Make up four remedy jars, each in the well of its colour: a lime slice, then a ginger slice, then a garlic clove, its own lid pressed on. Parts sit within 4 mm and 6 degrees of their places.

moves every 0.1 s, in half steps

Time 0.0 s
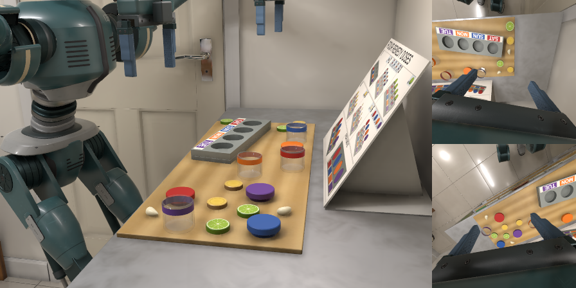C517 R468529463499600500549500587110e397487443 L536520566500600500549500587110e494477628

hold
R500506500 L500506500
R500516500e500516500 L500516500e500516500
R500526500e500528500 L500526500e499528498
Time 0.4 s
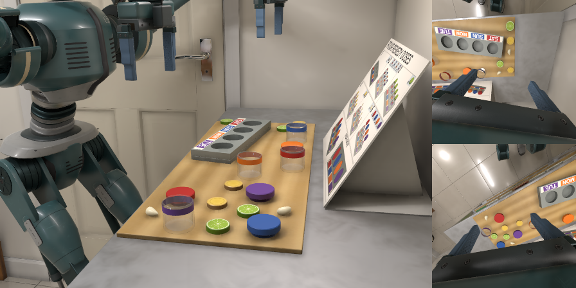C517 R468532463499600500549500587110e397488443 L535523566500600500549500587110e494479628

R500526500e501528502 L500526500e499528498
hold
R500502500
hold
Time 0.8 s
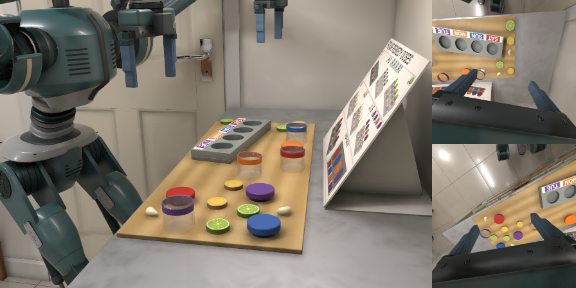C517 R468534463499600500549500587110e397491443 L535525566500600500549500587110e494482628

hold
hold
hold
B501498500
B503494500
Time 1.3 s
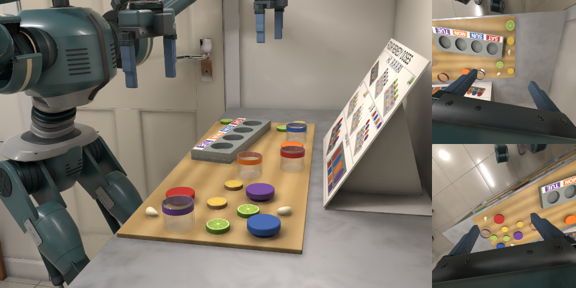C517 R468534463499600500549500587110e397491443 L535525566500600500549500587110e494482628

B506489500
B509485500
B512481501
B514478501
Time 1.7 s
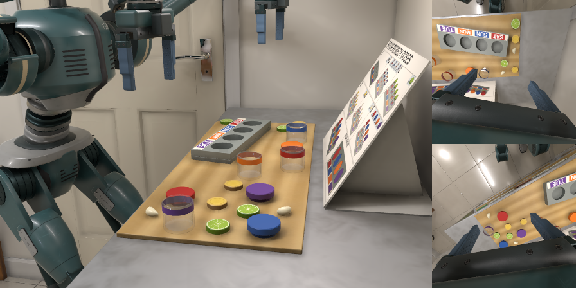C517 R468534456499600500549500587110e398491436 L536525559500600499549500587110e494482620

B515474501
B517471501
B519468501
B520466501
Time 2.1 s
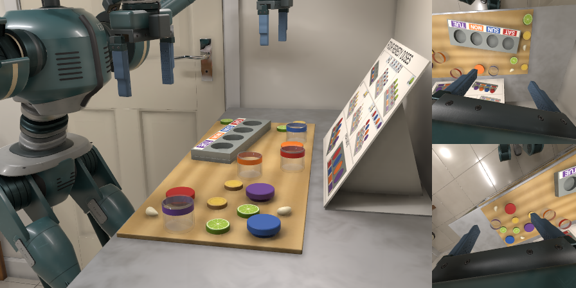C517 R469534442499600500549500587110e398491421 L536525545500600499549500587110e494482606

B521464501
B521463501
B522463501
B522463501
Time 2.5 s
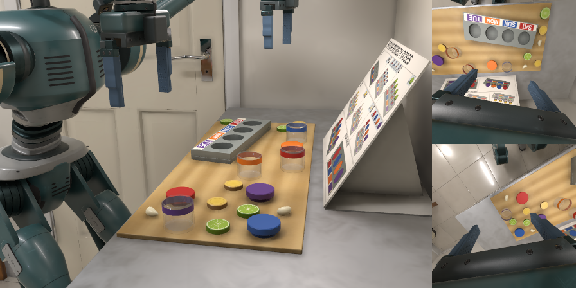C517 R470534423499600500548500588110e399491403 L536525526500600500549500587110e494482588

B521464501
B520465501
B520467501
B519469501
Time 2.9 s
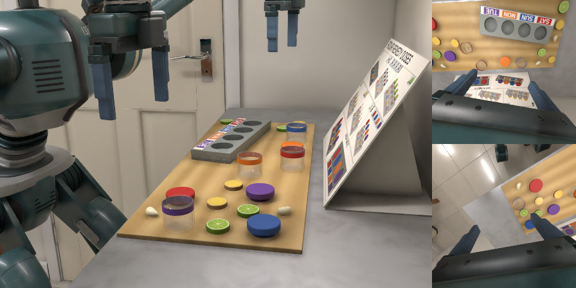C517 R470534405499600500548500588110e400491384 L537525509500600500548500588110e495482570

B517471501
B515475500
B513478500
B511482500
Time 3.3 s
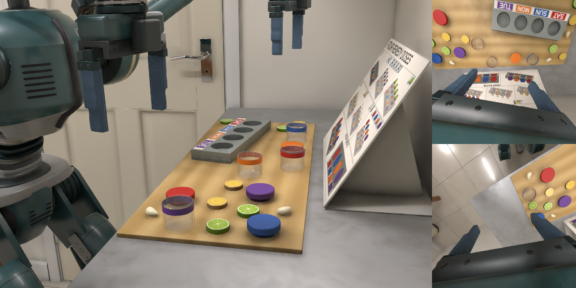C517 R471534392499600500548500588110e401491371 L537525495500600500548500588110e495482557

B508486501
B506490501
B503494500
hold
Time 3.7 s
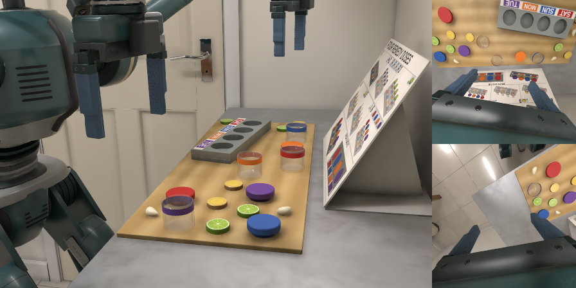C517 R471534386499600500548500588110e401491366 L537525490500600500548500588110e495482551

hold
hold
hold
hold
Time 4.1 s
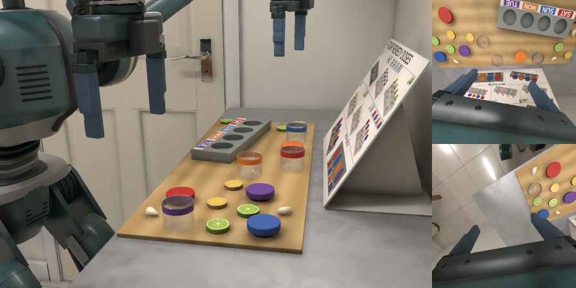C517 R471534386499600500548500588110e401491366 L537525490500600500548500588110e495482551

R500490487 L490494489501496502460
R500480469 L478490475501492502460
R498486438 L464502451500486500460
R498498416 L451520433500482500467
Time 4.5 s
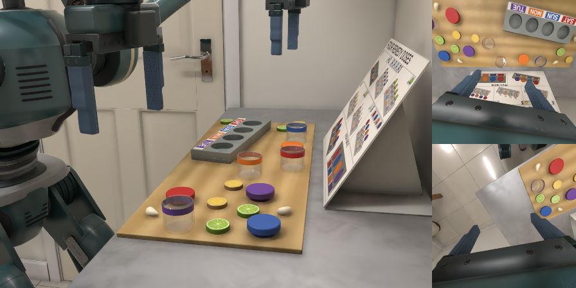C517 R471531379499600500548500588110e400492365 L533525484500600500542500591091e495481548

R499508422 L443534426502478499500e498486461
R500510442 L442540424500476500500e497484454
R499510467 L443542426500478500500e500490451
R500508482 L443544426500478500500e500494446
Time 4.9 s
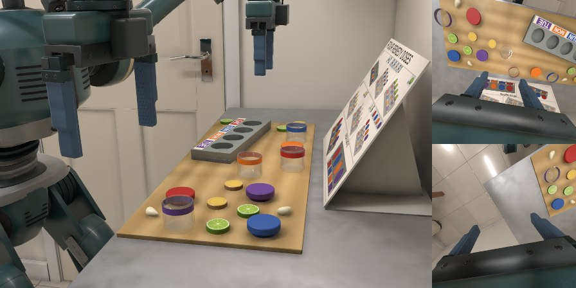C517 R471533366499600501548500588110e398494363 L520533468500600501527499596067e495478538

R501506493 L442546424498478501500e498496443
R499504498 L443546426498478501500e496498439
L443548426500478500500e495500433
L445548427500478500500e493504432
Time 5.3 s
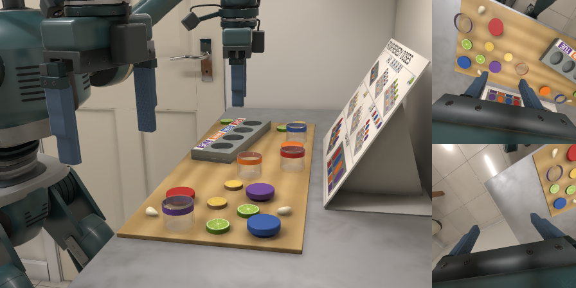C517 R471534365499600500548500588110e398495363 L507543451500600501510499600067e494478524

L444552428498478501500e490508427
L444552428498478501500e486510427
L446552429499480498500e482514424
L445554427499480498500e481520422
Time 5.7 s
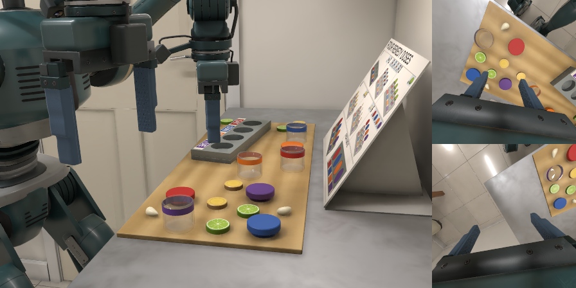C517 R471534365499600500548500588110e398495363 L495555435500600501493499600067e491480507

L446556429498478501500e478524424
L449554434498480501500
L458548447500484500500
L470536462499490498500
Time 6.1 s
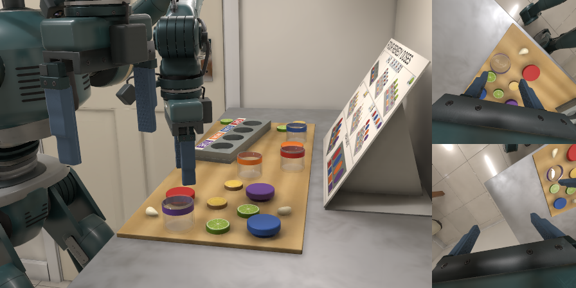C517 R471534365499600500548500588110e398495363 L484567421499600501478499598067e486486491

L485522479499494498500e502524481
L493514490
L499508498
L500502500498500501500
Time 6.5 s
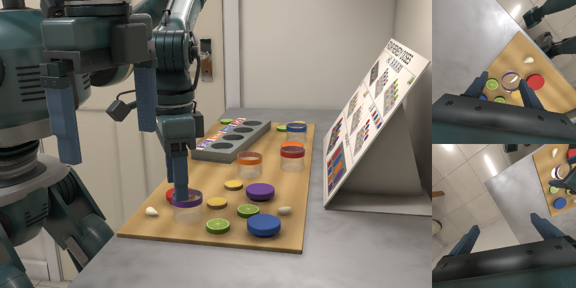C517 R471534365499600500548500588110e398495363 L482570418500600501476499597067e486490488

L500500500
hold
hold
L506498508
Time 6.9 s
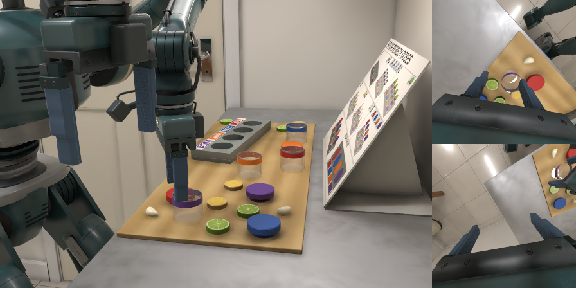C517 R471534365499600500548500588110e398495363 L482570418499600500475500597067e486490488

L513498516
L511500513
L503502505
L501500502
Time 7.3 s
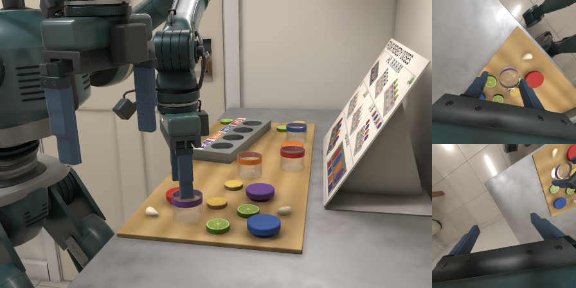C517 R471534365499600500548500588110e398495363 L483570420499600500476500597067e488489491

hold
L500500500
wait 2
L504498516
L508498530
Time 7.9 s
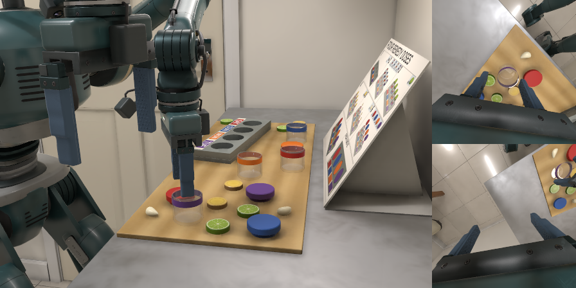C517 R471534365499600501548500588110e398495363 L484570423499600500475500597067e488489492

L507500523
L503502510
hold
hold
hold
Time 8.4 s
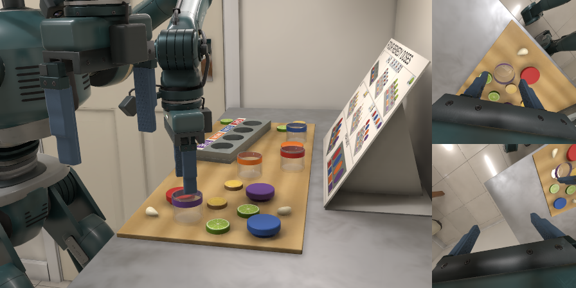C517 R471534365499600500548500588110e398495363 L485570425499600500476500597067e489488495

L501516502
L501532502
L498540501
L500538500
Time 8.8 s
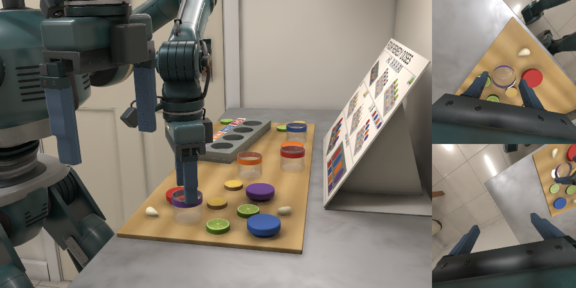C517 R471534365499600500548500588110e398495363 L485576425499600500475500597067e490490494

L500532500
L499522498
L500512500
L500506500
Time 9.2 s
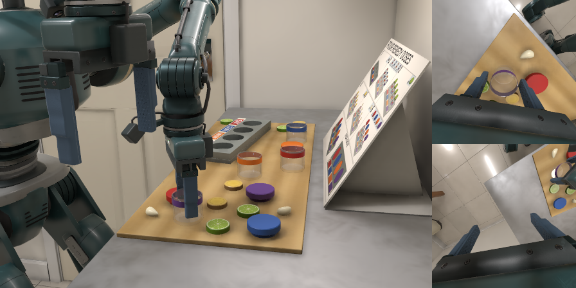C517 R471534365499600500548500588110e398495363 L485581425499600500476500597067e491493492

hold
L500502500
L500500500500500500479e494494496
Le494494496
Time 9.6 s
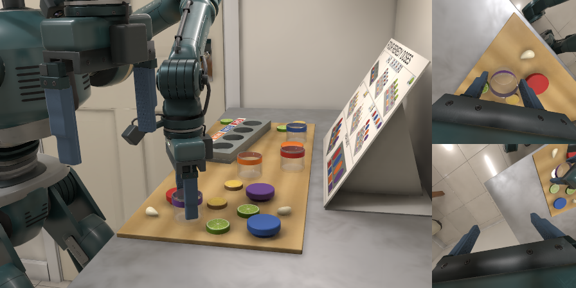C517 R471534365499600500548500588110e398495363 L485581425499600500475500597065e491493492

hold
hold
hold
hold
L501498502
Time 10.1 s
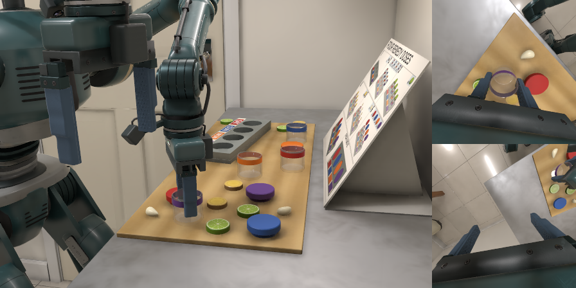C517 R471534365499600500548500588110e398495363 L485581425499600500475500597052e490493492

L501482502
L501464506
L507452532
L513450561
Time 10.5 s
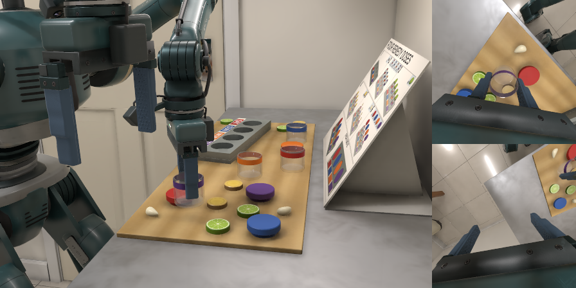C517 R471534365499600501548500588110e398495363 L486573430500600500476500597052e491489496

L516458581
L518470594e514462587
L519480600e510466591
L520486602e509478594
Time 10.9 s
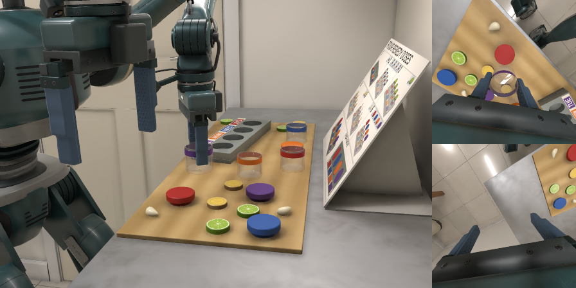C517 R471534365499600501548500588110e398495363 L490567451500600499476501597052e494480516

L519492605e515498602
L519494605e520518611
L520496602e519536614
L519500600e514548616
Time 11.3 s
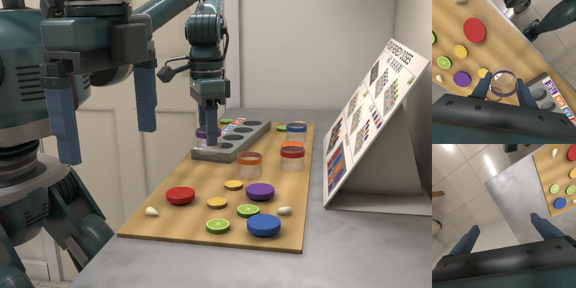C517 R471534365499600501548500588110e398495363 L494566473500600499476501597052e498483540

L520504602503500501500e502550615
L521504604e490556615
L520506602e481564615
L518512598e475574606
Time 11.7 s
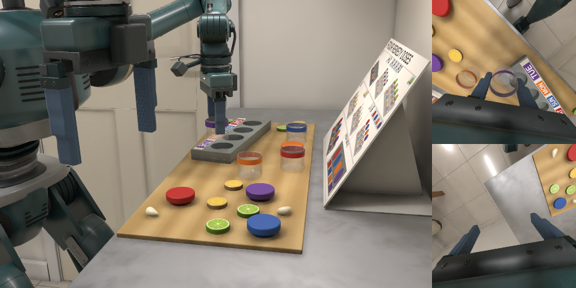C517 R471534365499600501548500588110e398495363 L498567495500600499476501597052e496496567

L515514580
L513514556
L507512532
L504508516
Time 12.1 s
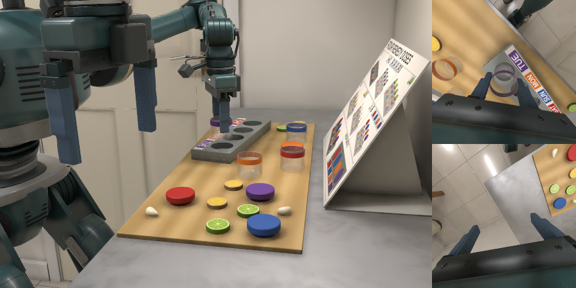C517 R471534365499600500548500588110e398495363 L501570506500600500476500597052e491505580

L502504508
L501502502
L500502500
hold
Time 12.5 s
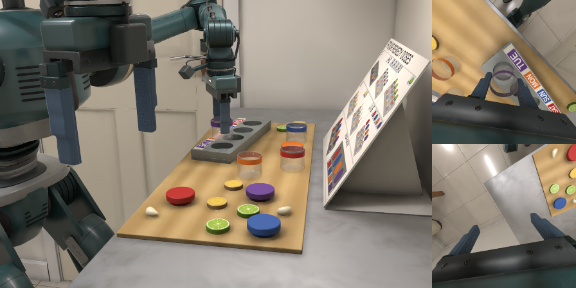C517 R471534365499600500548500588110e398495363 L501570507500600500476500597052e491506580

hold
hold
L500512500
L499524498
L499530498e507518496
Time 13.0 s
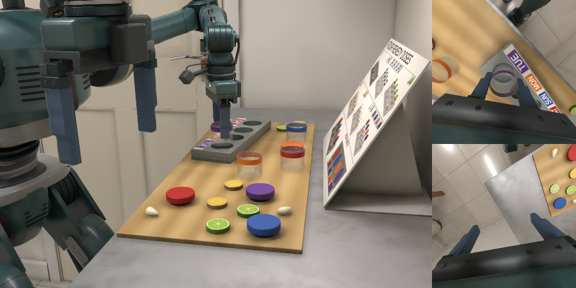C517 R471534365499600500548500588110e398495363 L501574507500600500476499597052e491507580

L501528497e507524501
L500524500e504512498
L500518500e502504499
L499508498
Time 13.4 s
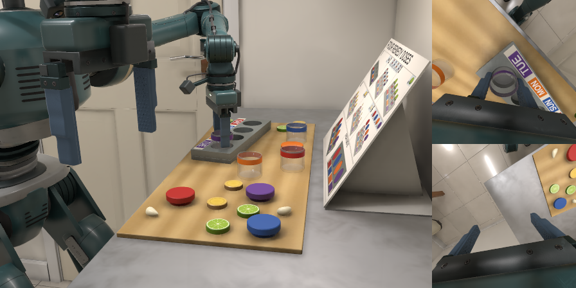C517 R471534365499600500548500588110e398495363 L501579506500600500475500597052e492510580

L500504500500500500510
hold
L500502500
hold
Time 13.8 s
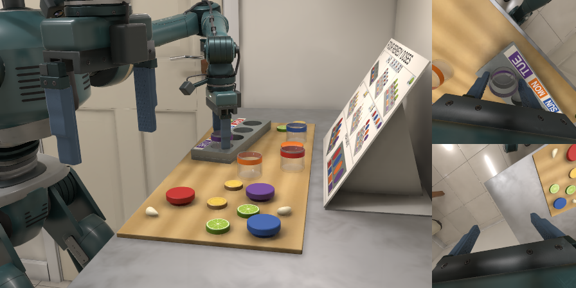C517 R471534365499600500548500588110e398495363 L501579506500600500475500597062e492510579

L500496500
L500484500
L502468499
L502446495
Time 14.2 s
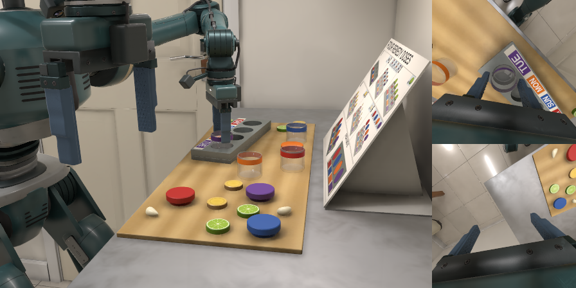C517 R471534365499600500548500588110e398495363 L501574506500600500475500597062e492509580

L506434486
L517448458
L529472432500500500505e534458429
L535492418
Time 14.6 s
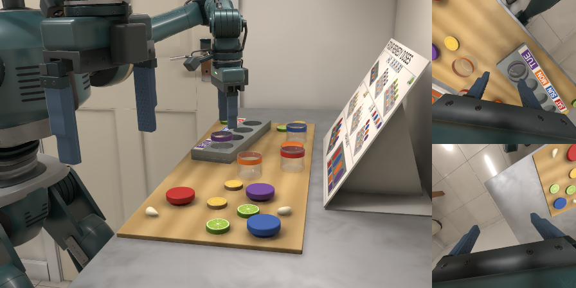C517 R471534365499600500548500588110e398495363 L505564495500600500475500597066e496502572

L537502417
L537512417
L535518422
L527520437
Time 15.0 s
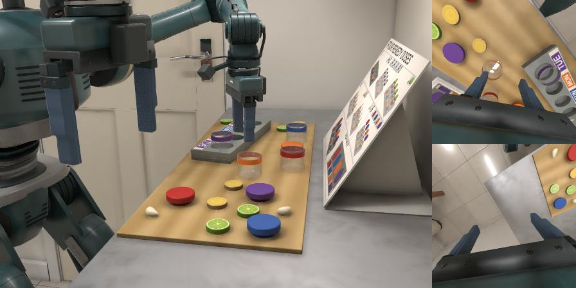C517 R471534365499600500548500588110e398495363 L513567478499600501476499597067e503500553

L519520457
L510516475
L505510488
L503506496
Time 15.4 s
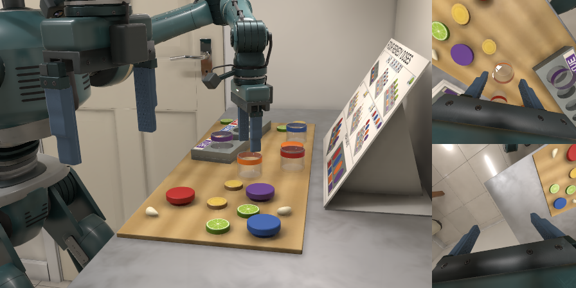C517 R471534365499600500548500588110e398495363 L515570473499600500475500597067e505501546

hold
hold
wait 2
L500516500e500498496
L499530498
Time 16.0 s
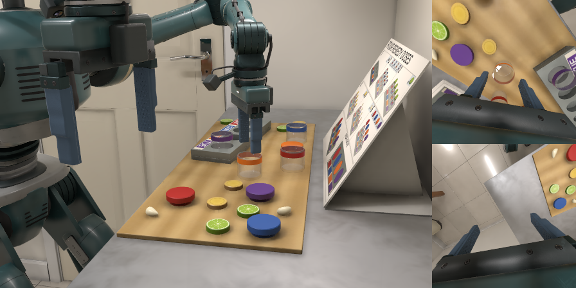C517 R471534365499600500548500588110e398495363 L515572473500600500475500597067e505501546

L499538498
L500538500
L500532500
L500522500
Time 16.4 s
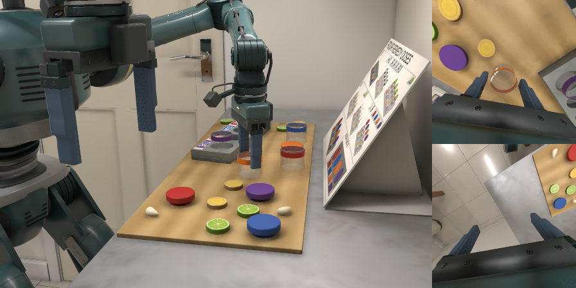C517 R471534365499600500548500588110e398495363 L515579473500600500476500597067e506504544

L500512500
L500506500
L500502500
hold
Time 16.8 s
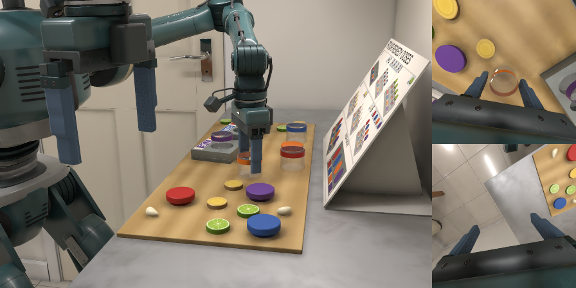C517 R471534365499600500548500588110e398495363 L515581473500600500475500597067e506505544

L500500500500500500479
hold
hold
hold
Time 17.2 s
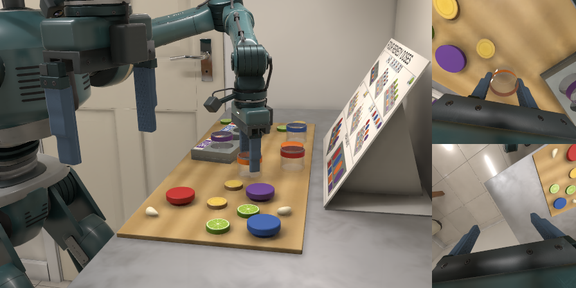C517 R471534365499600500548500588110e398495363 L515581473500600500475500597051e506505544

L501498502
L499484507
L496464515
L495446534
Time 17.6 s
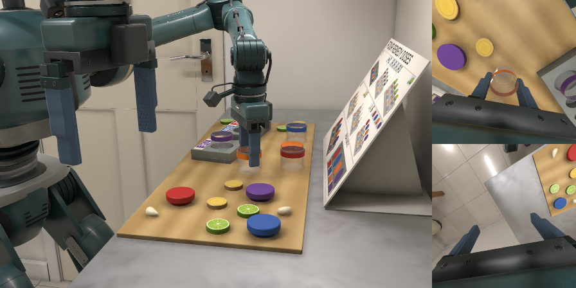C517 R471534365499600500548500588110e398495363 L515577474500600500476500597051e506504547

L493436557
L490434574e470480578
L488440582e463486583
L488446587
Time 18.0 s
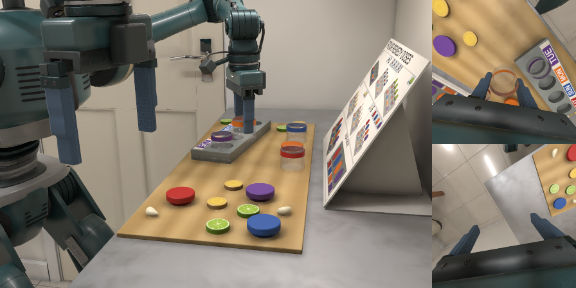C517 R471534365499600501548500588110e398495363 L513563490500600500475501597051e499500563

L487454594
L487468598501500502500
L486486601
L489518593
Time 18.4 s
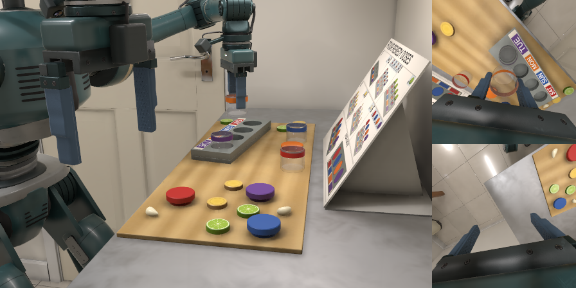C517 R471534365499600501548500588110e398495363 L510557511500600499476501597051e489507583

L490546579
L492558551
L496552522
L499536507
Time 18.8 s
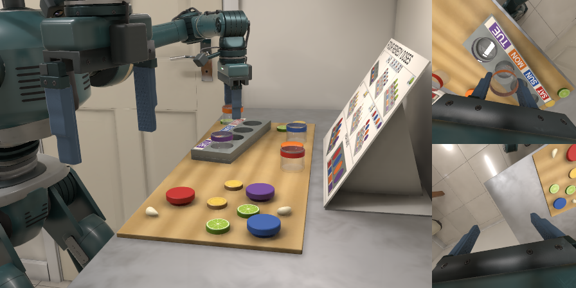C517 R471534365499600500548500588110e398495363 L508567523500600500475500597051e481517592

L501518502
L500508500
hold
hold
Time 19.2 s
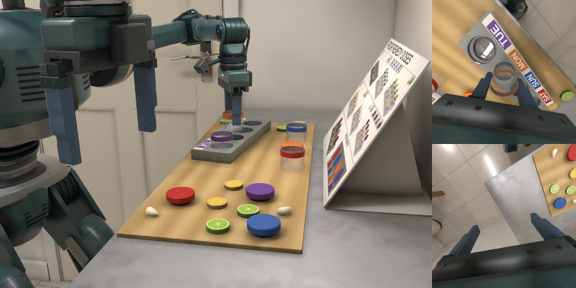C517 R471534365499600500548500588110e398495363 L508570523500600500475500597051e481517592

L500500500
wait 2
L498512501
L499524503
L501530502
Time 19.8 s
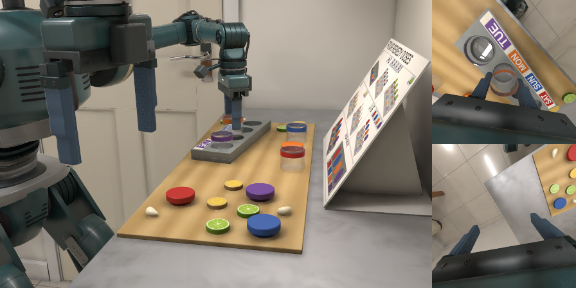C517 R471534365499600500548500588110e398495363 L508574523500600500475500597051e481518593

L500528500
L500522500
L500516500
L500510500
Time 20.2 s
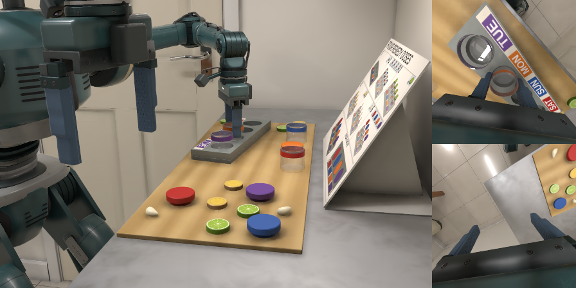C517 R471534365499600500548500588110e398495363 L508578523500600500475500597051e481519593

L500506500500500500510
hold
hold
hold
L500498500
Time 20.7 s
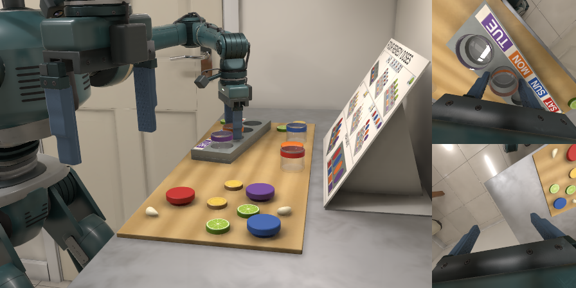C517 R471534365499600500548500588110e398495363 L508579523500600500475500597061e481519593

L500482500
L502464499
L505444493
L512430480
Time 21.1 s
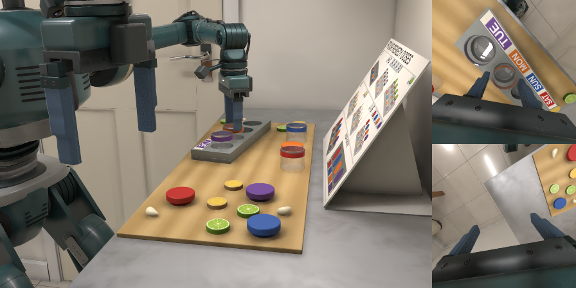C517 R471534365499600500548500588110e398495363 L509571522500600500475500597061e481518592

L532444457
L550470435500500500506
L557490422e557450422
L560498419
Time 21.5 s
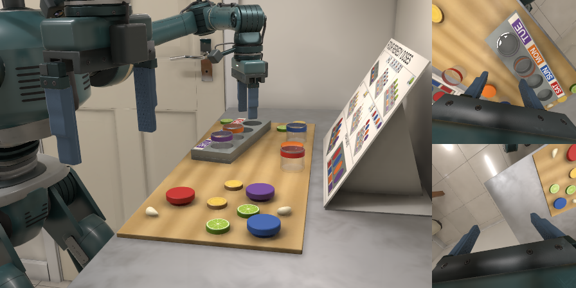C517 R471534365499600500548500588110e398495363 L518563509499600500475500597067e492508579

L559504421
L560512419
L559518421
L556522425
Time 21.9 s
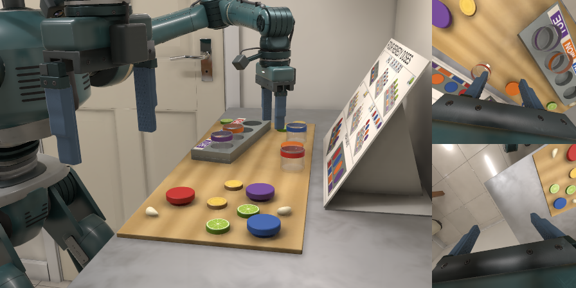C517 R471534365499600500548500588110e398495363 L531565492499600500475499597067e502504560

L546522439
L532522457e515504450
L520516477e507498470
R500500500 L509512491e503500487
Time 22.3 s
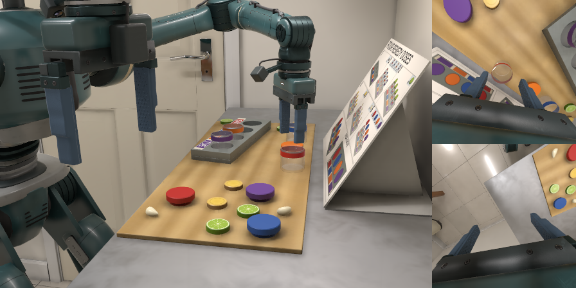C517 R471534365499600500548500588110e398495363 L538569482499600500475500597067e506505548

L504506498e501502497
Le501504502
L500502500
L500502500
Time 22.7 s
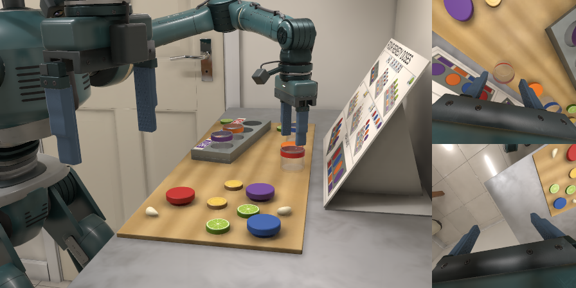C517 R471534365499600500548500588110e398495363 L539570481499600500475500597067e506506548

hold
hold
L500516500
L499532498
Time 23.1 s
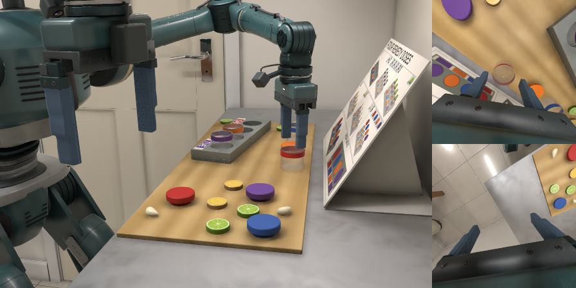C517 R471534365499600500548500588110e398495363 L539573481499600500475500597067e506506548

L499538498
L498538501
L498532501
L500524500
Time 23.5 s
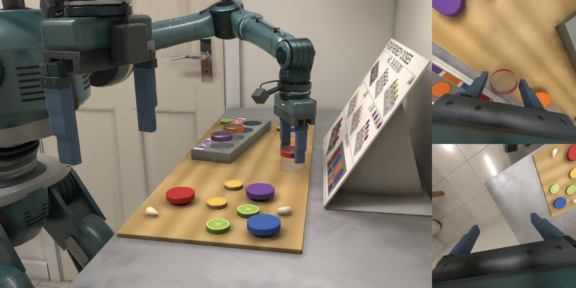C517 R471534365499600500548500588110e398495363 L538580481499600500476500597067e507510547

L502512499
L500506500
hold
hold
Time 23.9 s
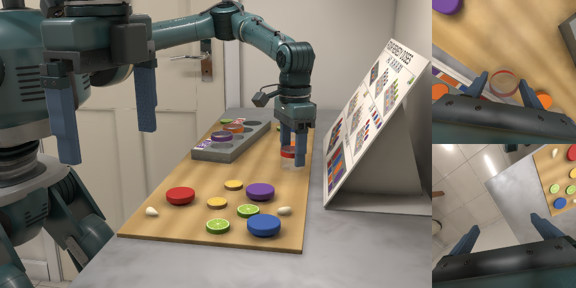C517 R471534365499600500548500588110e398495363 L538581481499600500475500597067e507511547

L500500500500500500479
hold
hold
hold
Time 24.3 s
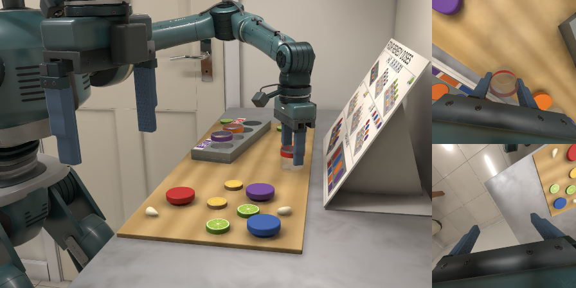C517 R471534365499600500548500588110e398495363 L538581481499600500475500597052e507511547

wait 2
L501498502
L498486510
L494472523
L489466550e484480548
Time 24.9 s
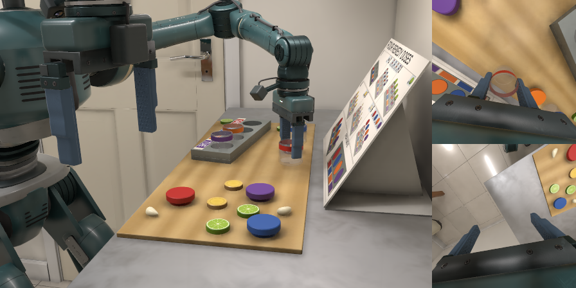C517 R471534365499600500548500588110e398495363 L538577485500600500476500597051e506509550

L484466575
L480470590
L480474598
L478480598
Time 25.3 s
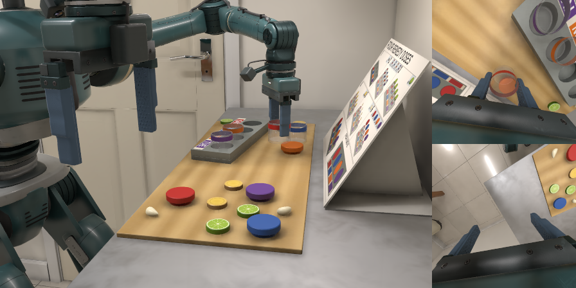C517 R471534365499600501548500588110e398495363 L533571505500600499475501597051e499508568

L479484600
L480486602
L478488603
L479490600
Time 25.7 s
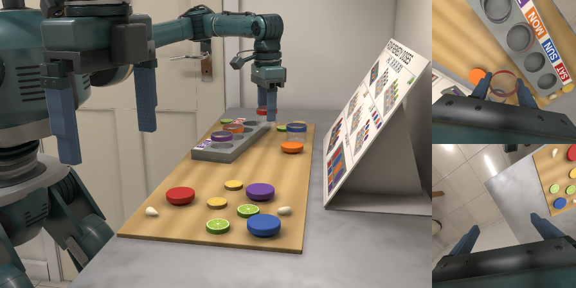C517 R471534365499600501548500588110e398495363 L529568527500600499475501597051e487514587

L477494601
L478498603
L480500599
L483504578
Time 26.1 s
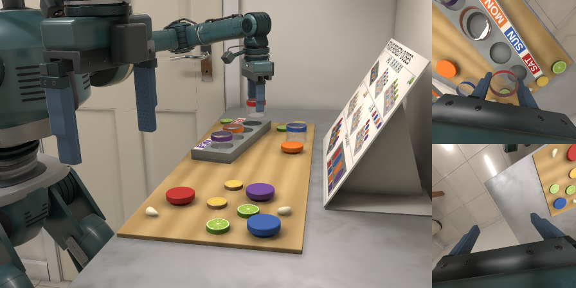C517 R471534365499600501548500588110e398495363 L524568549500600499475501597051e472524599

L488506557
L493508535
L497506517
L501504506
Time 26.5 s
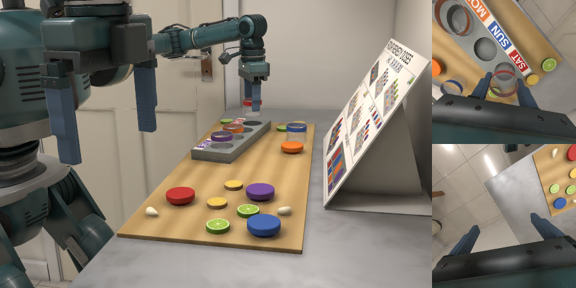C517 R471534365499600500548500588110e398495363 L523570555500600500475500597051e466528602

L501502502
hold
hold
hold
L498512501e497510499
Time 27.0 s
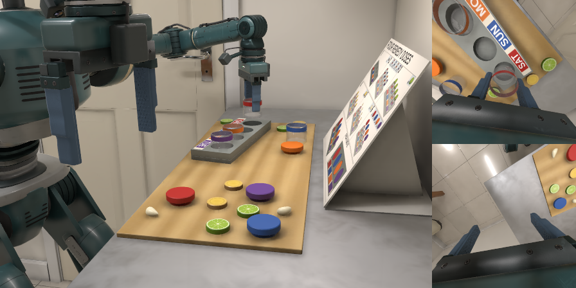C517 R471534365499600500548500588110e398495363 L523570556500600500475500597051e466528602

L499526503
L499532503
L499532503
L500524500
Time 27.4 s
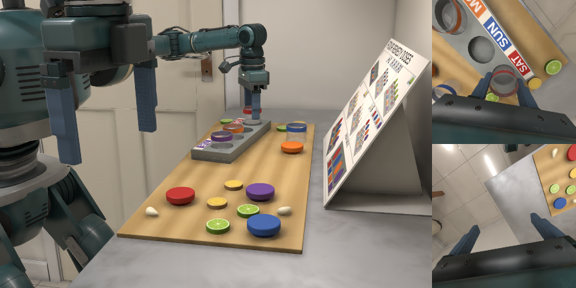C517 R471534365499600500548500588110e398495363 L523576556500600500475500597051e465530603

L500518500
L500510500
L500506500500500500510
hold
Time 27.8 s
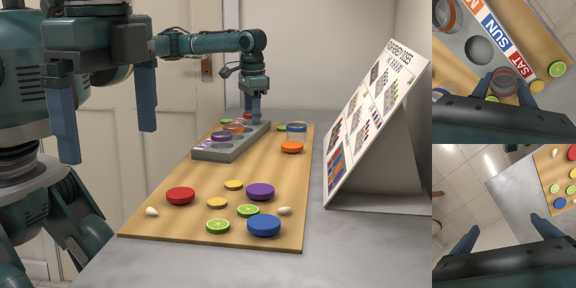C517 R471534365499600500548500588110e398495363 L523579556500600500475500597053e464530603

hold
hold
L500496500
L500484500
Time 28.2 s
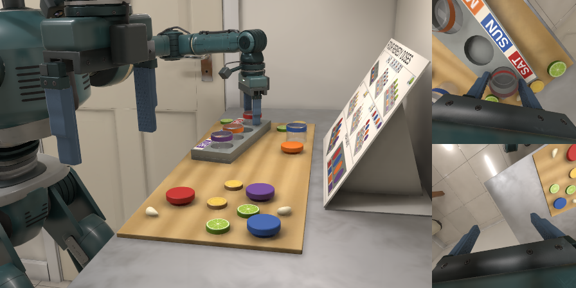C517 R471534365499600500548500588110e398495363 L523579556500600500475500597061e464530603

L502466499
L504444496
L512434487
L532450466
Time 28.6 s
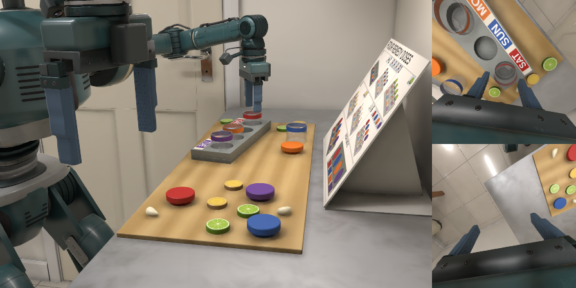C517 R471534365499600500548500588110e398495363 L524568555500600500475500597061e467528602

L555470445500500500506
L564492436
L563504435
L565512434e563456442
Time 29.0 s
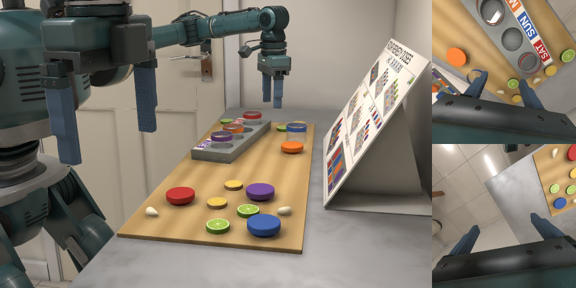C517 R471534365499600500548500588110e398495363 L537565542499600500475500597067e482517592

L563518437e558458437
L551518450
L534520465
L520516481
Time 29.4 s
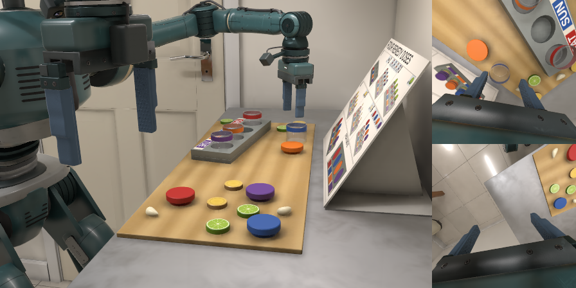C517 R471534365499600500548500588110e398495363 L547568530499600500475500597067e492511580

L510510493
L504506498
hold
L500502500
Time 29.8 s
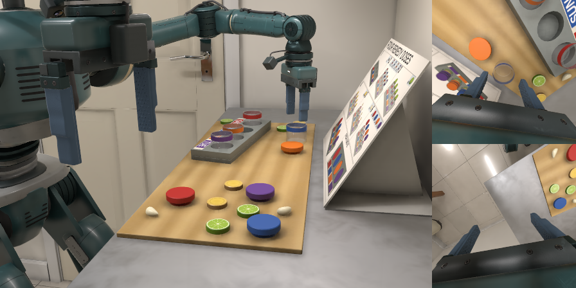C517 R471534365499600500548500588110e398495363 L549570529500600500475500597067e493511579

hold
hold
L500516500
L502532499
L500538500
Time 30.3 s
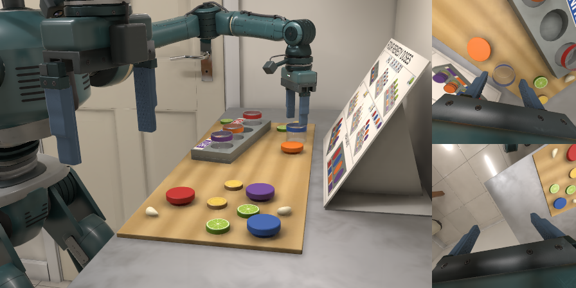C517 R471534365499600500548500588110e398495363 L549574529500600500475500597067e493512579

L500538500
L500532500
L500522500
L500512500
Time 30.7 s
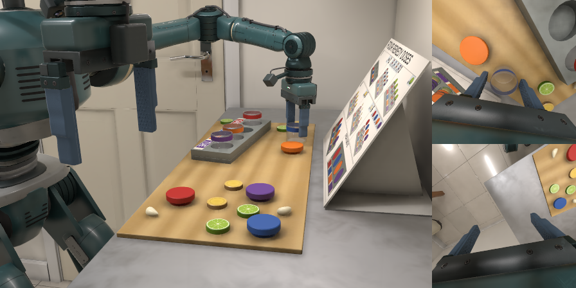C517 R471534365499600500548500588110e398495363 L549580529499600500475500597067e494514579

L500506500
hold
hold
L500500500500500500479
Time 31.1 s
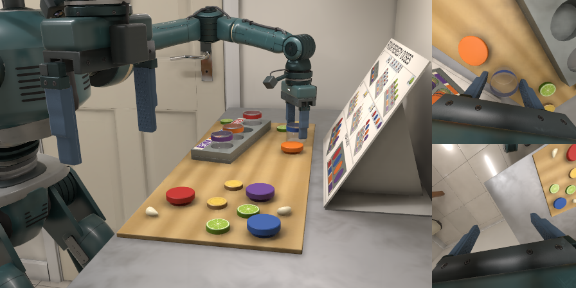C517 R471534365499600500548500588110e398495363 L549581529500600500475500597067e494515579

hold
hold
hold
hold
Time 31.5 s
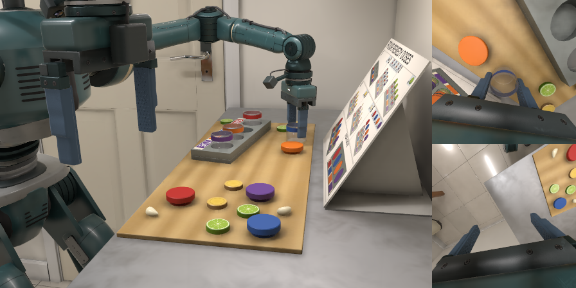C517 R471534365499600500548500588110e398495363 L549581529500600500475500597052e494515579

hold
L500498500500500500494
L496484502
L488468504
L467456510
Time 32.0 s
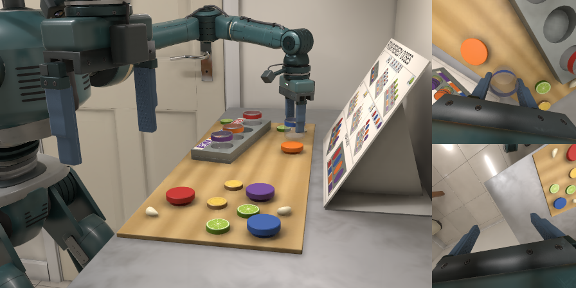C517 R471534365499600500548500588110e398495363 L547577530500600500475500597052e493514580

L445452516
L426458522
L414470525
L411482527
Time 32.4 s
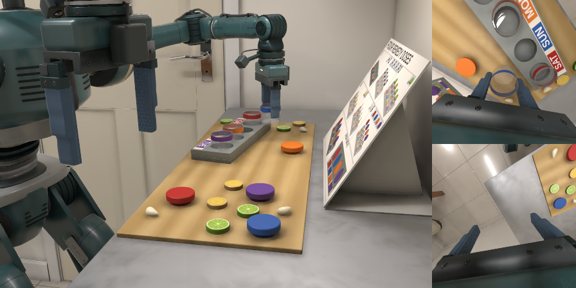C517 R471534365499600501548500588110e398495363 L530569535501600500475500597052e483517591

L412492526
L428500521
L447506515
L469508509
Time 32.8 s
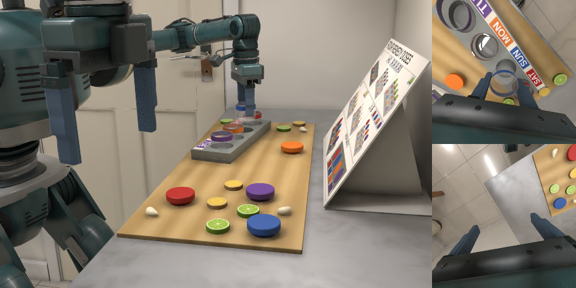C517 R471534365499600501548500588110e398495363 L516569539500600500475500597052e473524599

L487508504
L495506503
hold
hold
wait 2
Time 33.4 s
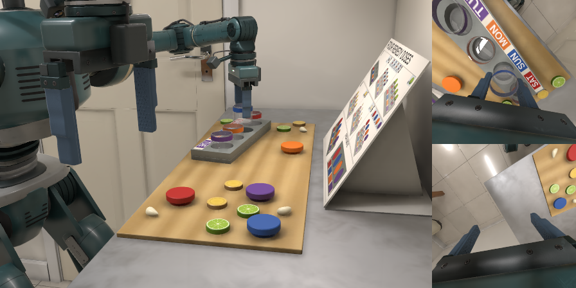C517 R471534365499600500548500588110e398495363 L515570540500600500475500597052e471525600

L500512500
L500524500
L500530500
L500530500
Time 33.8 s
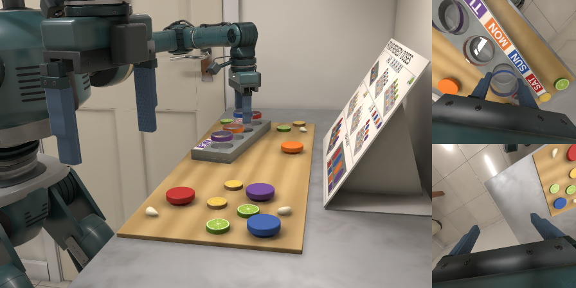C517 R471534365499600500548500588110e398495363 L515574540500600500475500597052e471525600

L500524500
L500518500
L500510500
L500504500500500500510
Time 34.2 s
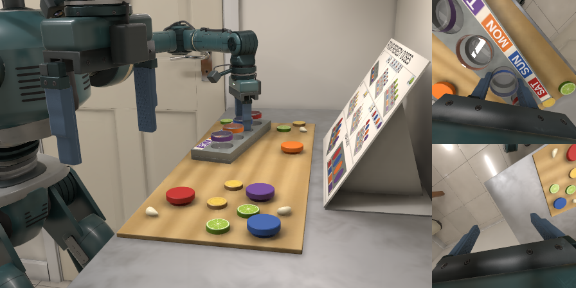C517 R471534365499600500548500588110e398495363 L515579540500600500475500597052e471525600

hold
hold
hold
L500498500
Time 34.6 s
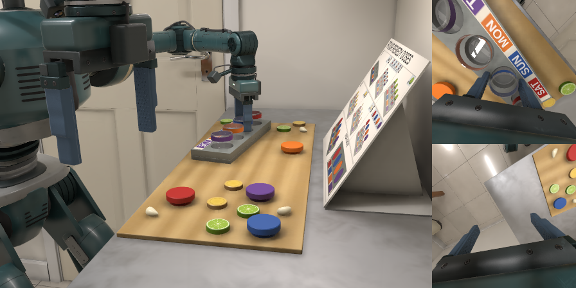C517 R471534365499600500548500588110e398495363 L515579540500600500475500597062e471525600

L500484500
L503466501
L513448507
L528440515
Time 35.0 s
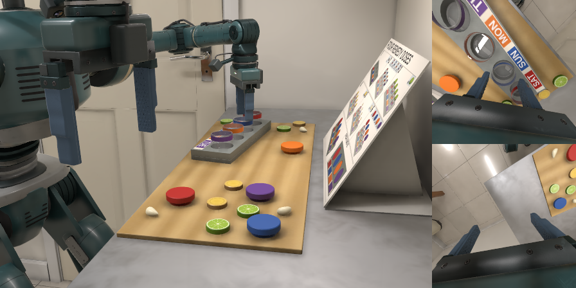C517 R471534365499600500548500588110e398495363 L517570541500600500475500597062e471525600

L550454529
L568478542500500500494
L576502549
L578520548
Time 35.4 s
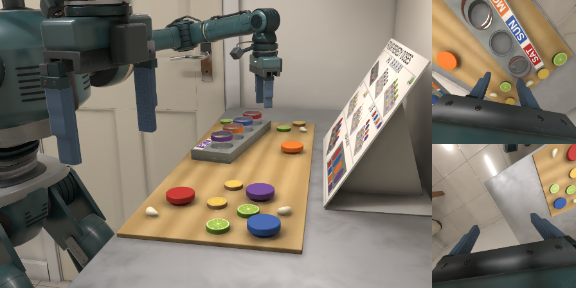C517 R471534365499600500548500588110e398495363 L532566550499600500475500597056e474522598

L575538547
L565550541e521488483
Re500496500 L544550529e514488488
L524542517
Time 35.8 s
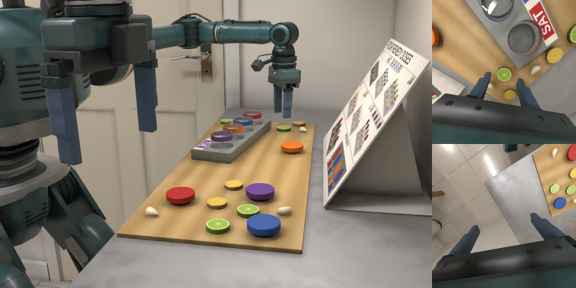C517 R471534365499600500548500588110e398494363 L544576557499600500475500597056e479520594

L511530508
L504518503
L502508499
L500504500
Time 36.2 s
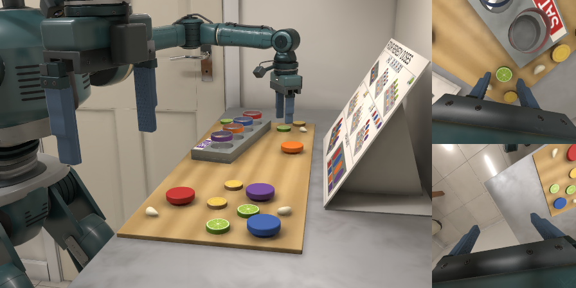C517 R471534365499600500548500588110e398494363 L545580558500600500475500597056e480520594

hold
hold
hold
L500514500
L500526500
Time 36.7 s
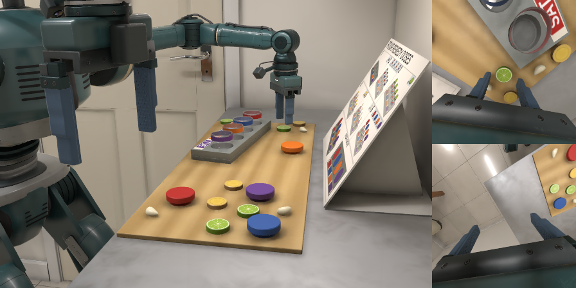C517 R471534365499600500548500588110e398494363 L545581558500600500475500597056e480520594

L500528500
L500524500
L498518501
L500508500
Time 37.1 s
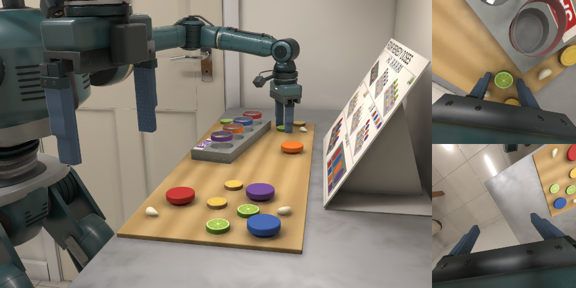C517 R471534365499600500548500588110e398495363 L545586558500600500475500597056e480521594

hold
hold
L500500500500500500478
hold
hold
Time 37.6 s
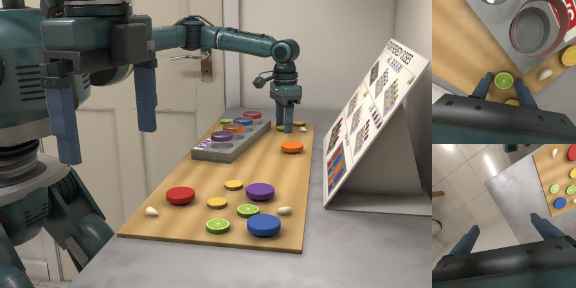C517 R471534365499600500548500588110e398495363 L545586558500600500475500597046e480521594

hold
hold
hold
L500498500
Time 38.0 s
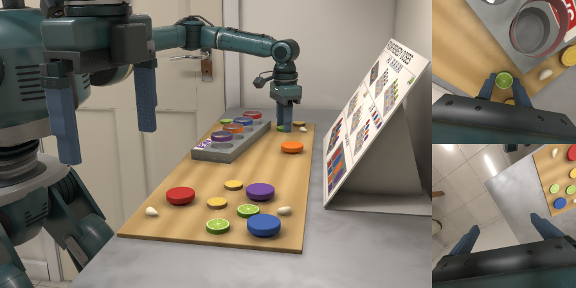C517 R471534365499600500548500588110e398495363 L545586558500600500475500597037e480521594

L500486500500500500496
L498470501
L493450499
L483432497
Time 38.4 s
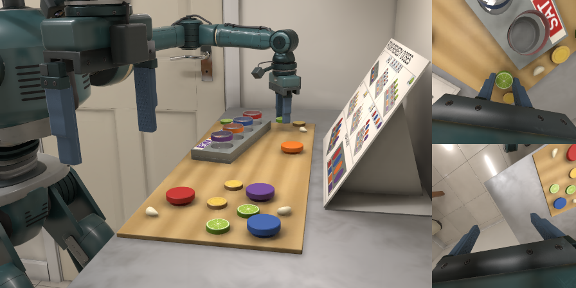C517 R471534365499600500548500588110e398495363 L544578558500600500475500597036e479521595

L462434495
L443442493
L431454492
L427466492
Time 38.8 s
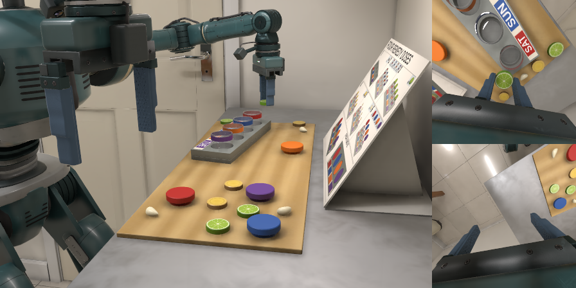C517 R471534365499600500548500588110e398495363 L531566557501600500475500597036e472524599

L438488493e469526513
L455506496e475524513
L476512496e488516504
L490512498
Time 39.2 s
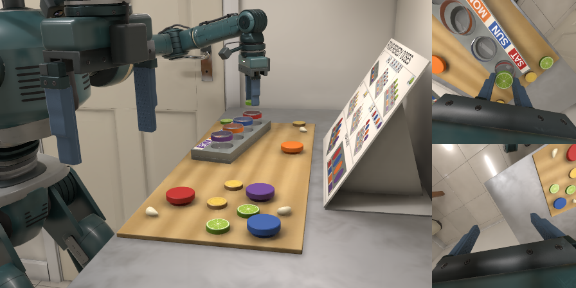C517 R471534365499600500548500588110e398495363 L523567556500600500475500597036e466529602

hold
L498504501
hold
hold
hold
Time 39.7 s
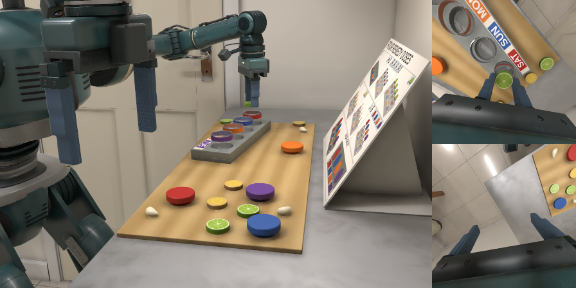C517 R471534365499600500548500588110e398495363 L522567556500600500475500597036e466529602

L501510502
L499518503
L499520503
L501516502
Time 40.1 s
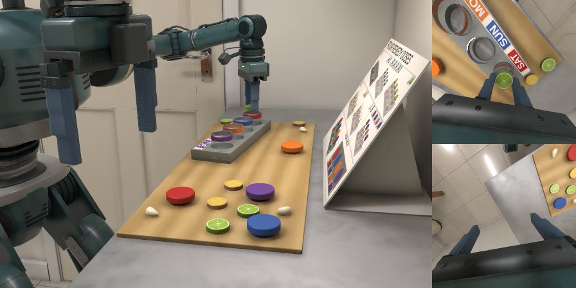C517 R471534365499600500548500588110e398495363 L522570556500600500475500597036e465530603

L500510500
L500506500500500500513
hold
hold
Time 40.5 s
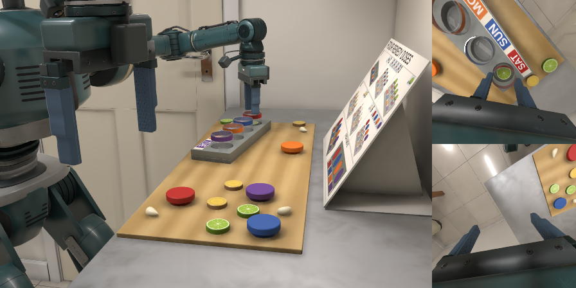C517 R471534365499600500548500588110e398495363 L523572556500600500475500597050e465530603

hold
L498498501
L495488507
L488478517
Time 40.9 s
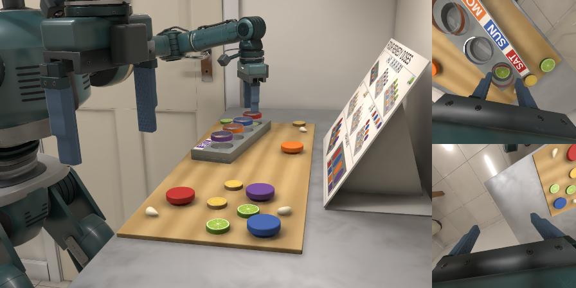C517 R471534365499600500548500588110e398495363 L522570557500600500475500597049e464530603

L476478537
L463484556
L455498567e432524521
L453512571500500500506e423506521
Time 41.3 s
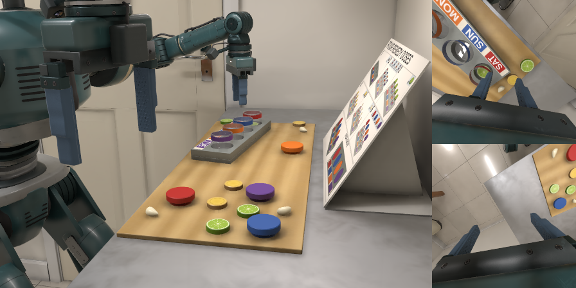C517 R471534365499600501548500588110e398495363 L513568570500600500475500597049e454535606

L454528568e418494519
L460538563e420484515
L473542545e444488508
L485538523e472494503
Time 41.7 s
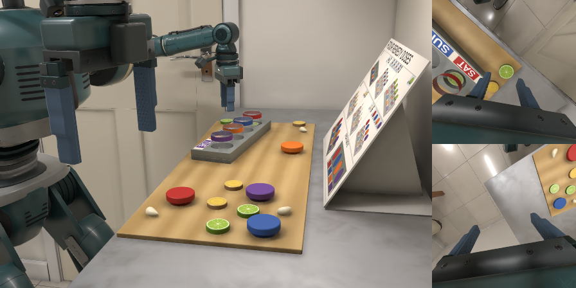C517 R471534365499600500548500588110e398494363 L506576582500600500475500597055e438534609

L493528508e489498501
L497516504e497502499
hold
L500502500
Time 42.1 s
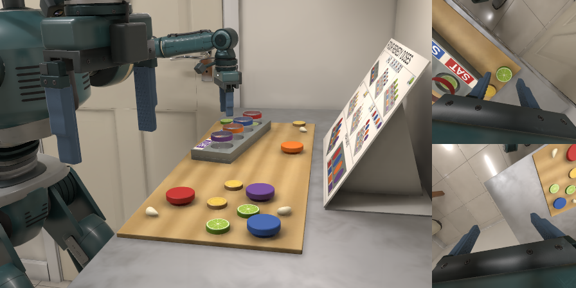C517 R471534365499600500548500588110e398495363 L505579582500600500475500597055e436533610

L500502500
L500502500
hold
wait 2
L500514500
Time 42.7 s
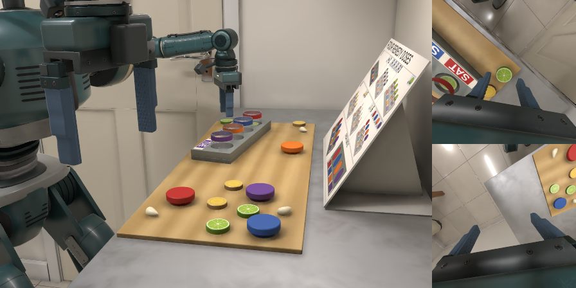C517 R471534365499600500548500588110e398495363 L505580582500600500475500597055e436534610

L501526502
L501530502
L501526502
L500516500
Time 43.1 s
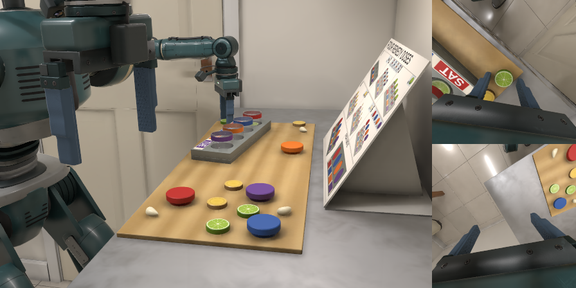C517 R471534365499600500548500588110e398495363 L506585583500600500475500597055e435533610

L500508500
hold
hold
L500500500500500500478
hold
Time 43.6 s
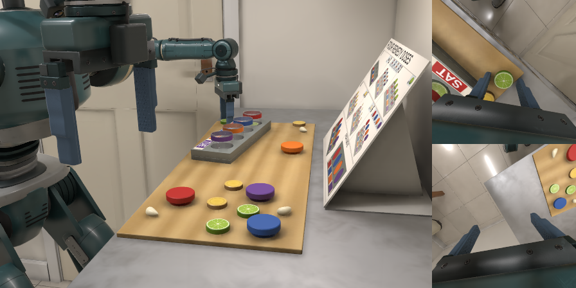C517 R471534365499600500548500588110e398495363 L506586583500600500475500597054e435533610

hold
hold
hold
hold
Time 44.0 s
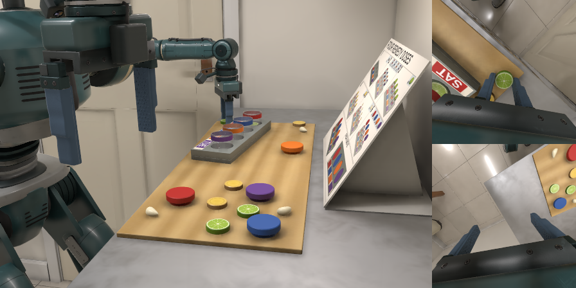C517 R471534365499600500548500588110e398495363 L506587583500600500475500597037e435533610

L500498500
L501484497
L502466490
L507448474e520504499
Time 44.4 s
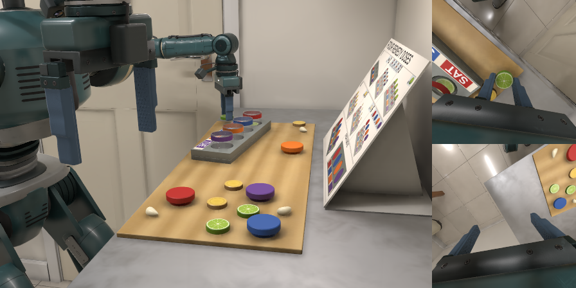C517 R471534365499600500548500588110e398495363 L506581581500600500475500597037e436533610

L511436454
L517438436
L519450421
L520462411
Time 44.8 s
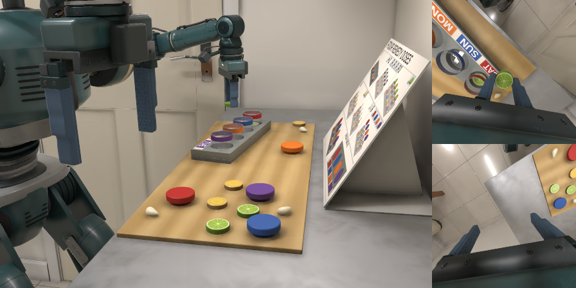C517 R471534365499600500548500588110e398495363 L509569566500600500475500597037e447531608

L520470407
L521482404
L522492406
L517500427
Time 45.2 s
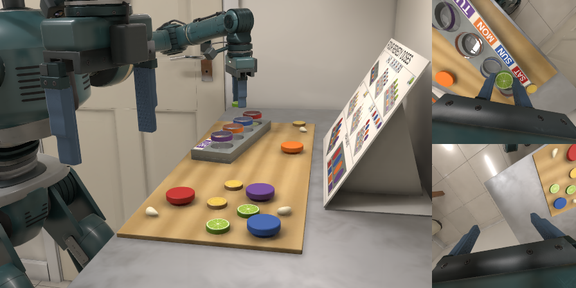C517 R471534365499600500548500588110e398495363 L514565546500600500475500597037e465525603

L512506447
L507510470
L504508487
L503506496
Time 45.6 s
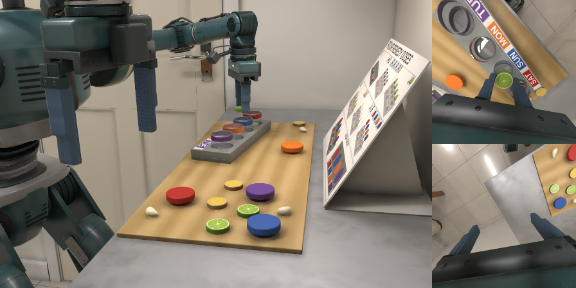C517 R471534365499600500548500588110e398495363 L515567540500600500475500597037e471524600

hold
L500502500
hold
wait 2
L500508500
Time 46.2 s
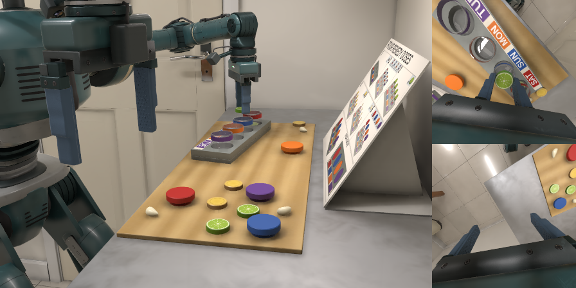C517 R471534365499600500548500588110e398495363 L515568540500600500475500597037e471524600

L500516500
L500518500
L499516498
L500510500
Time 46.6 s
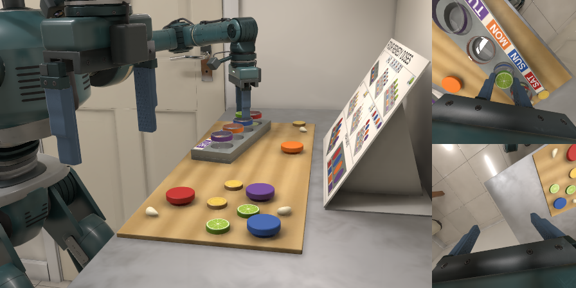C517 R471534365499600500548500588110e398495363 L515571539500600500475500597037e471524600

L500506500500500500512
hold
hold
hold
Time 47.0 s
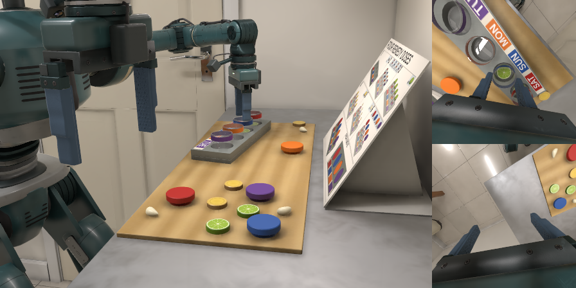C517 R471534365499600500548500588110e398495363 L515572539500600500475500597049e471524600

L499498498
L498488487500498500500
L499480471500494500500
L499482445500490500500
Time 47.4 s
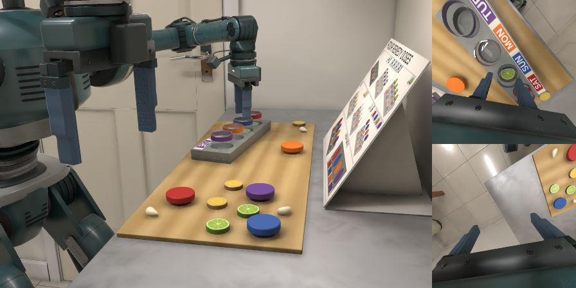C517 R471534365499600500548500588110e398495363 L515569535500600500472500596049e473523598

L497486419500486500500
L496492403502484499500e568474444
L496498399500482500506
L496500399500480500500
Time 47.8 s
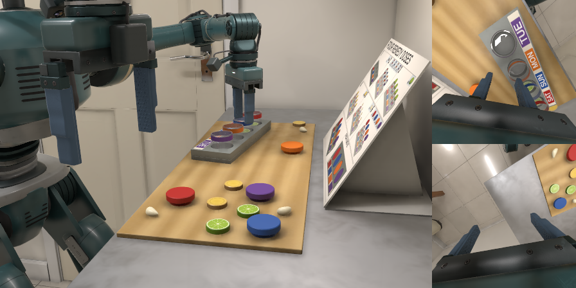C517 R471534365499600500548500588110e398495363 L514568514500600500460500592054e488518586

L496504399500480500500
L497506396500482500500
L495508397498482501500
L495510397497482499500e543486407
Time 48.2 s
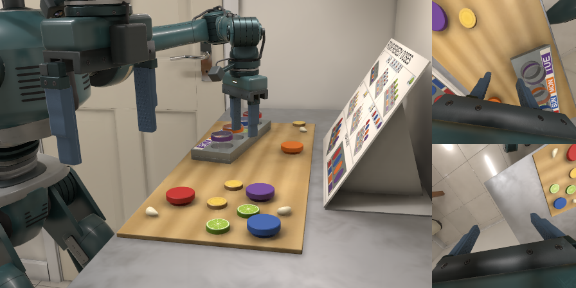C517 R471534365499600500548500588110e398495363 L513569491499600500447499585055e501515567

L496510399499482498500e536484406
L496510399499482498500
L496512399500482500500
L498512398500482500500
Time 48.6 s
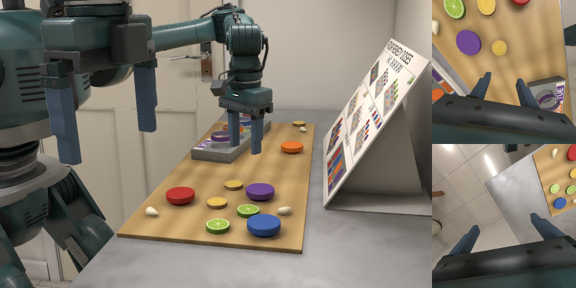C517 R471534365499600500548500588110e398495363 L512572468499600501436499577055e508513545

L498514398497482499500
L496514399497482499500
L496516399499482498500e494502400
L498518398499482498500
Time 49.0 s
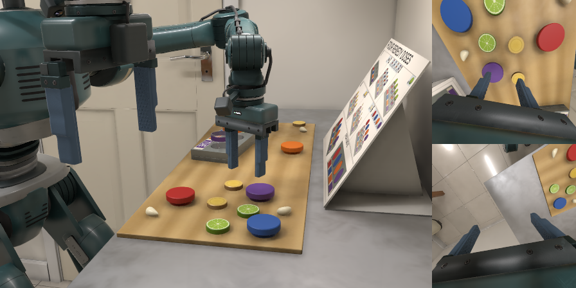C517 R471534365499600500548500588110e398495363 L511575445499600501425499567055e508514523

L498520403499482498500
L498520425499486498500
L499516445499490498500
L500512469497494499500
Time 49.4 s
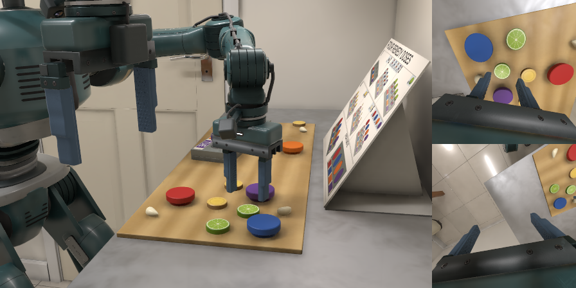C517 R471534365499600500548500588110e398495363 L511579430500600501419499559055e504518505

L502508486
L502504495
L501502497500500500500
hold
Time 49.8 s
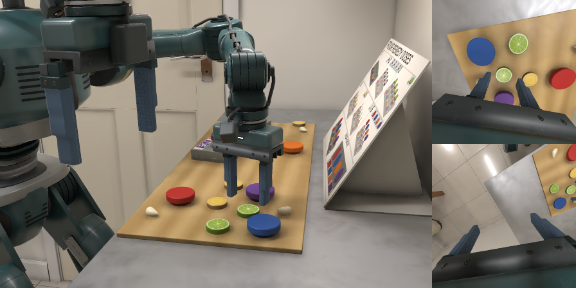C517 R471534365499600500548500588110e398495363 L511580429500600500419500558055e504519503

L500502500
hold
hold
hold
L501512502
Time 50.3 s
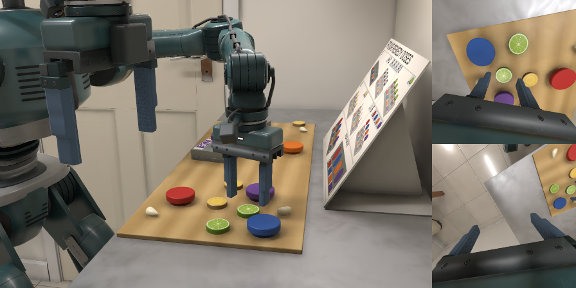C517 R471534365499600500548500588110e398495363 L511580429500600500419500558055e504519503

L501524502
L501528502
L500524500
L500516500
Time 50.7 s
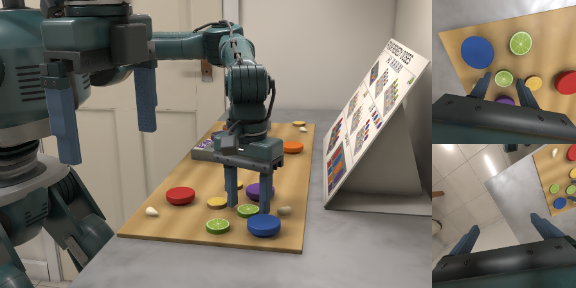C517 R471534365499600500548500588110e398495363 L511585429500600500419500558055e504522503

L500510500
hold
hold
L500500500500500500478
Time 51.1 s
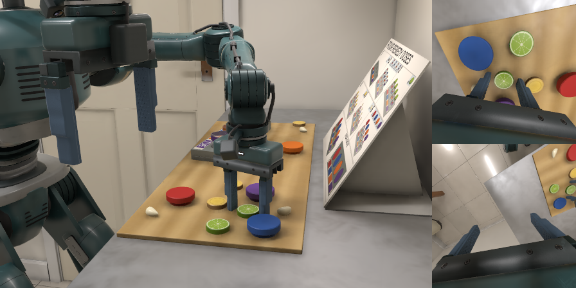C517 R471534365499600500548500588110e398495363 L511586429500600500419500558054e504522503

hold
hold
hold
L500498500
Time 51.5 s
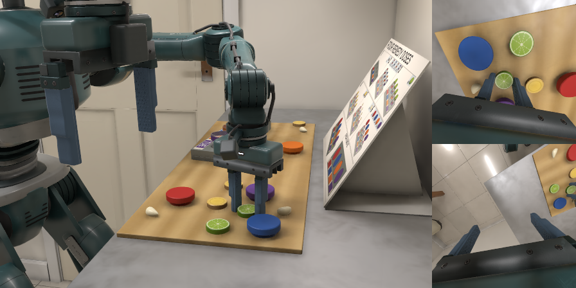C517 R471534365499600500548500588110e398495363 L511586429500600500419500558037e504522503

L501482502e500484500
L501464506500502500500e502474508
L498452532500506500500e511468535
L497448560500512500500
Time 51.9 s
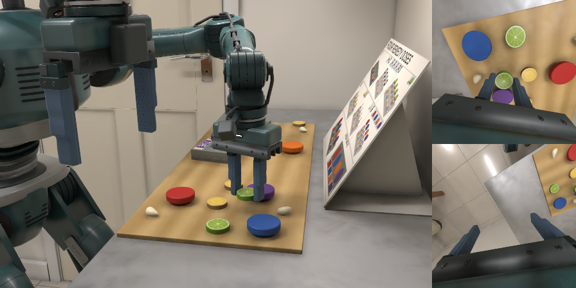C517 R471534365499600501548500588110e398495363 L511578434500600500421500561037e505517507

L497454582501518502500
L497464593501520502500
L497472600501520502500
L496476603501522502500
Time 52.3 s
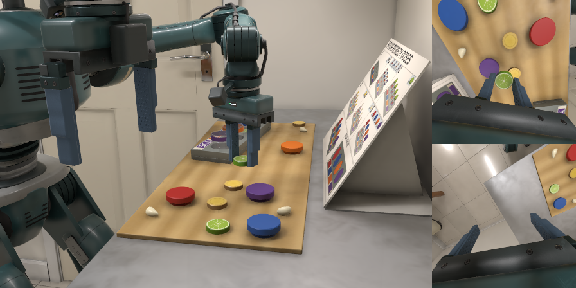C517 R471534365499600501548500588110e398495363 L510570455500600499431500572037e509513527

L497482605501522502500
L496484603503522501500e491494598
L497486605503522501500e483492600
L497488605501524502500
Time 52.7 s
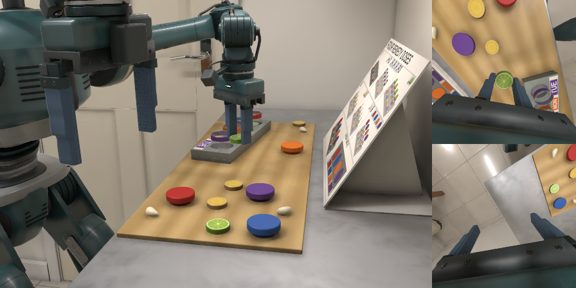C517 R471534365499600501548500588110e398495363 L509567477500600500444500583037e507512549

L497490605501524502500
L497492605501522502500
L497494605500522500500
L497496605500522500500
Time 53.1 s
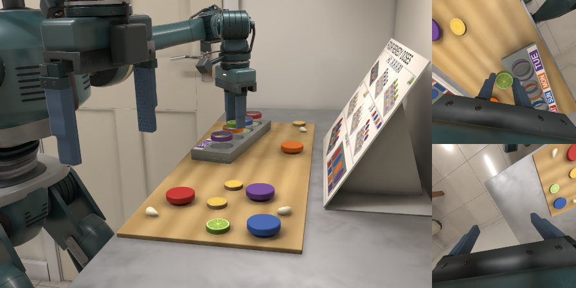C517 R471534365499600501548500588110e398495363 L509565500500600499459501591037e498515572

L497498602501522502500
L497502600503522501500
L497504582502518499500
L497506557500512500500
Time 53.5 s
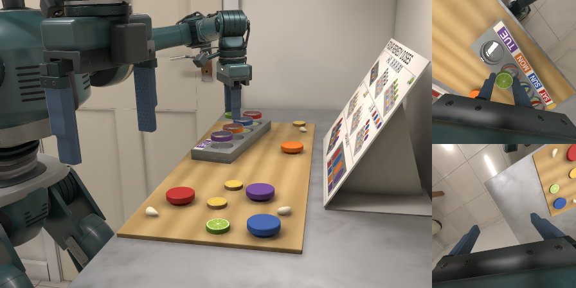C517 R471534365499600501548500588110e398495363 L508566520500600500473501596037e485519589

L499508534501506502500
L501508515
L501506506502502499500
hold
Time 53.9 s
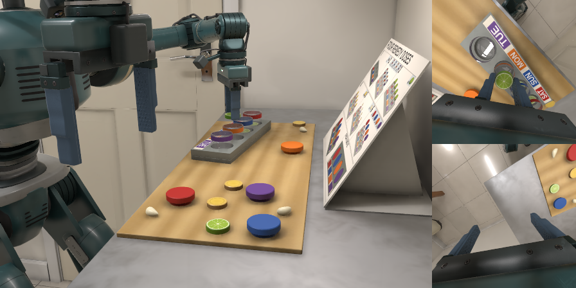C517 R471534365499600500548500588110e398495363 L508567523500600500475500597037e481521593

L500500500500500500500
L500500500
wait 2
L500508500
L500516500
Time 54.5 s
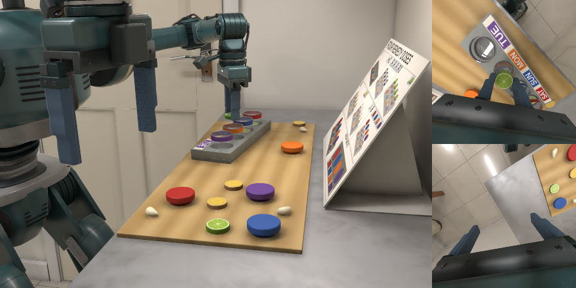C517 R471534365499600500548500588110e398495363 L508568523500600500475500597037e481521593

L500518500
L499516498
L500512500
L500506500500500500512
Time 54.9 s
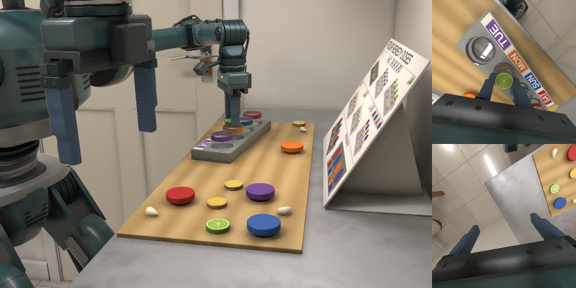C517 R471534365499600500548500588110e398495363 L508571523500600500475500597037e481522593

L500502500
hold
hold
L501498497
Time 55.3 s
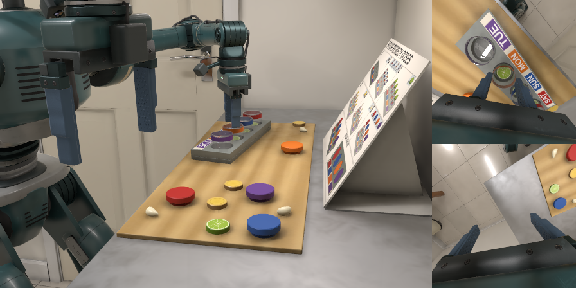C517 R471534365499600500548500588110e398495363 L508572523500600500475500597049e481522593

L500490487
L497480472
L495480446e539480462
L492486421e557476440
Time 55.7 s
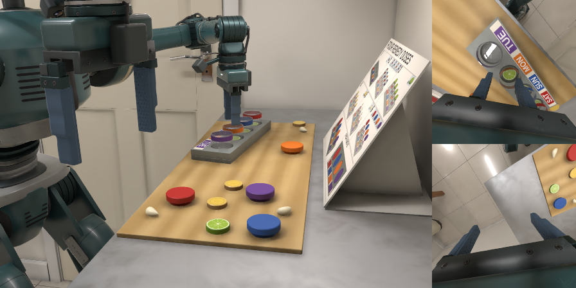C517 R471534365499600500548500588110e398495363 L507568516500600500475500597049e486519588

L492492408e563472424
L492498403500500500506e560478419
L491500402e555484410
L490504400e548486409
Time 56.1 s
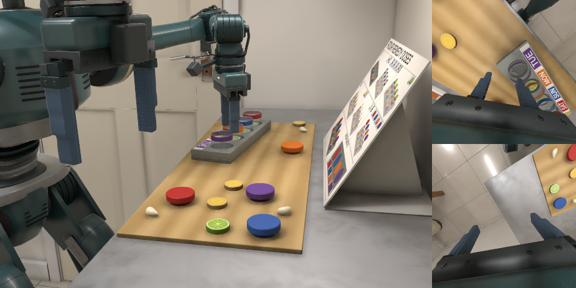C517 R471534365499600500548500588110e398495363 L505567495500600501475499597055e500514570

L490506400e541488403
L490508400e534492402
L490510400e526492400
L491510402
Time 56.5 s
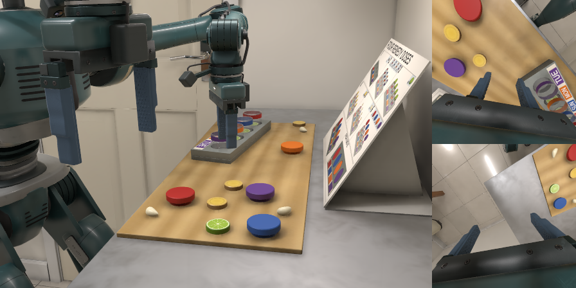C517 R471534365499600500548500588110e398495363 L503569473500600501475499597055e507512548

L491510402
L493512401
L493512401
L491514402
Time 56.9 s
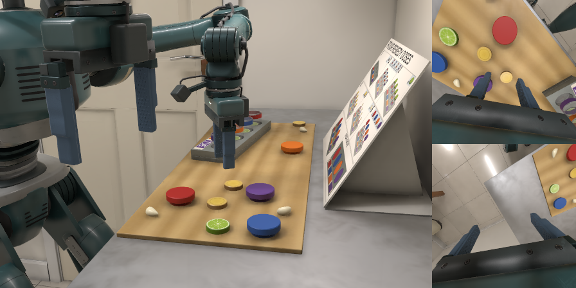C517 R471534365499600500548500588110e398495363 L501572451499600501475499597055e509513525

L492516403
L493516401e477506404
L491518402
L493518405
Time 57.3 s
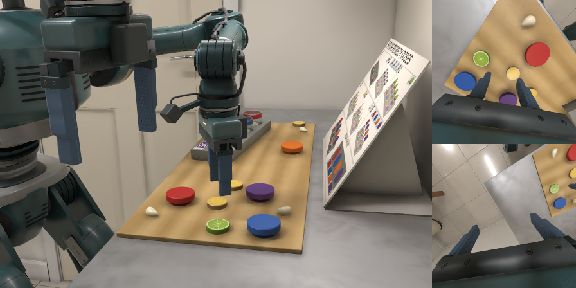C517 R471534365499600500548500588110e398495363 L499575429499600501475499597055e504516503

L496518426
L498516447
L499512471
L499510485499500498500
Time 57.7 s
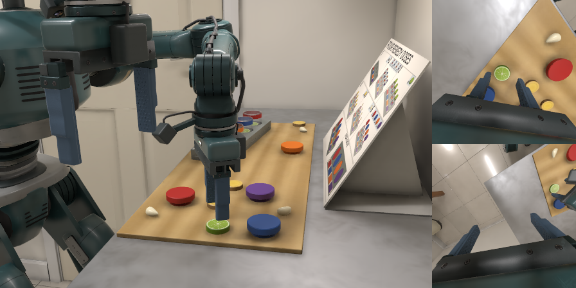C517 R471534365499600500548500588110e398495363 L498579417499600501475499597055e498519491

L501506493
hold
hold
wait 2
L501514502
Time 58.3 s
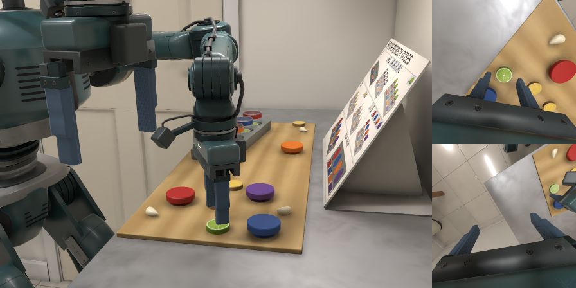C517 R471534365499600500548500588110e398495363 L498580416500600500475500597055e497519490

L504526503
L504530503
L501526502
L498516501
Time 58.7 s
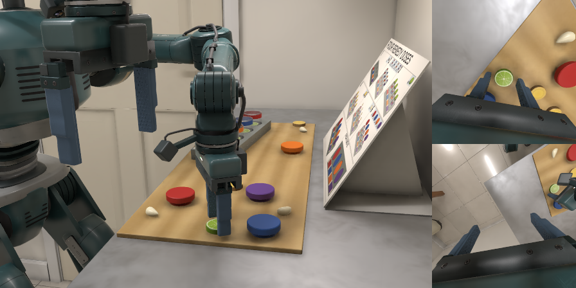C517 R471534365499600500548500588110e398495363 L498586416500600500475499597055e497523491

L500506500
hold
L500502500
L500500500500500500478
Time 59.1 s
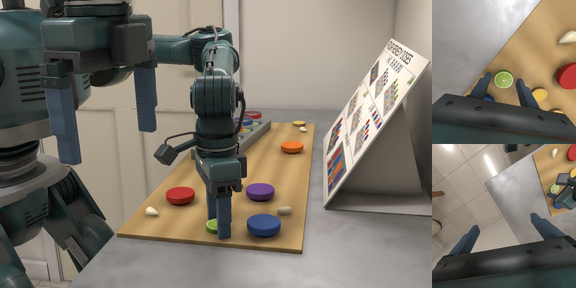C517 R471534365499600500548500588110e398495363 L498586416500600500475500597055e497523491

hold
hold
hold
hold
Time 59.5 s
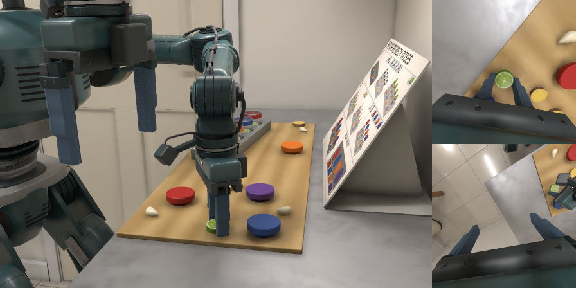C517 R471534365499600500548500588110e398495363 L498586416500600500475500597037e497523491

hold
L500498500
L501486511
L500472527e515474526
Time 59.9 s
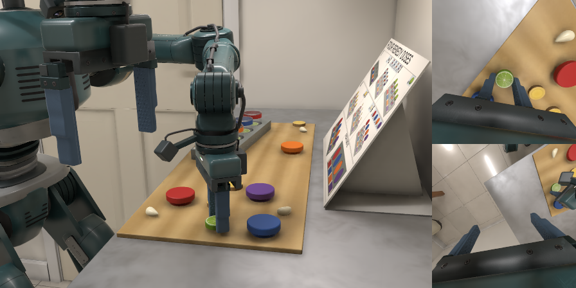C517 R471534365499600501548500588110e398495363 L498584418500600500475500597036e498523492

L502464553
L501462578
L503464595
L504468601
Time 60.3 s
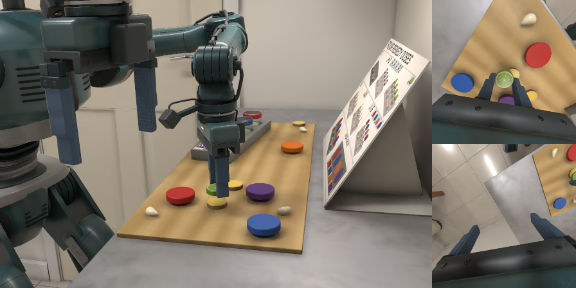C517 R471534365499600501548500588110e398495363 L499576435500600500475500597036e505516507

L503472604
L502476606e516482604
L503478608e508482606
L503478608e500486603
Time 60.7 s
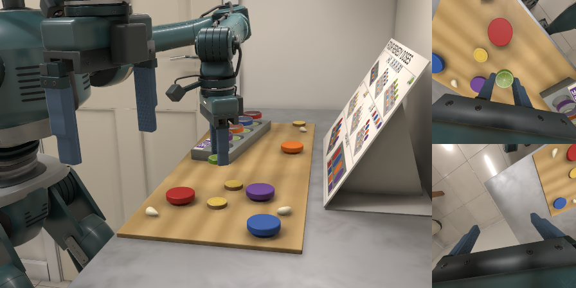C517 R471534365499600500548500588110e398495363 L499571459501600499475501597036e509512530

L502482606
L503484608501500502500
L504486610
L505486607
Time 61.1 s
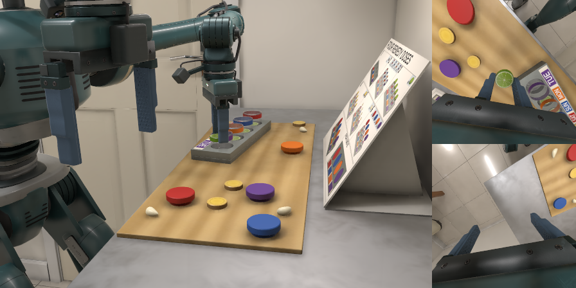C517 R471534365499600501548500588110e398495363 L500567482500600499475501597036e506512555

L504488606
L503492604
L503498586
L503502564
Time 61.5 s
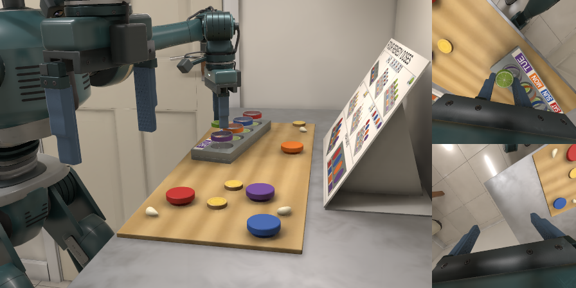C517 R471534365499600501548500588110e398495363 L501566503500600500475500597036e496516576

L501504538
L500506518
hold
L501502502
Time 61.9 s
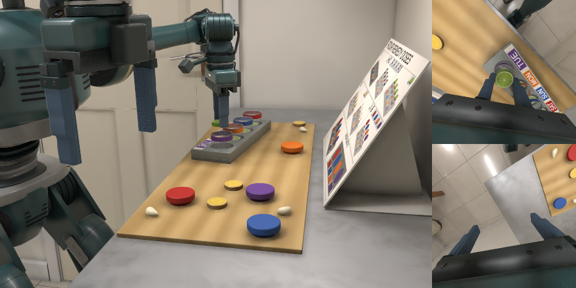C517 R471534365499600500548500588110e398495363 L501567506500600500475500597036e493517581

hold
hold
L500502500
hold
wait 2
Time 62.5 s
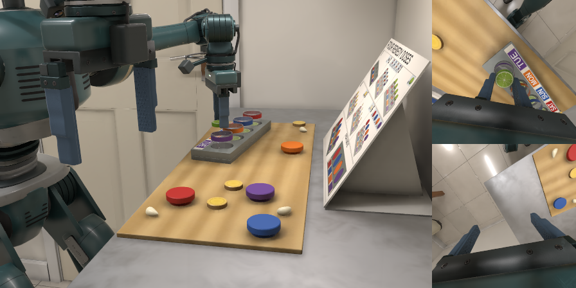C517 R471534365499600500548500588110e398495363 L501567506500600500475500597036e493517581

L503508501
L503518501
L503520501
L503516501
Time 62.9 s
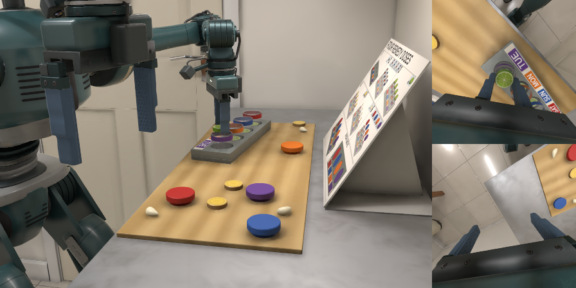C517 R471534365499600500548500588110e398495363 L501571507500600500475500597036e493518581

L500512500
L500506500498500501513
hold
L500500500500500500500
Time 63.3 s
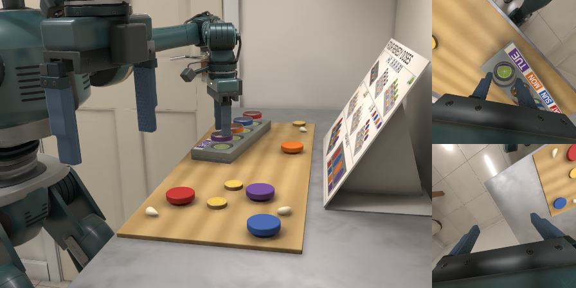C517 R471534365499600500548500588110e398495363 L502572507500600500475500597049e492519581

hold
L499498498
L499488489e506486490
L499478476
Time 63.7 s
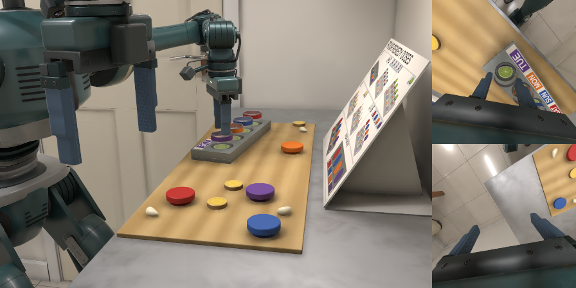C517 R471534365499600500548500588110e398495363 L501570505500600500475500597049e493517580

L498480452
L497486428
L496496412
L494502407500500500503
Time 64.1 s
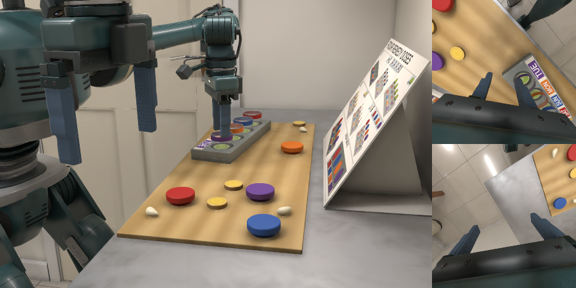C517 R471534365499600500548500588110e398495363 L501568489500600500475500597050e501514566

L494508407
L495512406e528490403
L496514408499500498500
L495514406
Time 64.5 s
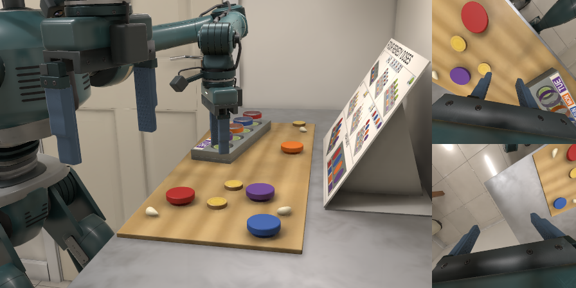C517 R471534365499600500548500588110e398495363 L499570468500600501475499597052e508512545

L495518409
L495520409
L495524411
L495526413e492510417
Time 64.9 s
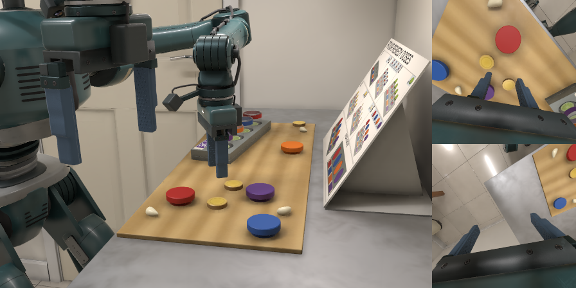C517 R471534365499600500548500588110e398495363 L498575448499600500475499597052e509514524

L496524430
L498522452
L500516473
L501510488
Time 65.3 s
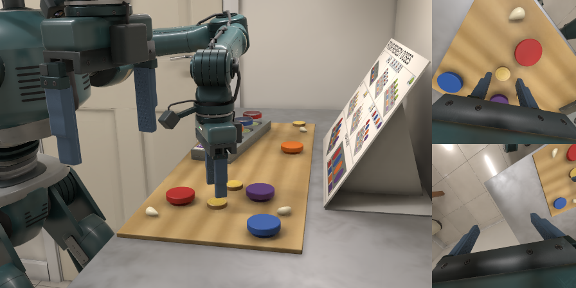C517 R471534365499600500548500588110e398495363 L497579438500600500475500597052e507517513

L501506497
hold
L500502500
hold
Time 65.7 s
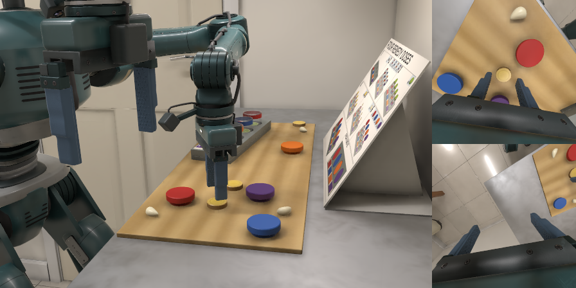C517 R471534365499600500548500588110e398495363 L497580438500600500475500597052e507517512

L500500500
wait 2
L500512500
L500524500
L499528498
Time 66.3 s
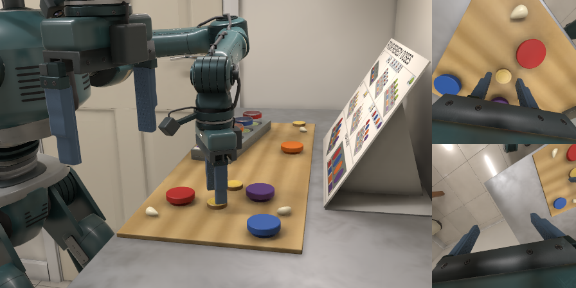C517 R471534365499600500548500588110e398495363 L497583438500600500475500597052e507519512

L501524497
L500516500
hold
L500502500
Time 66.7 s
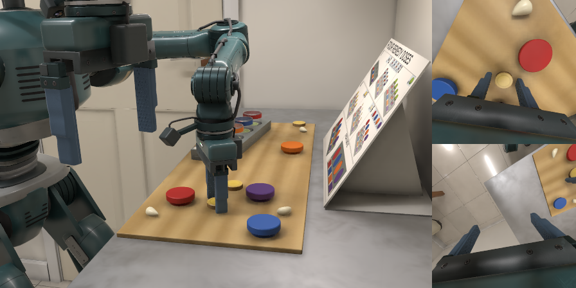C517 R471534365499600500548500588110e398495363 L497586438500600500475500597052e507521512

L500500500499500498478
L500500500
L500500500500500500500
hold
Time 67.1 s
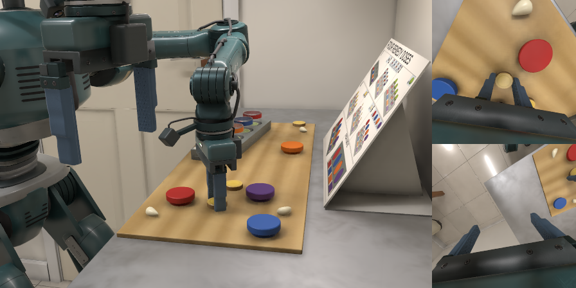C517 R471534365499600500548500588110e398495363 L497586438500600500475500597036e507521512

L501498502
L502486508
L501472520
L501462542e508474543
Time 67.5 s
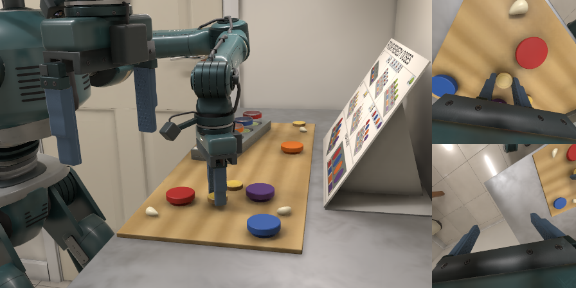C517 R471534365499600500548500588110e398495363 L498583440500600500475500597034e507519514

L502460566e510472564
L505462580e508474579
L505466589501500502500
L504470592
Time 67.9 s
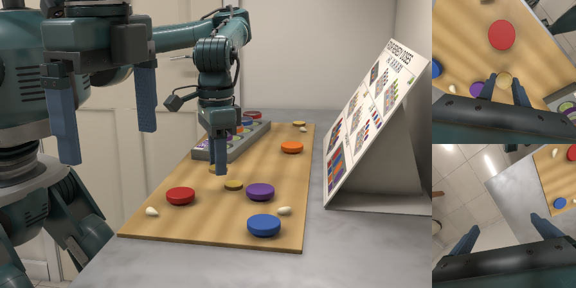C517 R471534365499600501548500588110e398495363 L498575457500600499475501597034e509514531

L504472592
L504476592
L505478596
L505480594
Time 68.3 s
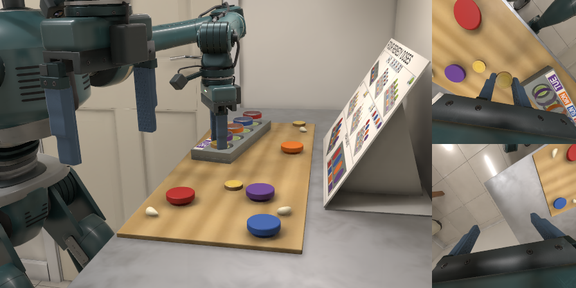C517 R471534365499600501548500588110e398495363 L499569477500600499475501597034e506513552

L505482594
L505486594e459500592
L505490594
L503496577501500502500
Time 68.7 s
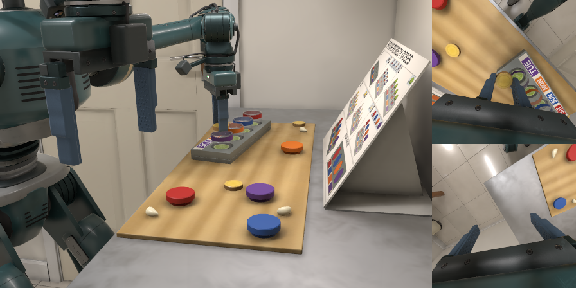C517 R471534365499600501548500588110e398495363 L500566498500600499475501597034e497514573

L503500555
L502504530
L501506515
hold
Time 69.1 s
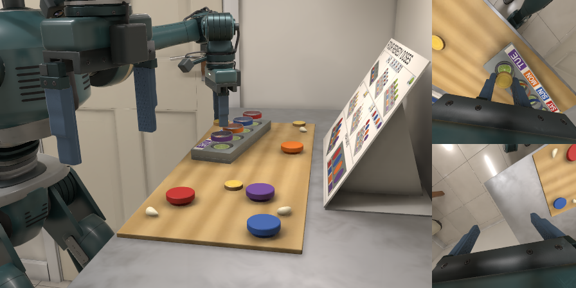C517 R471534365499600501548500588110e398495363 L501567506500600500475500597034e492516581

L501502502
hold
L500502500
hold
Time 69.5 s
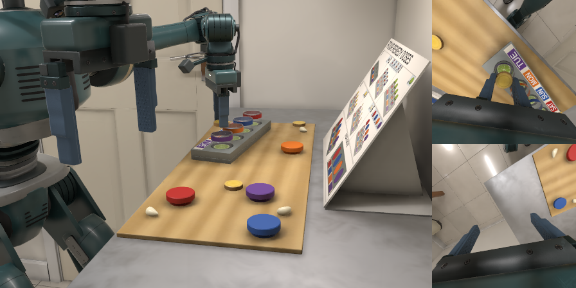C517 R471534365499600500548500588110e398495363 L501567507500600500475500597034e492516581

hold
hold
L500508500
L499518498
L499520498
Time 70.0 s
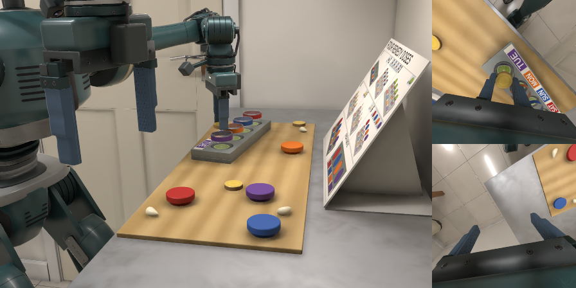C517 R471534365499600500548500588110e398495363 L501569506500600500475500597034e492517581

L500518500
L500510500
L500506500500500500513
hold
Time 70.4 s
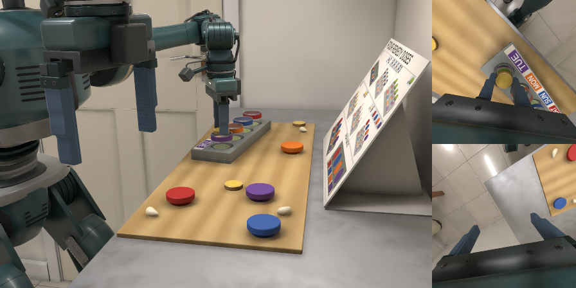C517 R471534365499600500548500588110e398495363 L501572506500600500475500597039e492518581

hold
hold
L501498497
L502486490
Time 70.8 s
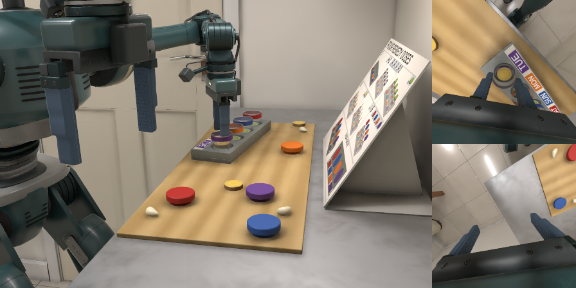C517 R471534365499600500548500588110e398495363 L501572506500600500475500597047e493518581

L503476479
L505480453500502500500
L508490427500504500500
L511502410500504500500
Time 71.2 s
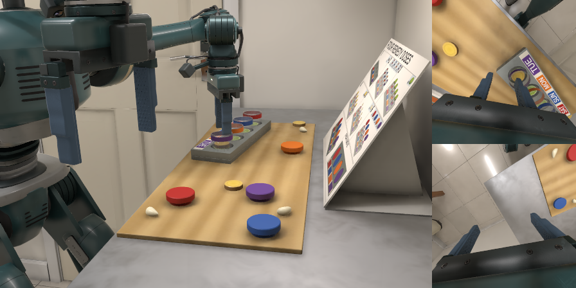C517 R471534365499600500548500588110e398495363 L502568494500600500477500597047e499515571

L511510405500504500505e542486405
L510518403499504498500e536492406
L510522408499504498500e528498408
L510530408499504498500
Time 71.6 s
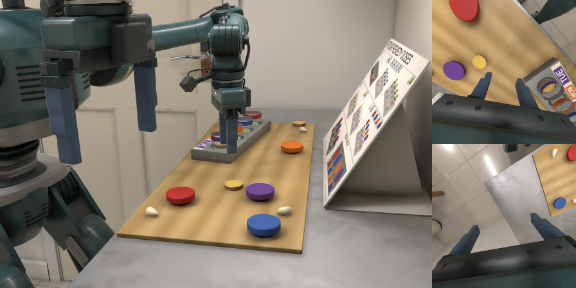C517 R471534365499600500548500588110e398495363 L504572473500600501480499598052e507513550

L511534414
L508530431497502499500
L505526453
L504520473500502500500
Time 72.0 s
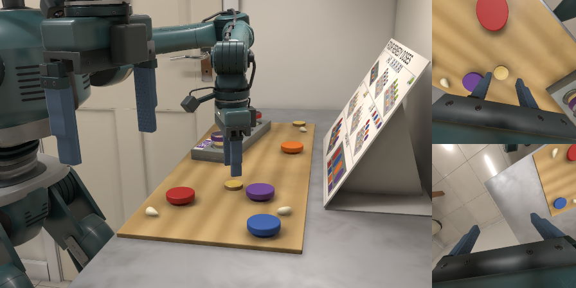C517 R471534365499600500548500588110e398495363 L506579459500600500481500598052e509516535

L503512487
L501506497
hold
L501502502
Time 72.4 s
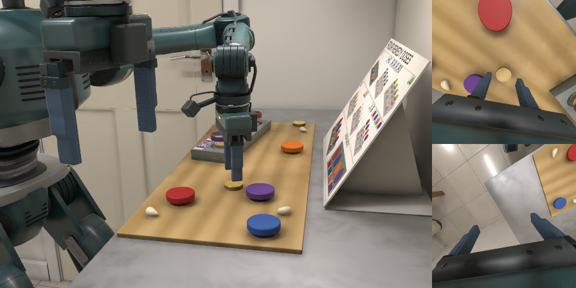C517 R471534365499600500548500588110e398495363 L506580458500600500482500598052e509517533

hold
hold
hold
L500514500
L500526500
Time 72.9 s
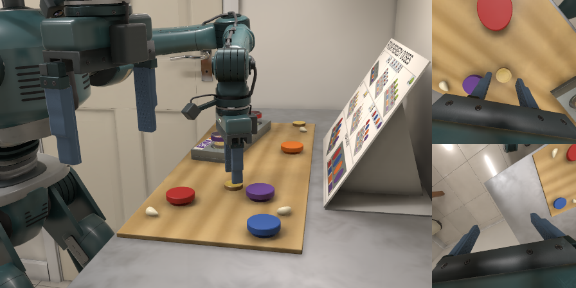C517 R471534365499600500548500588110e398495363 L506582458500600500482500598052e509518533

L500528500
L501524497497500499500
L499516498
L500508500500500500500
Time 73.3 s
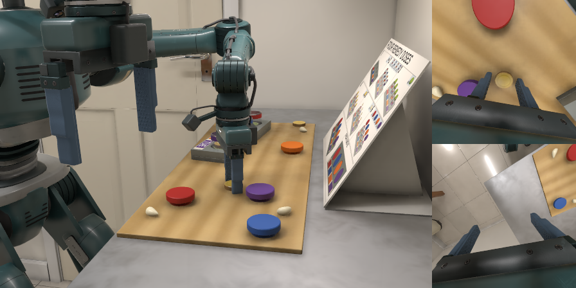C517 R471534365499600500548500588110e398495363 L506586458500600499482501598052e510521533

hold
L500500500
L500500500500500500478
hold
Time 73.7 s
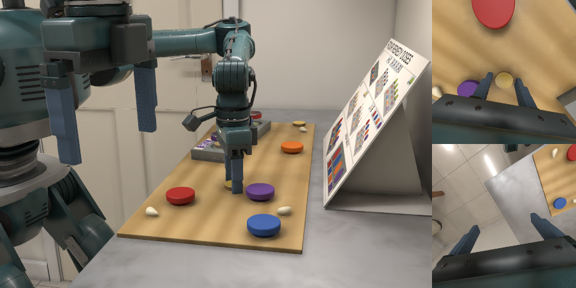C517 R471534365499600500548500588110e398495363 L506586458500600500482500598044e510521533

hold
hold
hold
hold
L501498502
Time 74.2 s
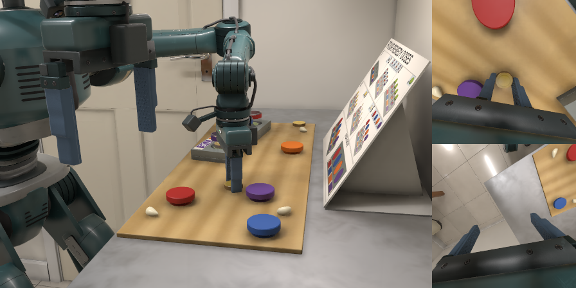C517 R471534365499600500548500588110e398495363 L506586458500600500482500598034e510521532

L500486504
L500470513e498476514
L499456534e496470538
L502450557500498500500
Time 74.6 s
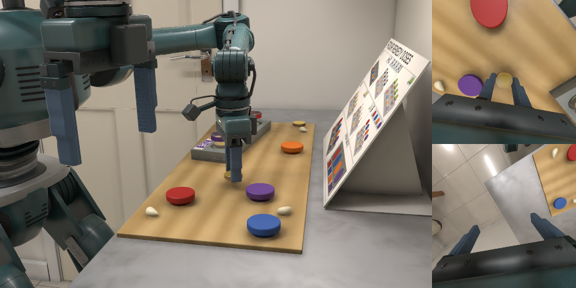C517 R471534365499600501548500588110e398495363 L506581462500600500482501598034e509517537

L504454574
L503462581501498502500
L502468589501496502500
L503472590
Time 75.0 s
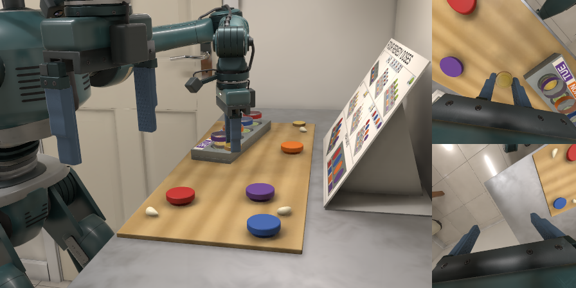C517 R471534365499600501548500588110e398495363 L507572480500600499480501598034e506514555

L503476590503498501500
L503480590503496501500
L503484590
L502488593500498500500
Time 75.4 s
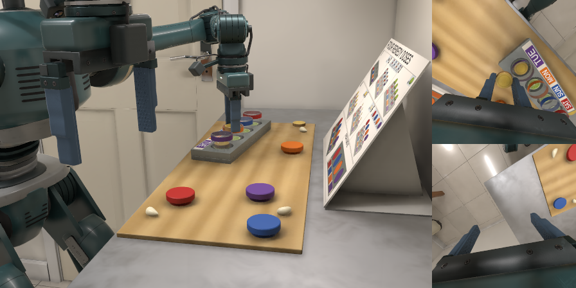C517 R471534365499600501548500588110e398495363 L507567500500600500478500597034e497516574

L504490592500496500500
L505494589
L503500572
L501506551
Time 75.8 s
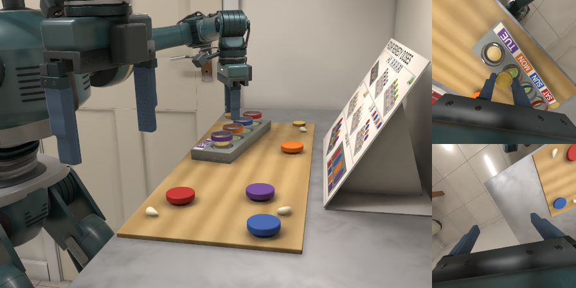C517 R471534365499600501548500588110e398495363 L508566519500600499476501597034e485520590

L502508530501498502500
L501506515
hold
L500502500
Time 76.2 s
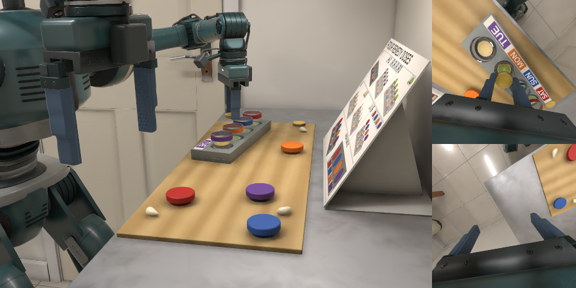C517 R471534365499600500548500588110e398495363 L508567523500600500475500597034e481521593

L500502500
hold
hold
hold
L500510500
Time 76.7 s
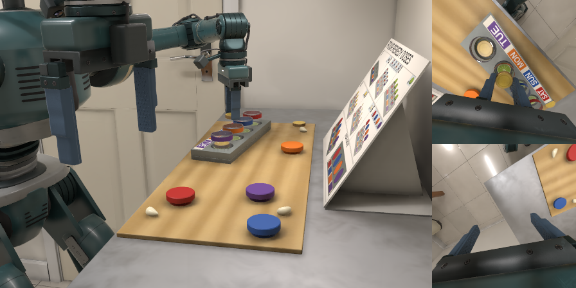C517 R471534365499600500548500588110e398495363 L508567523500600500475500597034e481521593

L500518500
L500518500
L500516500
L500512500
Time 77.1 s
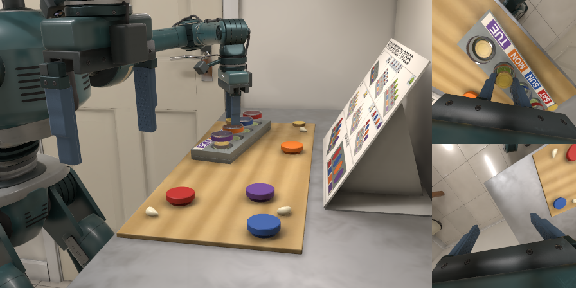C517 R471534365499600500548500588110e398495363 L508571523499600500475500597034e481522593

L500506500502500499513
hold
hold
hold
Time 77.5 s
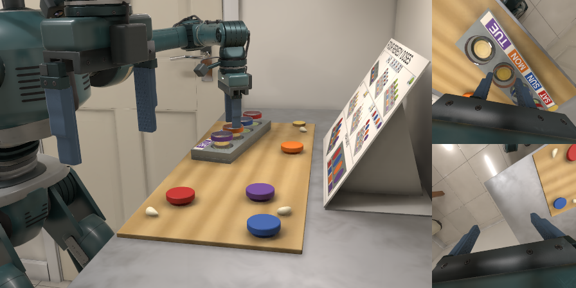C517 R471534365499600500548500588110e398495363 L508572523500600501475499597047e481522593

L501498502
L507488505
L516478514
L535476534
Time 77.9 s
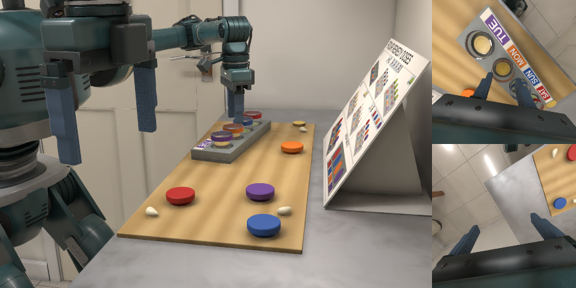C517 R471534365499600500548500588110e398495363 L511569525500600501475499597047e481521593

L555482551
L566490561
L568498564500500500505
L571502565
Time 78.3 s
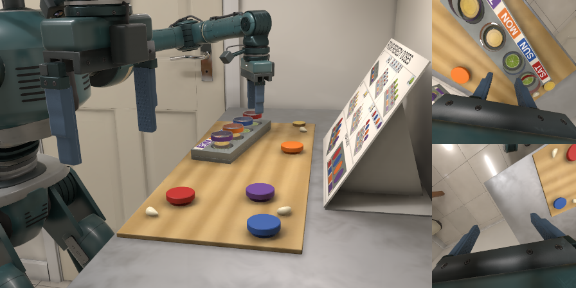C517 R471534365499600500548500588110e398495363 L525567539499600500475500597052e478522595

L571508565
L571512565
L568514564
L568516564e511494490
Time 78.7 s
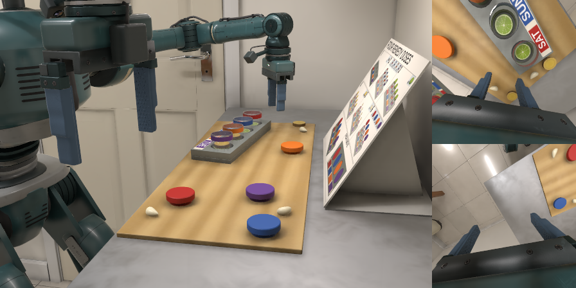C517 R471534365499600500548500588110e398495363 L540569553499600500475500597052e478522595

L570520563499500498500e515492486
L570528563e521496480
L565532559e524498477
L549530545e521498480
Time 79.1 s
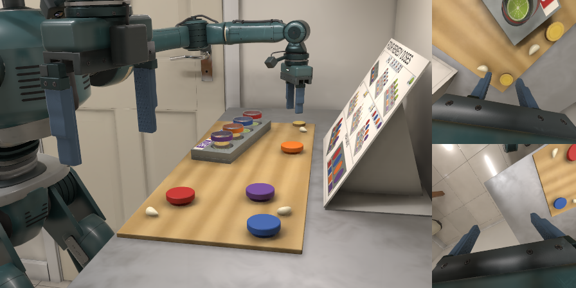C517 R471534365499600500548500588110e398495363 L555575567499600499475500597052e483521591

L532528529
L518522513
L509514504
L503508501
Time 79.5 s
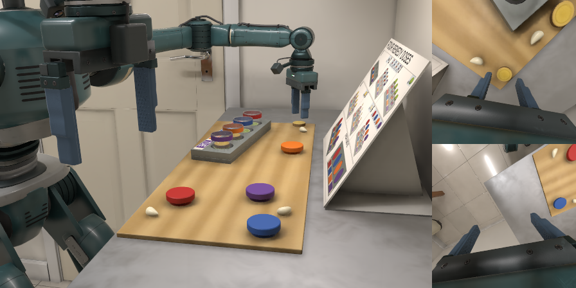C517 R471534365499600500548500588110e398495363 L558580570499600500475500597052e486522589

L500504500
hold
hold
hold
L498512501
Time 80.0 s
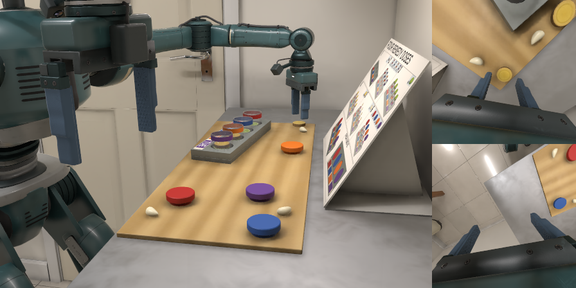C517 R471534365499600500548500588110e398495363 L558580569500600500475500597052e486522589

L498524501
L498528501
L497524499
L499516498
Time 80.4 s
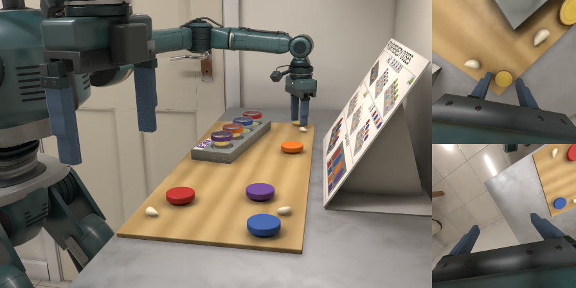C517 R471534365499600500548500588110e398495363 L558585570500600500475500597052e486523589

L500508500
hold
hold
L500500500502500499478
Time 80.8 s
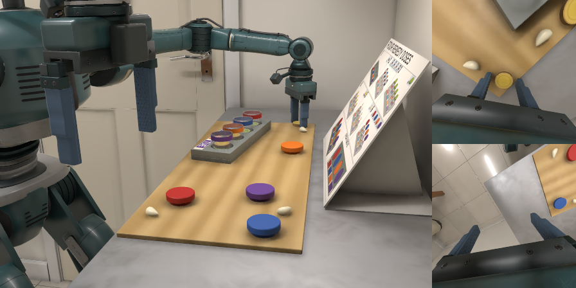C517 R471534365499600500548500588110e398495363 L558586570500600500475500597052e486523589

hold
L500500500500500500500
hold
hold
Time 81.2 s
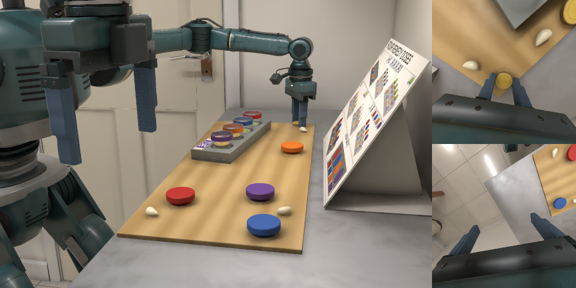C517 R471534365499600500548500588110e398495363 L558586570500600500475500597035e486523589

hold
L499498498
L496486496
L487470493
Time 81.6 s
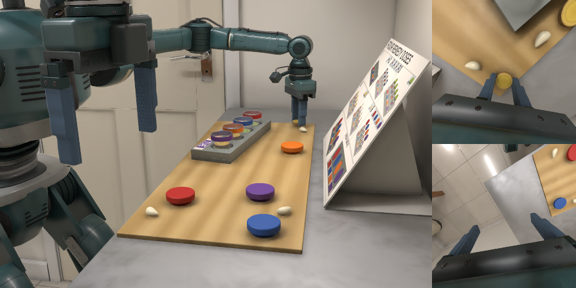C517 R471534365499600500548500588110e398495363 L557584569500600500475500597034e485523589

L470458481
L454452467
L443452457
L435454454
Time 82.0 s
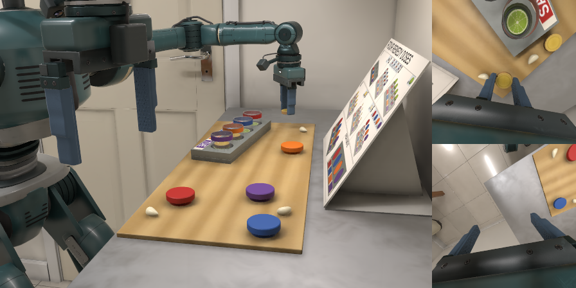C517 R471534365499600500548500588110e398495363 L546574562501600501475500597034e480522594

L431460452
L430464450
L427470449
L427474447
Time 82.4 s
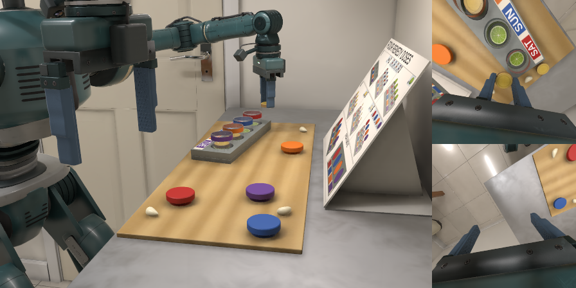C517 R471534365499600500548500588110e398495363 L531566551501600501475500597034e474523598

L427480447
L427488449
L441502458
L459512471
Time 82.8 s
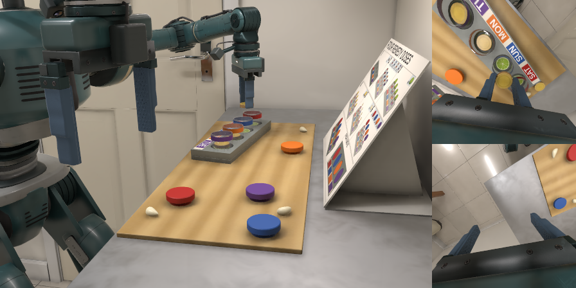C517 R471534365499600500548500588110e398495363 L517565541501600501475499597034e472523599

L479514484
L492512493
L499508498498500501500
hold
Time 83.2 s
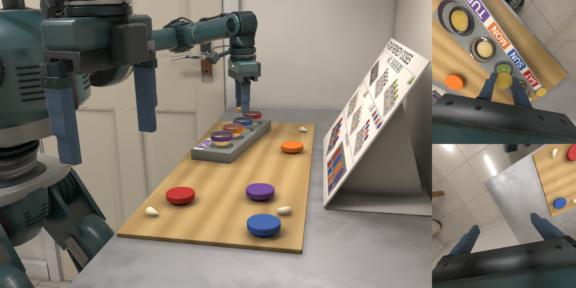C517 R471534365499600500548500588110e398495363 L515567540500600500475500597034e471523600

hold
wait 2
L500510500
L500518500
L500520500
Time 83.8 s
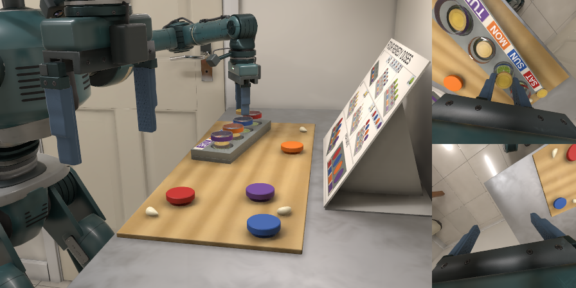C517 R471534365499600500548500588110e398495363 L515569540500600500475500597034e471524600

L500516500
L498510501
L500506500500500500513
hold
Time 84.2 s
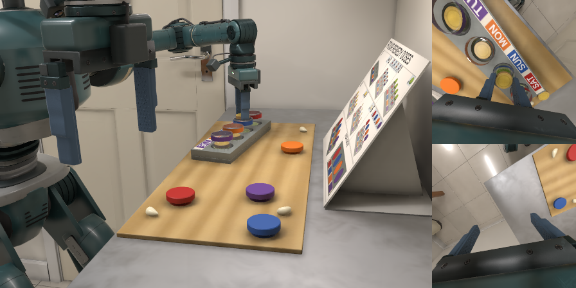C517 R471534365499600500548500588110e398495363 L515572540500600500475500597038e471524600

hold
hold
L500496500
L501484506500498500500
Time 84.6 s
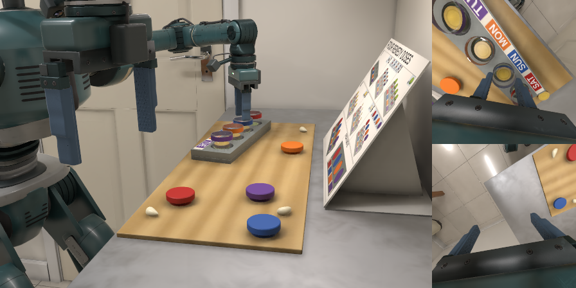C517 R471534365499600500548500588110e398495363 L515572540500600500475500597047e471524600

L503468519500496500500
L506456544500490500500
L509454567500482500500e466514517
Re500504500 L510464587500478500500e461520520
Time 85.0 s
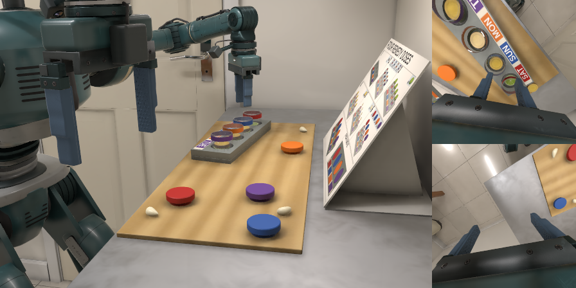C517 R471534365499600500548500588110e398495363 L516563549500600500467500595047e466525602

L513478597500476500505e459520516
L514500598500474500500
L512524595503476501500
L509552580503480501500
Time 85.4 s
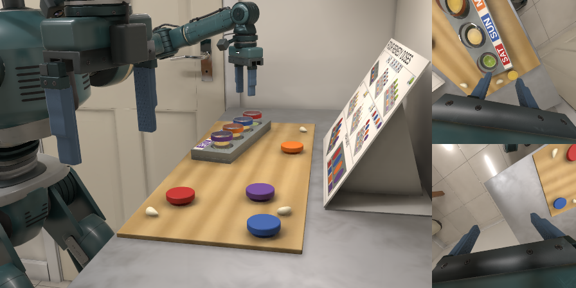C517 R471534365499600500548500588110e398495363 L519563570500600500450500587052e457529606

L508572561502484499500
L504570534
L501556515500496500500e486510503
L500534504e492508502
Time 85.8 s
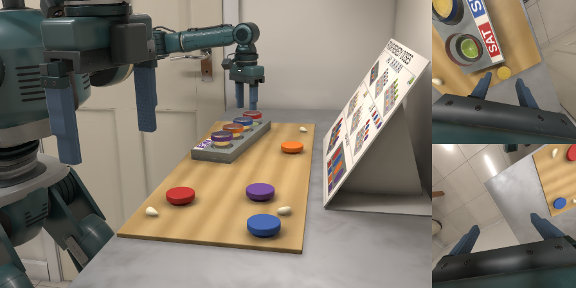C517 R471534365499600500548500588110e398495363 L520577579499600500444500583052e451530607

L501520502
L500510500
hold
hold
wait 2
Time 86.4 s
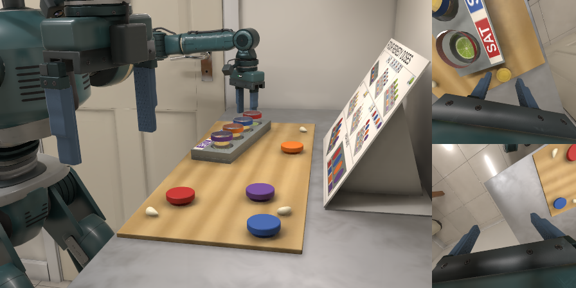C517 R471534365499600500548500588110e398495363 L520580579500600500443500582052e451530608

L500512500
L500526500
L500528500
L500524500
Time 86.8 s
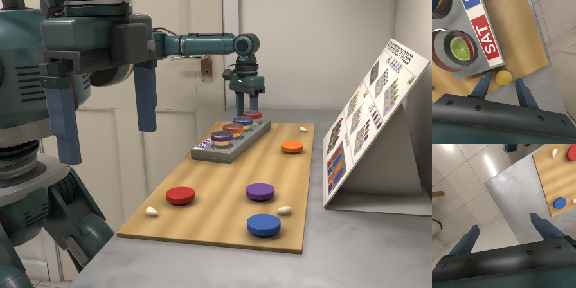C517 R471534365499600500548500588110e398495363 L520584579500600500444500583052e451530608

L500516500
L500508500
hold
hold
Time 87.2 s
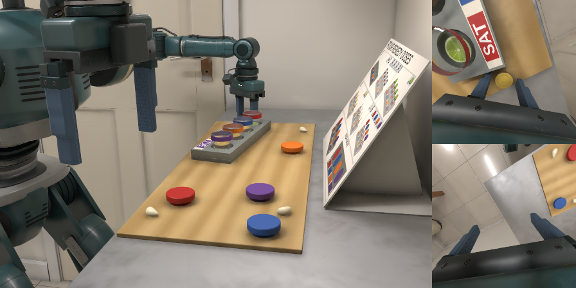C517 R471534365499600500548500588110e398495363 L520586579500600500443500583052e451530608

L500500500500500500478
hold
hold
hold
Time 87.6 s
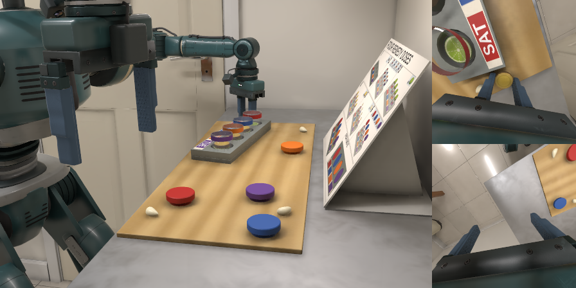C517 R471534365499600500548500588110e398495363 L520586579500600500443500583036e451530608

hold
hold
L500496500
L500482500
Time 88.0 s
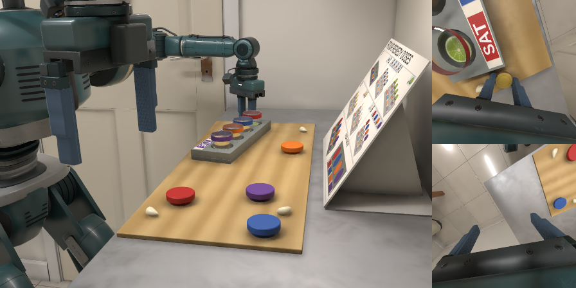C517 R471534365499600500548500588110e398495363 L520585579500600500444500583034e451530608

L500466500
L500442496500502500500
L502426486500506500500
L505432462500516500500
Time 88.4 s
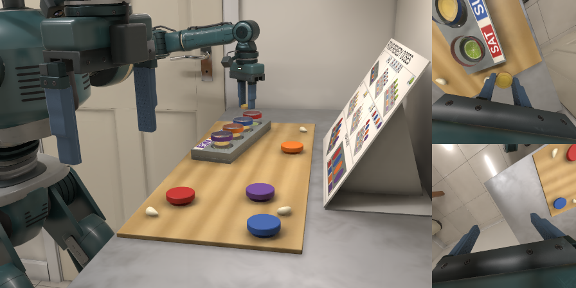C517 R471534365499600500548500588110e398495363 L521572577500600500447500584034e452529607

L507450438500526500500
L508468427500532500500
L508482427500534500500
L504496442500526500500
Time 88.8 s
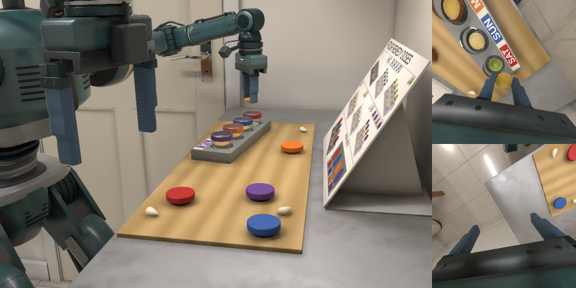C517 R471534365499600500548500588110e398495363 L522566561500600500468500595034e461526604

L504502458500518500500
L503506474498512501500
L502506486498506501500
L501504493500502500500
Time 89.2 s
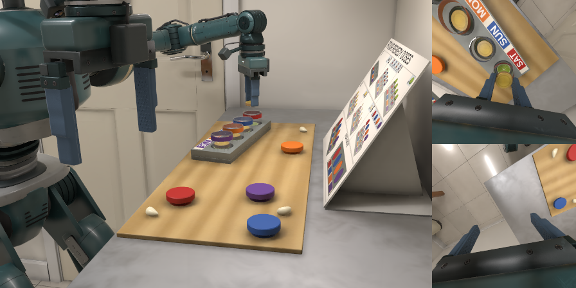C517 R471534365499600500548500588110e398495363 L523567556500600500475500597034e465525603

hold
L500502500
hold
hold
hold
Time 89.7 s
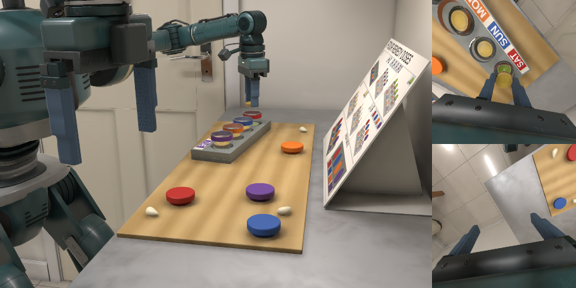C517 R471534365499600500548500588110e398495363 L523567556500600500475500597034e465525603

L500508500
L499518503
L499520503
L500518500
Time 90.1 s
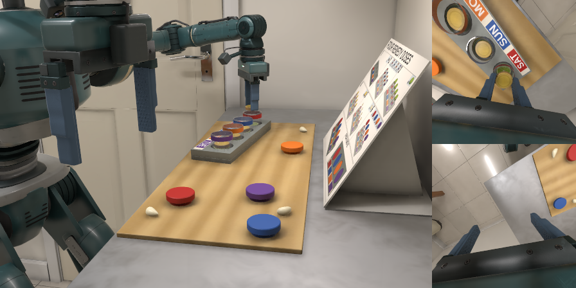C517 R471534365499600500548500588110e398495363 L522570556500600500475500597034e465525603

L500512500
L500506500500500500513
hold
hold
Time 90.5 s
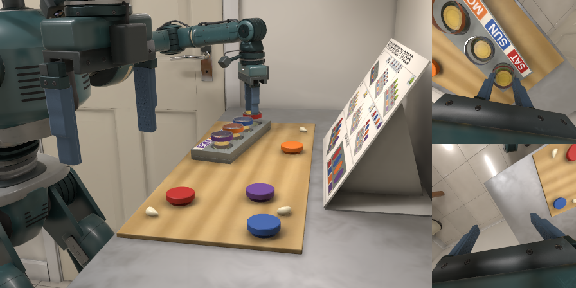C517 R471534365499600500548500588110e398495363 L522572556500600500475500597043e464525603

hold
L500498500
L501486502500502500500
L505470506500506500500
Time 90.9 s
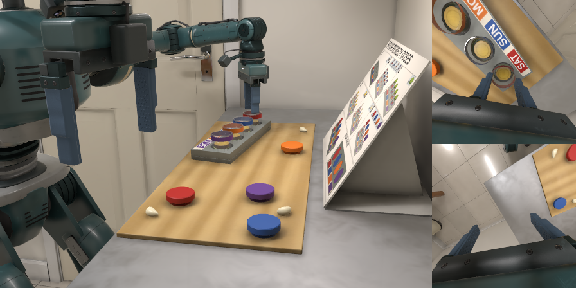C517 R471534365499600500548500588110e398495363 L522571557500600500476500597047e464525603

L514458520500516500500
L523454538500530500500
L532478555500544500500e501504497
L536512563500550500500e497506499
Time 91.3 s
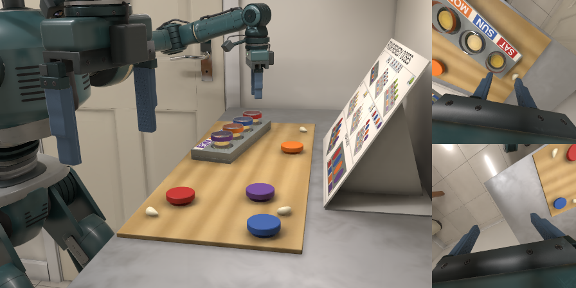C517 R471534365499600500548500588110e398495363 L527563564500600500497500600047e465525603

L530542556500544500500e494506501
L524562544500534500486e493502504
L514560524500520500500e494504501
L505548511502508499500
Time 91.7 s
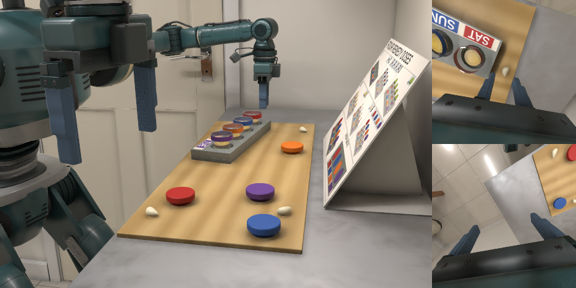C517 R471534365499600500548500588110e398495363 L533574574499600500523500597034e464526603

L502530504
L499516503
L500506500
L500502500
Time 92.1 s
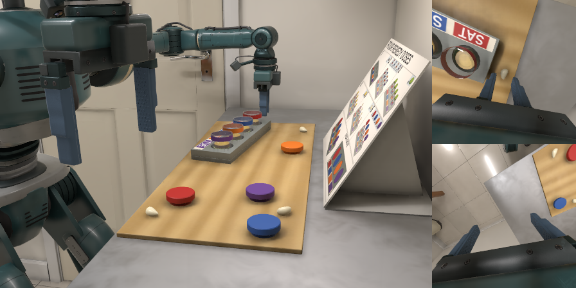C517 R471534365499600500548500588110e398495363 L533578574500600500524500597033e464526603

hold
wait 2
L500516500500502500500
L501532497500504500500
L502534499
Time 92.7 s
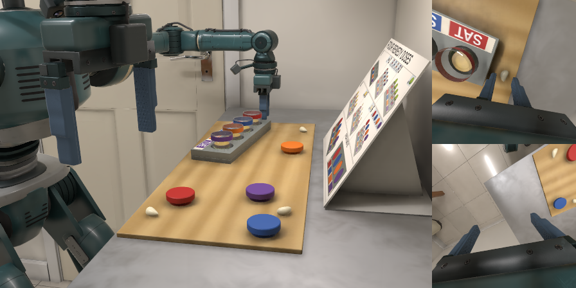C517 R471534365499600500548500588110e398495363 L533582574500600500525500597033e464526603

L500528500
L500520500
L500510500500500500479
L500504500
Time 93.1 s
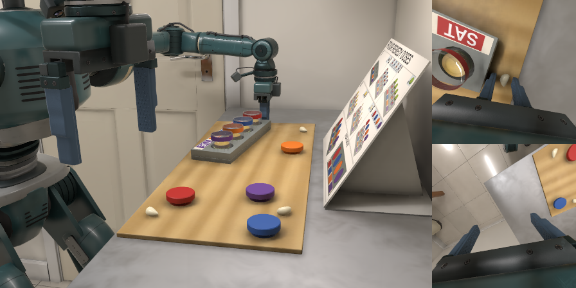C517 R471534365499600500548500588110e398495363 L533586574500600500526500597033e464526603

hold
hold
hold
hold
L500498500500500500496
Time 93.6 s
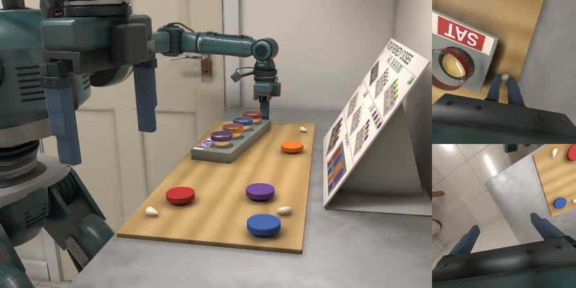C517 R471534365499600500548500588110e398495363 L533586574500600500526500597016e464526603

L500484500
L502462499500502500500
L497438495500514500500
L494426487500528500500
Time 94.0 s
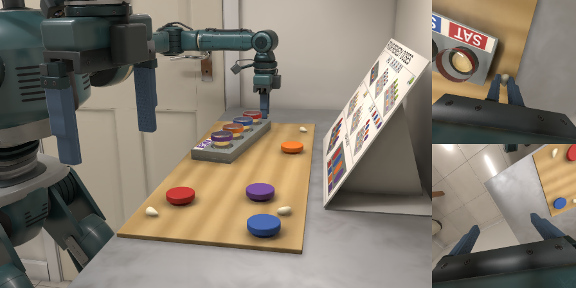C517 R471534365499600500548500588110e398495363 L533579574500600500530500595016e464526603

L489438479500554500500
L484462472498576501500
L482476469498586501500
L481484467500588500500
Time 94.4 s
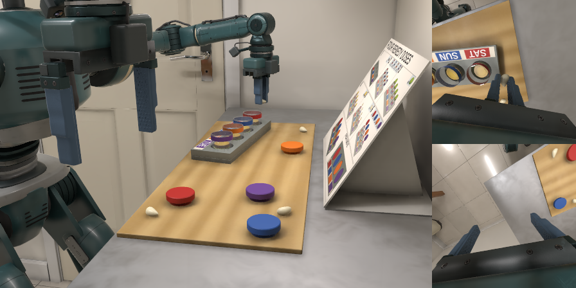C517 R471534365499600500548500588110e398495363 L530569568500600500573500568016e464525603

L480488465500590500500
L479492468498586501500e503504496
L482496469498588501500e503504496
L482498469500586500500e504502496
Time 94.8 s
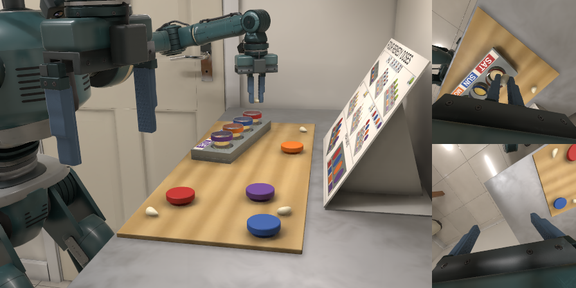C517 R471534365499600500548500588110e398495363 L525567561500600500600500507016e465526603

L485500474500570500500
L488504481500548500500
L495504489498530501500
L497504495500516500500
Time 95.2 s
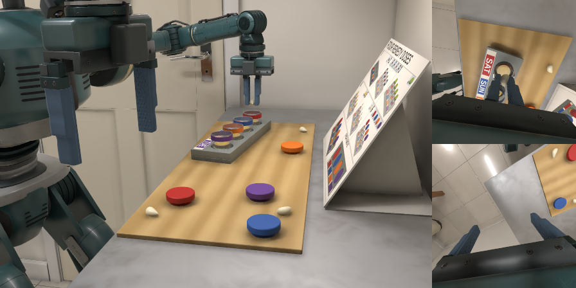C517 R471534365499600500548500588110e398495363 L523567557500600500594500467016e465526603

L498504496500506500500
L499502498500502500500
hold
hold
L500500500500500500500
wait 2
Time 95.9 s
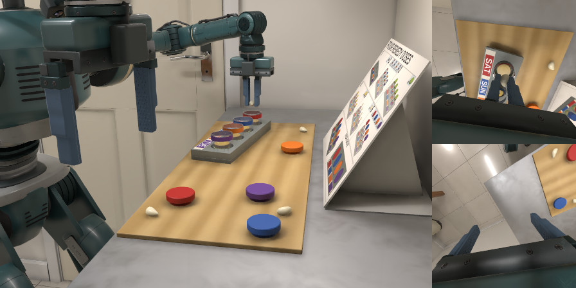C517 R471534365499600500548500588110e398495363 L523567556500600500593500464016e465526603

L501516502
L501530502
L501538502
L500536500
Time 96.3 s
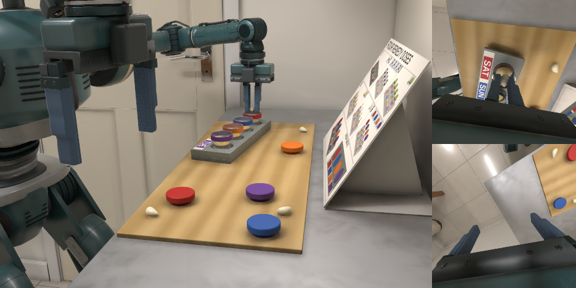C517 R471534365499600500548500588110e398495363 L523573556500600500593500464016e465526603

L498530501
L498522501
L500512500
L500504500500500500510
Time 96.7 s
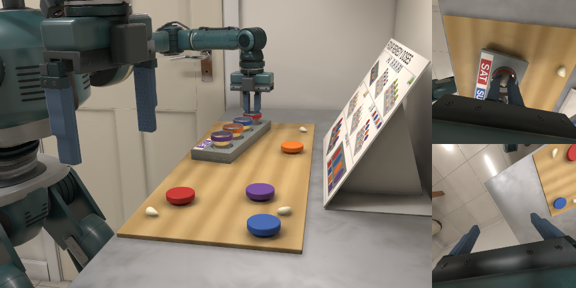C517 R471534365499600500548500588110e398495363 L523578556500600500593500464016e464526603

L500502500500500500504
hold
hold
L500498500
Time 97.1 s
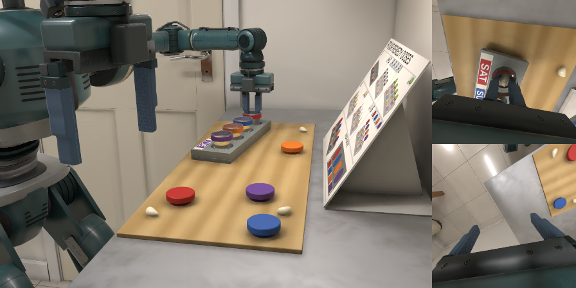C517 R471534365499600500548500588110e398495363 L523578556500600500593500464020e464526603

L500482500
L502464499
L508440498500496500500
L519428497500490500500
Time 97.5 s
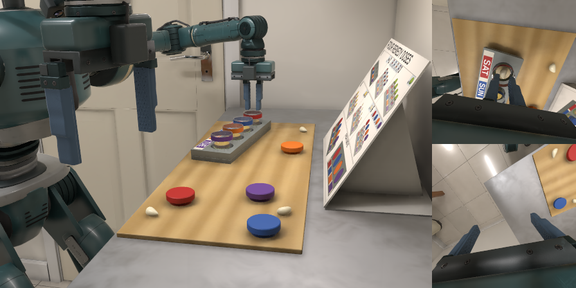C517 R471534365499600500548500588110e398495363 L524568556500600500594499466020e465525603

L548448494501472502500
L580478489501452502513
L592510487500444500500
L593528489501444497500
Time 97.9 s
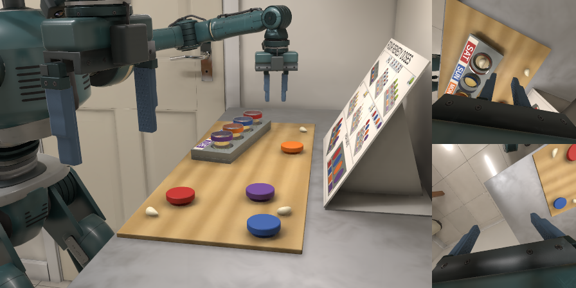C517 R471534365499600500548500588110e398495363 L541565554500600499600500501033e477522596

L588542492502446499500e556486452
L582552490502450499500e554488451
L561548492501464497500
L538542496501476497500
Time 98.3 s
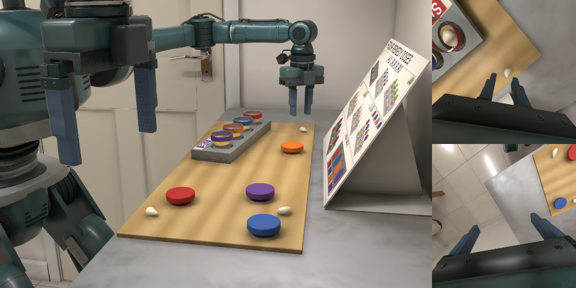C517 R471534365499600500548500588110e398495363 L556575552499600500595501533033e488520586

L518530500501488497500
L507518501
L503508501
L500504500500500500500
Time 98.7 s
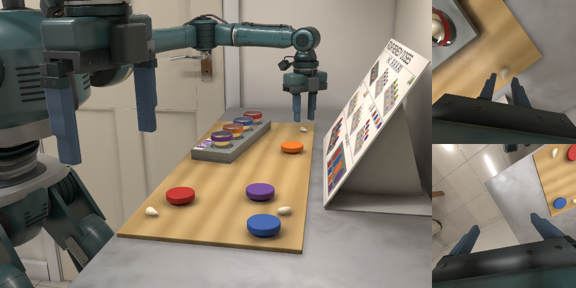C517 R471534365499600500548500588110e398495363 L558578552500600500593500536033e490521584

hold
hold
hold
L498516501500502500500
L498530501500504500500
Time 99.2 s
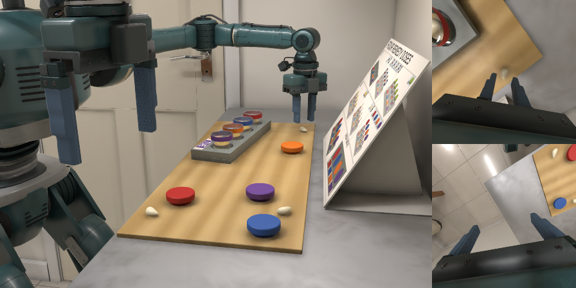C517 R471534365499600500548500588110e398495363 L558580552500600500594500535033e490521584

L498534501
L498530501
L500520500
L500510500500500500479
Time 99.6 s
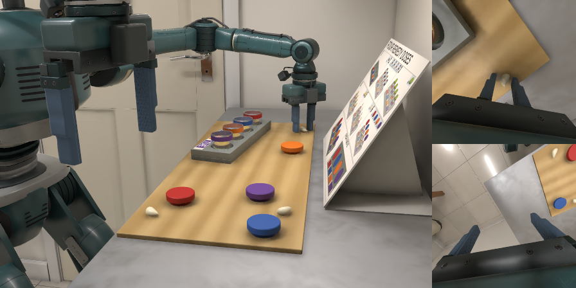C517 R471534365499600500548500588110e398495363 L557586552500600500594500534033e490523584

hold
hold
hold
hold
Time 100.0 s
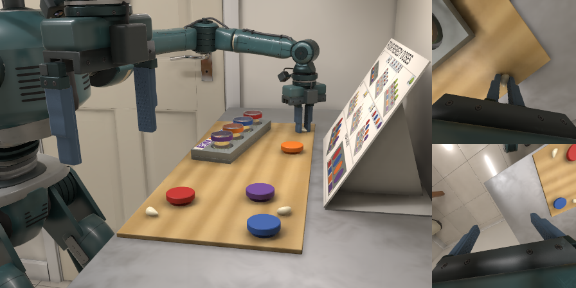C517 R471534365499600500548500588110e398495363 L557586552500600500594500534016e490523584

hold
L500498500
L495486498500504500500
L487472496500508500500
L466458490500516500500
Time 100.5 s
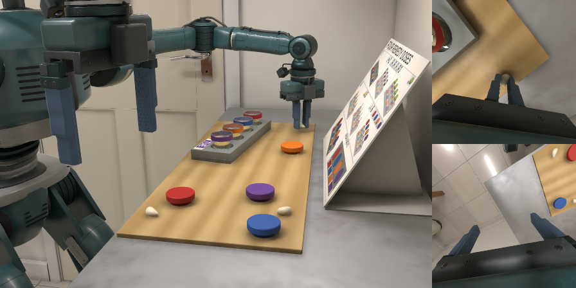C517 R471534365499600500548500588110e398495363 L555582551500600500595500530016e489522585

L445452485500526500500
L429452480498534501500
L421458477499538503500
L419464476499540503500
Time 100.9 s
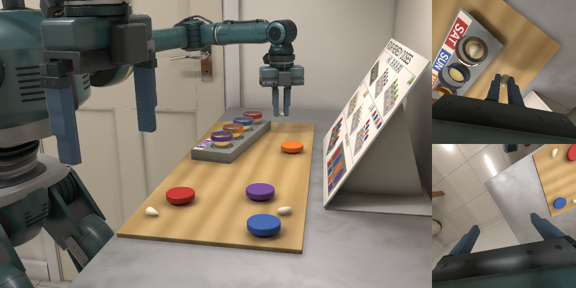C517 R471534365499600500548500588110e398495363 L539572547501600500600499504016e481522593

L416468475499542503500
L413472474499542503500
L416476475500540500500
L429486480500534500500
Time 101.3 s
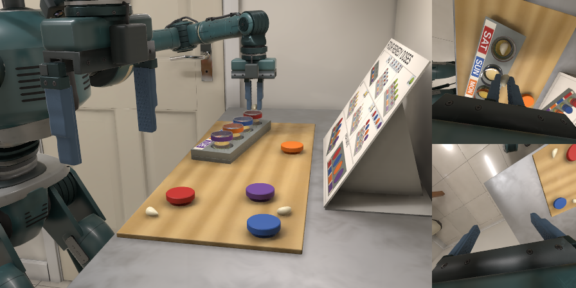C517 R471534365499600501548500588110e398495363 L521566542502600500596499474016e474523598

L448498486499526503500
L469504491499516503500
L487506496
L496506497501502502500
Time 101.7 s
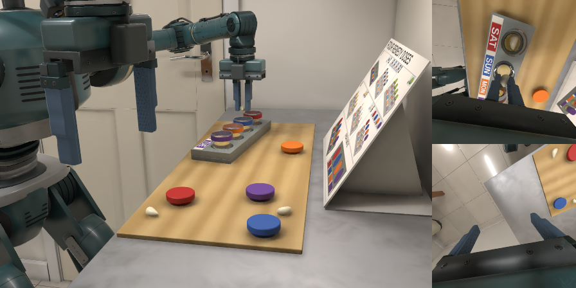C517 R471534365499600500548500588110e398495363 L515567540500600500593499464016e471524600

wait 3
L500500500
hold
hold
L500516500
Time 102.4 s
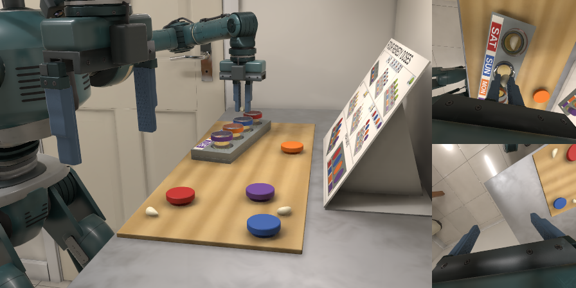C517 R471534365499600500548500588110e398495363 L515568540500600500593500464016e471524599

L500530500499500498500
L500536500
L500536500
L498532501
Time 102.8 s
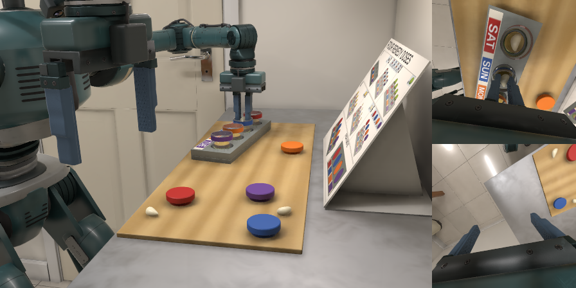C517 R471534365499600500548500588110e398495363 L515576540500600500593500464016e471524600

L498522501
L500512500
L500506500500500500510
L500502500500500500504
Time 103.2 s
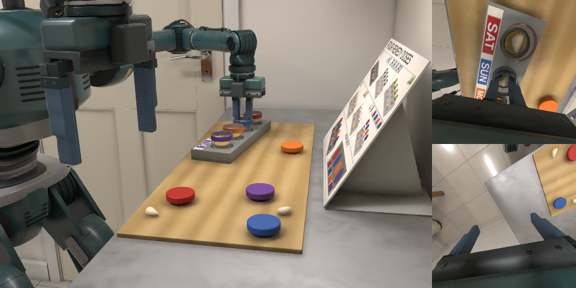C517 R471534365499600500548500588110e398495363 L515578540501600500593499464022e470524600

L500498500
L500482500
L502460499
L500434496500498500500
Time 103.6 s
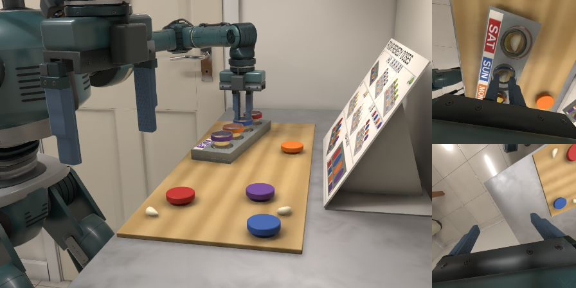C517 R471534365499600500548500588110e398495363 L515572540501600500593499464020e470524600

L502420486500492500500
L506440450500468500500
L511470414501444502513e571472449
L511492398501432502500e577468435
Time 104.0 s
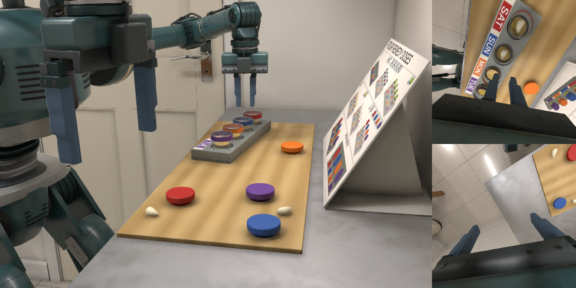C517 R471534365499600500548500588110e398495363 L517561526500600500600500493028e480520594

L511502392500428500500e572466430
L511506394500428500500e570474420
L511508394500428500500e563478417
L511514394500428500500
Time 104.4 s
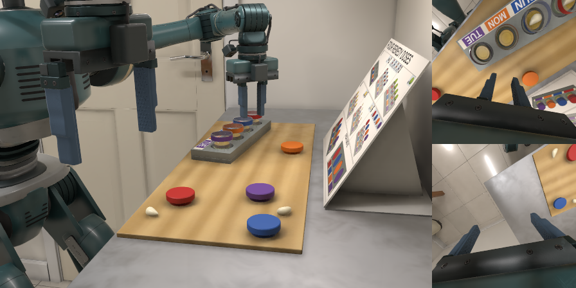C517 R471534365499600500548500588110e398495363 L519563503500600500589500546033e495514577

L513514393499428498500
L512514395499430498500
L510516394499430498500
L511518394499430498500e528490401
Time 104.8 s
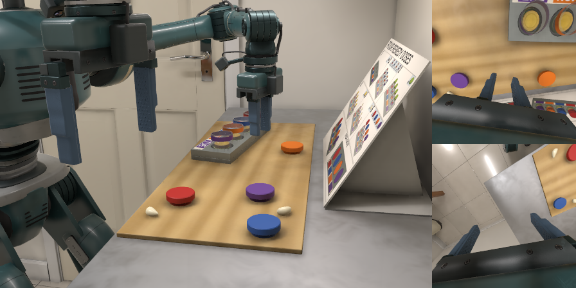C517 R471534365499600500548500588110e398495363 L522566479500600501553499585033e505512555

L512518395499430498500e520490398
L512518395499428498500
L512520395497430499500
L514522394497430499500
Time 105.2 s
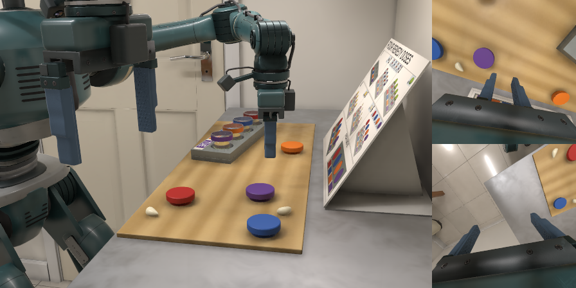C517 R471534365499600500548500588110e398495363 L524570456500600500502500600033e509511532

L512524395499430498500
L512524395499430498500
L512526400499432498500e474516390
L511524419499446498500e471514407
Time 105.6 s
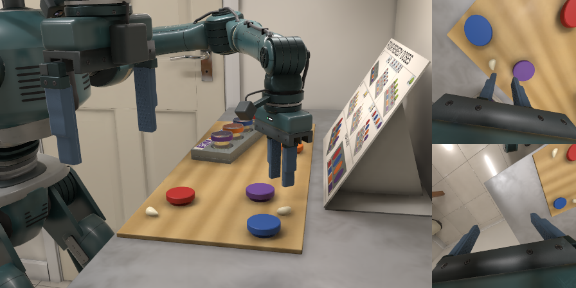C517 R471534365499600500548500588110e398495363 L526576434499600501453499588033e505515508

L507520443499462498500
L507514470497478499500
L504510487497488499500
L504506494
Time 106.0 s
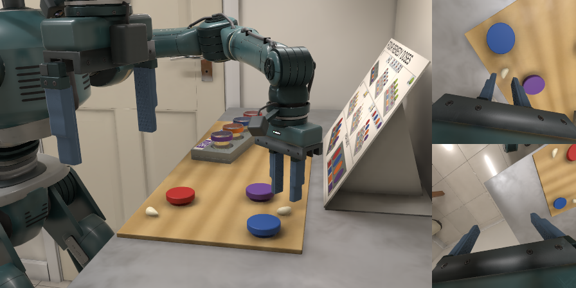C517 R471534365499600500548500588110e398495363 L527579428500600500440500580033e501518498

L501504497
hold
hold
hold
hold
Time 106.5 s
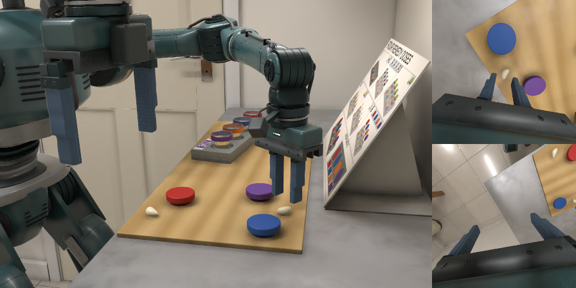C517 R471534365499600500548500588110e398495363 L527579427500600500440500580033e501518498

L500516500500510500500
L498530501500518500500
L498534501500512500500
L501530502
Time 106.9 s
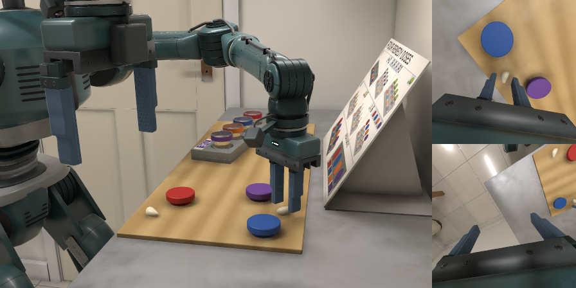C517 R471534365499600500548500588110e398495363 L527584428500600500447500585033e501521498

L500520500
L500510500500500500479
hold
hold
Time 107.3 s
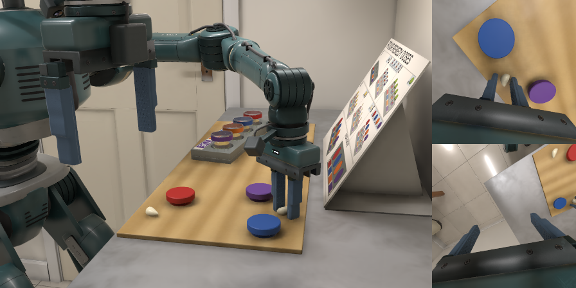C517 R471534365499600500548500588110e398495363 L527587428500600500447500585023e501522498

hold
hold
hold
L498498501
L499484503500502500500
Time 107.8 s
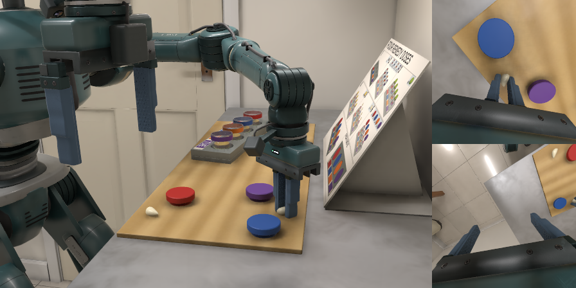C517 R471534365499600500548500588110e398495363 L527587428500600500447500585016e501522498

L498466510500508500500
L492458538500528500500
L487458567500552500500e529462580
L484462589501566502500
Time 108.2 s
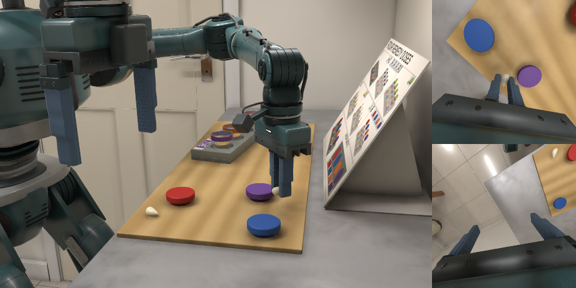C517 R471534365499600501548500588110e398495363 L526578436501600499467501594016e505516508

L480470599502572504500
L480474602501576502500
L480478602501576502500
L480480602503578501500e498488604
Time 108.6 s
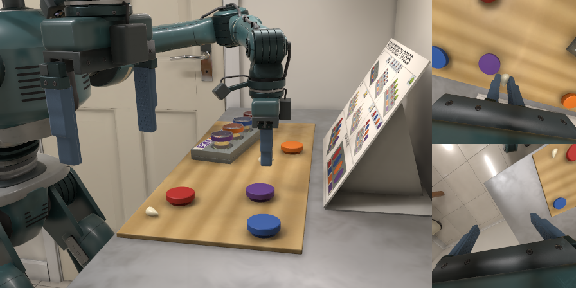C517 R471534365499600501548500588110e398495363 L521572457500600499522501598016e509513532

L480484602503578501500e491492603
L480484602501578502500e484496602
L480486602501576502500
L479488605501578502500
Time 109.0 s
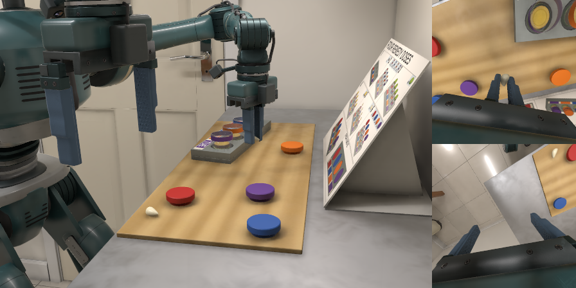C517 R471534365499600501548500588110e398495363 L517569480501600499573500569016e506512555

L479488605501578502500
L480490604501578502500
L479492605501580502500
L479494605501578502500
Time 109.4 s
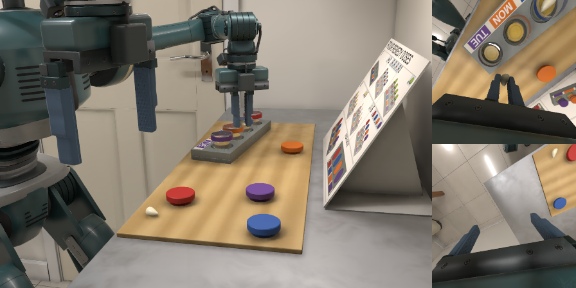C517 R471534365499600501548500588110e398495363 L512566503500600499599500516016e496516576

L480496602500576500500
L484502580500562500500
L488506560503546501500
L493506535503526501500
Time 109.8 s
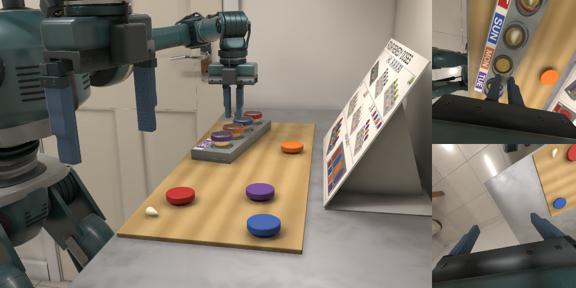C517 R471534365499600501548500588110e398495363 L508566521500600500595500470016e483520591

L497506517500512500500
L499504507500504500500
L499502503500502500500
L500502500
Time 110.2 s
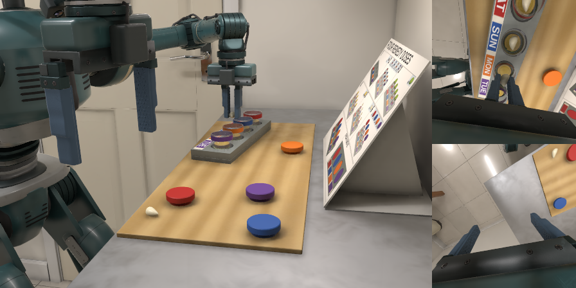C517 R471534365499600500548500588110e398495363 L508567523500600500593500464016e481521593

hold
hold
hold
L502514499
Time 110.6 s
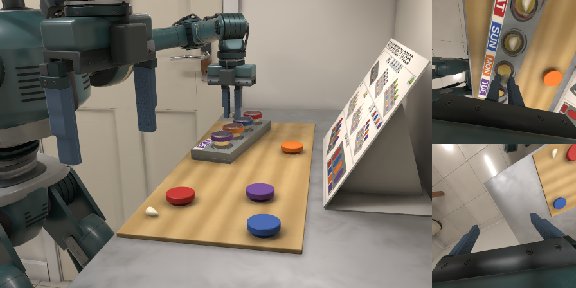C517 R471534365499600500548500588110e398495363 L508568523500600500593500464016e481521593

L502530499
L500538500
L500538500
L500530500
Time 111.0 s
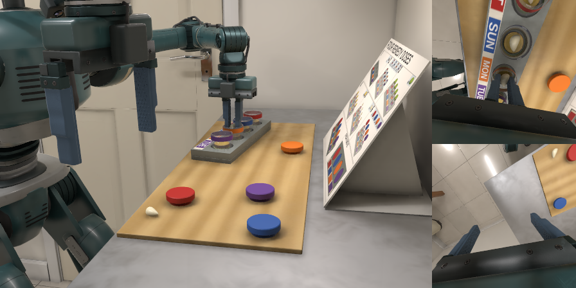C517 R471534365499600500548500588110e398495363 L508576523500600500593500464016e481522593

L501522502
L500512500
L500506500500500500510
L500502500500500500504
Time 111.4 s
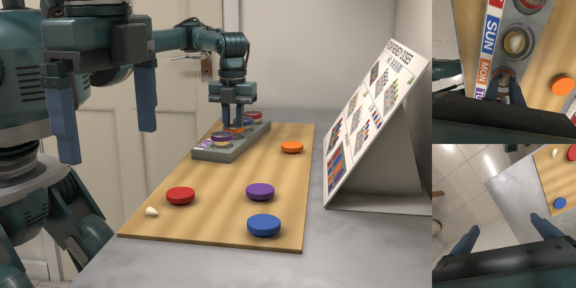C517 R471534365499600500548500588110e398495363 L508578523500600500593500464022e481523593

L500498500
L500482500
L500460500
L498434496
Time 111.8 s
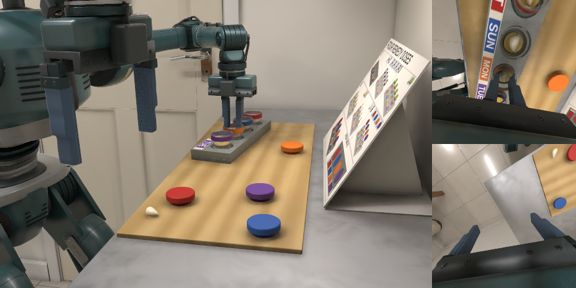C517 R471534365499600500548500588110e398495363 L508572523500600500593500464020e481522593

L496420487500496500500e512480487
L482440455500484500500e534468465
L467470420502474499513e555468445
L458492403502468499500e564468427
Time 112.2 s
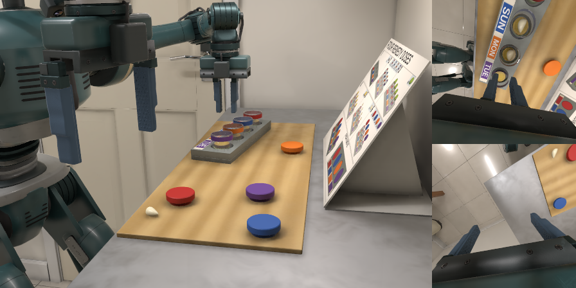C517 R471534365499600500548500588110e398495363 L503561511501600500597499477030e488516586

L457504401501466502500
L458510403498466501500
L460512402498466501500
L459514400500466500500
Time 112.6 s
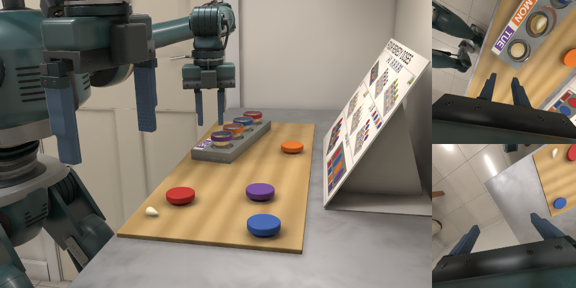C517 R471534365499600500548500588110e398495363 L494563489500600500600500503033e501511566

L459516400500466500500
L458518403498466501500e528486390
L460518402497466499500e519486390
L460520402497466499500e509488388
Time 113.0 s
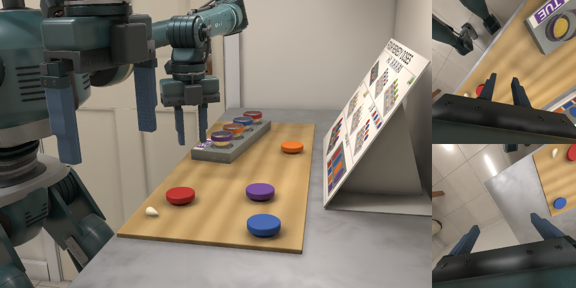C517 R471534365499600500548500588110e398495363 L484567467501600500596499529033e507507541

L460522402498466501500
L461524403500468500500
L461524403499468498500
L461526403497468499500
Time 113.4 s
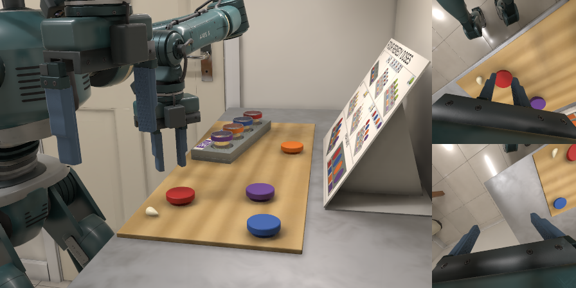C517 R471534365499600500548500588110e398495363 L475572446500600501586499552033e506508516

L462528407497468499500
L471528425497474499500e473508424
L480522447498482501500e478506448
L489516470498490501500e487508471
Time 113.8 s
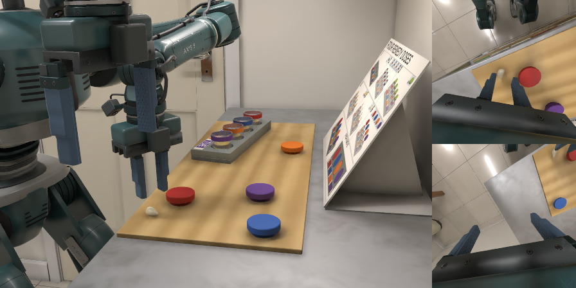C517 R471534365499600500548500588110e398495363 L469577431500600500575500566033e501510499

L496510484e496508487
L499506494499498498500
hold
L500502500
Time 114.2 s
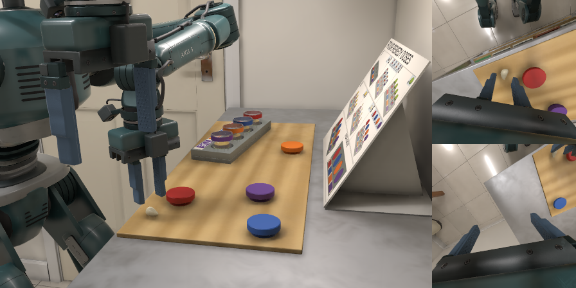C517 R471534365499600500548500588110e398495363 L469579430501600500574500567033e500511497

hold
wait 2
L502516499500498500500
L502530499
L500534500
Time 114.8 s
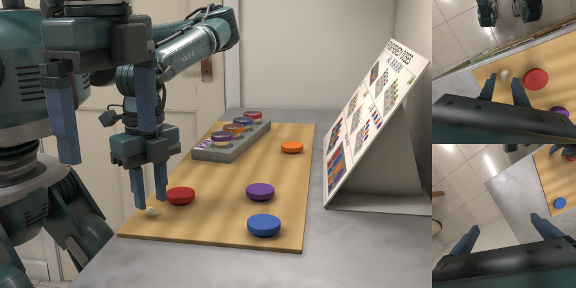C517 R471534365499600500548500588110e398495363 L469582430501600500574499567033e500513496

L500530500
L500520500
L500510500500500500479
hold
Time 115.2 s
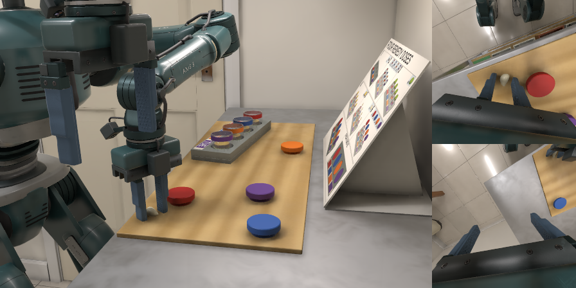C517 R471534365499600500548500588110e398495363 L469586430500600500574500567029e500516496

hold
hold
hold
hold
L500498500
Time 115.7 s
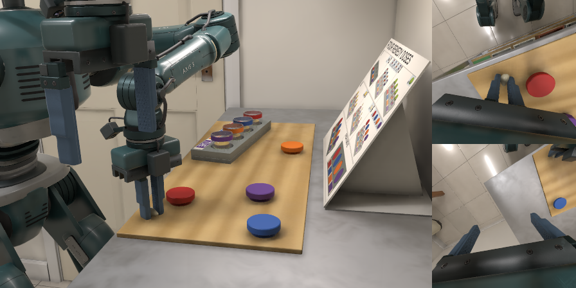C517 R471534365499600500548500588110e398495363 L469586430501600500574500567016e500516496

L501484502
L504466507500502500500
L514456533500514500500
L526456561501526502500
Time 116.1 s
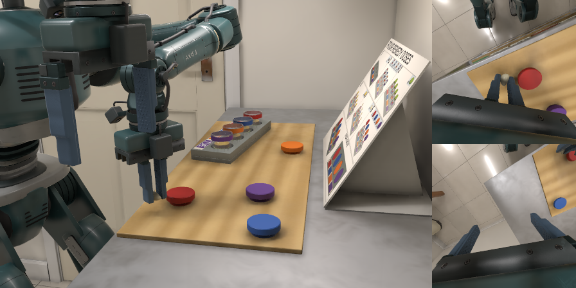C517 R471534365499600501548500588110e398495363 L471579435501600500579500562016e502512500

L533460580501532502500e528472587
L535468588501536502500
L536474589500538500500
L538476593500538500500
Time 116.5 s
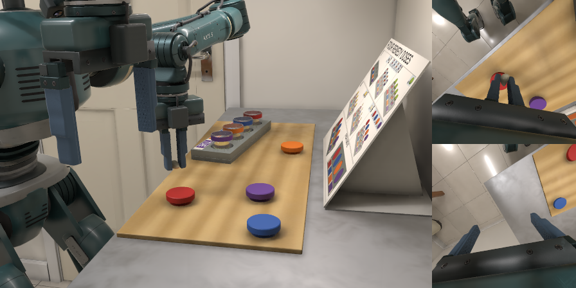C517 R471534365499600501548500588110e398495363 L479572454500600499592500538016e507508521

L539480595503540501500
L539482595503540501500
L539484592502538499500e492500609
L539486592500538500500e482502607
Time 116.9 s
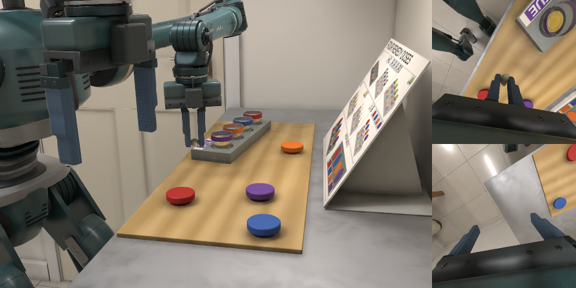C517 R471534365499600501548500588110e398495363 L488568475500600499600500509016e507509545

L539488595501540502500e474510609
L539490597503540501500
L540492594502540499500
L538496588500538500500
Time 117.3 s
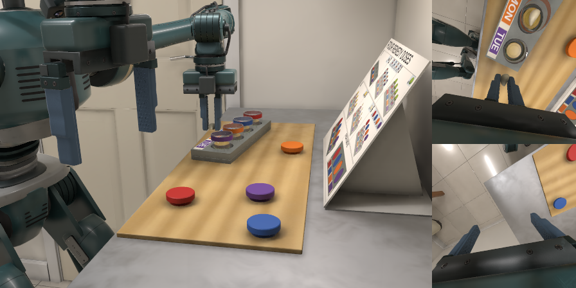C517 R471534365499600501548500588110e398495363 L496566496500600499598500479016e500512568

L531500574500530500500
L523504555502522499500
L513506531502514499500
L507506514500508500500
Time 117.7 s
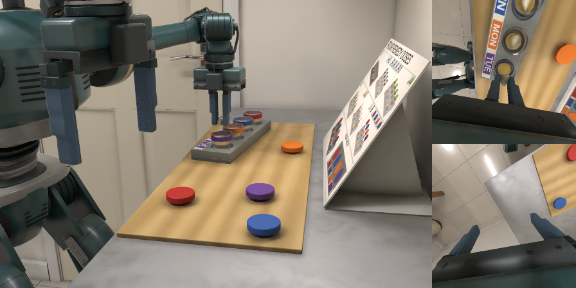C517 R471534365499600501548500588110e398495363 L501567506500600500594500465016e493516580

hold
L501502502
L500502500
hold
hold
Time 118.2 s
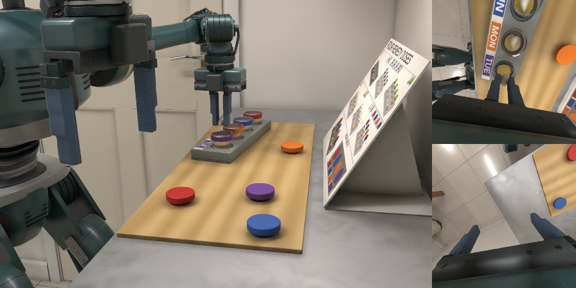C517 R471534365499600500548500588110e398495363 L501567507500600499593500464016e492517581

L500516500
L500530500
L500538500
L501538502
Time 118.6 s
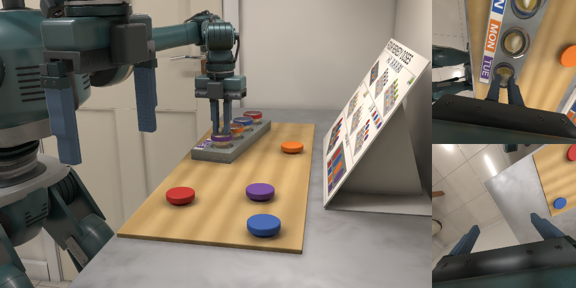C517 R471534365499600500548500588110e398495363 L501573506500600500593500464016e492518581

L500530500
L500522500
L500512500
L500506500500500500510
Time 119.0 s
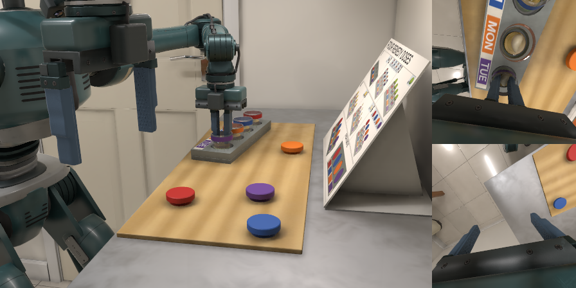C517 R471534365499600500548500588110e398495363 L501578507500600499593500464016e492520581

L500502500500500500504
L500498500
L500482500e500488496
L501462497
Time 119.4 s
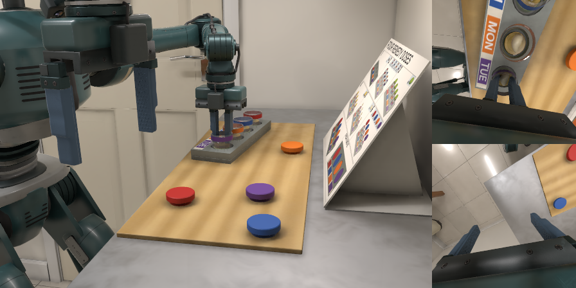C517 R471534365499600500548500588110e398495363 L501577507500600499593500464020e492519581

L501440493500496500500
L503426483500488500500
L509436451502468499500
L513458419502446499540
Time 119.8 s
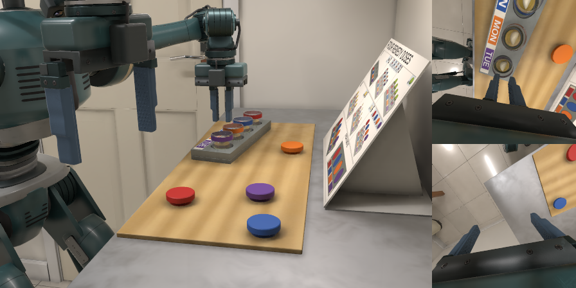C517 R471534365499600500548500588110e398495363 L502563502501600500597499475020e496514576

L516478402500436500540e546464405
L516494402500434500540e538468402
L517502400500432500538e533478401
L517508400500434500500e526486400
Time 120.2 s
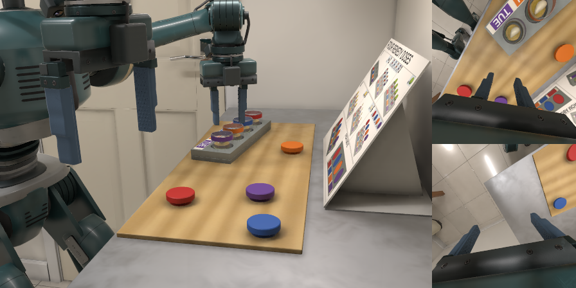C517 R471534365499600500548500588110e398495363 L505560480500600501597500525049e505507554

L517512400499432498500e519490403
L517514400499432498500e512494404
L517518400499432498500e506500401
L518522402499434498500e499504404
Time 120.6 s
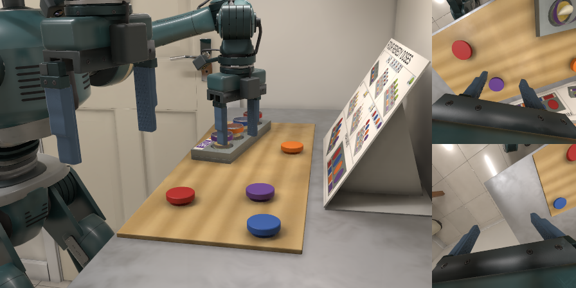C517 R471534365499600500548500588110e398495363 L509563458500600501572500570069e508506532

L518522402499434498500e493506405
L518524402499434498500e486510402
L517526404499436498500
L519528403498436496500
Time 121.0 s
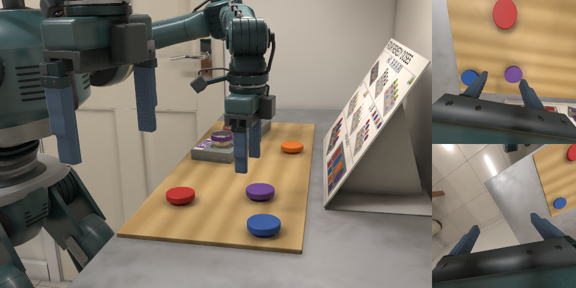C517 R471534365499600500548500588110e398495363 L512568436499600501530499595069e505508510

L519532403498436496500
L516532407497438499500
L514530426497450499500
L511526450499466498500
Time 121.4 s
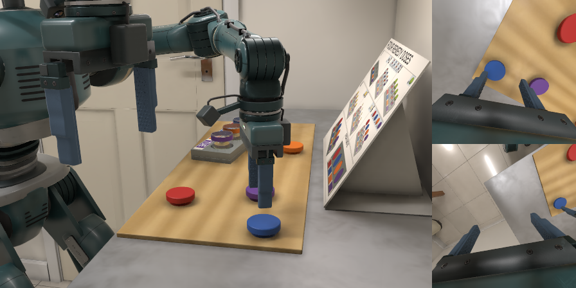C517 R471534365499600500548500588110e398495363 L515574416499600500485499599069e495515488

L508518471499480498500
L504512487499490498500
L504508494499496498500
hold
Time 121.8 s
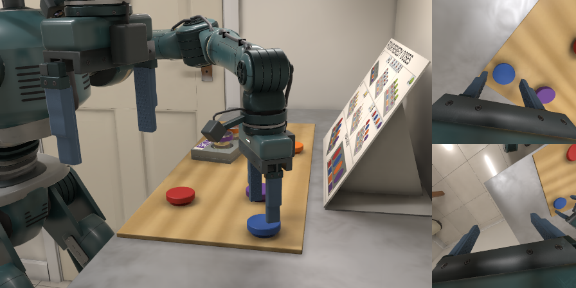C517 R471534365499600500548500588110e398495363 L516577412500600500475500597069e491518483

hold
hold
L501500502
hold
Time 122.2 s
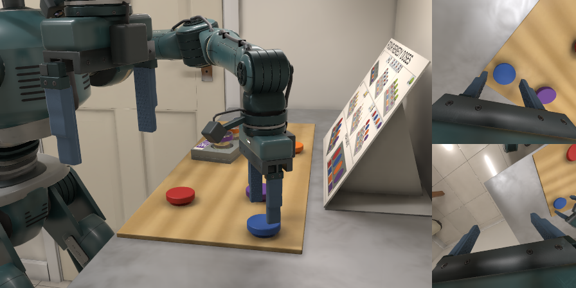C517 R471534365499600500548500588110e398495363 L516577412500600500475500597069e491518483

hold
hold
L500514500
L499530503
L499534503
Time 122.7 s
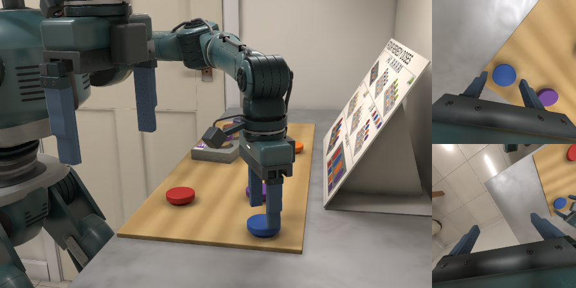C517 R471534365499600500548500588110e398495363 L516581412500600500475500597069e492520483

L500530500
L499518498
L498510501
hold
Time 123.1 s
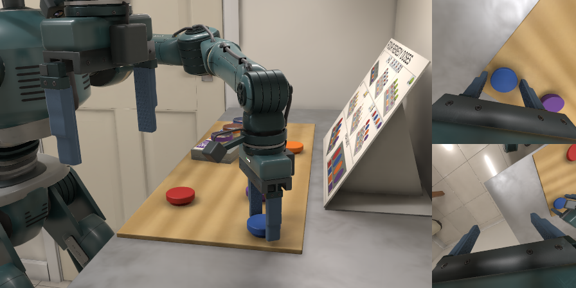C517 R471534365499600500548500588110e398495363 L516585412500600500475500597069e492522483

hold
hold
L499500498500500500474
hold
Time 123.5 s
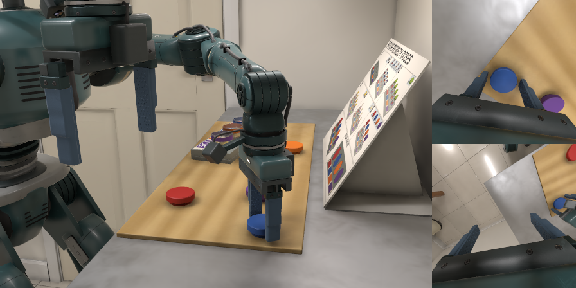C517 R471534365499600500548500588110e398495363 L516585412500600500475500597063e492522483

L500500500
hold
hold
hold
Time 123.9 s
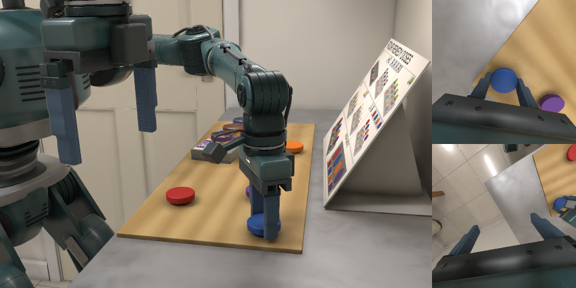C517 R471534365499600500548500588110e398495363 L516585413500600500475500597053e492522483

L501492506e504484504
L499482516e515476521
L500472536
L500466563
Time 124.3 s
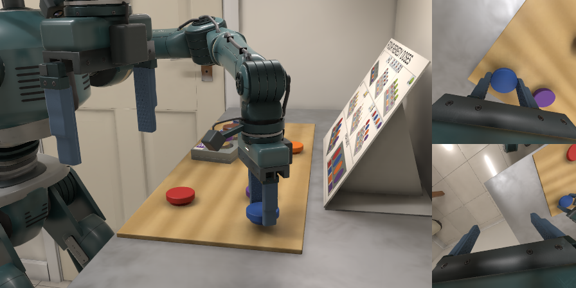C517 R471534365499600501548500588110e398495363 L516581418501600500476500597053e496518488

L501464582
L499466592
L498468595e532466596
L499470597e523468596
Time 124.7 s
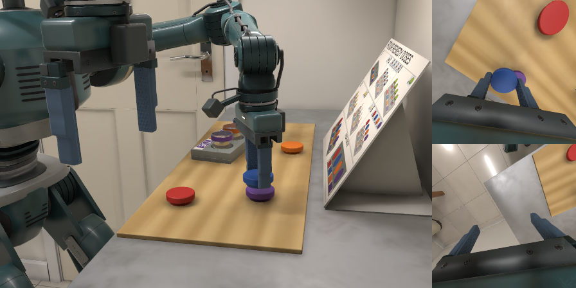C517 R471534365499600501548500588110e398495363 L516573438501600499476501597053e505510510

L500474598e517474597
L500476598
L500476598
L499476601
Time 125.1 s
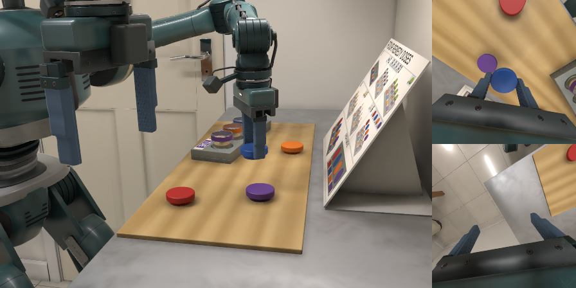C517 R471534365499600501548500588110e398495363 L516568460501600499476501597053e508506532

L498476599501500502500
L500478598e484490593
L501478600
L500480598
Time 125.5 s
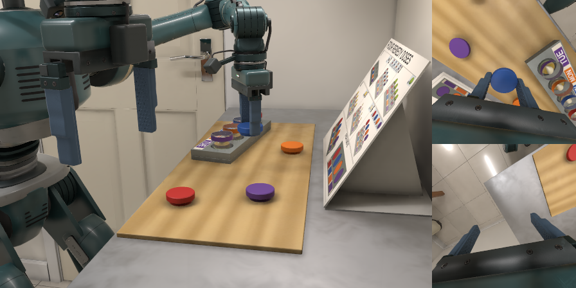C517 R471534365499600501548500588110e398495363 L516563482501600499476501597053e504504553

L500482598
L500482598
L500482598
L498482599
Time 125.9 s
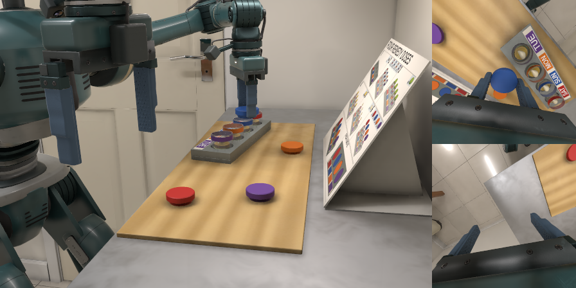C517 R471534365499600501548500588110e398495363 L515559503501600499476501597053e496508573

L499482601501500502500
L501486600
L501488600
L499488601
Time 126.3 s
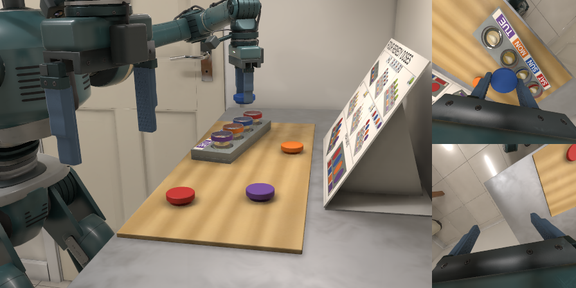C517 R471534365499600501548500588110e398495363 L515556525500600499476501597053e484515590

L500490589
L501496569
L501502547
L502504526
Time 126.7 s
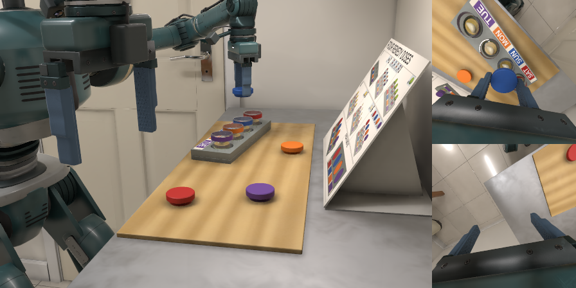C517 R471534365499600500548500588110e398495363 L515555539500600500475500597053e474522598

L501502511
L500502504
hold
hold
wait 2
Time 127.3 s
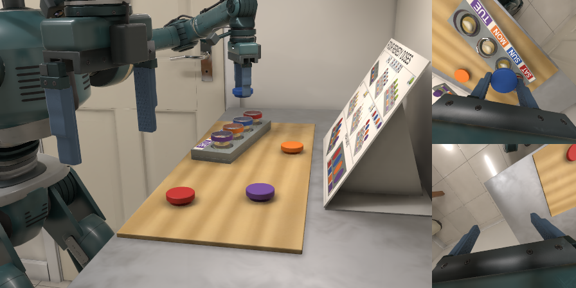C517 R471534365499600500548500588110e398495363 L515556540500600500475500597053e473522598

L500522500
L497544499
L498554501
L498554501
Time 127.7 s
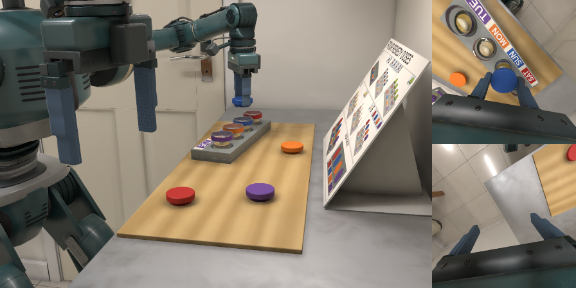C517 R471534365499600500548500588110e398495363 L515564540500600500475500597053e472524599

L500544500
L500530500
L500520500
L500516500
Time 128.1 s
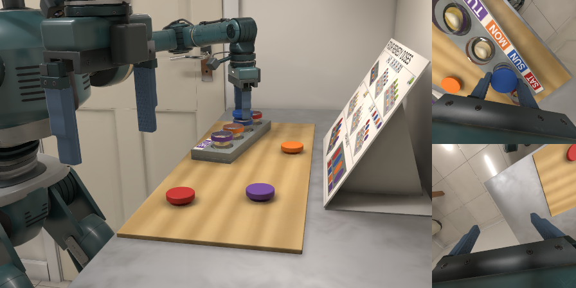C517 R471534365499600500548500588110e398495363 L515571540500600500475500597053e471524600

L500514500
L500514500
L500520500
L498524501
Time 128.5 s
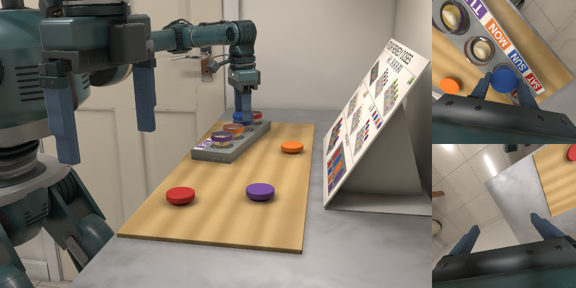C517 R471534365499600500548500588110e398495363 L515572540501600500475500597053e471524600

L498524501
hold
L498520501
L498514501
L498504501
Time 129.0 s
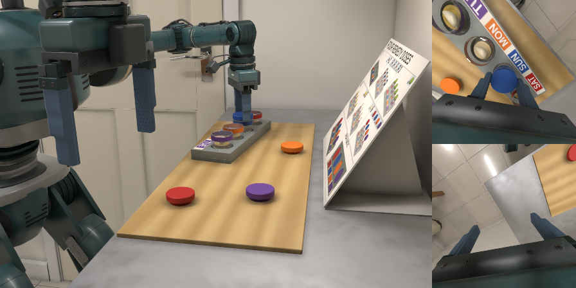C517 R471534365499600501548500588110e398495363 L515572540501600500475501597052e471525600

L498496501
L500490500
L502486499
hold
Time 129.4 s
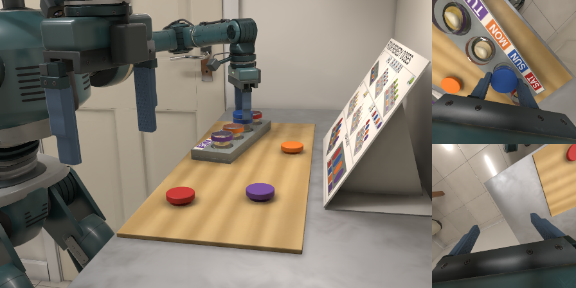C517 R471534365499600500548500588110e398495363 L515571540500600500475500597052e471524600

L500496500
hold
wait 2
L500504500
L500510500
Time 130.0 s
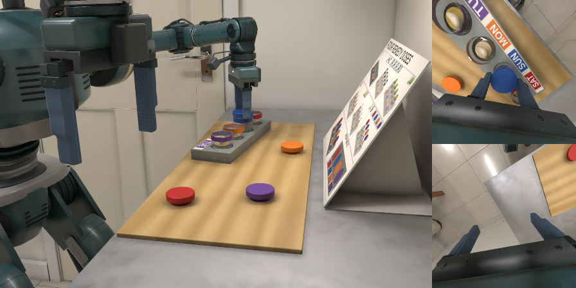C517 R471534365499600500548500588110e398495363 L515571540500600500475500597052e471524600

L500510500
L500504500500500500512
hold
L500500500
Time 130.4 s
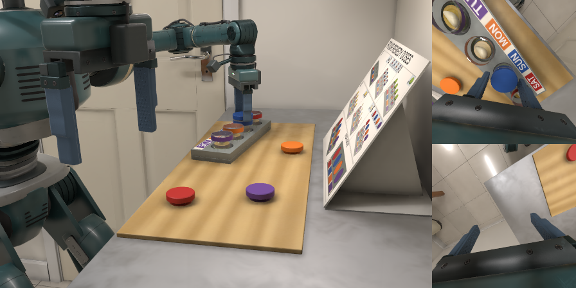C517 R471534365499600500548500588110e398495363 L515572540500600500475500597065e471524600

hold
L500498500
L500486500
L503470496
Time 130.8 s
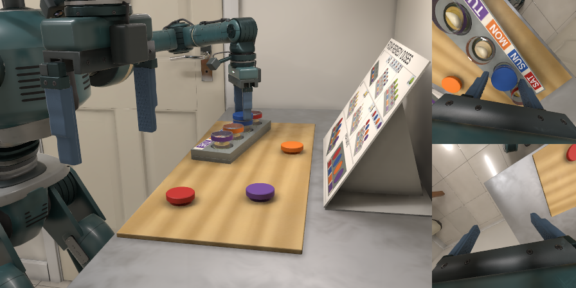C517 R471534365499600500548500588110e398495363 L515570540500600500475500597064e471524600

L519460479
L537462461
Re500500500 L554482446e560460454
L559504439500500500505
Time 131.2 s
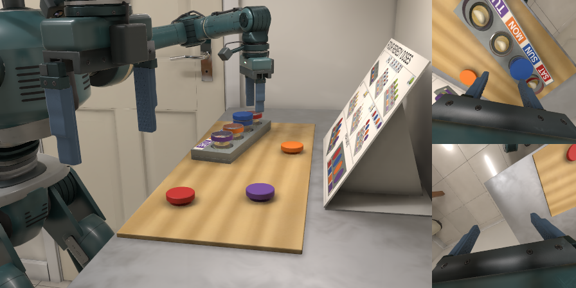C517 R471534365499600500548500588110e398495363 L524564530500600500476500597064e480519593

L563518437
L560532436
L559538439
L554540444
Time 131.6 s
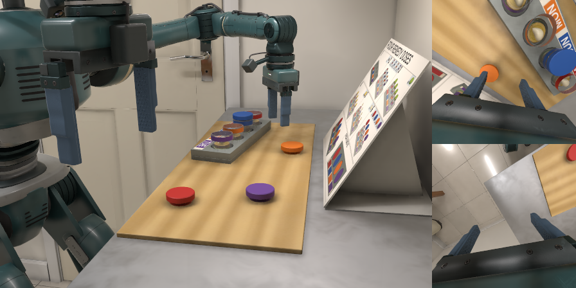C517 R471534365499600500548500588110e398495363 L537571517499600500475500597069e493513580

L545538455
L529532470
L516522483
L508514494
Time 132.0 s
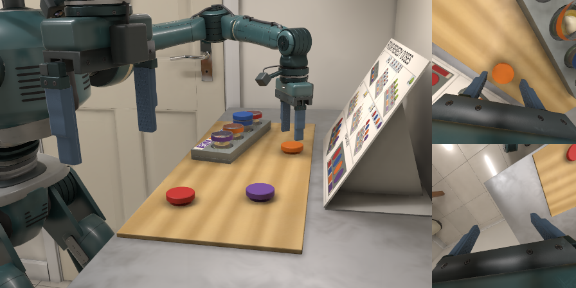C517 R471534365499600500548500588110e398495363 L543577511500600500475500597069e499514571

hold
L500504500
hold
hold
hold
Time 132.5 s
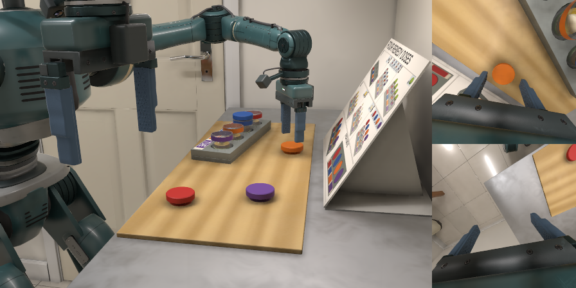C517 R471534365499600500548500588110e398495363 L543577510500600500476500597069e499514571

L499514498
L499530498e504500494
L499534498e504500494
L502528499e503506496
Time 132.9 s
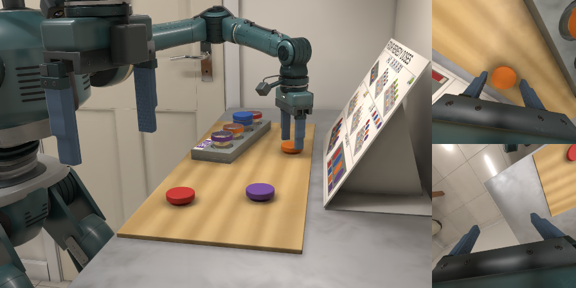C517 R471534365499600500548500588110e398495363 L543582510500600500476500597069e499514570

L500520500e502508499
L500510500
hold
hold
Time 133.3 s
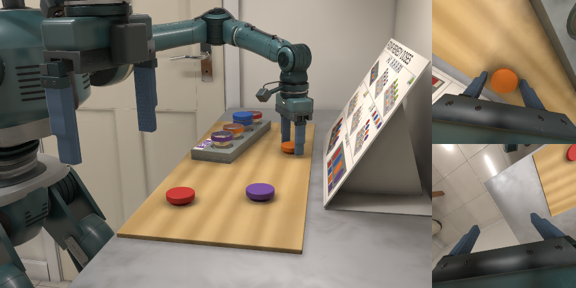C517 R471534365499600500548500588110e398495363 L543585510500600500475500597069e500516570

L500500500500500500474
hold
hold
hold
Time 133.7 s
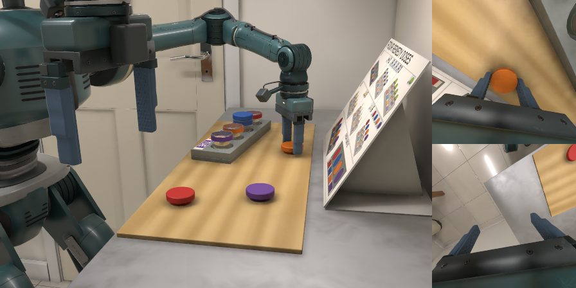C517 R471534365499600500548500588110e398495363 L543585510500600500475500597053e500516570

hold
hold
L498498501
L495486503
L488470504
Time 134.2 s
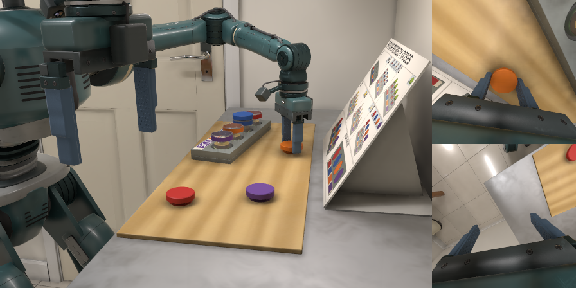C517 R471534365499600500548500588110e398495363 L543584510500600500475500597052e499515570

L473454509
L456444515
L444438522
L436440523
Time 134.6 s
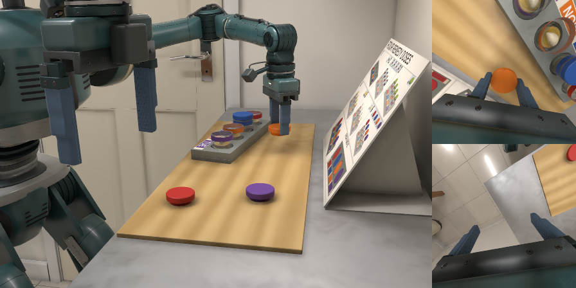C517 R471534365499600501548500588110e398495363 L534572513501600499475501597052e494513578

L434444524
L432448525
L428450525
L428454525
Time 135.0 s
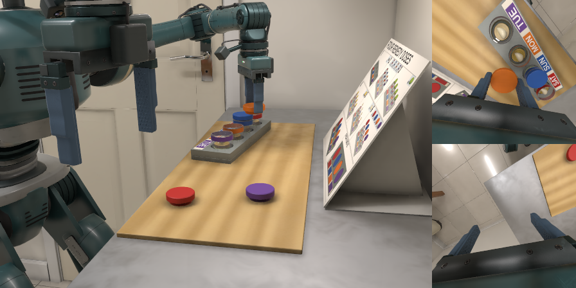C517 R471534365499600501548500588110e398495363 L519560519501600499475501597052e487514587

L441466521
L456480515
L473492509
L487500504
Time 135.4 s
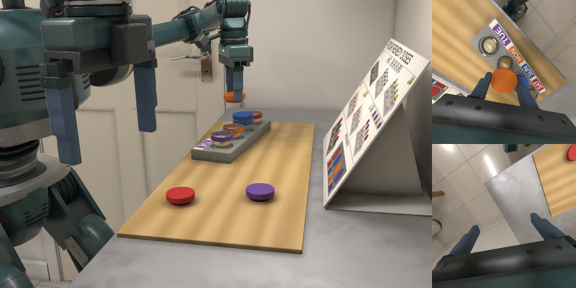C517 R471534365499600500548500588110e398495363 L509555523501600500475500597052e482516591

L495502503
L498502501
hold
L500502500
hold
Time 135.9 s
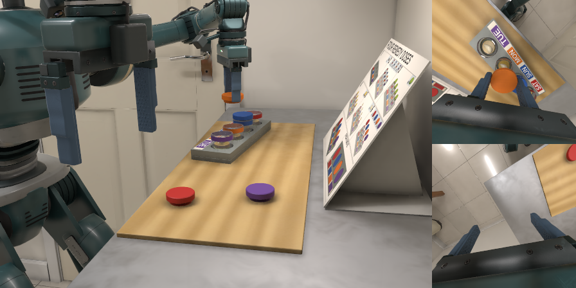C517 R471534365499600500548500588110e398495363 L508556523500600500475500597052e482516592

hold
hold
L499522498
L499544498
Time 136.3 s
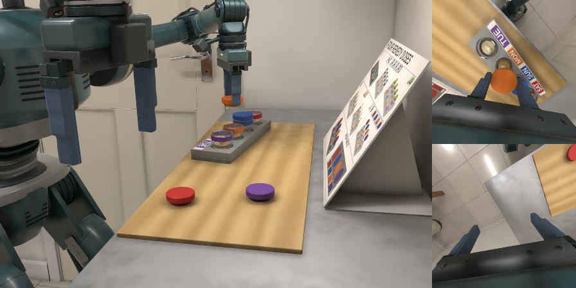C517 R471534365499600500548500588110e398495363 L508559523500600500475500597052e482517592

L498552501
L498552501
L500544500
L500532500
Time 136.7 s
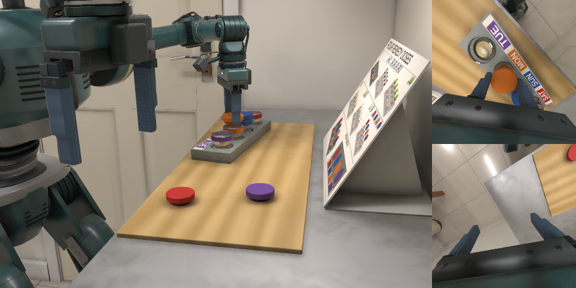C517 R471534365499600500548500588110e398495363 L508570523500600500475500597052e481519593

L500520500
L500514500
L500512500
L500516500
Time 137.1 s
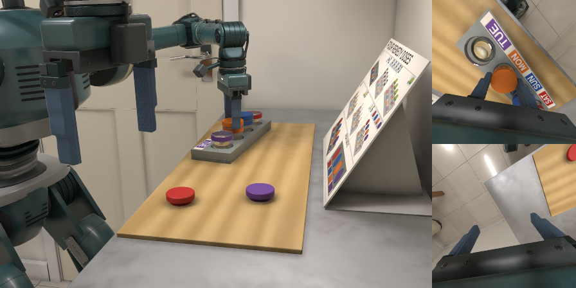C517 R471534365499600500548500588110e398495363 L508572523501600500475500597052e481520593

L500518500
L500522500
L498524501
hold
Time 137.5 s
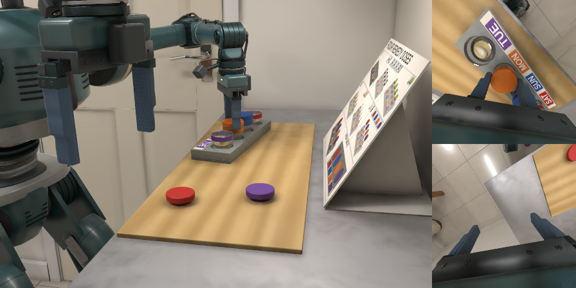C517 R471534365499600500548500588110e398495363 L508573523502600500475501597052e481520593

L498518501
L498512501
L498502501
L498494501
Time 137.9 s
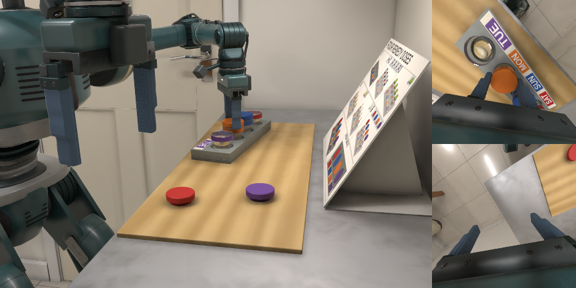C517 R471534365499600500548500588110e398495363 L508573523501600500475501597052e480520593

L498488501
L500486500
L500490500
hold
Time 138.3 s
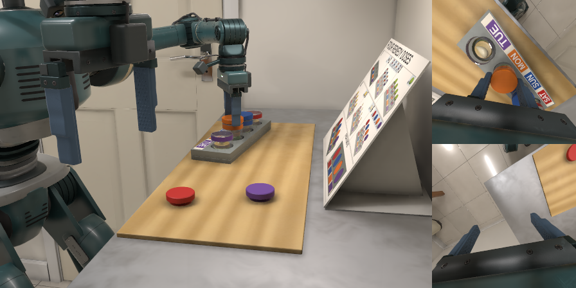C517 R471534365499600500548500588110e398495363 L508570523500600500475500597052e481520593

hold
hold
L499506498
L499510498
L500508500
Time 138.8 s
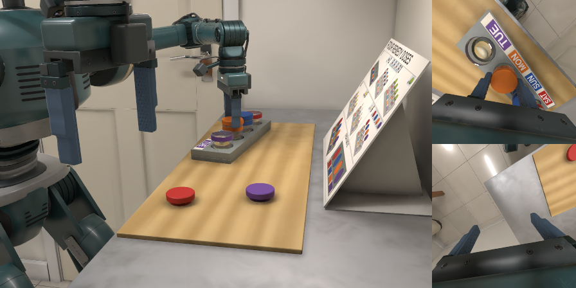C517 R471534365499600500548500588110e398495363 L508572523500600500475500597052e481520593

L500504500500500500512
hold
L500500500
hold
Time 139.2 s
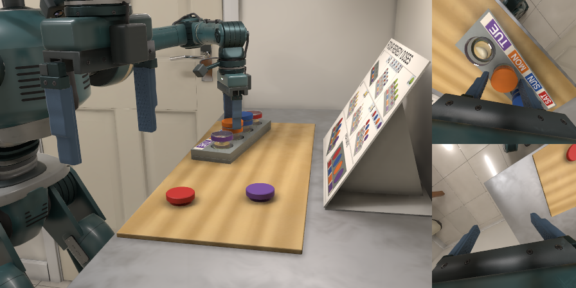C517 R471534365499600500548500588110e398495363 L508572523500600500475500597064e481520593

L500498500
L500484500
L501468493e505484493
L505460466e527466473
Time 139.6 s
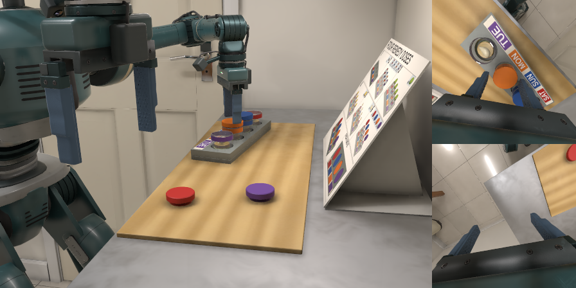C517 R471534365499600500548500588110e398495363 L508567521500600500475500597064e481519592

L510462439e546456450
L511476419e556456434
L511490407500500500505e561464420
L511502402e557470413
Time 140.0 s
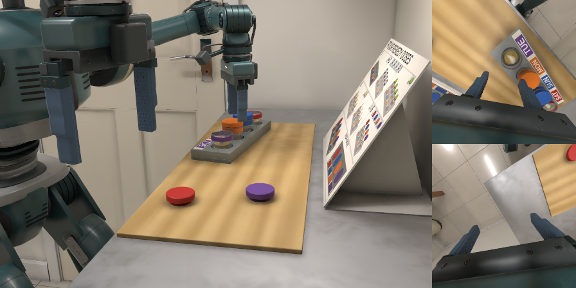C517 R471534365499600500548500588110e398495363 L510563503500600500476500597069e493509579

L513508402e550472408
L512512404
L512514402
L512516404
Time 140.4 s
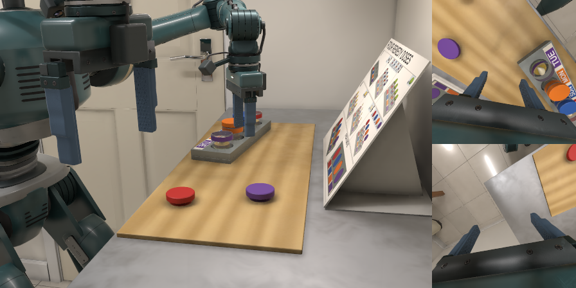C517 R471534365499600500548500588110e398495363 L513565481500600500476500597069e503505558

L514520403
L515524405
L513526406e512504404
L512528404499500498500
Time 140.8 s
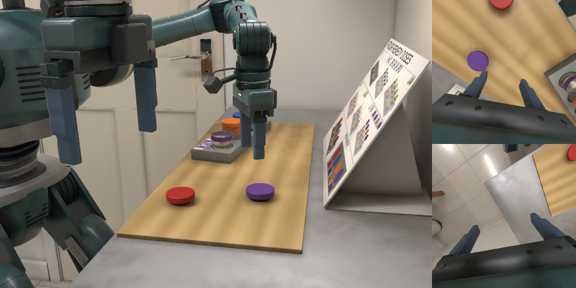C517 R471534365499600500548500588110e398495363 L516571460499600500475500597069e507505537

L512528409
L511528428
L509524451
L507516474
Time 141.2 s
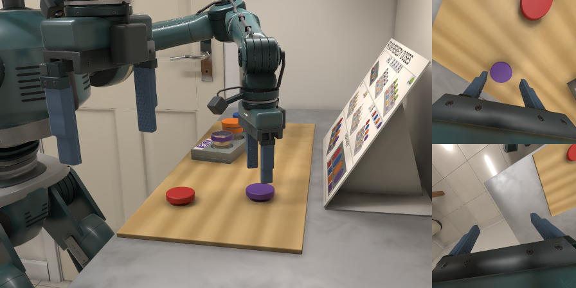C517 R471534365499600500548500588110e398495363 L517576446500600500475500597069e507509520

L503510487
L500506496
hold
hold
hold
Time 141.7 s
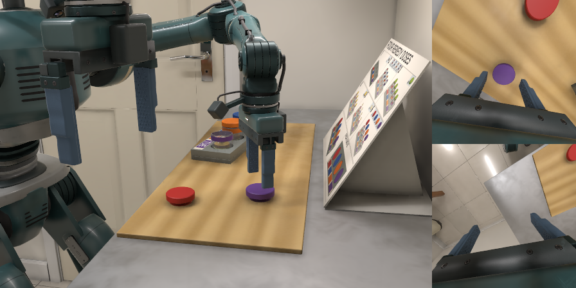C517 R471534365499600500548500588110e398495363 L518577445500600500475500597069e507510518

hold
L500516500
L500530500
L500534500
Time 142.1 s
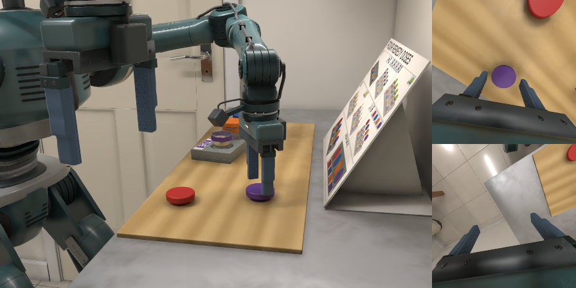C517 R471534365499600500548500588110e398495363 L518582445500600500475500597069e507512518

L502528499
L500520500
L500510500
hold
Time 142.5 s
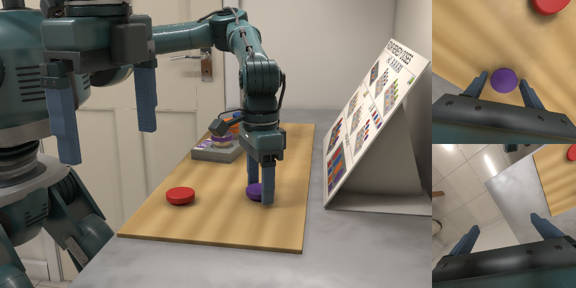C517 R471534365499600500548500588110e398495363 L518585445500600500475500597069e508514518

hold
L500500500500500500474
Le499494498
hold
hold
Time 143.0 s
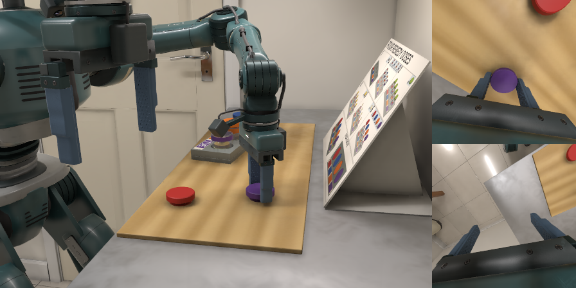C517 R471534365499600500548500588110e398495363 L518585445500600500475500597053e508514518

hold
hold
L500492504
L496478511
L493464526
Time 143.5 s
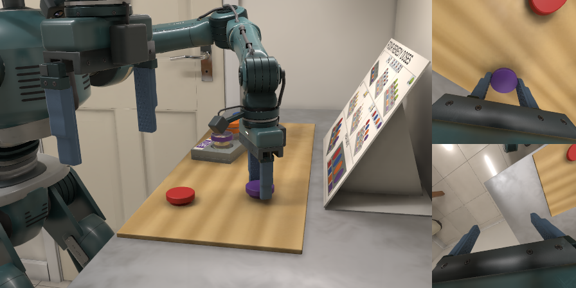C517 R471534365499600500548500588110e398495363 L517583446500600500475500597053e508513519

L488454547
L483450564
L479450573e496466576
L479454578
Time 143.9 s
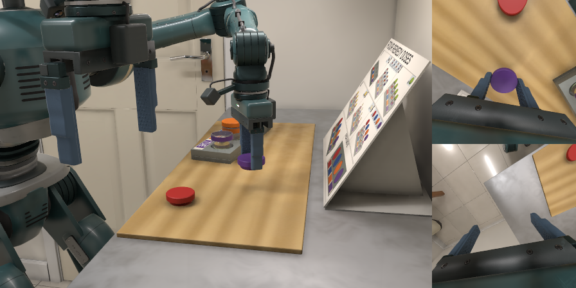C517 R471534365499600501548500588110e398495363 L514572459501600499475501597053e508506533

L477458583
L475460584
L477462583
L477464583
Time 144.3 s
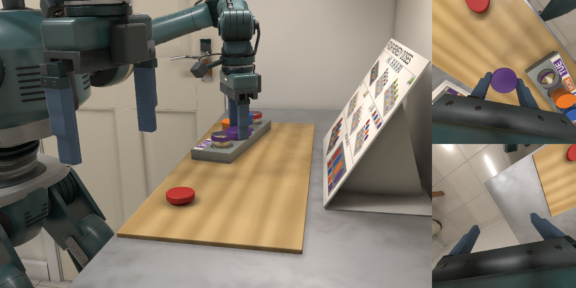C517 R471534365499600501548500588110e398495363 L509563477501600499475501597053e504503552

L476468586
L474470587
L475472589e459508583
L479480578501500502500e460510572
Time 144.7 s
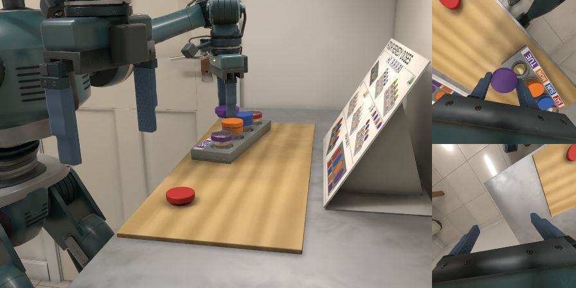C517 R471534365499600501548500588110e398495363 L504557496501600499475501597053e496504571

L483488560
L489496541
L494502523
L498504510
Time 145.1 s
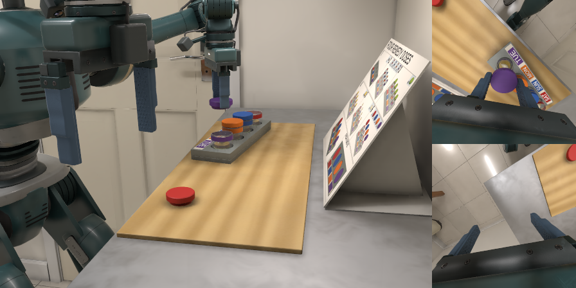C517 R471534365499600500548500588110e398495363 L501555506500600500475500597053e491507580

hold
L500502500
hold
hold
hold
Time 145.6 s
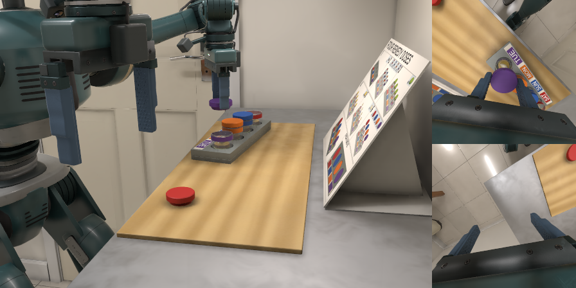C517 R471534365499600500548500588110e398495363 L501556506500600500475500597053e491508581

L500522500
L500544500
L500554500
L499552498
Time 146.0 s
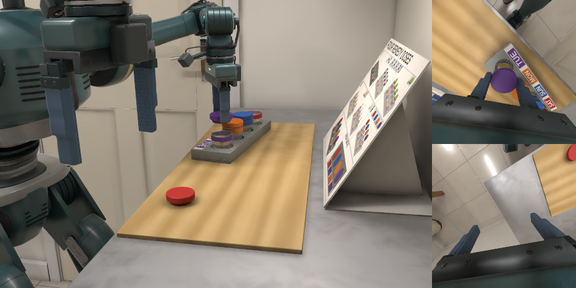C517 R471534365499600500548500588110e398495363 L501565506500600500475500597053e491510581

L500544500
L500532500
L500520500
L500514500
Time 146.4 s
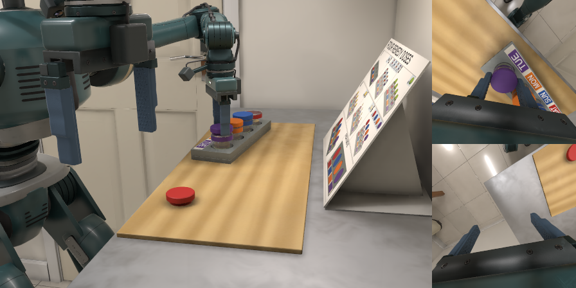C517 R471534365499600500548500588110e398495363 L501572506500600500475500597053e492513581

L500514500
L500514500
L500520500
L498522501
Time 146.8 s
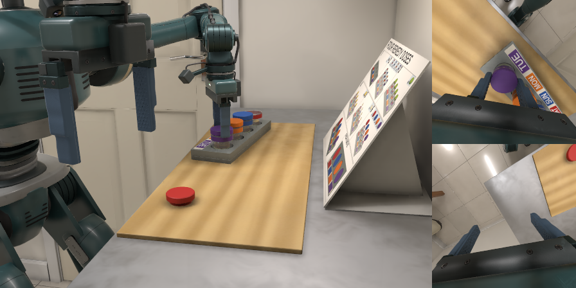C517 R471534365499600500548500588110e398495363 L501573506501600500475500597052e492513581

L498524501
hold
L498518501
L498512501
L498502501
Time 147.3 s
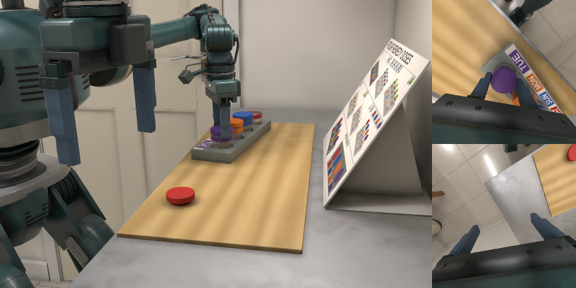C517 R471534365499600500548500588110e398495363 L501573506501600499475501597052e492513581

L498494501
L499488503
L500486500
L500490500
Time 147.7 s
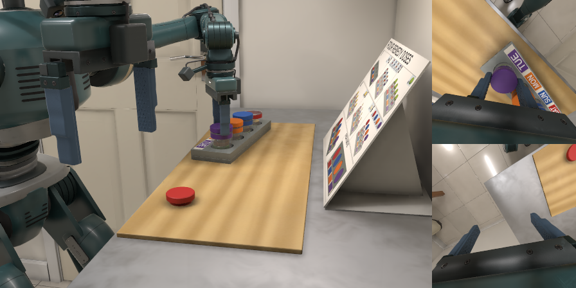C517 R471534365499600500548500588110e398495363 L501571506500600500475500597052e492513581

hold
hold
hold
L502506499
L502510499
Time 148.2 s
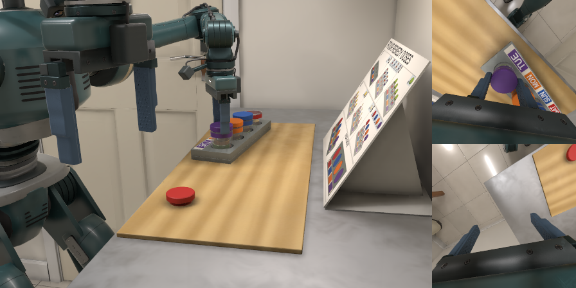C517 R471534365499600500548500588110e398495363 L501571506500600500475500597052e492513581

L500508500
L498504501500500500512e499494498
hold
hold
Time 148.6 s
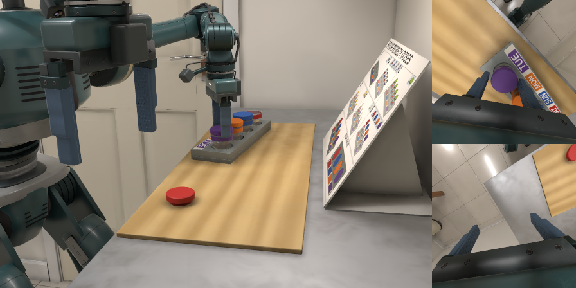C517 R471534365499600500548500588110e398495363 L501572506500600500475500597065e492512581

hold
L500498500
L500484500
L499468494
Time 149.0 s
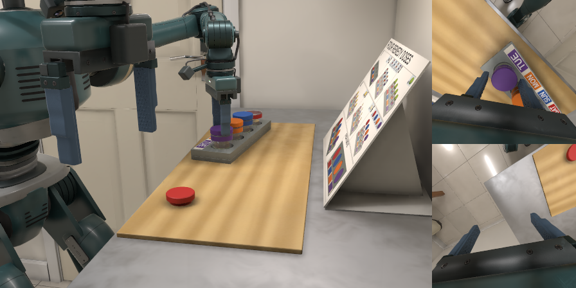C517 R471534365499600500548500588110e398495363 L501570506500600500475500597064e492512581

L491460469
L482460442
L477474422
L471492411500500500505e540462411
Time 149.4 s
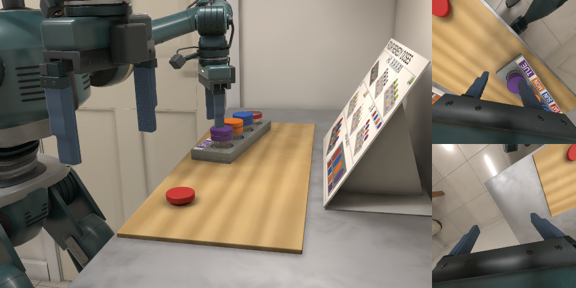C517 R471534365499600500548500588110e398495363 L497563493500600500475500597066e498506570

L470506410e535466404
L469512408
L471516407
L472520409
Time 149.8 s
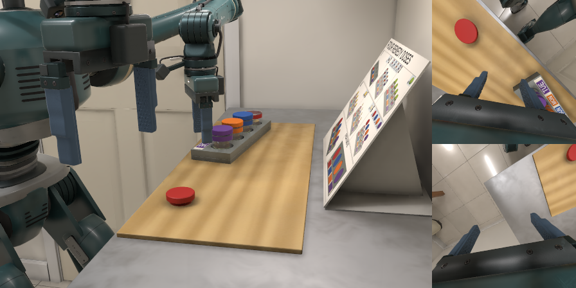C517 R471534365499600500548500588110e398495363 L490566472500600500475500597069e504500548

L470524410
L471526411e503498400
L472530413
L473532415
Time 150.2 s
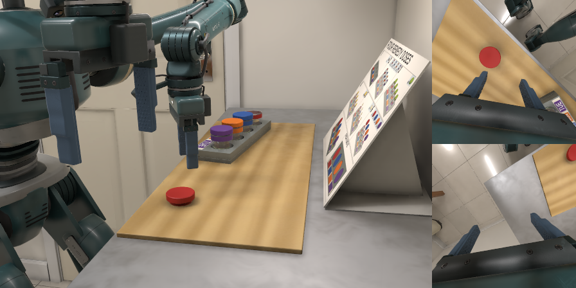C517 R471534365499600500548500588110e398495363 L483572453500600501475499597069e506501525

L479530432
L487526453
L494518474499500498500
L497512490
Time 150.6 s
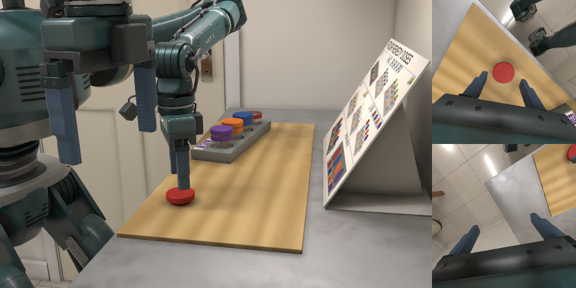C517 R471534365499600500548500588110e398495363 L481577444500600500475500597069e505504513

L498506496
hold
L502502499
hold
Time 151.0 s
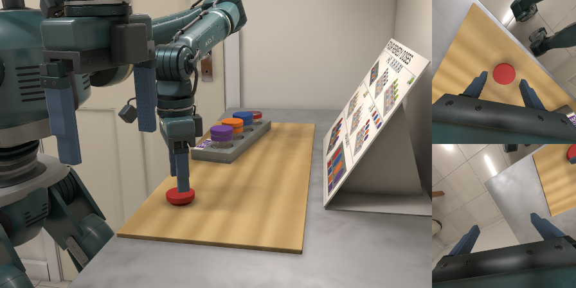C517 R471534365499600500548500588110e398495363 L480577443500600500475500597069e504505512

hold
hold
L500514500
L500530500
L501534502
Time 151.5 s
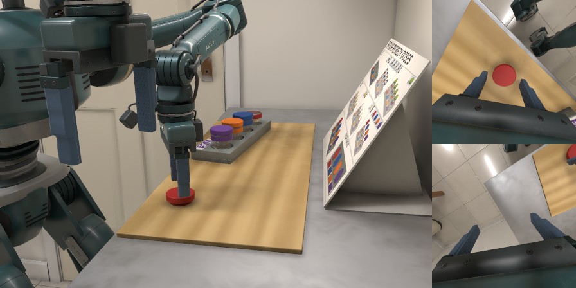C517 R471534365499600500548500588110e398495363 L481581443500600500475500597069e505506512

L501530502
L500520500
L498510501
hold
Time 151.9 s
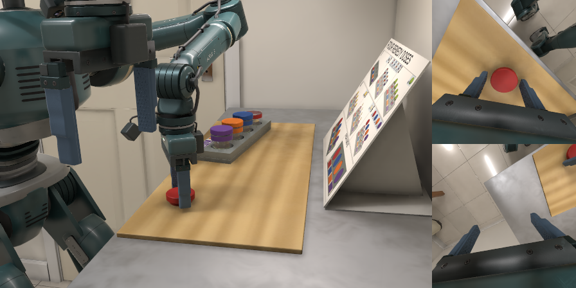C517 R471534365499600500548500588110e398495363 L481585444500600500475500597069e505509511

L500500500
L502500499500500500474
hold
L500500500
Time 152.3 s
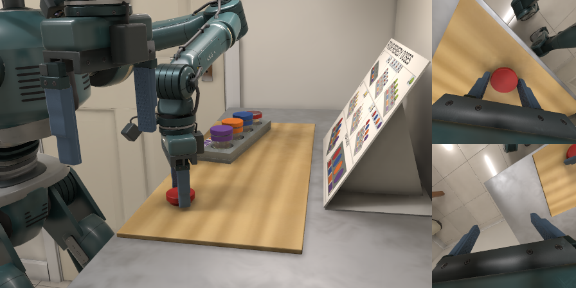C517 R471534365499600500548500588110e398495363 L481585444500600500475500597055e505509511

hold
hold
hold
L500496500
L501482502
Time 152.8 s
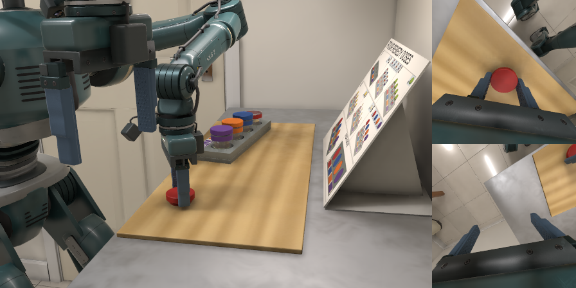C517 R471534365499600500548500588110e398495363 L481585444500600500475500597053e505509511

L503466510e499476516
L512458537e505470545
L523456564e509472576
L531460585e508478597
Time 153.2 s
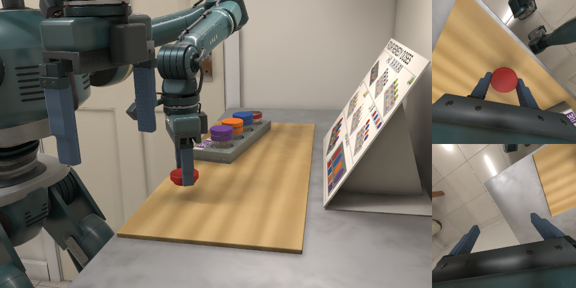C517 R471534365499600501548500588110e398495363 L484576451500600500475501597053e506503521

L534466590e504484606
L536468594
L535472597
L536474598501500502500
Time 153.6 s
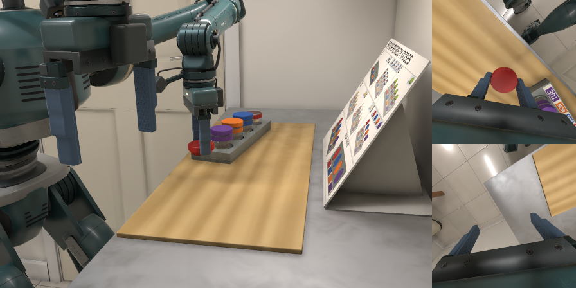C517 R471534365499600501548500588110e398495363 L491569472501600499475501597053e505502545

L536476598
L535478597
L535478597e459514597
L537478596
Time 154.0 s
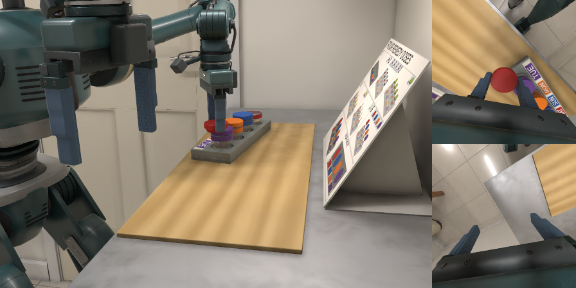C517 R471534365499600501548500588110e398495363 L499564493500600499475501597053e498505569

L538480597
L539482599
L538482597
L538482597
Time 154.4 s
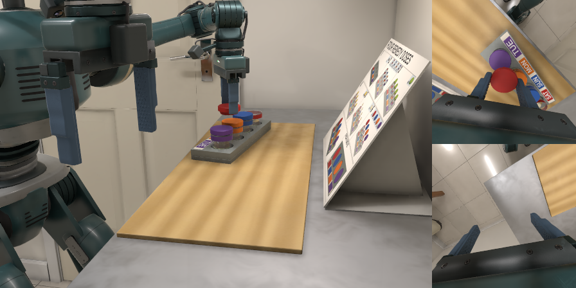C517 R471534365499600501548500588110e398495363 L507560515500600499475501597053e486513587

L539484599
L539484599
L539486599
L539488599
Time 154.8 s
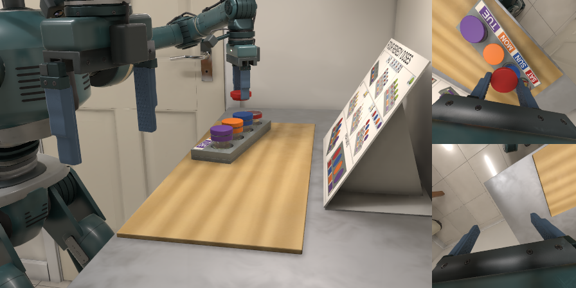C517 R471534365499600501548500588110e398495363 L515556536500600499475501597053e475521597

L537490596
L531496579
L522500558
L515502535
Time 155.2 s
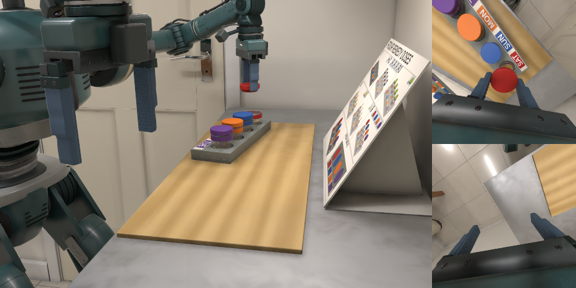C517 R471534365499600500548500588110e398495363 L522555554500600500475500597053e469525601

L509504518
L504504507
hold
L500502500
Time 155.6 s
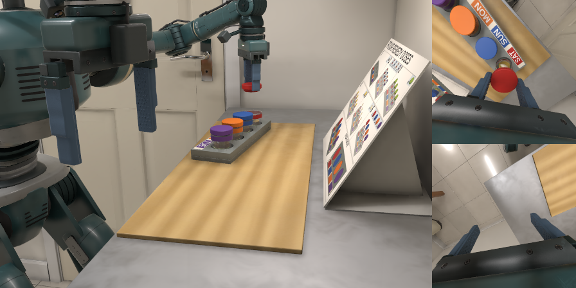C517 R471534365499600500548500588110e398495363 L523556556500600500475500597053e468526601

hold
hold
hold
L501520502
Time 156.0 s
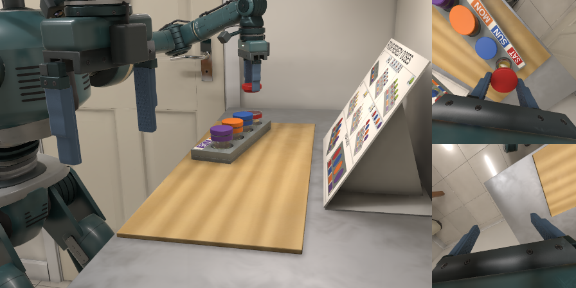C517 R471534365499600500548500588110e398495363 L523556556500600500475500597053e468526601

L504542503
L504554503e488514504
L501554502e488516504
L500542500
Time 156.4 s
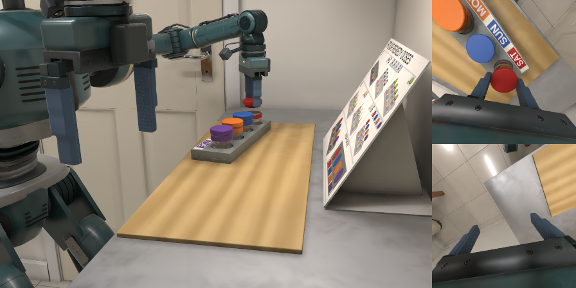C517 R471534365499600500548500588110e398495363 L523568557500600500475500597053e466528602

L499530498
L498522501
L500516500
L500514500
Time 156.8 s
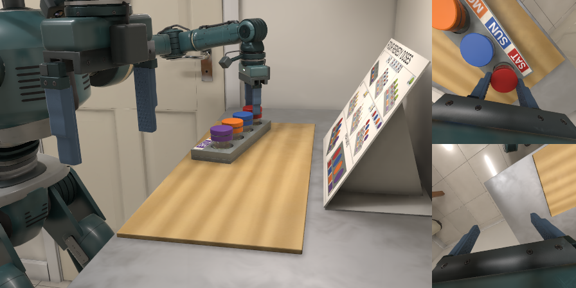C517 R471534365499600500548500588110e398495363 L523572556500600500475500597053e465529603

L500514500
L500520500
L500524500
L500524500
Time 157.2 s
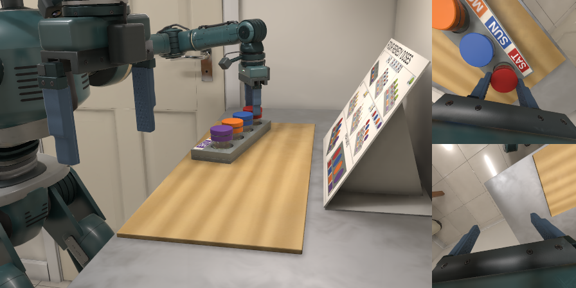C517 R470534365499600501548500588110e398495363 L523573556501600501475500597053e465528603

hold
L498520501
L498514501
L500504500
L500496500
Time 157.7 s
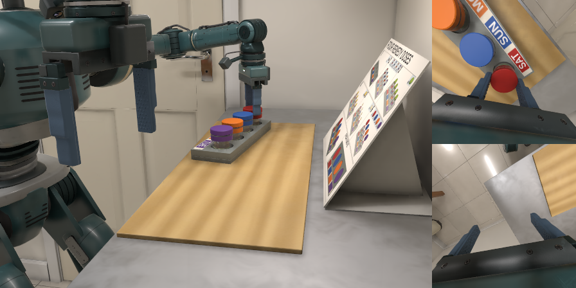C517 R471534365499600500548500588110e398495363 L523572556501600500475500597053e465529603

L497490499
L497486499
L499490498
hold
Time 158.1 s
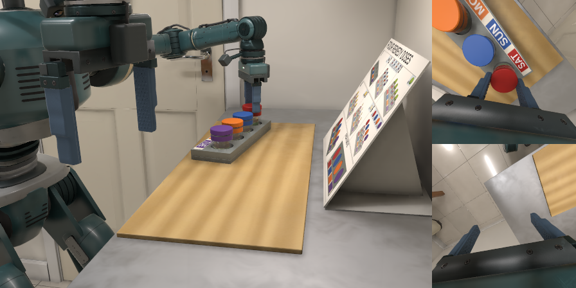C517 R471534365499600500548500588110e398495363 L523571556500600500475500597053e465528603

hold
hold
L500504500
L500510500
hold
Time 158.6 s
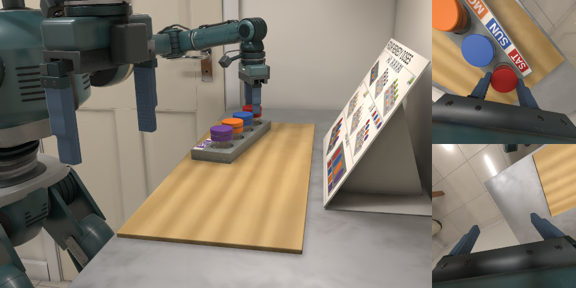C517 R471534365499600500548500588110e398495363 L523572556500600500475500597053e465528603

L500504500500500500511
hold
hold
hold
L500498500
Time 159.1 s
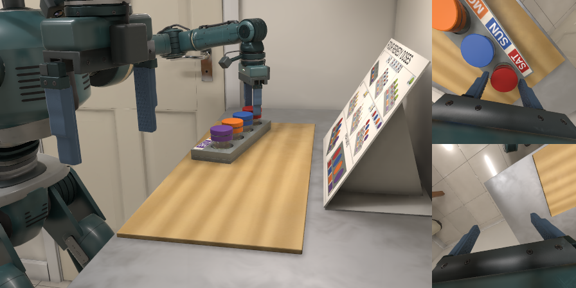C517 R471534365499600500548500588110e398495363 L523572556500600500475500597064e465528603

L499482498
L500466491500502500500
L497454463500508500500
L492452435500514500500
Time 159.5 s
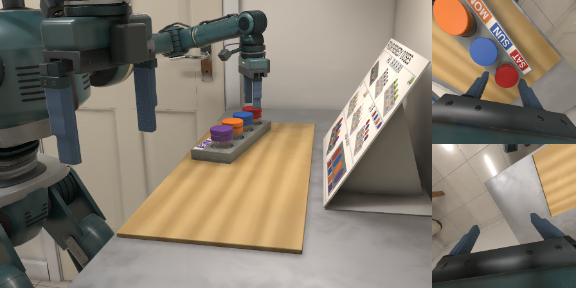C517 R471534365499600500548500588110e398495363 L523566553500600500478500597064e468527601

L488456414500518500500
L487464403498520501526
L487470399498520501500
L488474396500520500500e557446449
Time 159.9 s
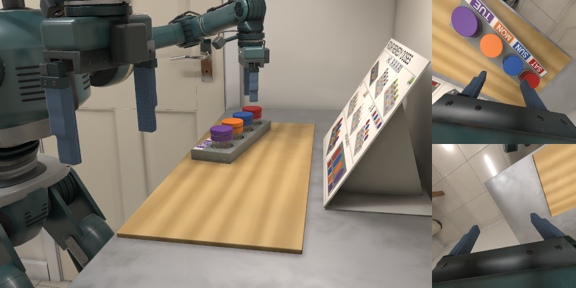C517 R471534365499600500548500588110e398495363 L520557532500600500492500600078e480518594

L488478396500522500500
L488478396500522500500
L486484397498520501500
L486486397498520501500
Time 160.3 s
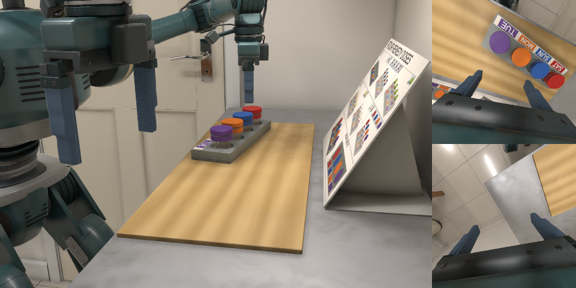C517 R471534365499600500548500588110e398495363 L517553509500600500508500600090e492507579

L488488396500522500500
L488492396500522500500e537464414
L490498418497516499500e525472429
L493502441497512499500
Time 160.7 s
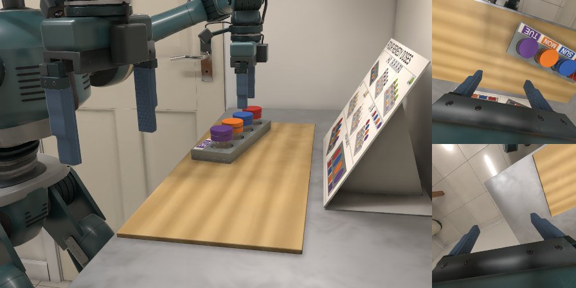C517 R471534365499600500548500588110e398495363 L514551488500600501523499597090e500500561

L496506466
L499506485500504500500
L499504494
hold
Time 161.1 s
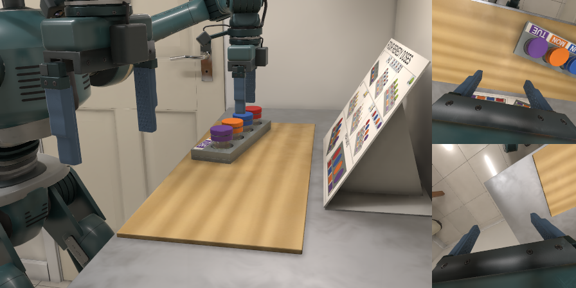C517 R471534365499600500548500588110e398495363 L514552483500600501527499596090e502499557

hold
hold
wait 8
L500502500
hold
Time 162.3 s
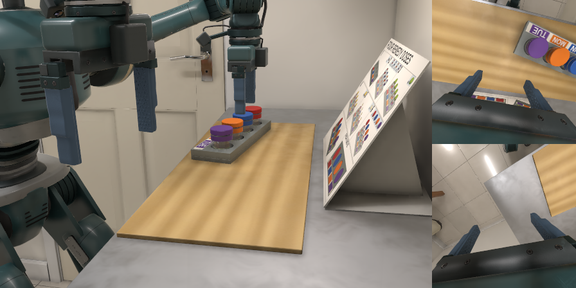C517 R471534365499600500548500588110e398495363 L514552483500600500527500596090e502499557

hold
hold
hold
hold
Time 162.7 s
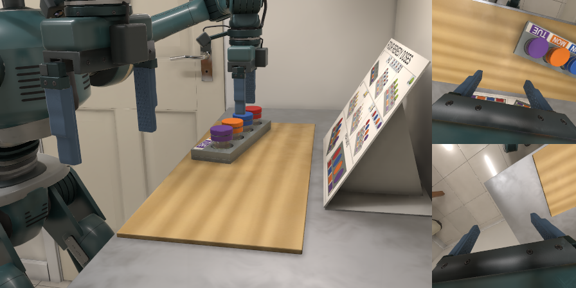C517 R471534365499600500548500588110e398495363 L514552483500600500527500596090e502499557

done
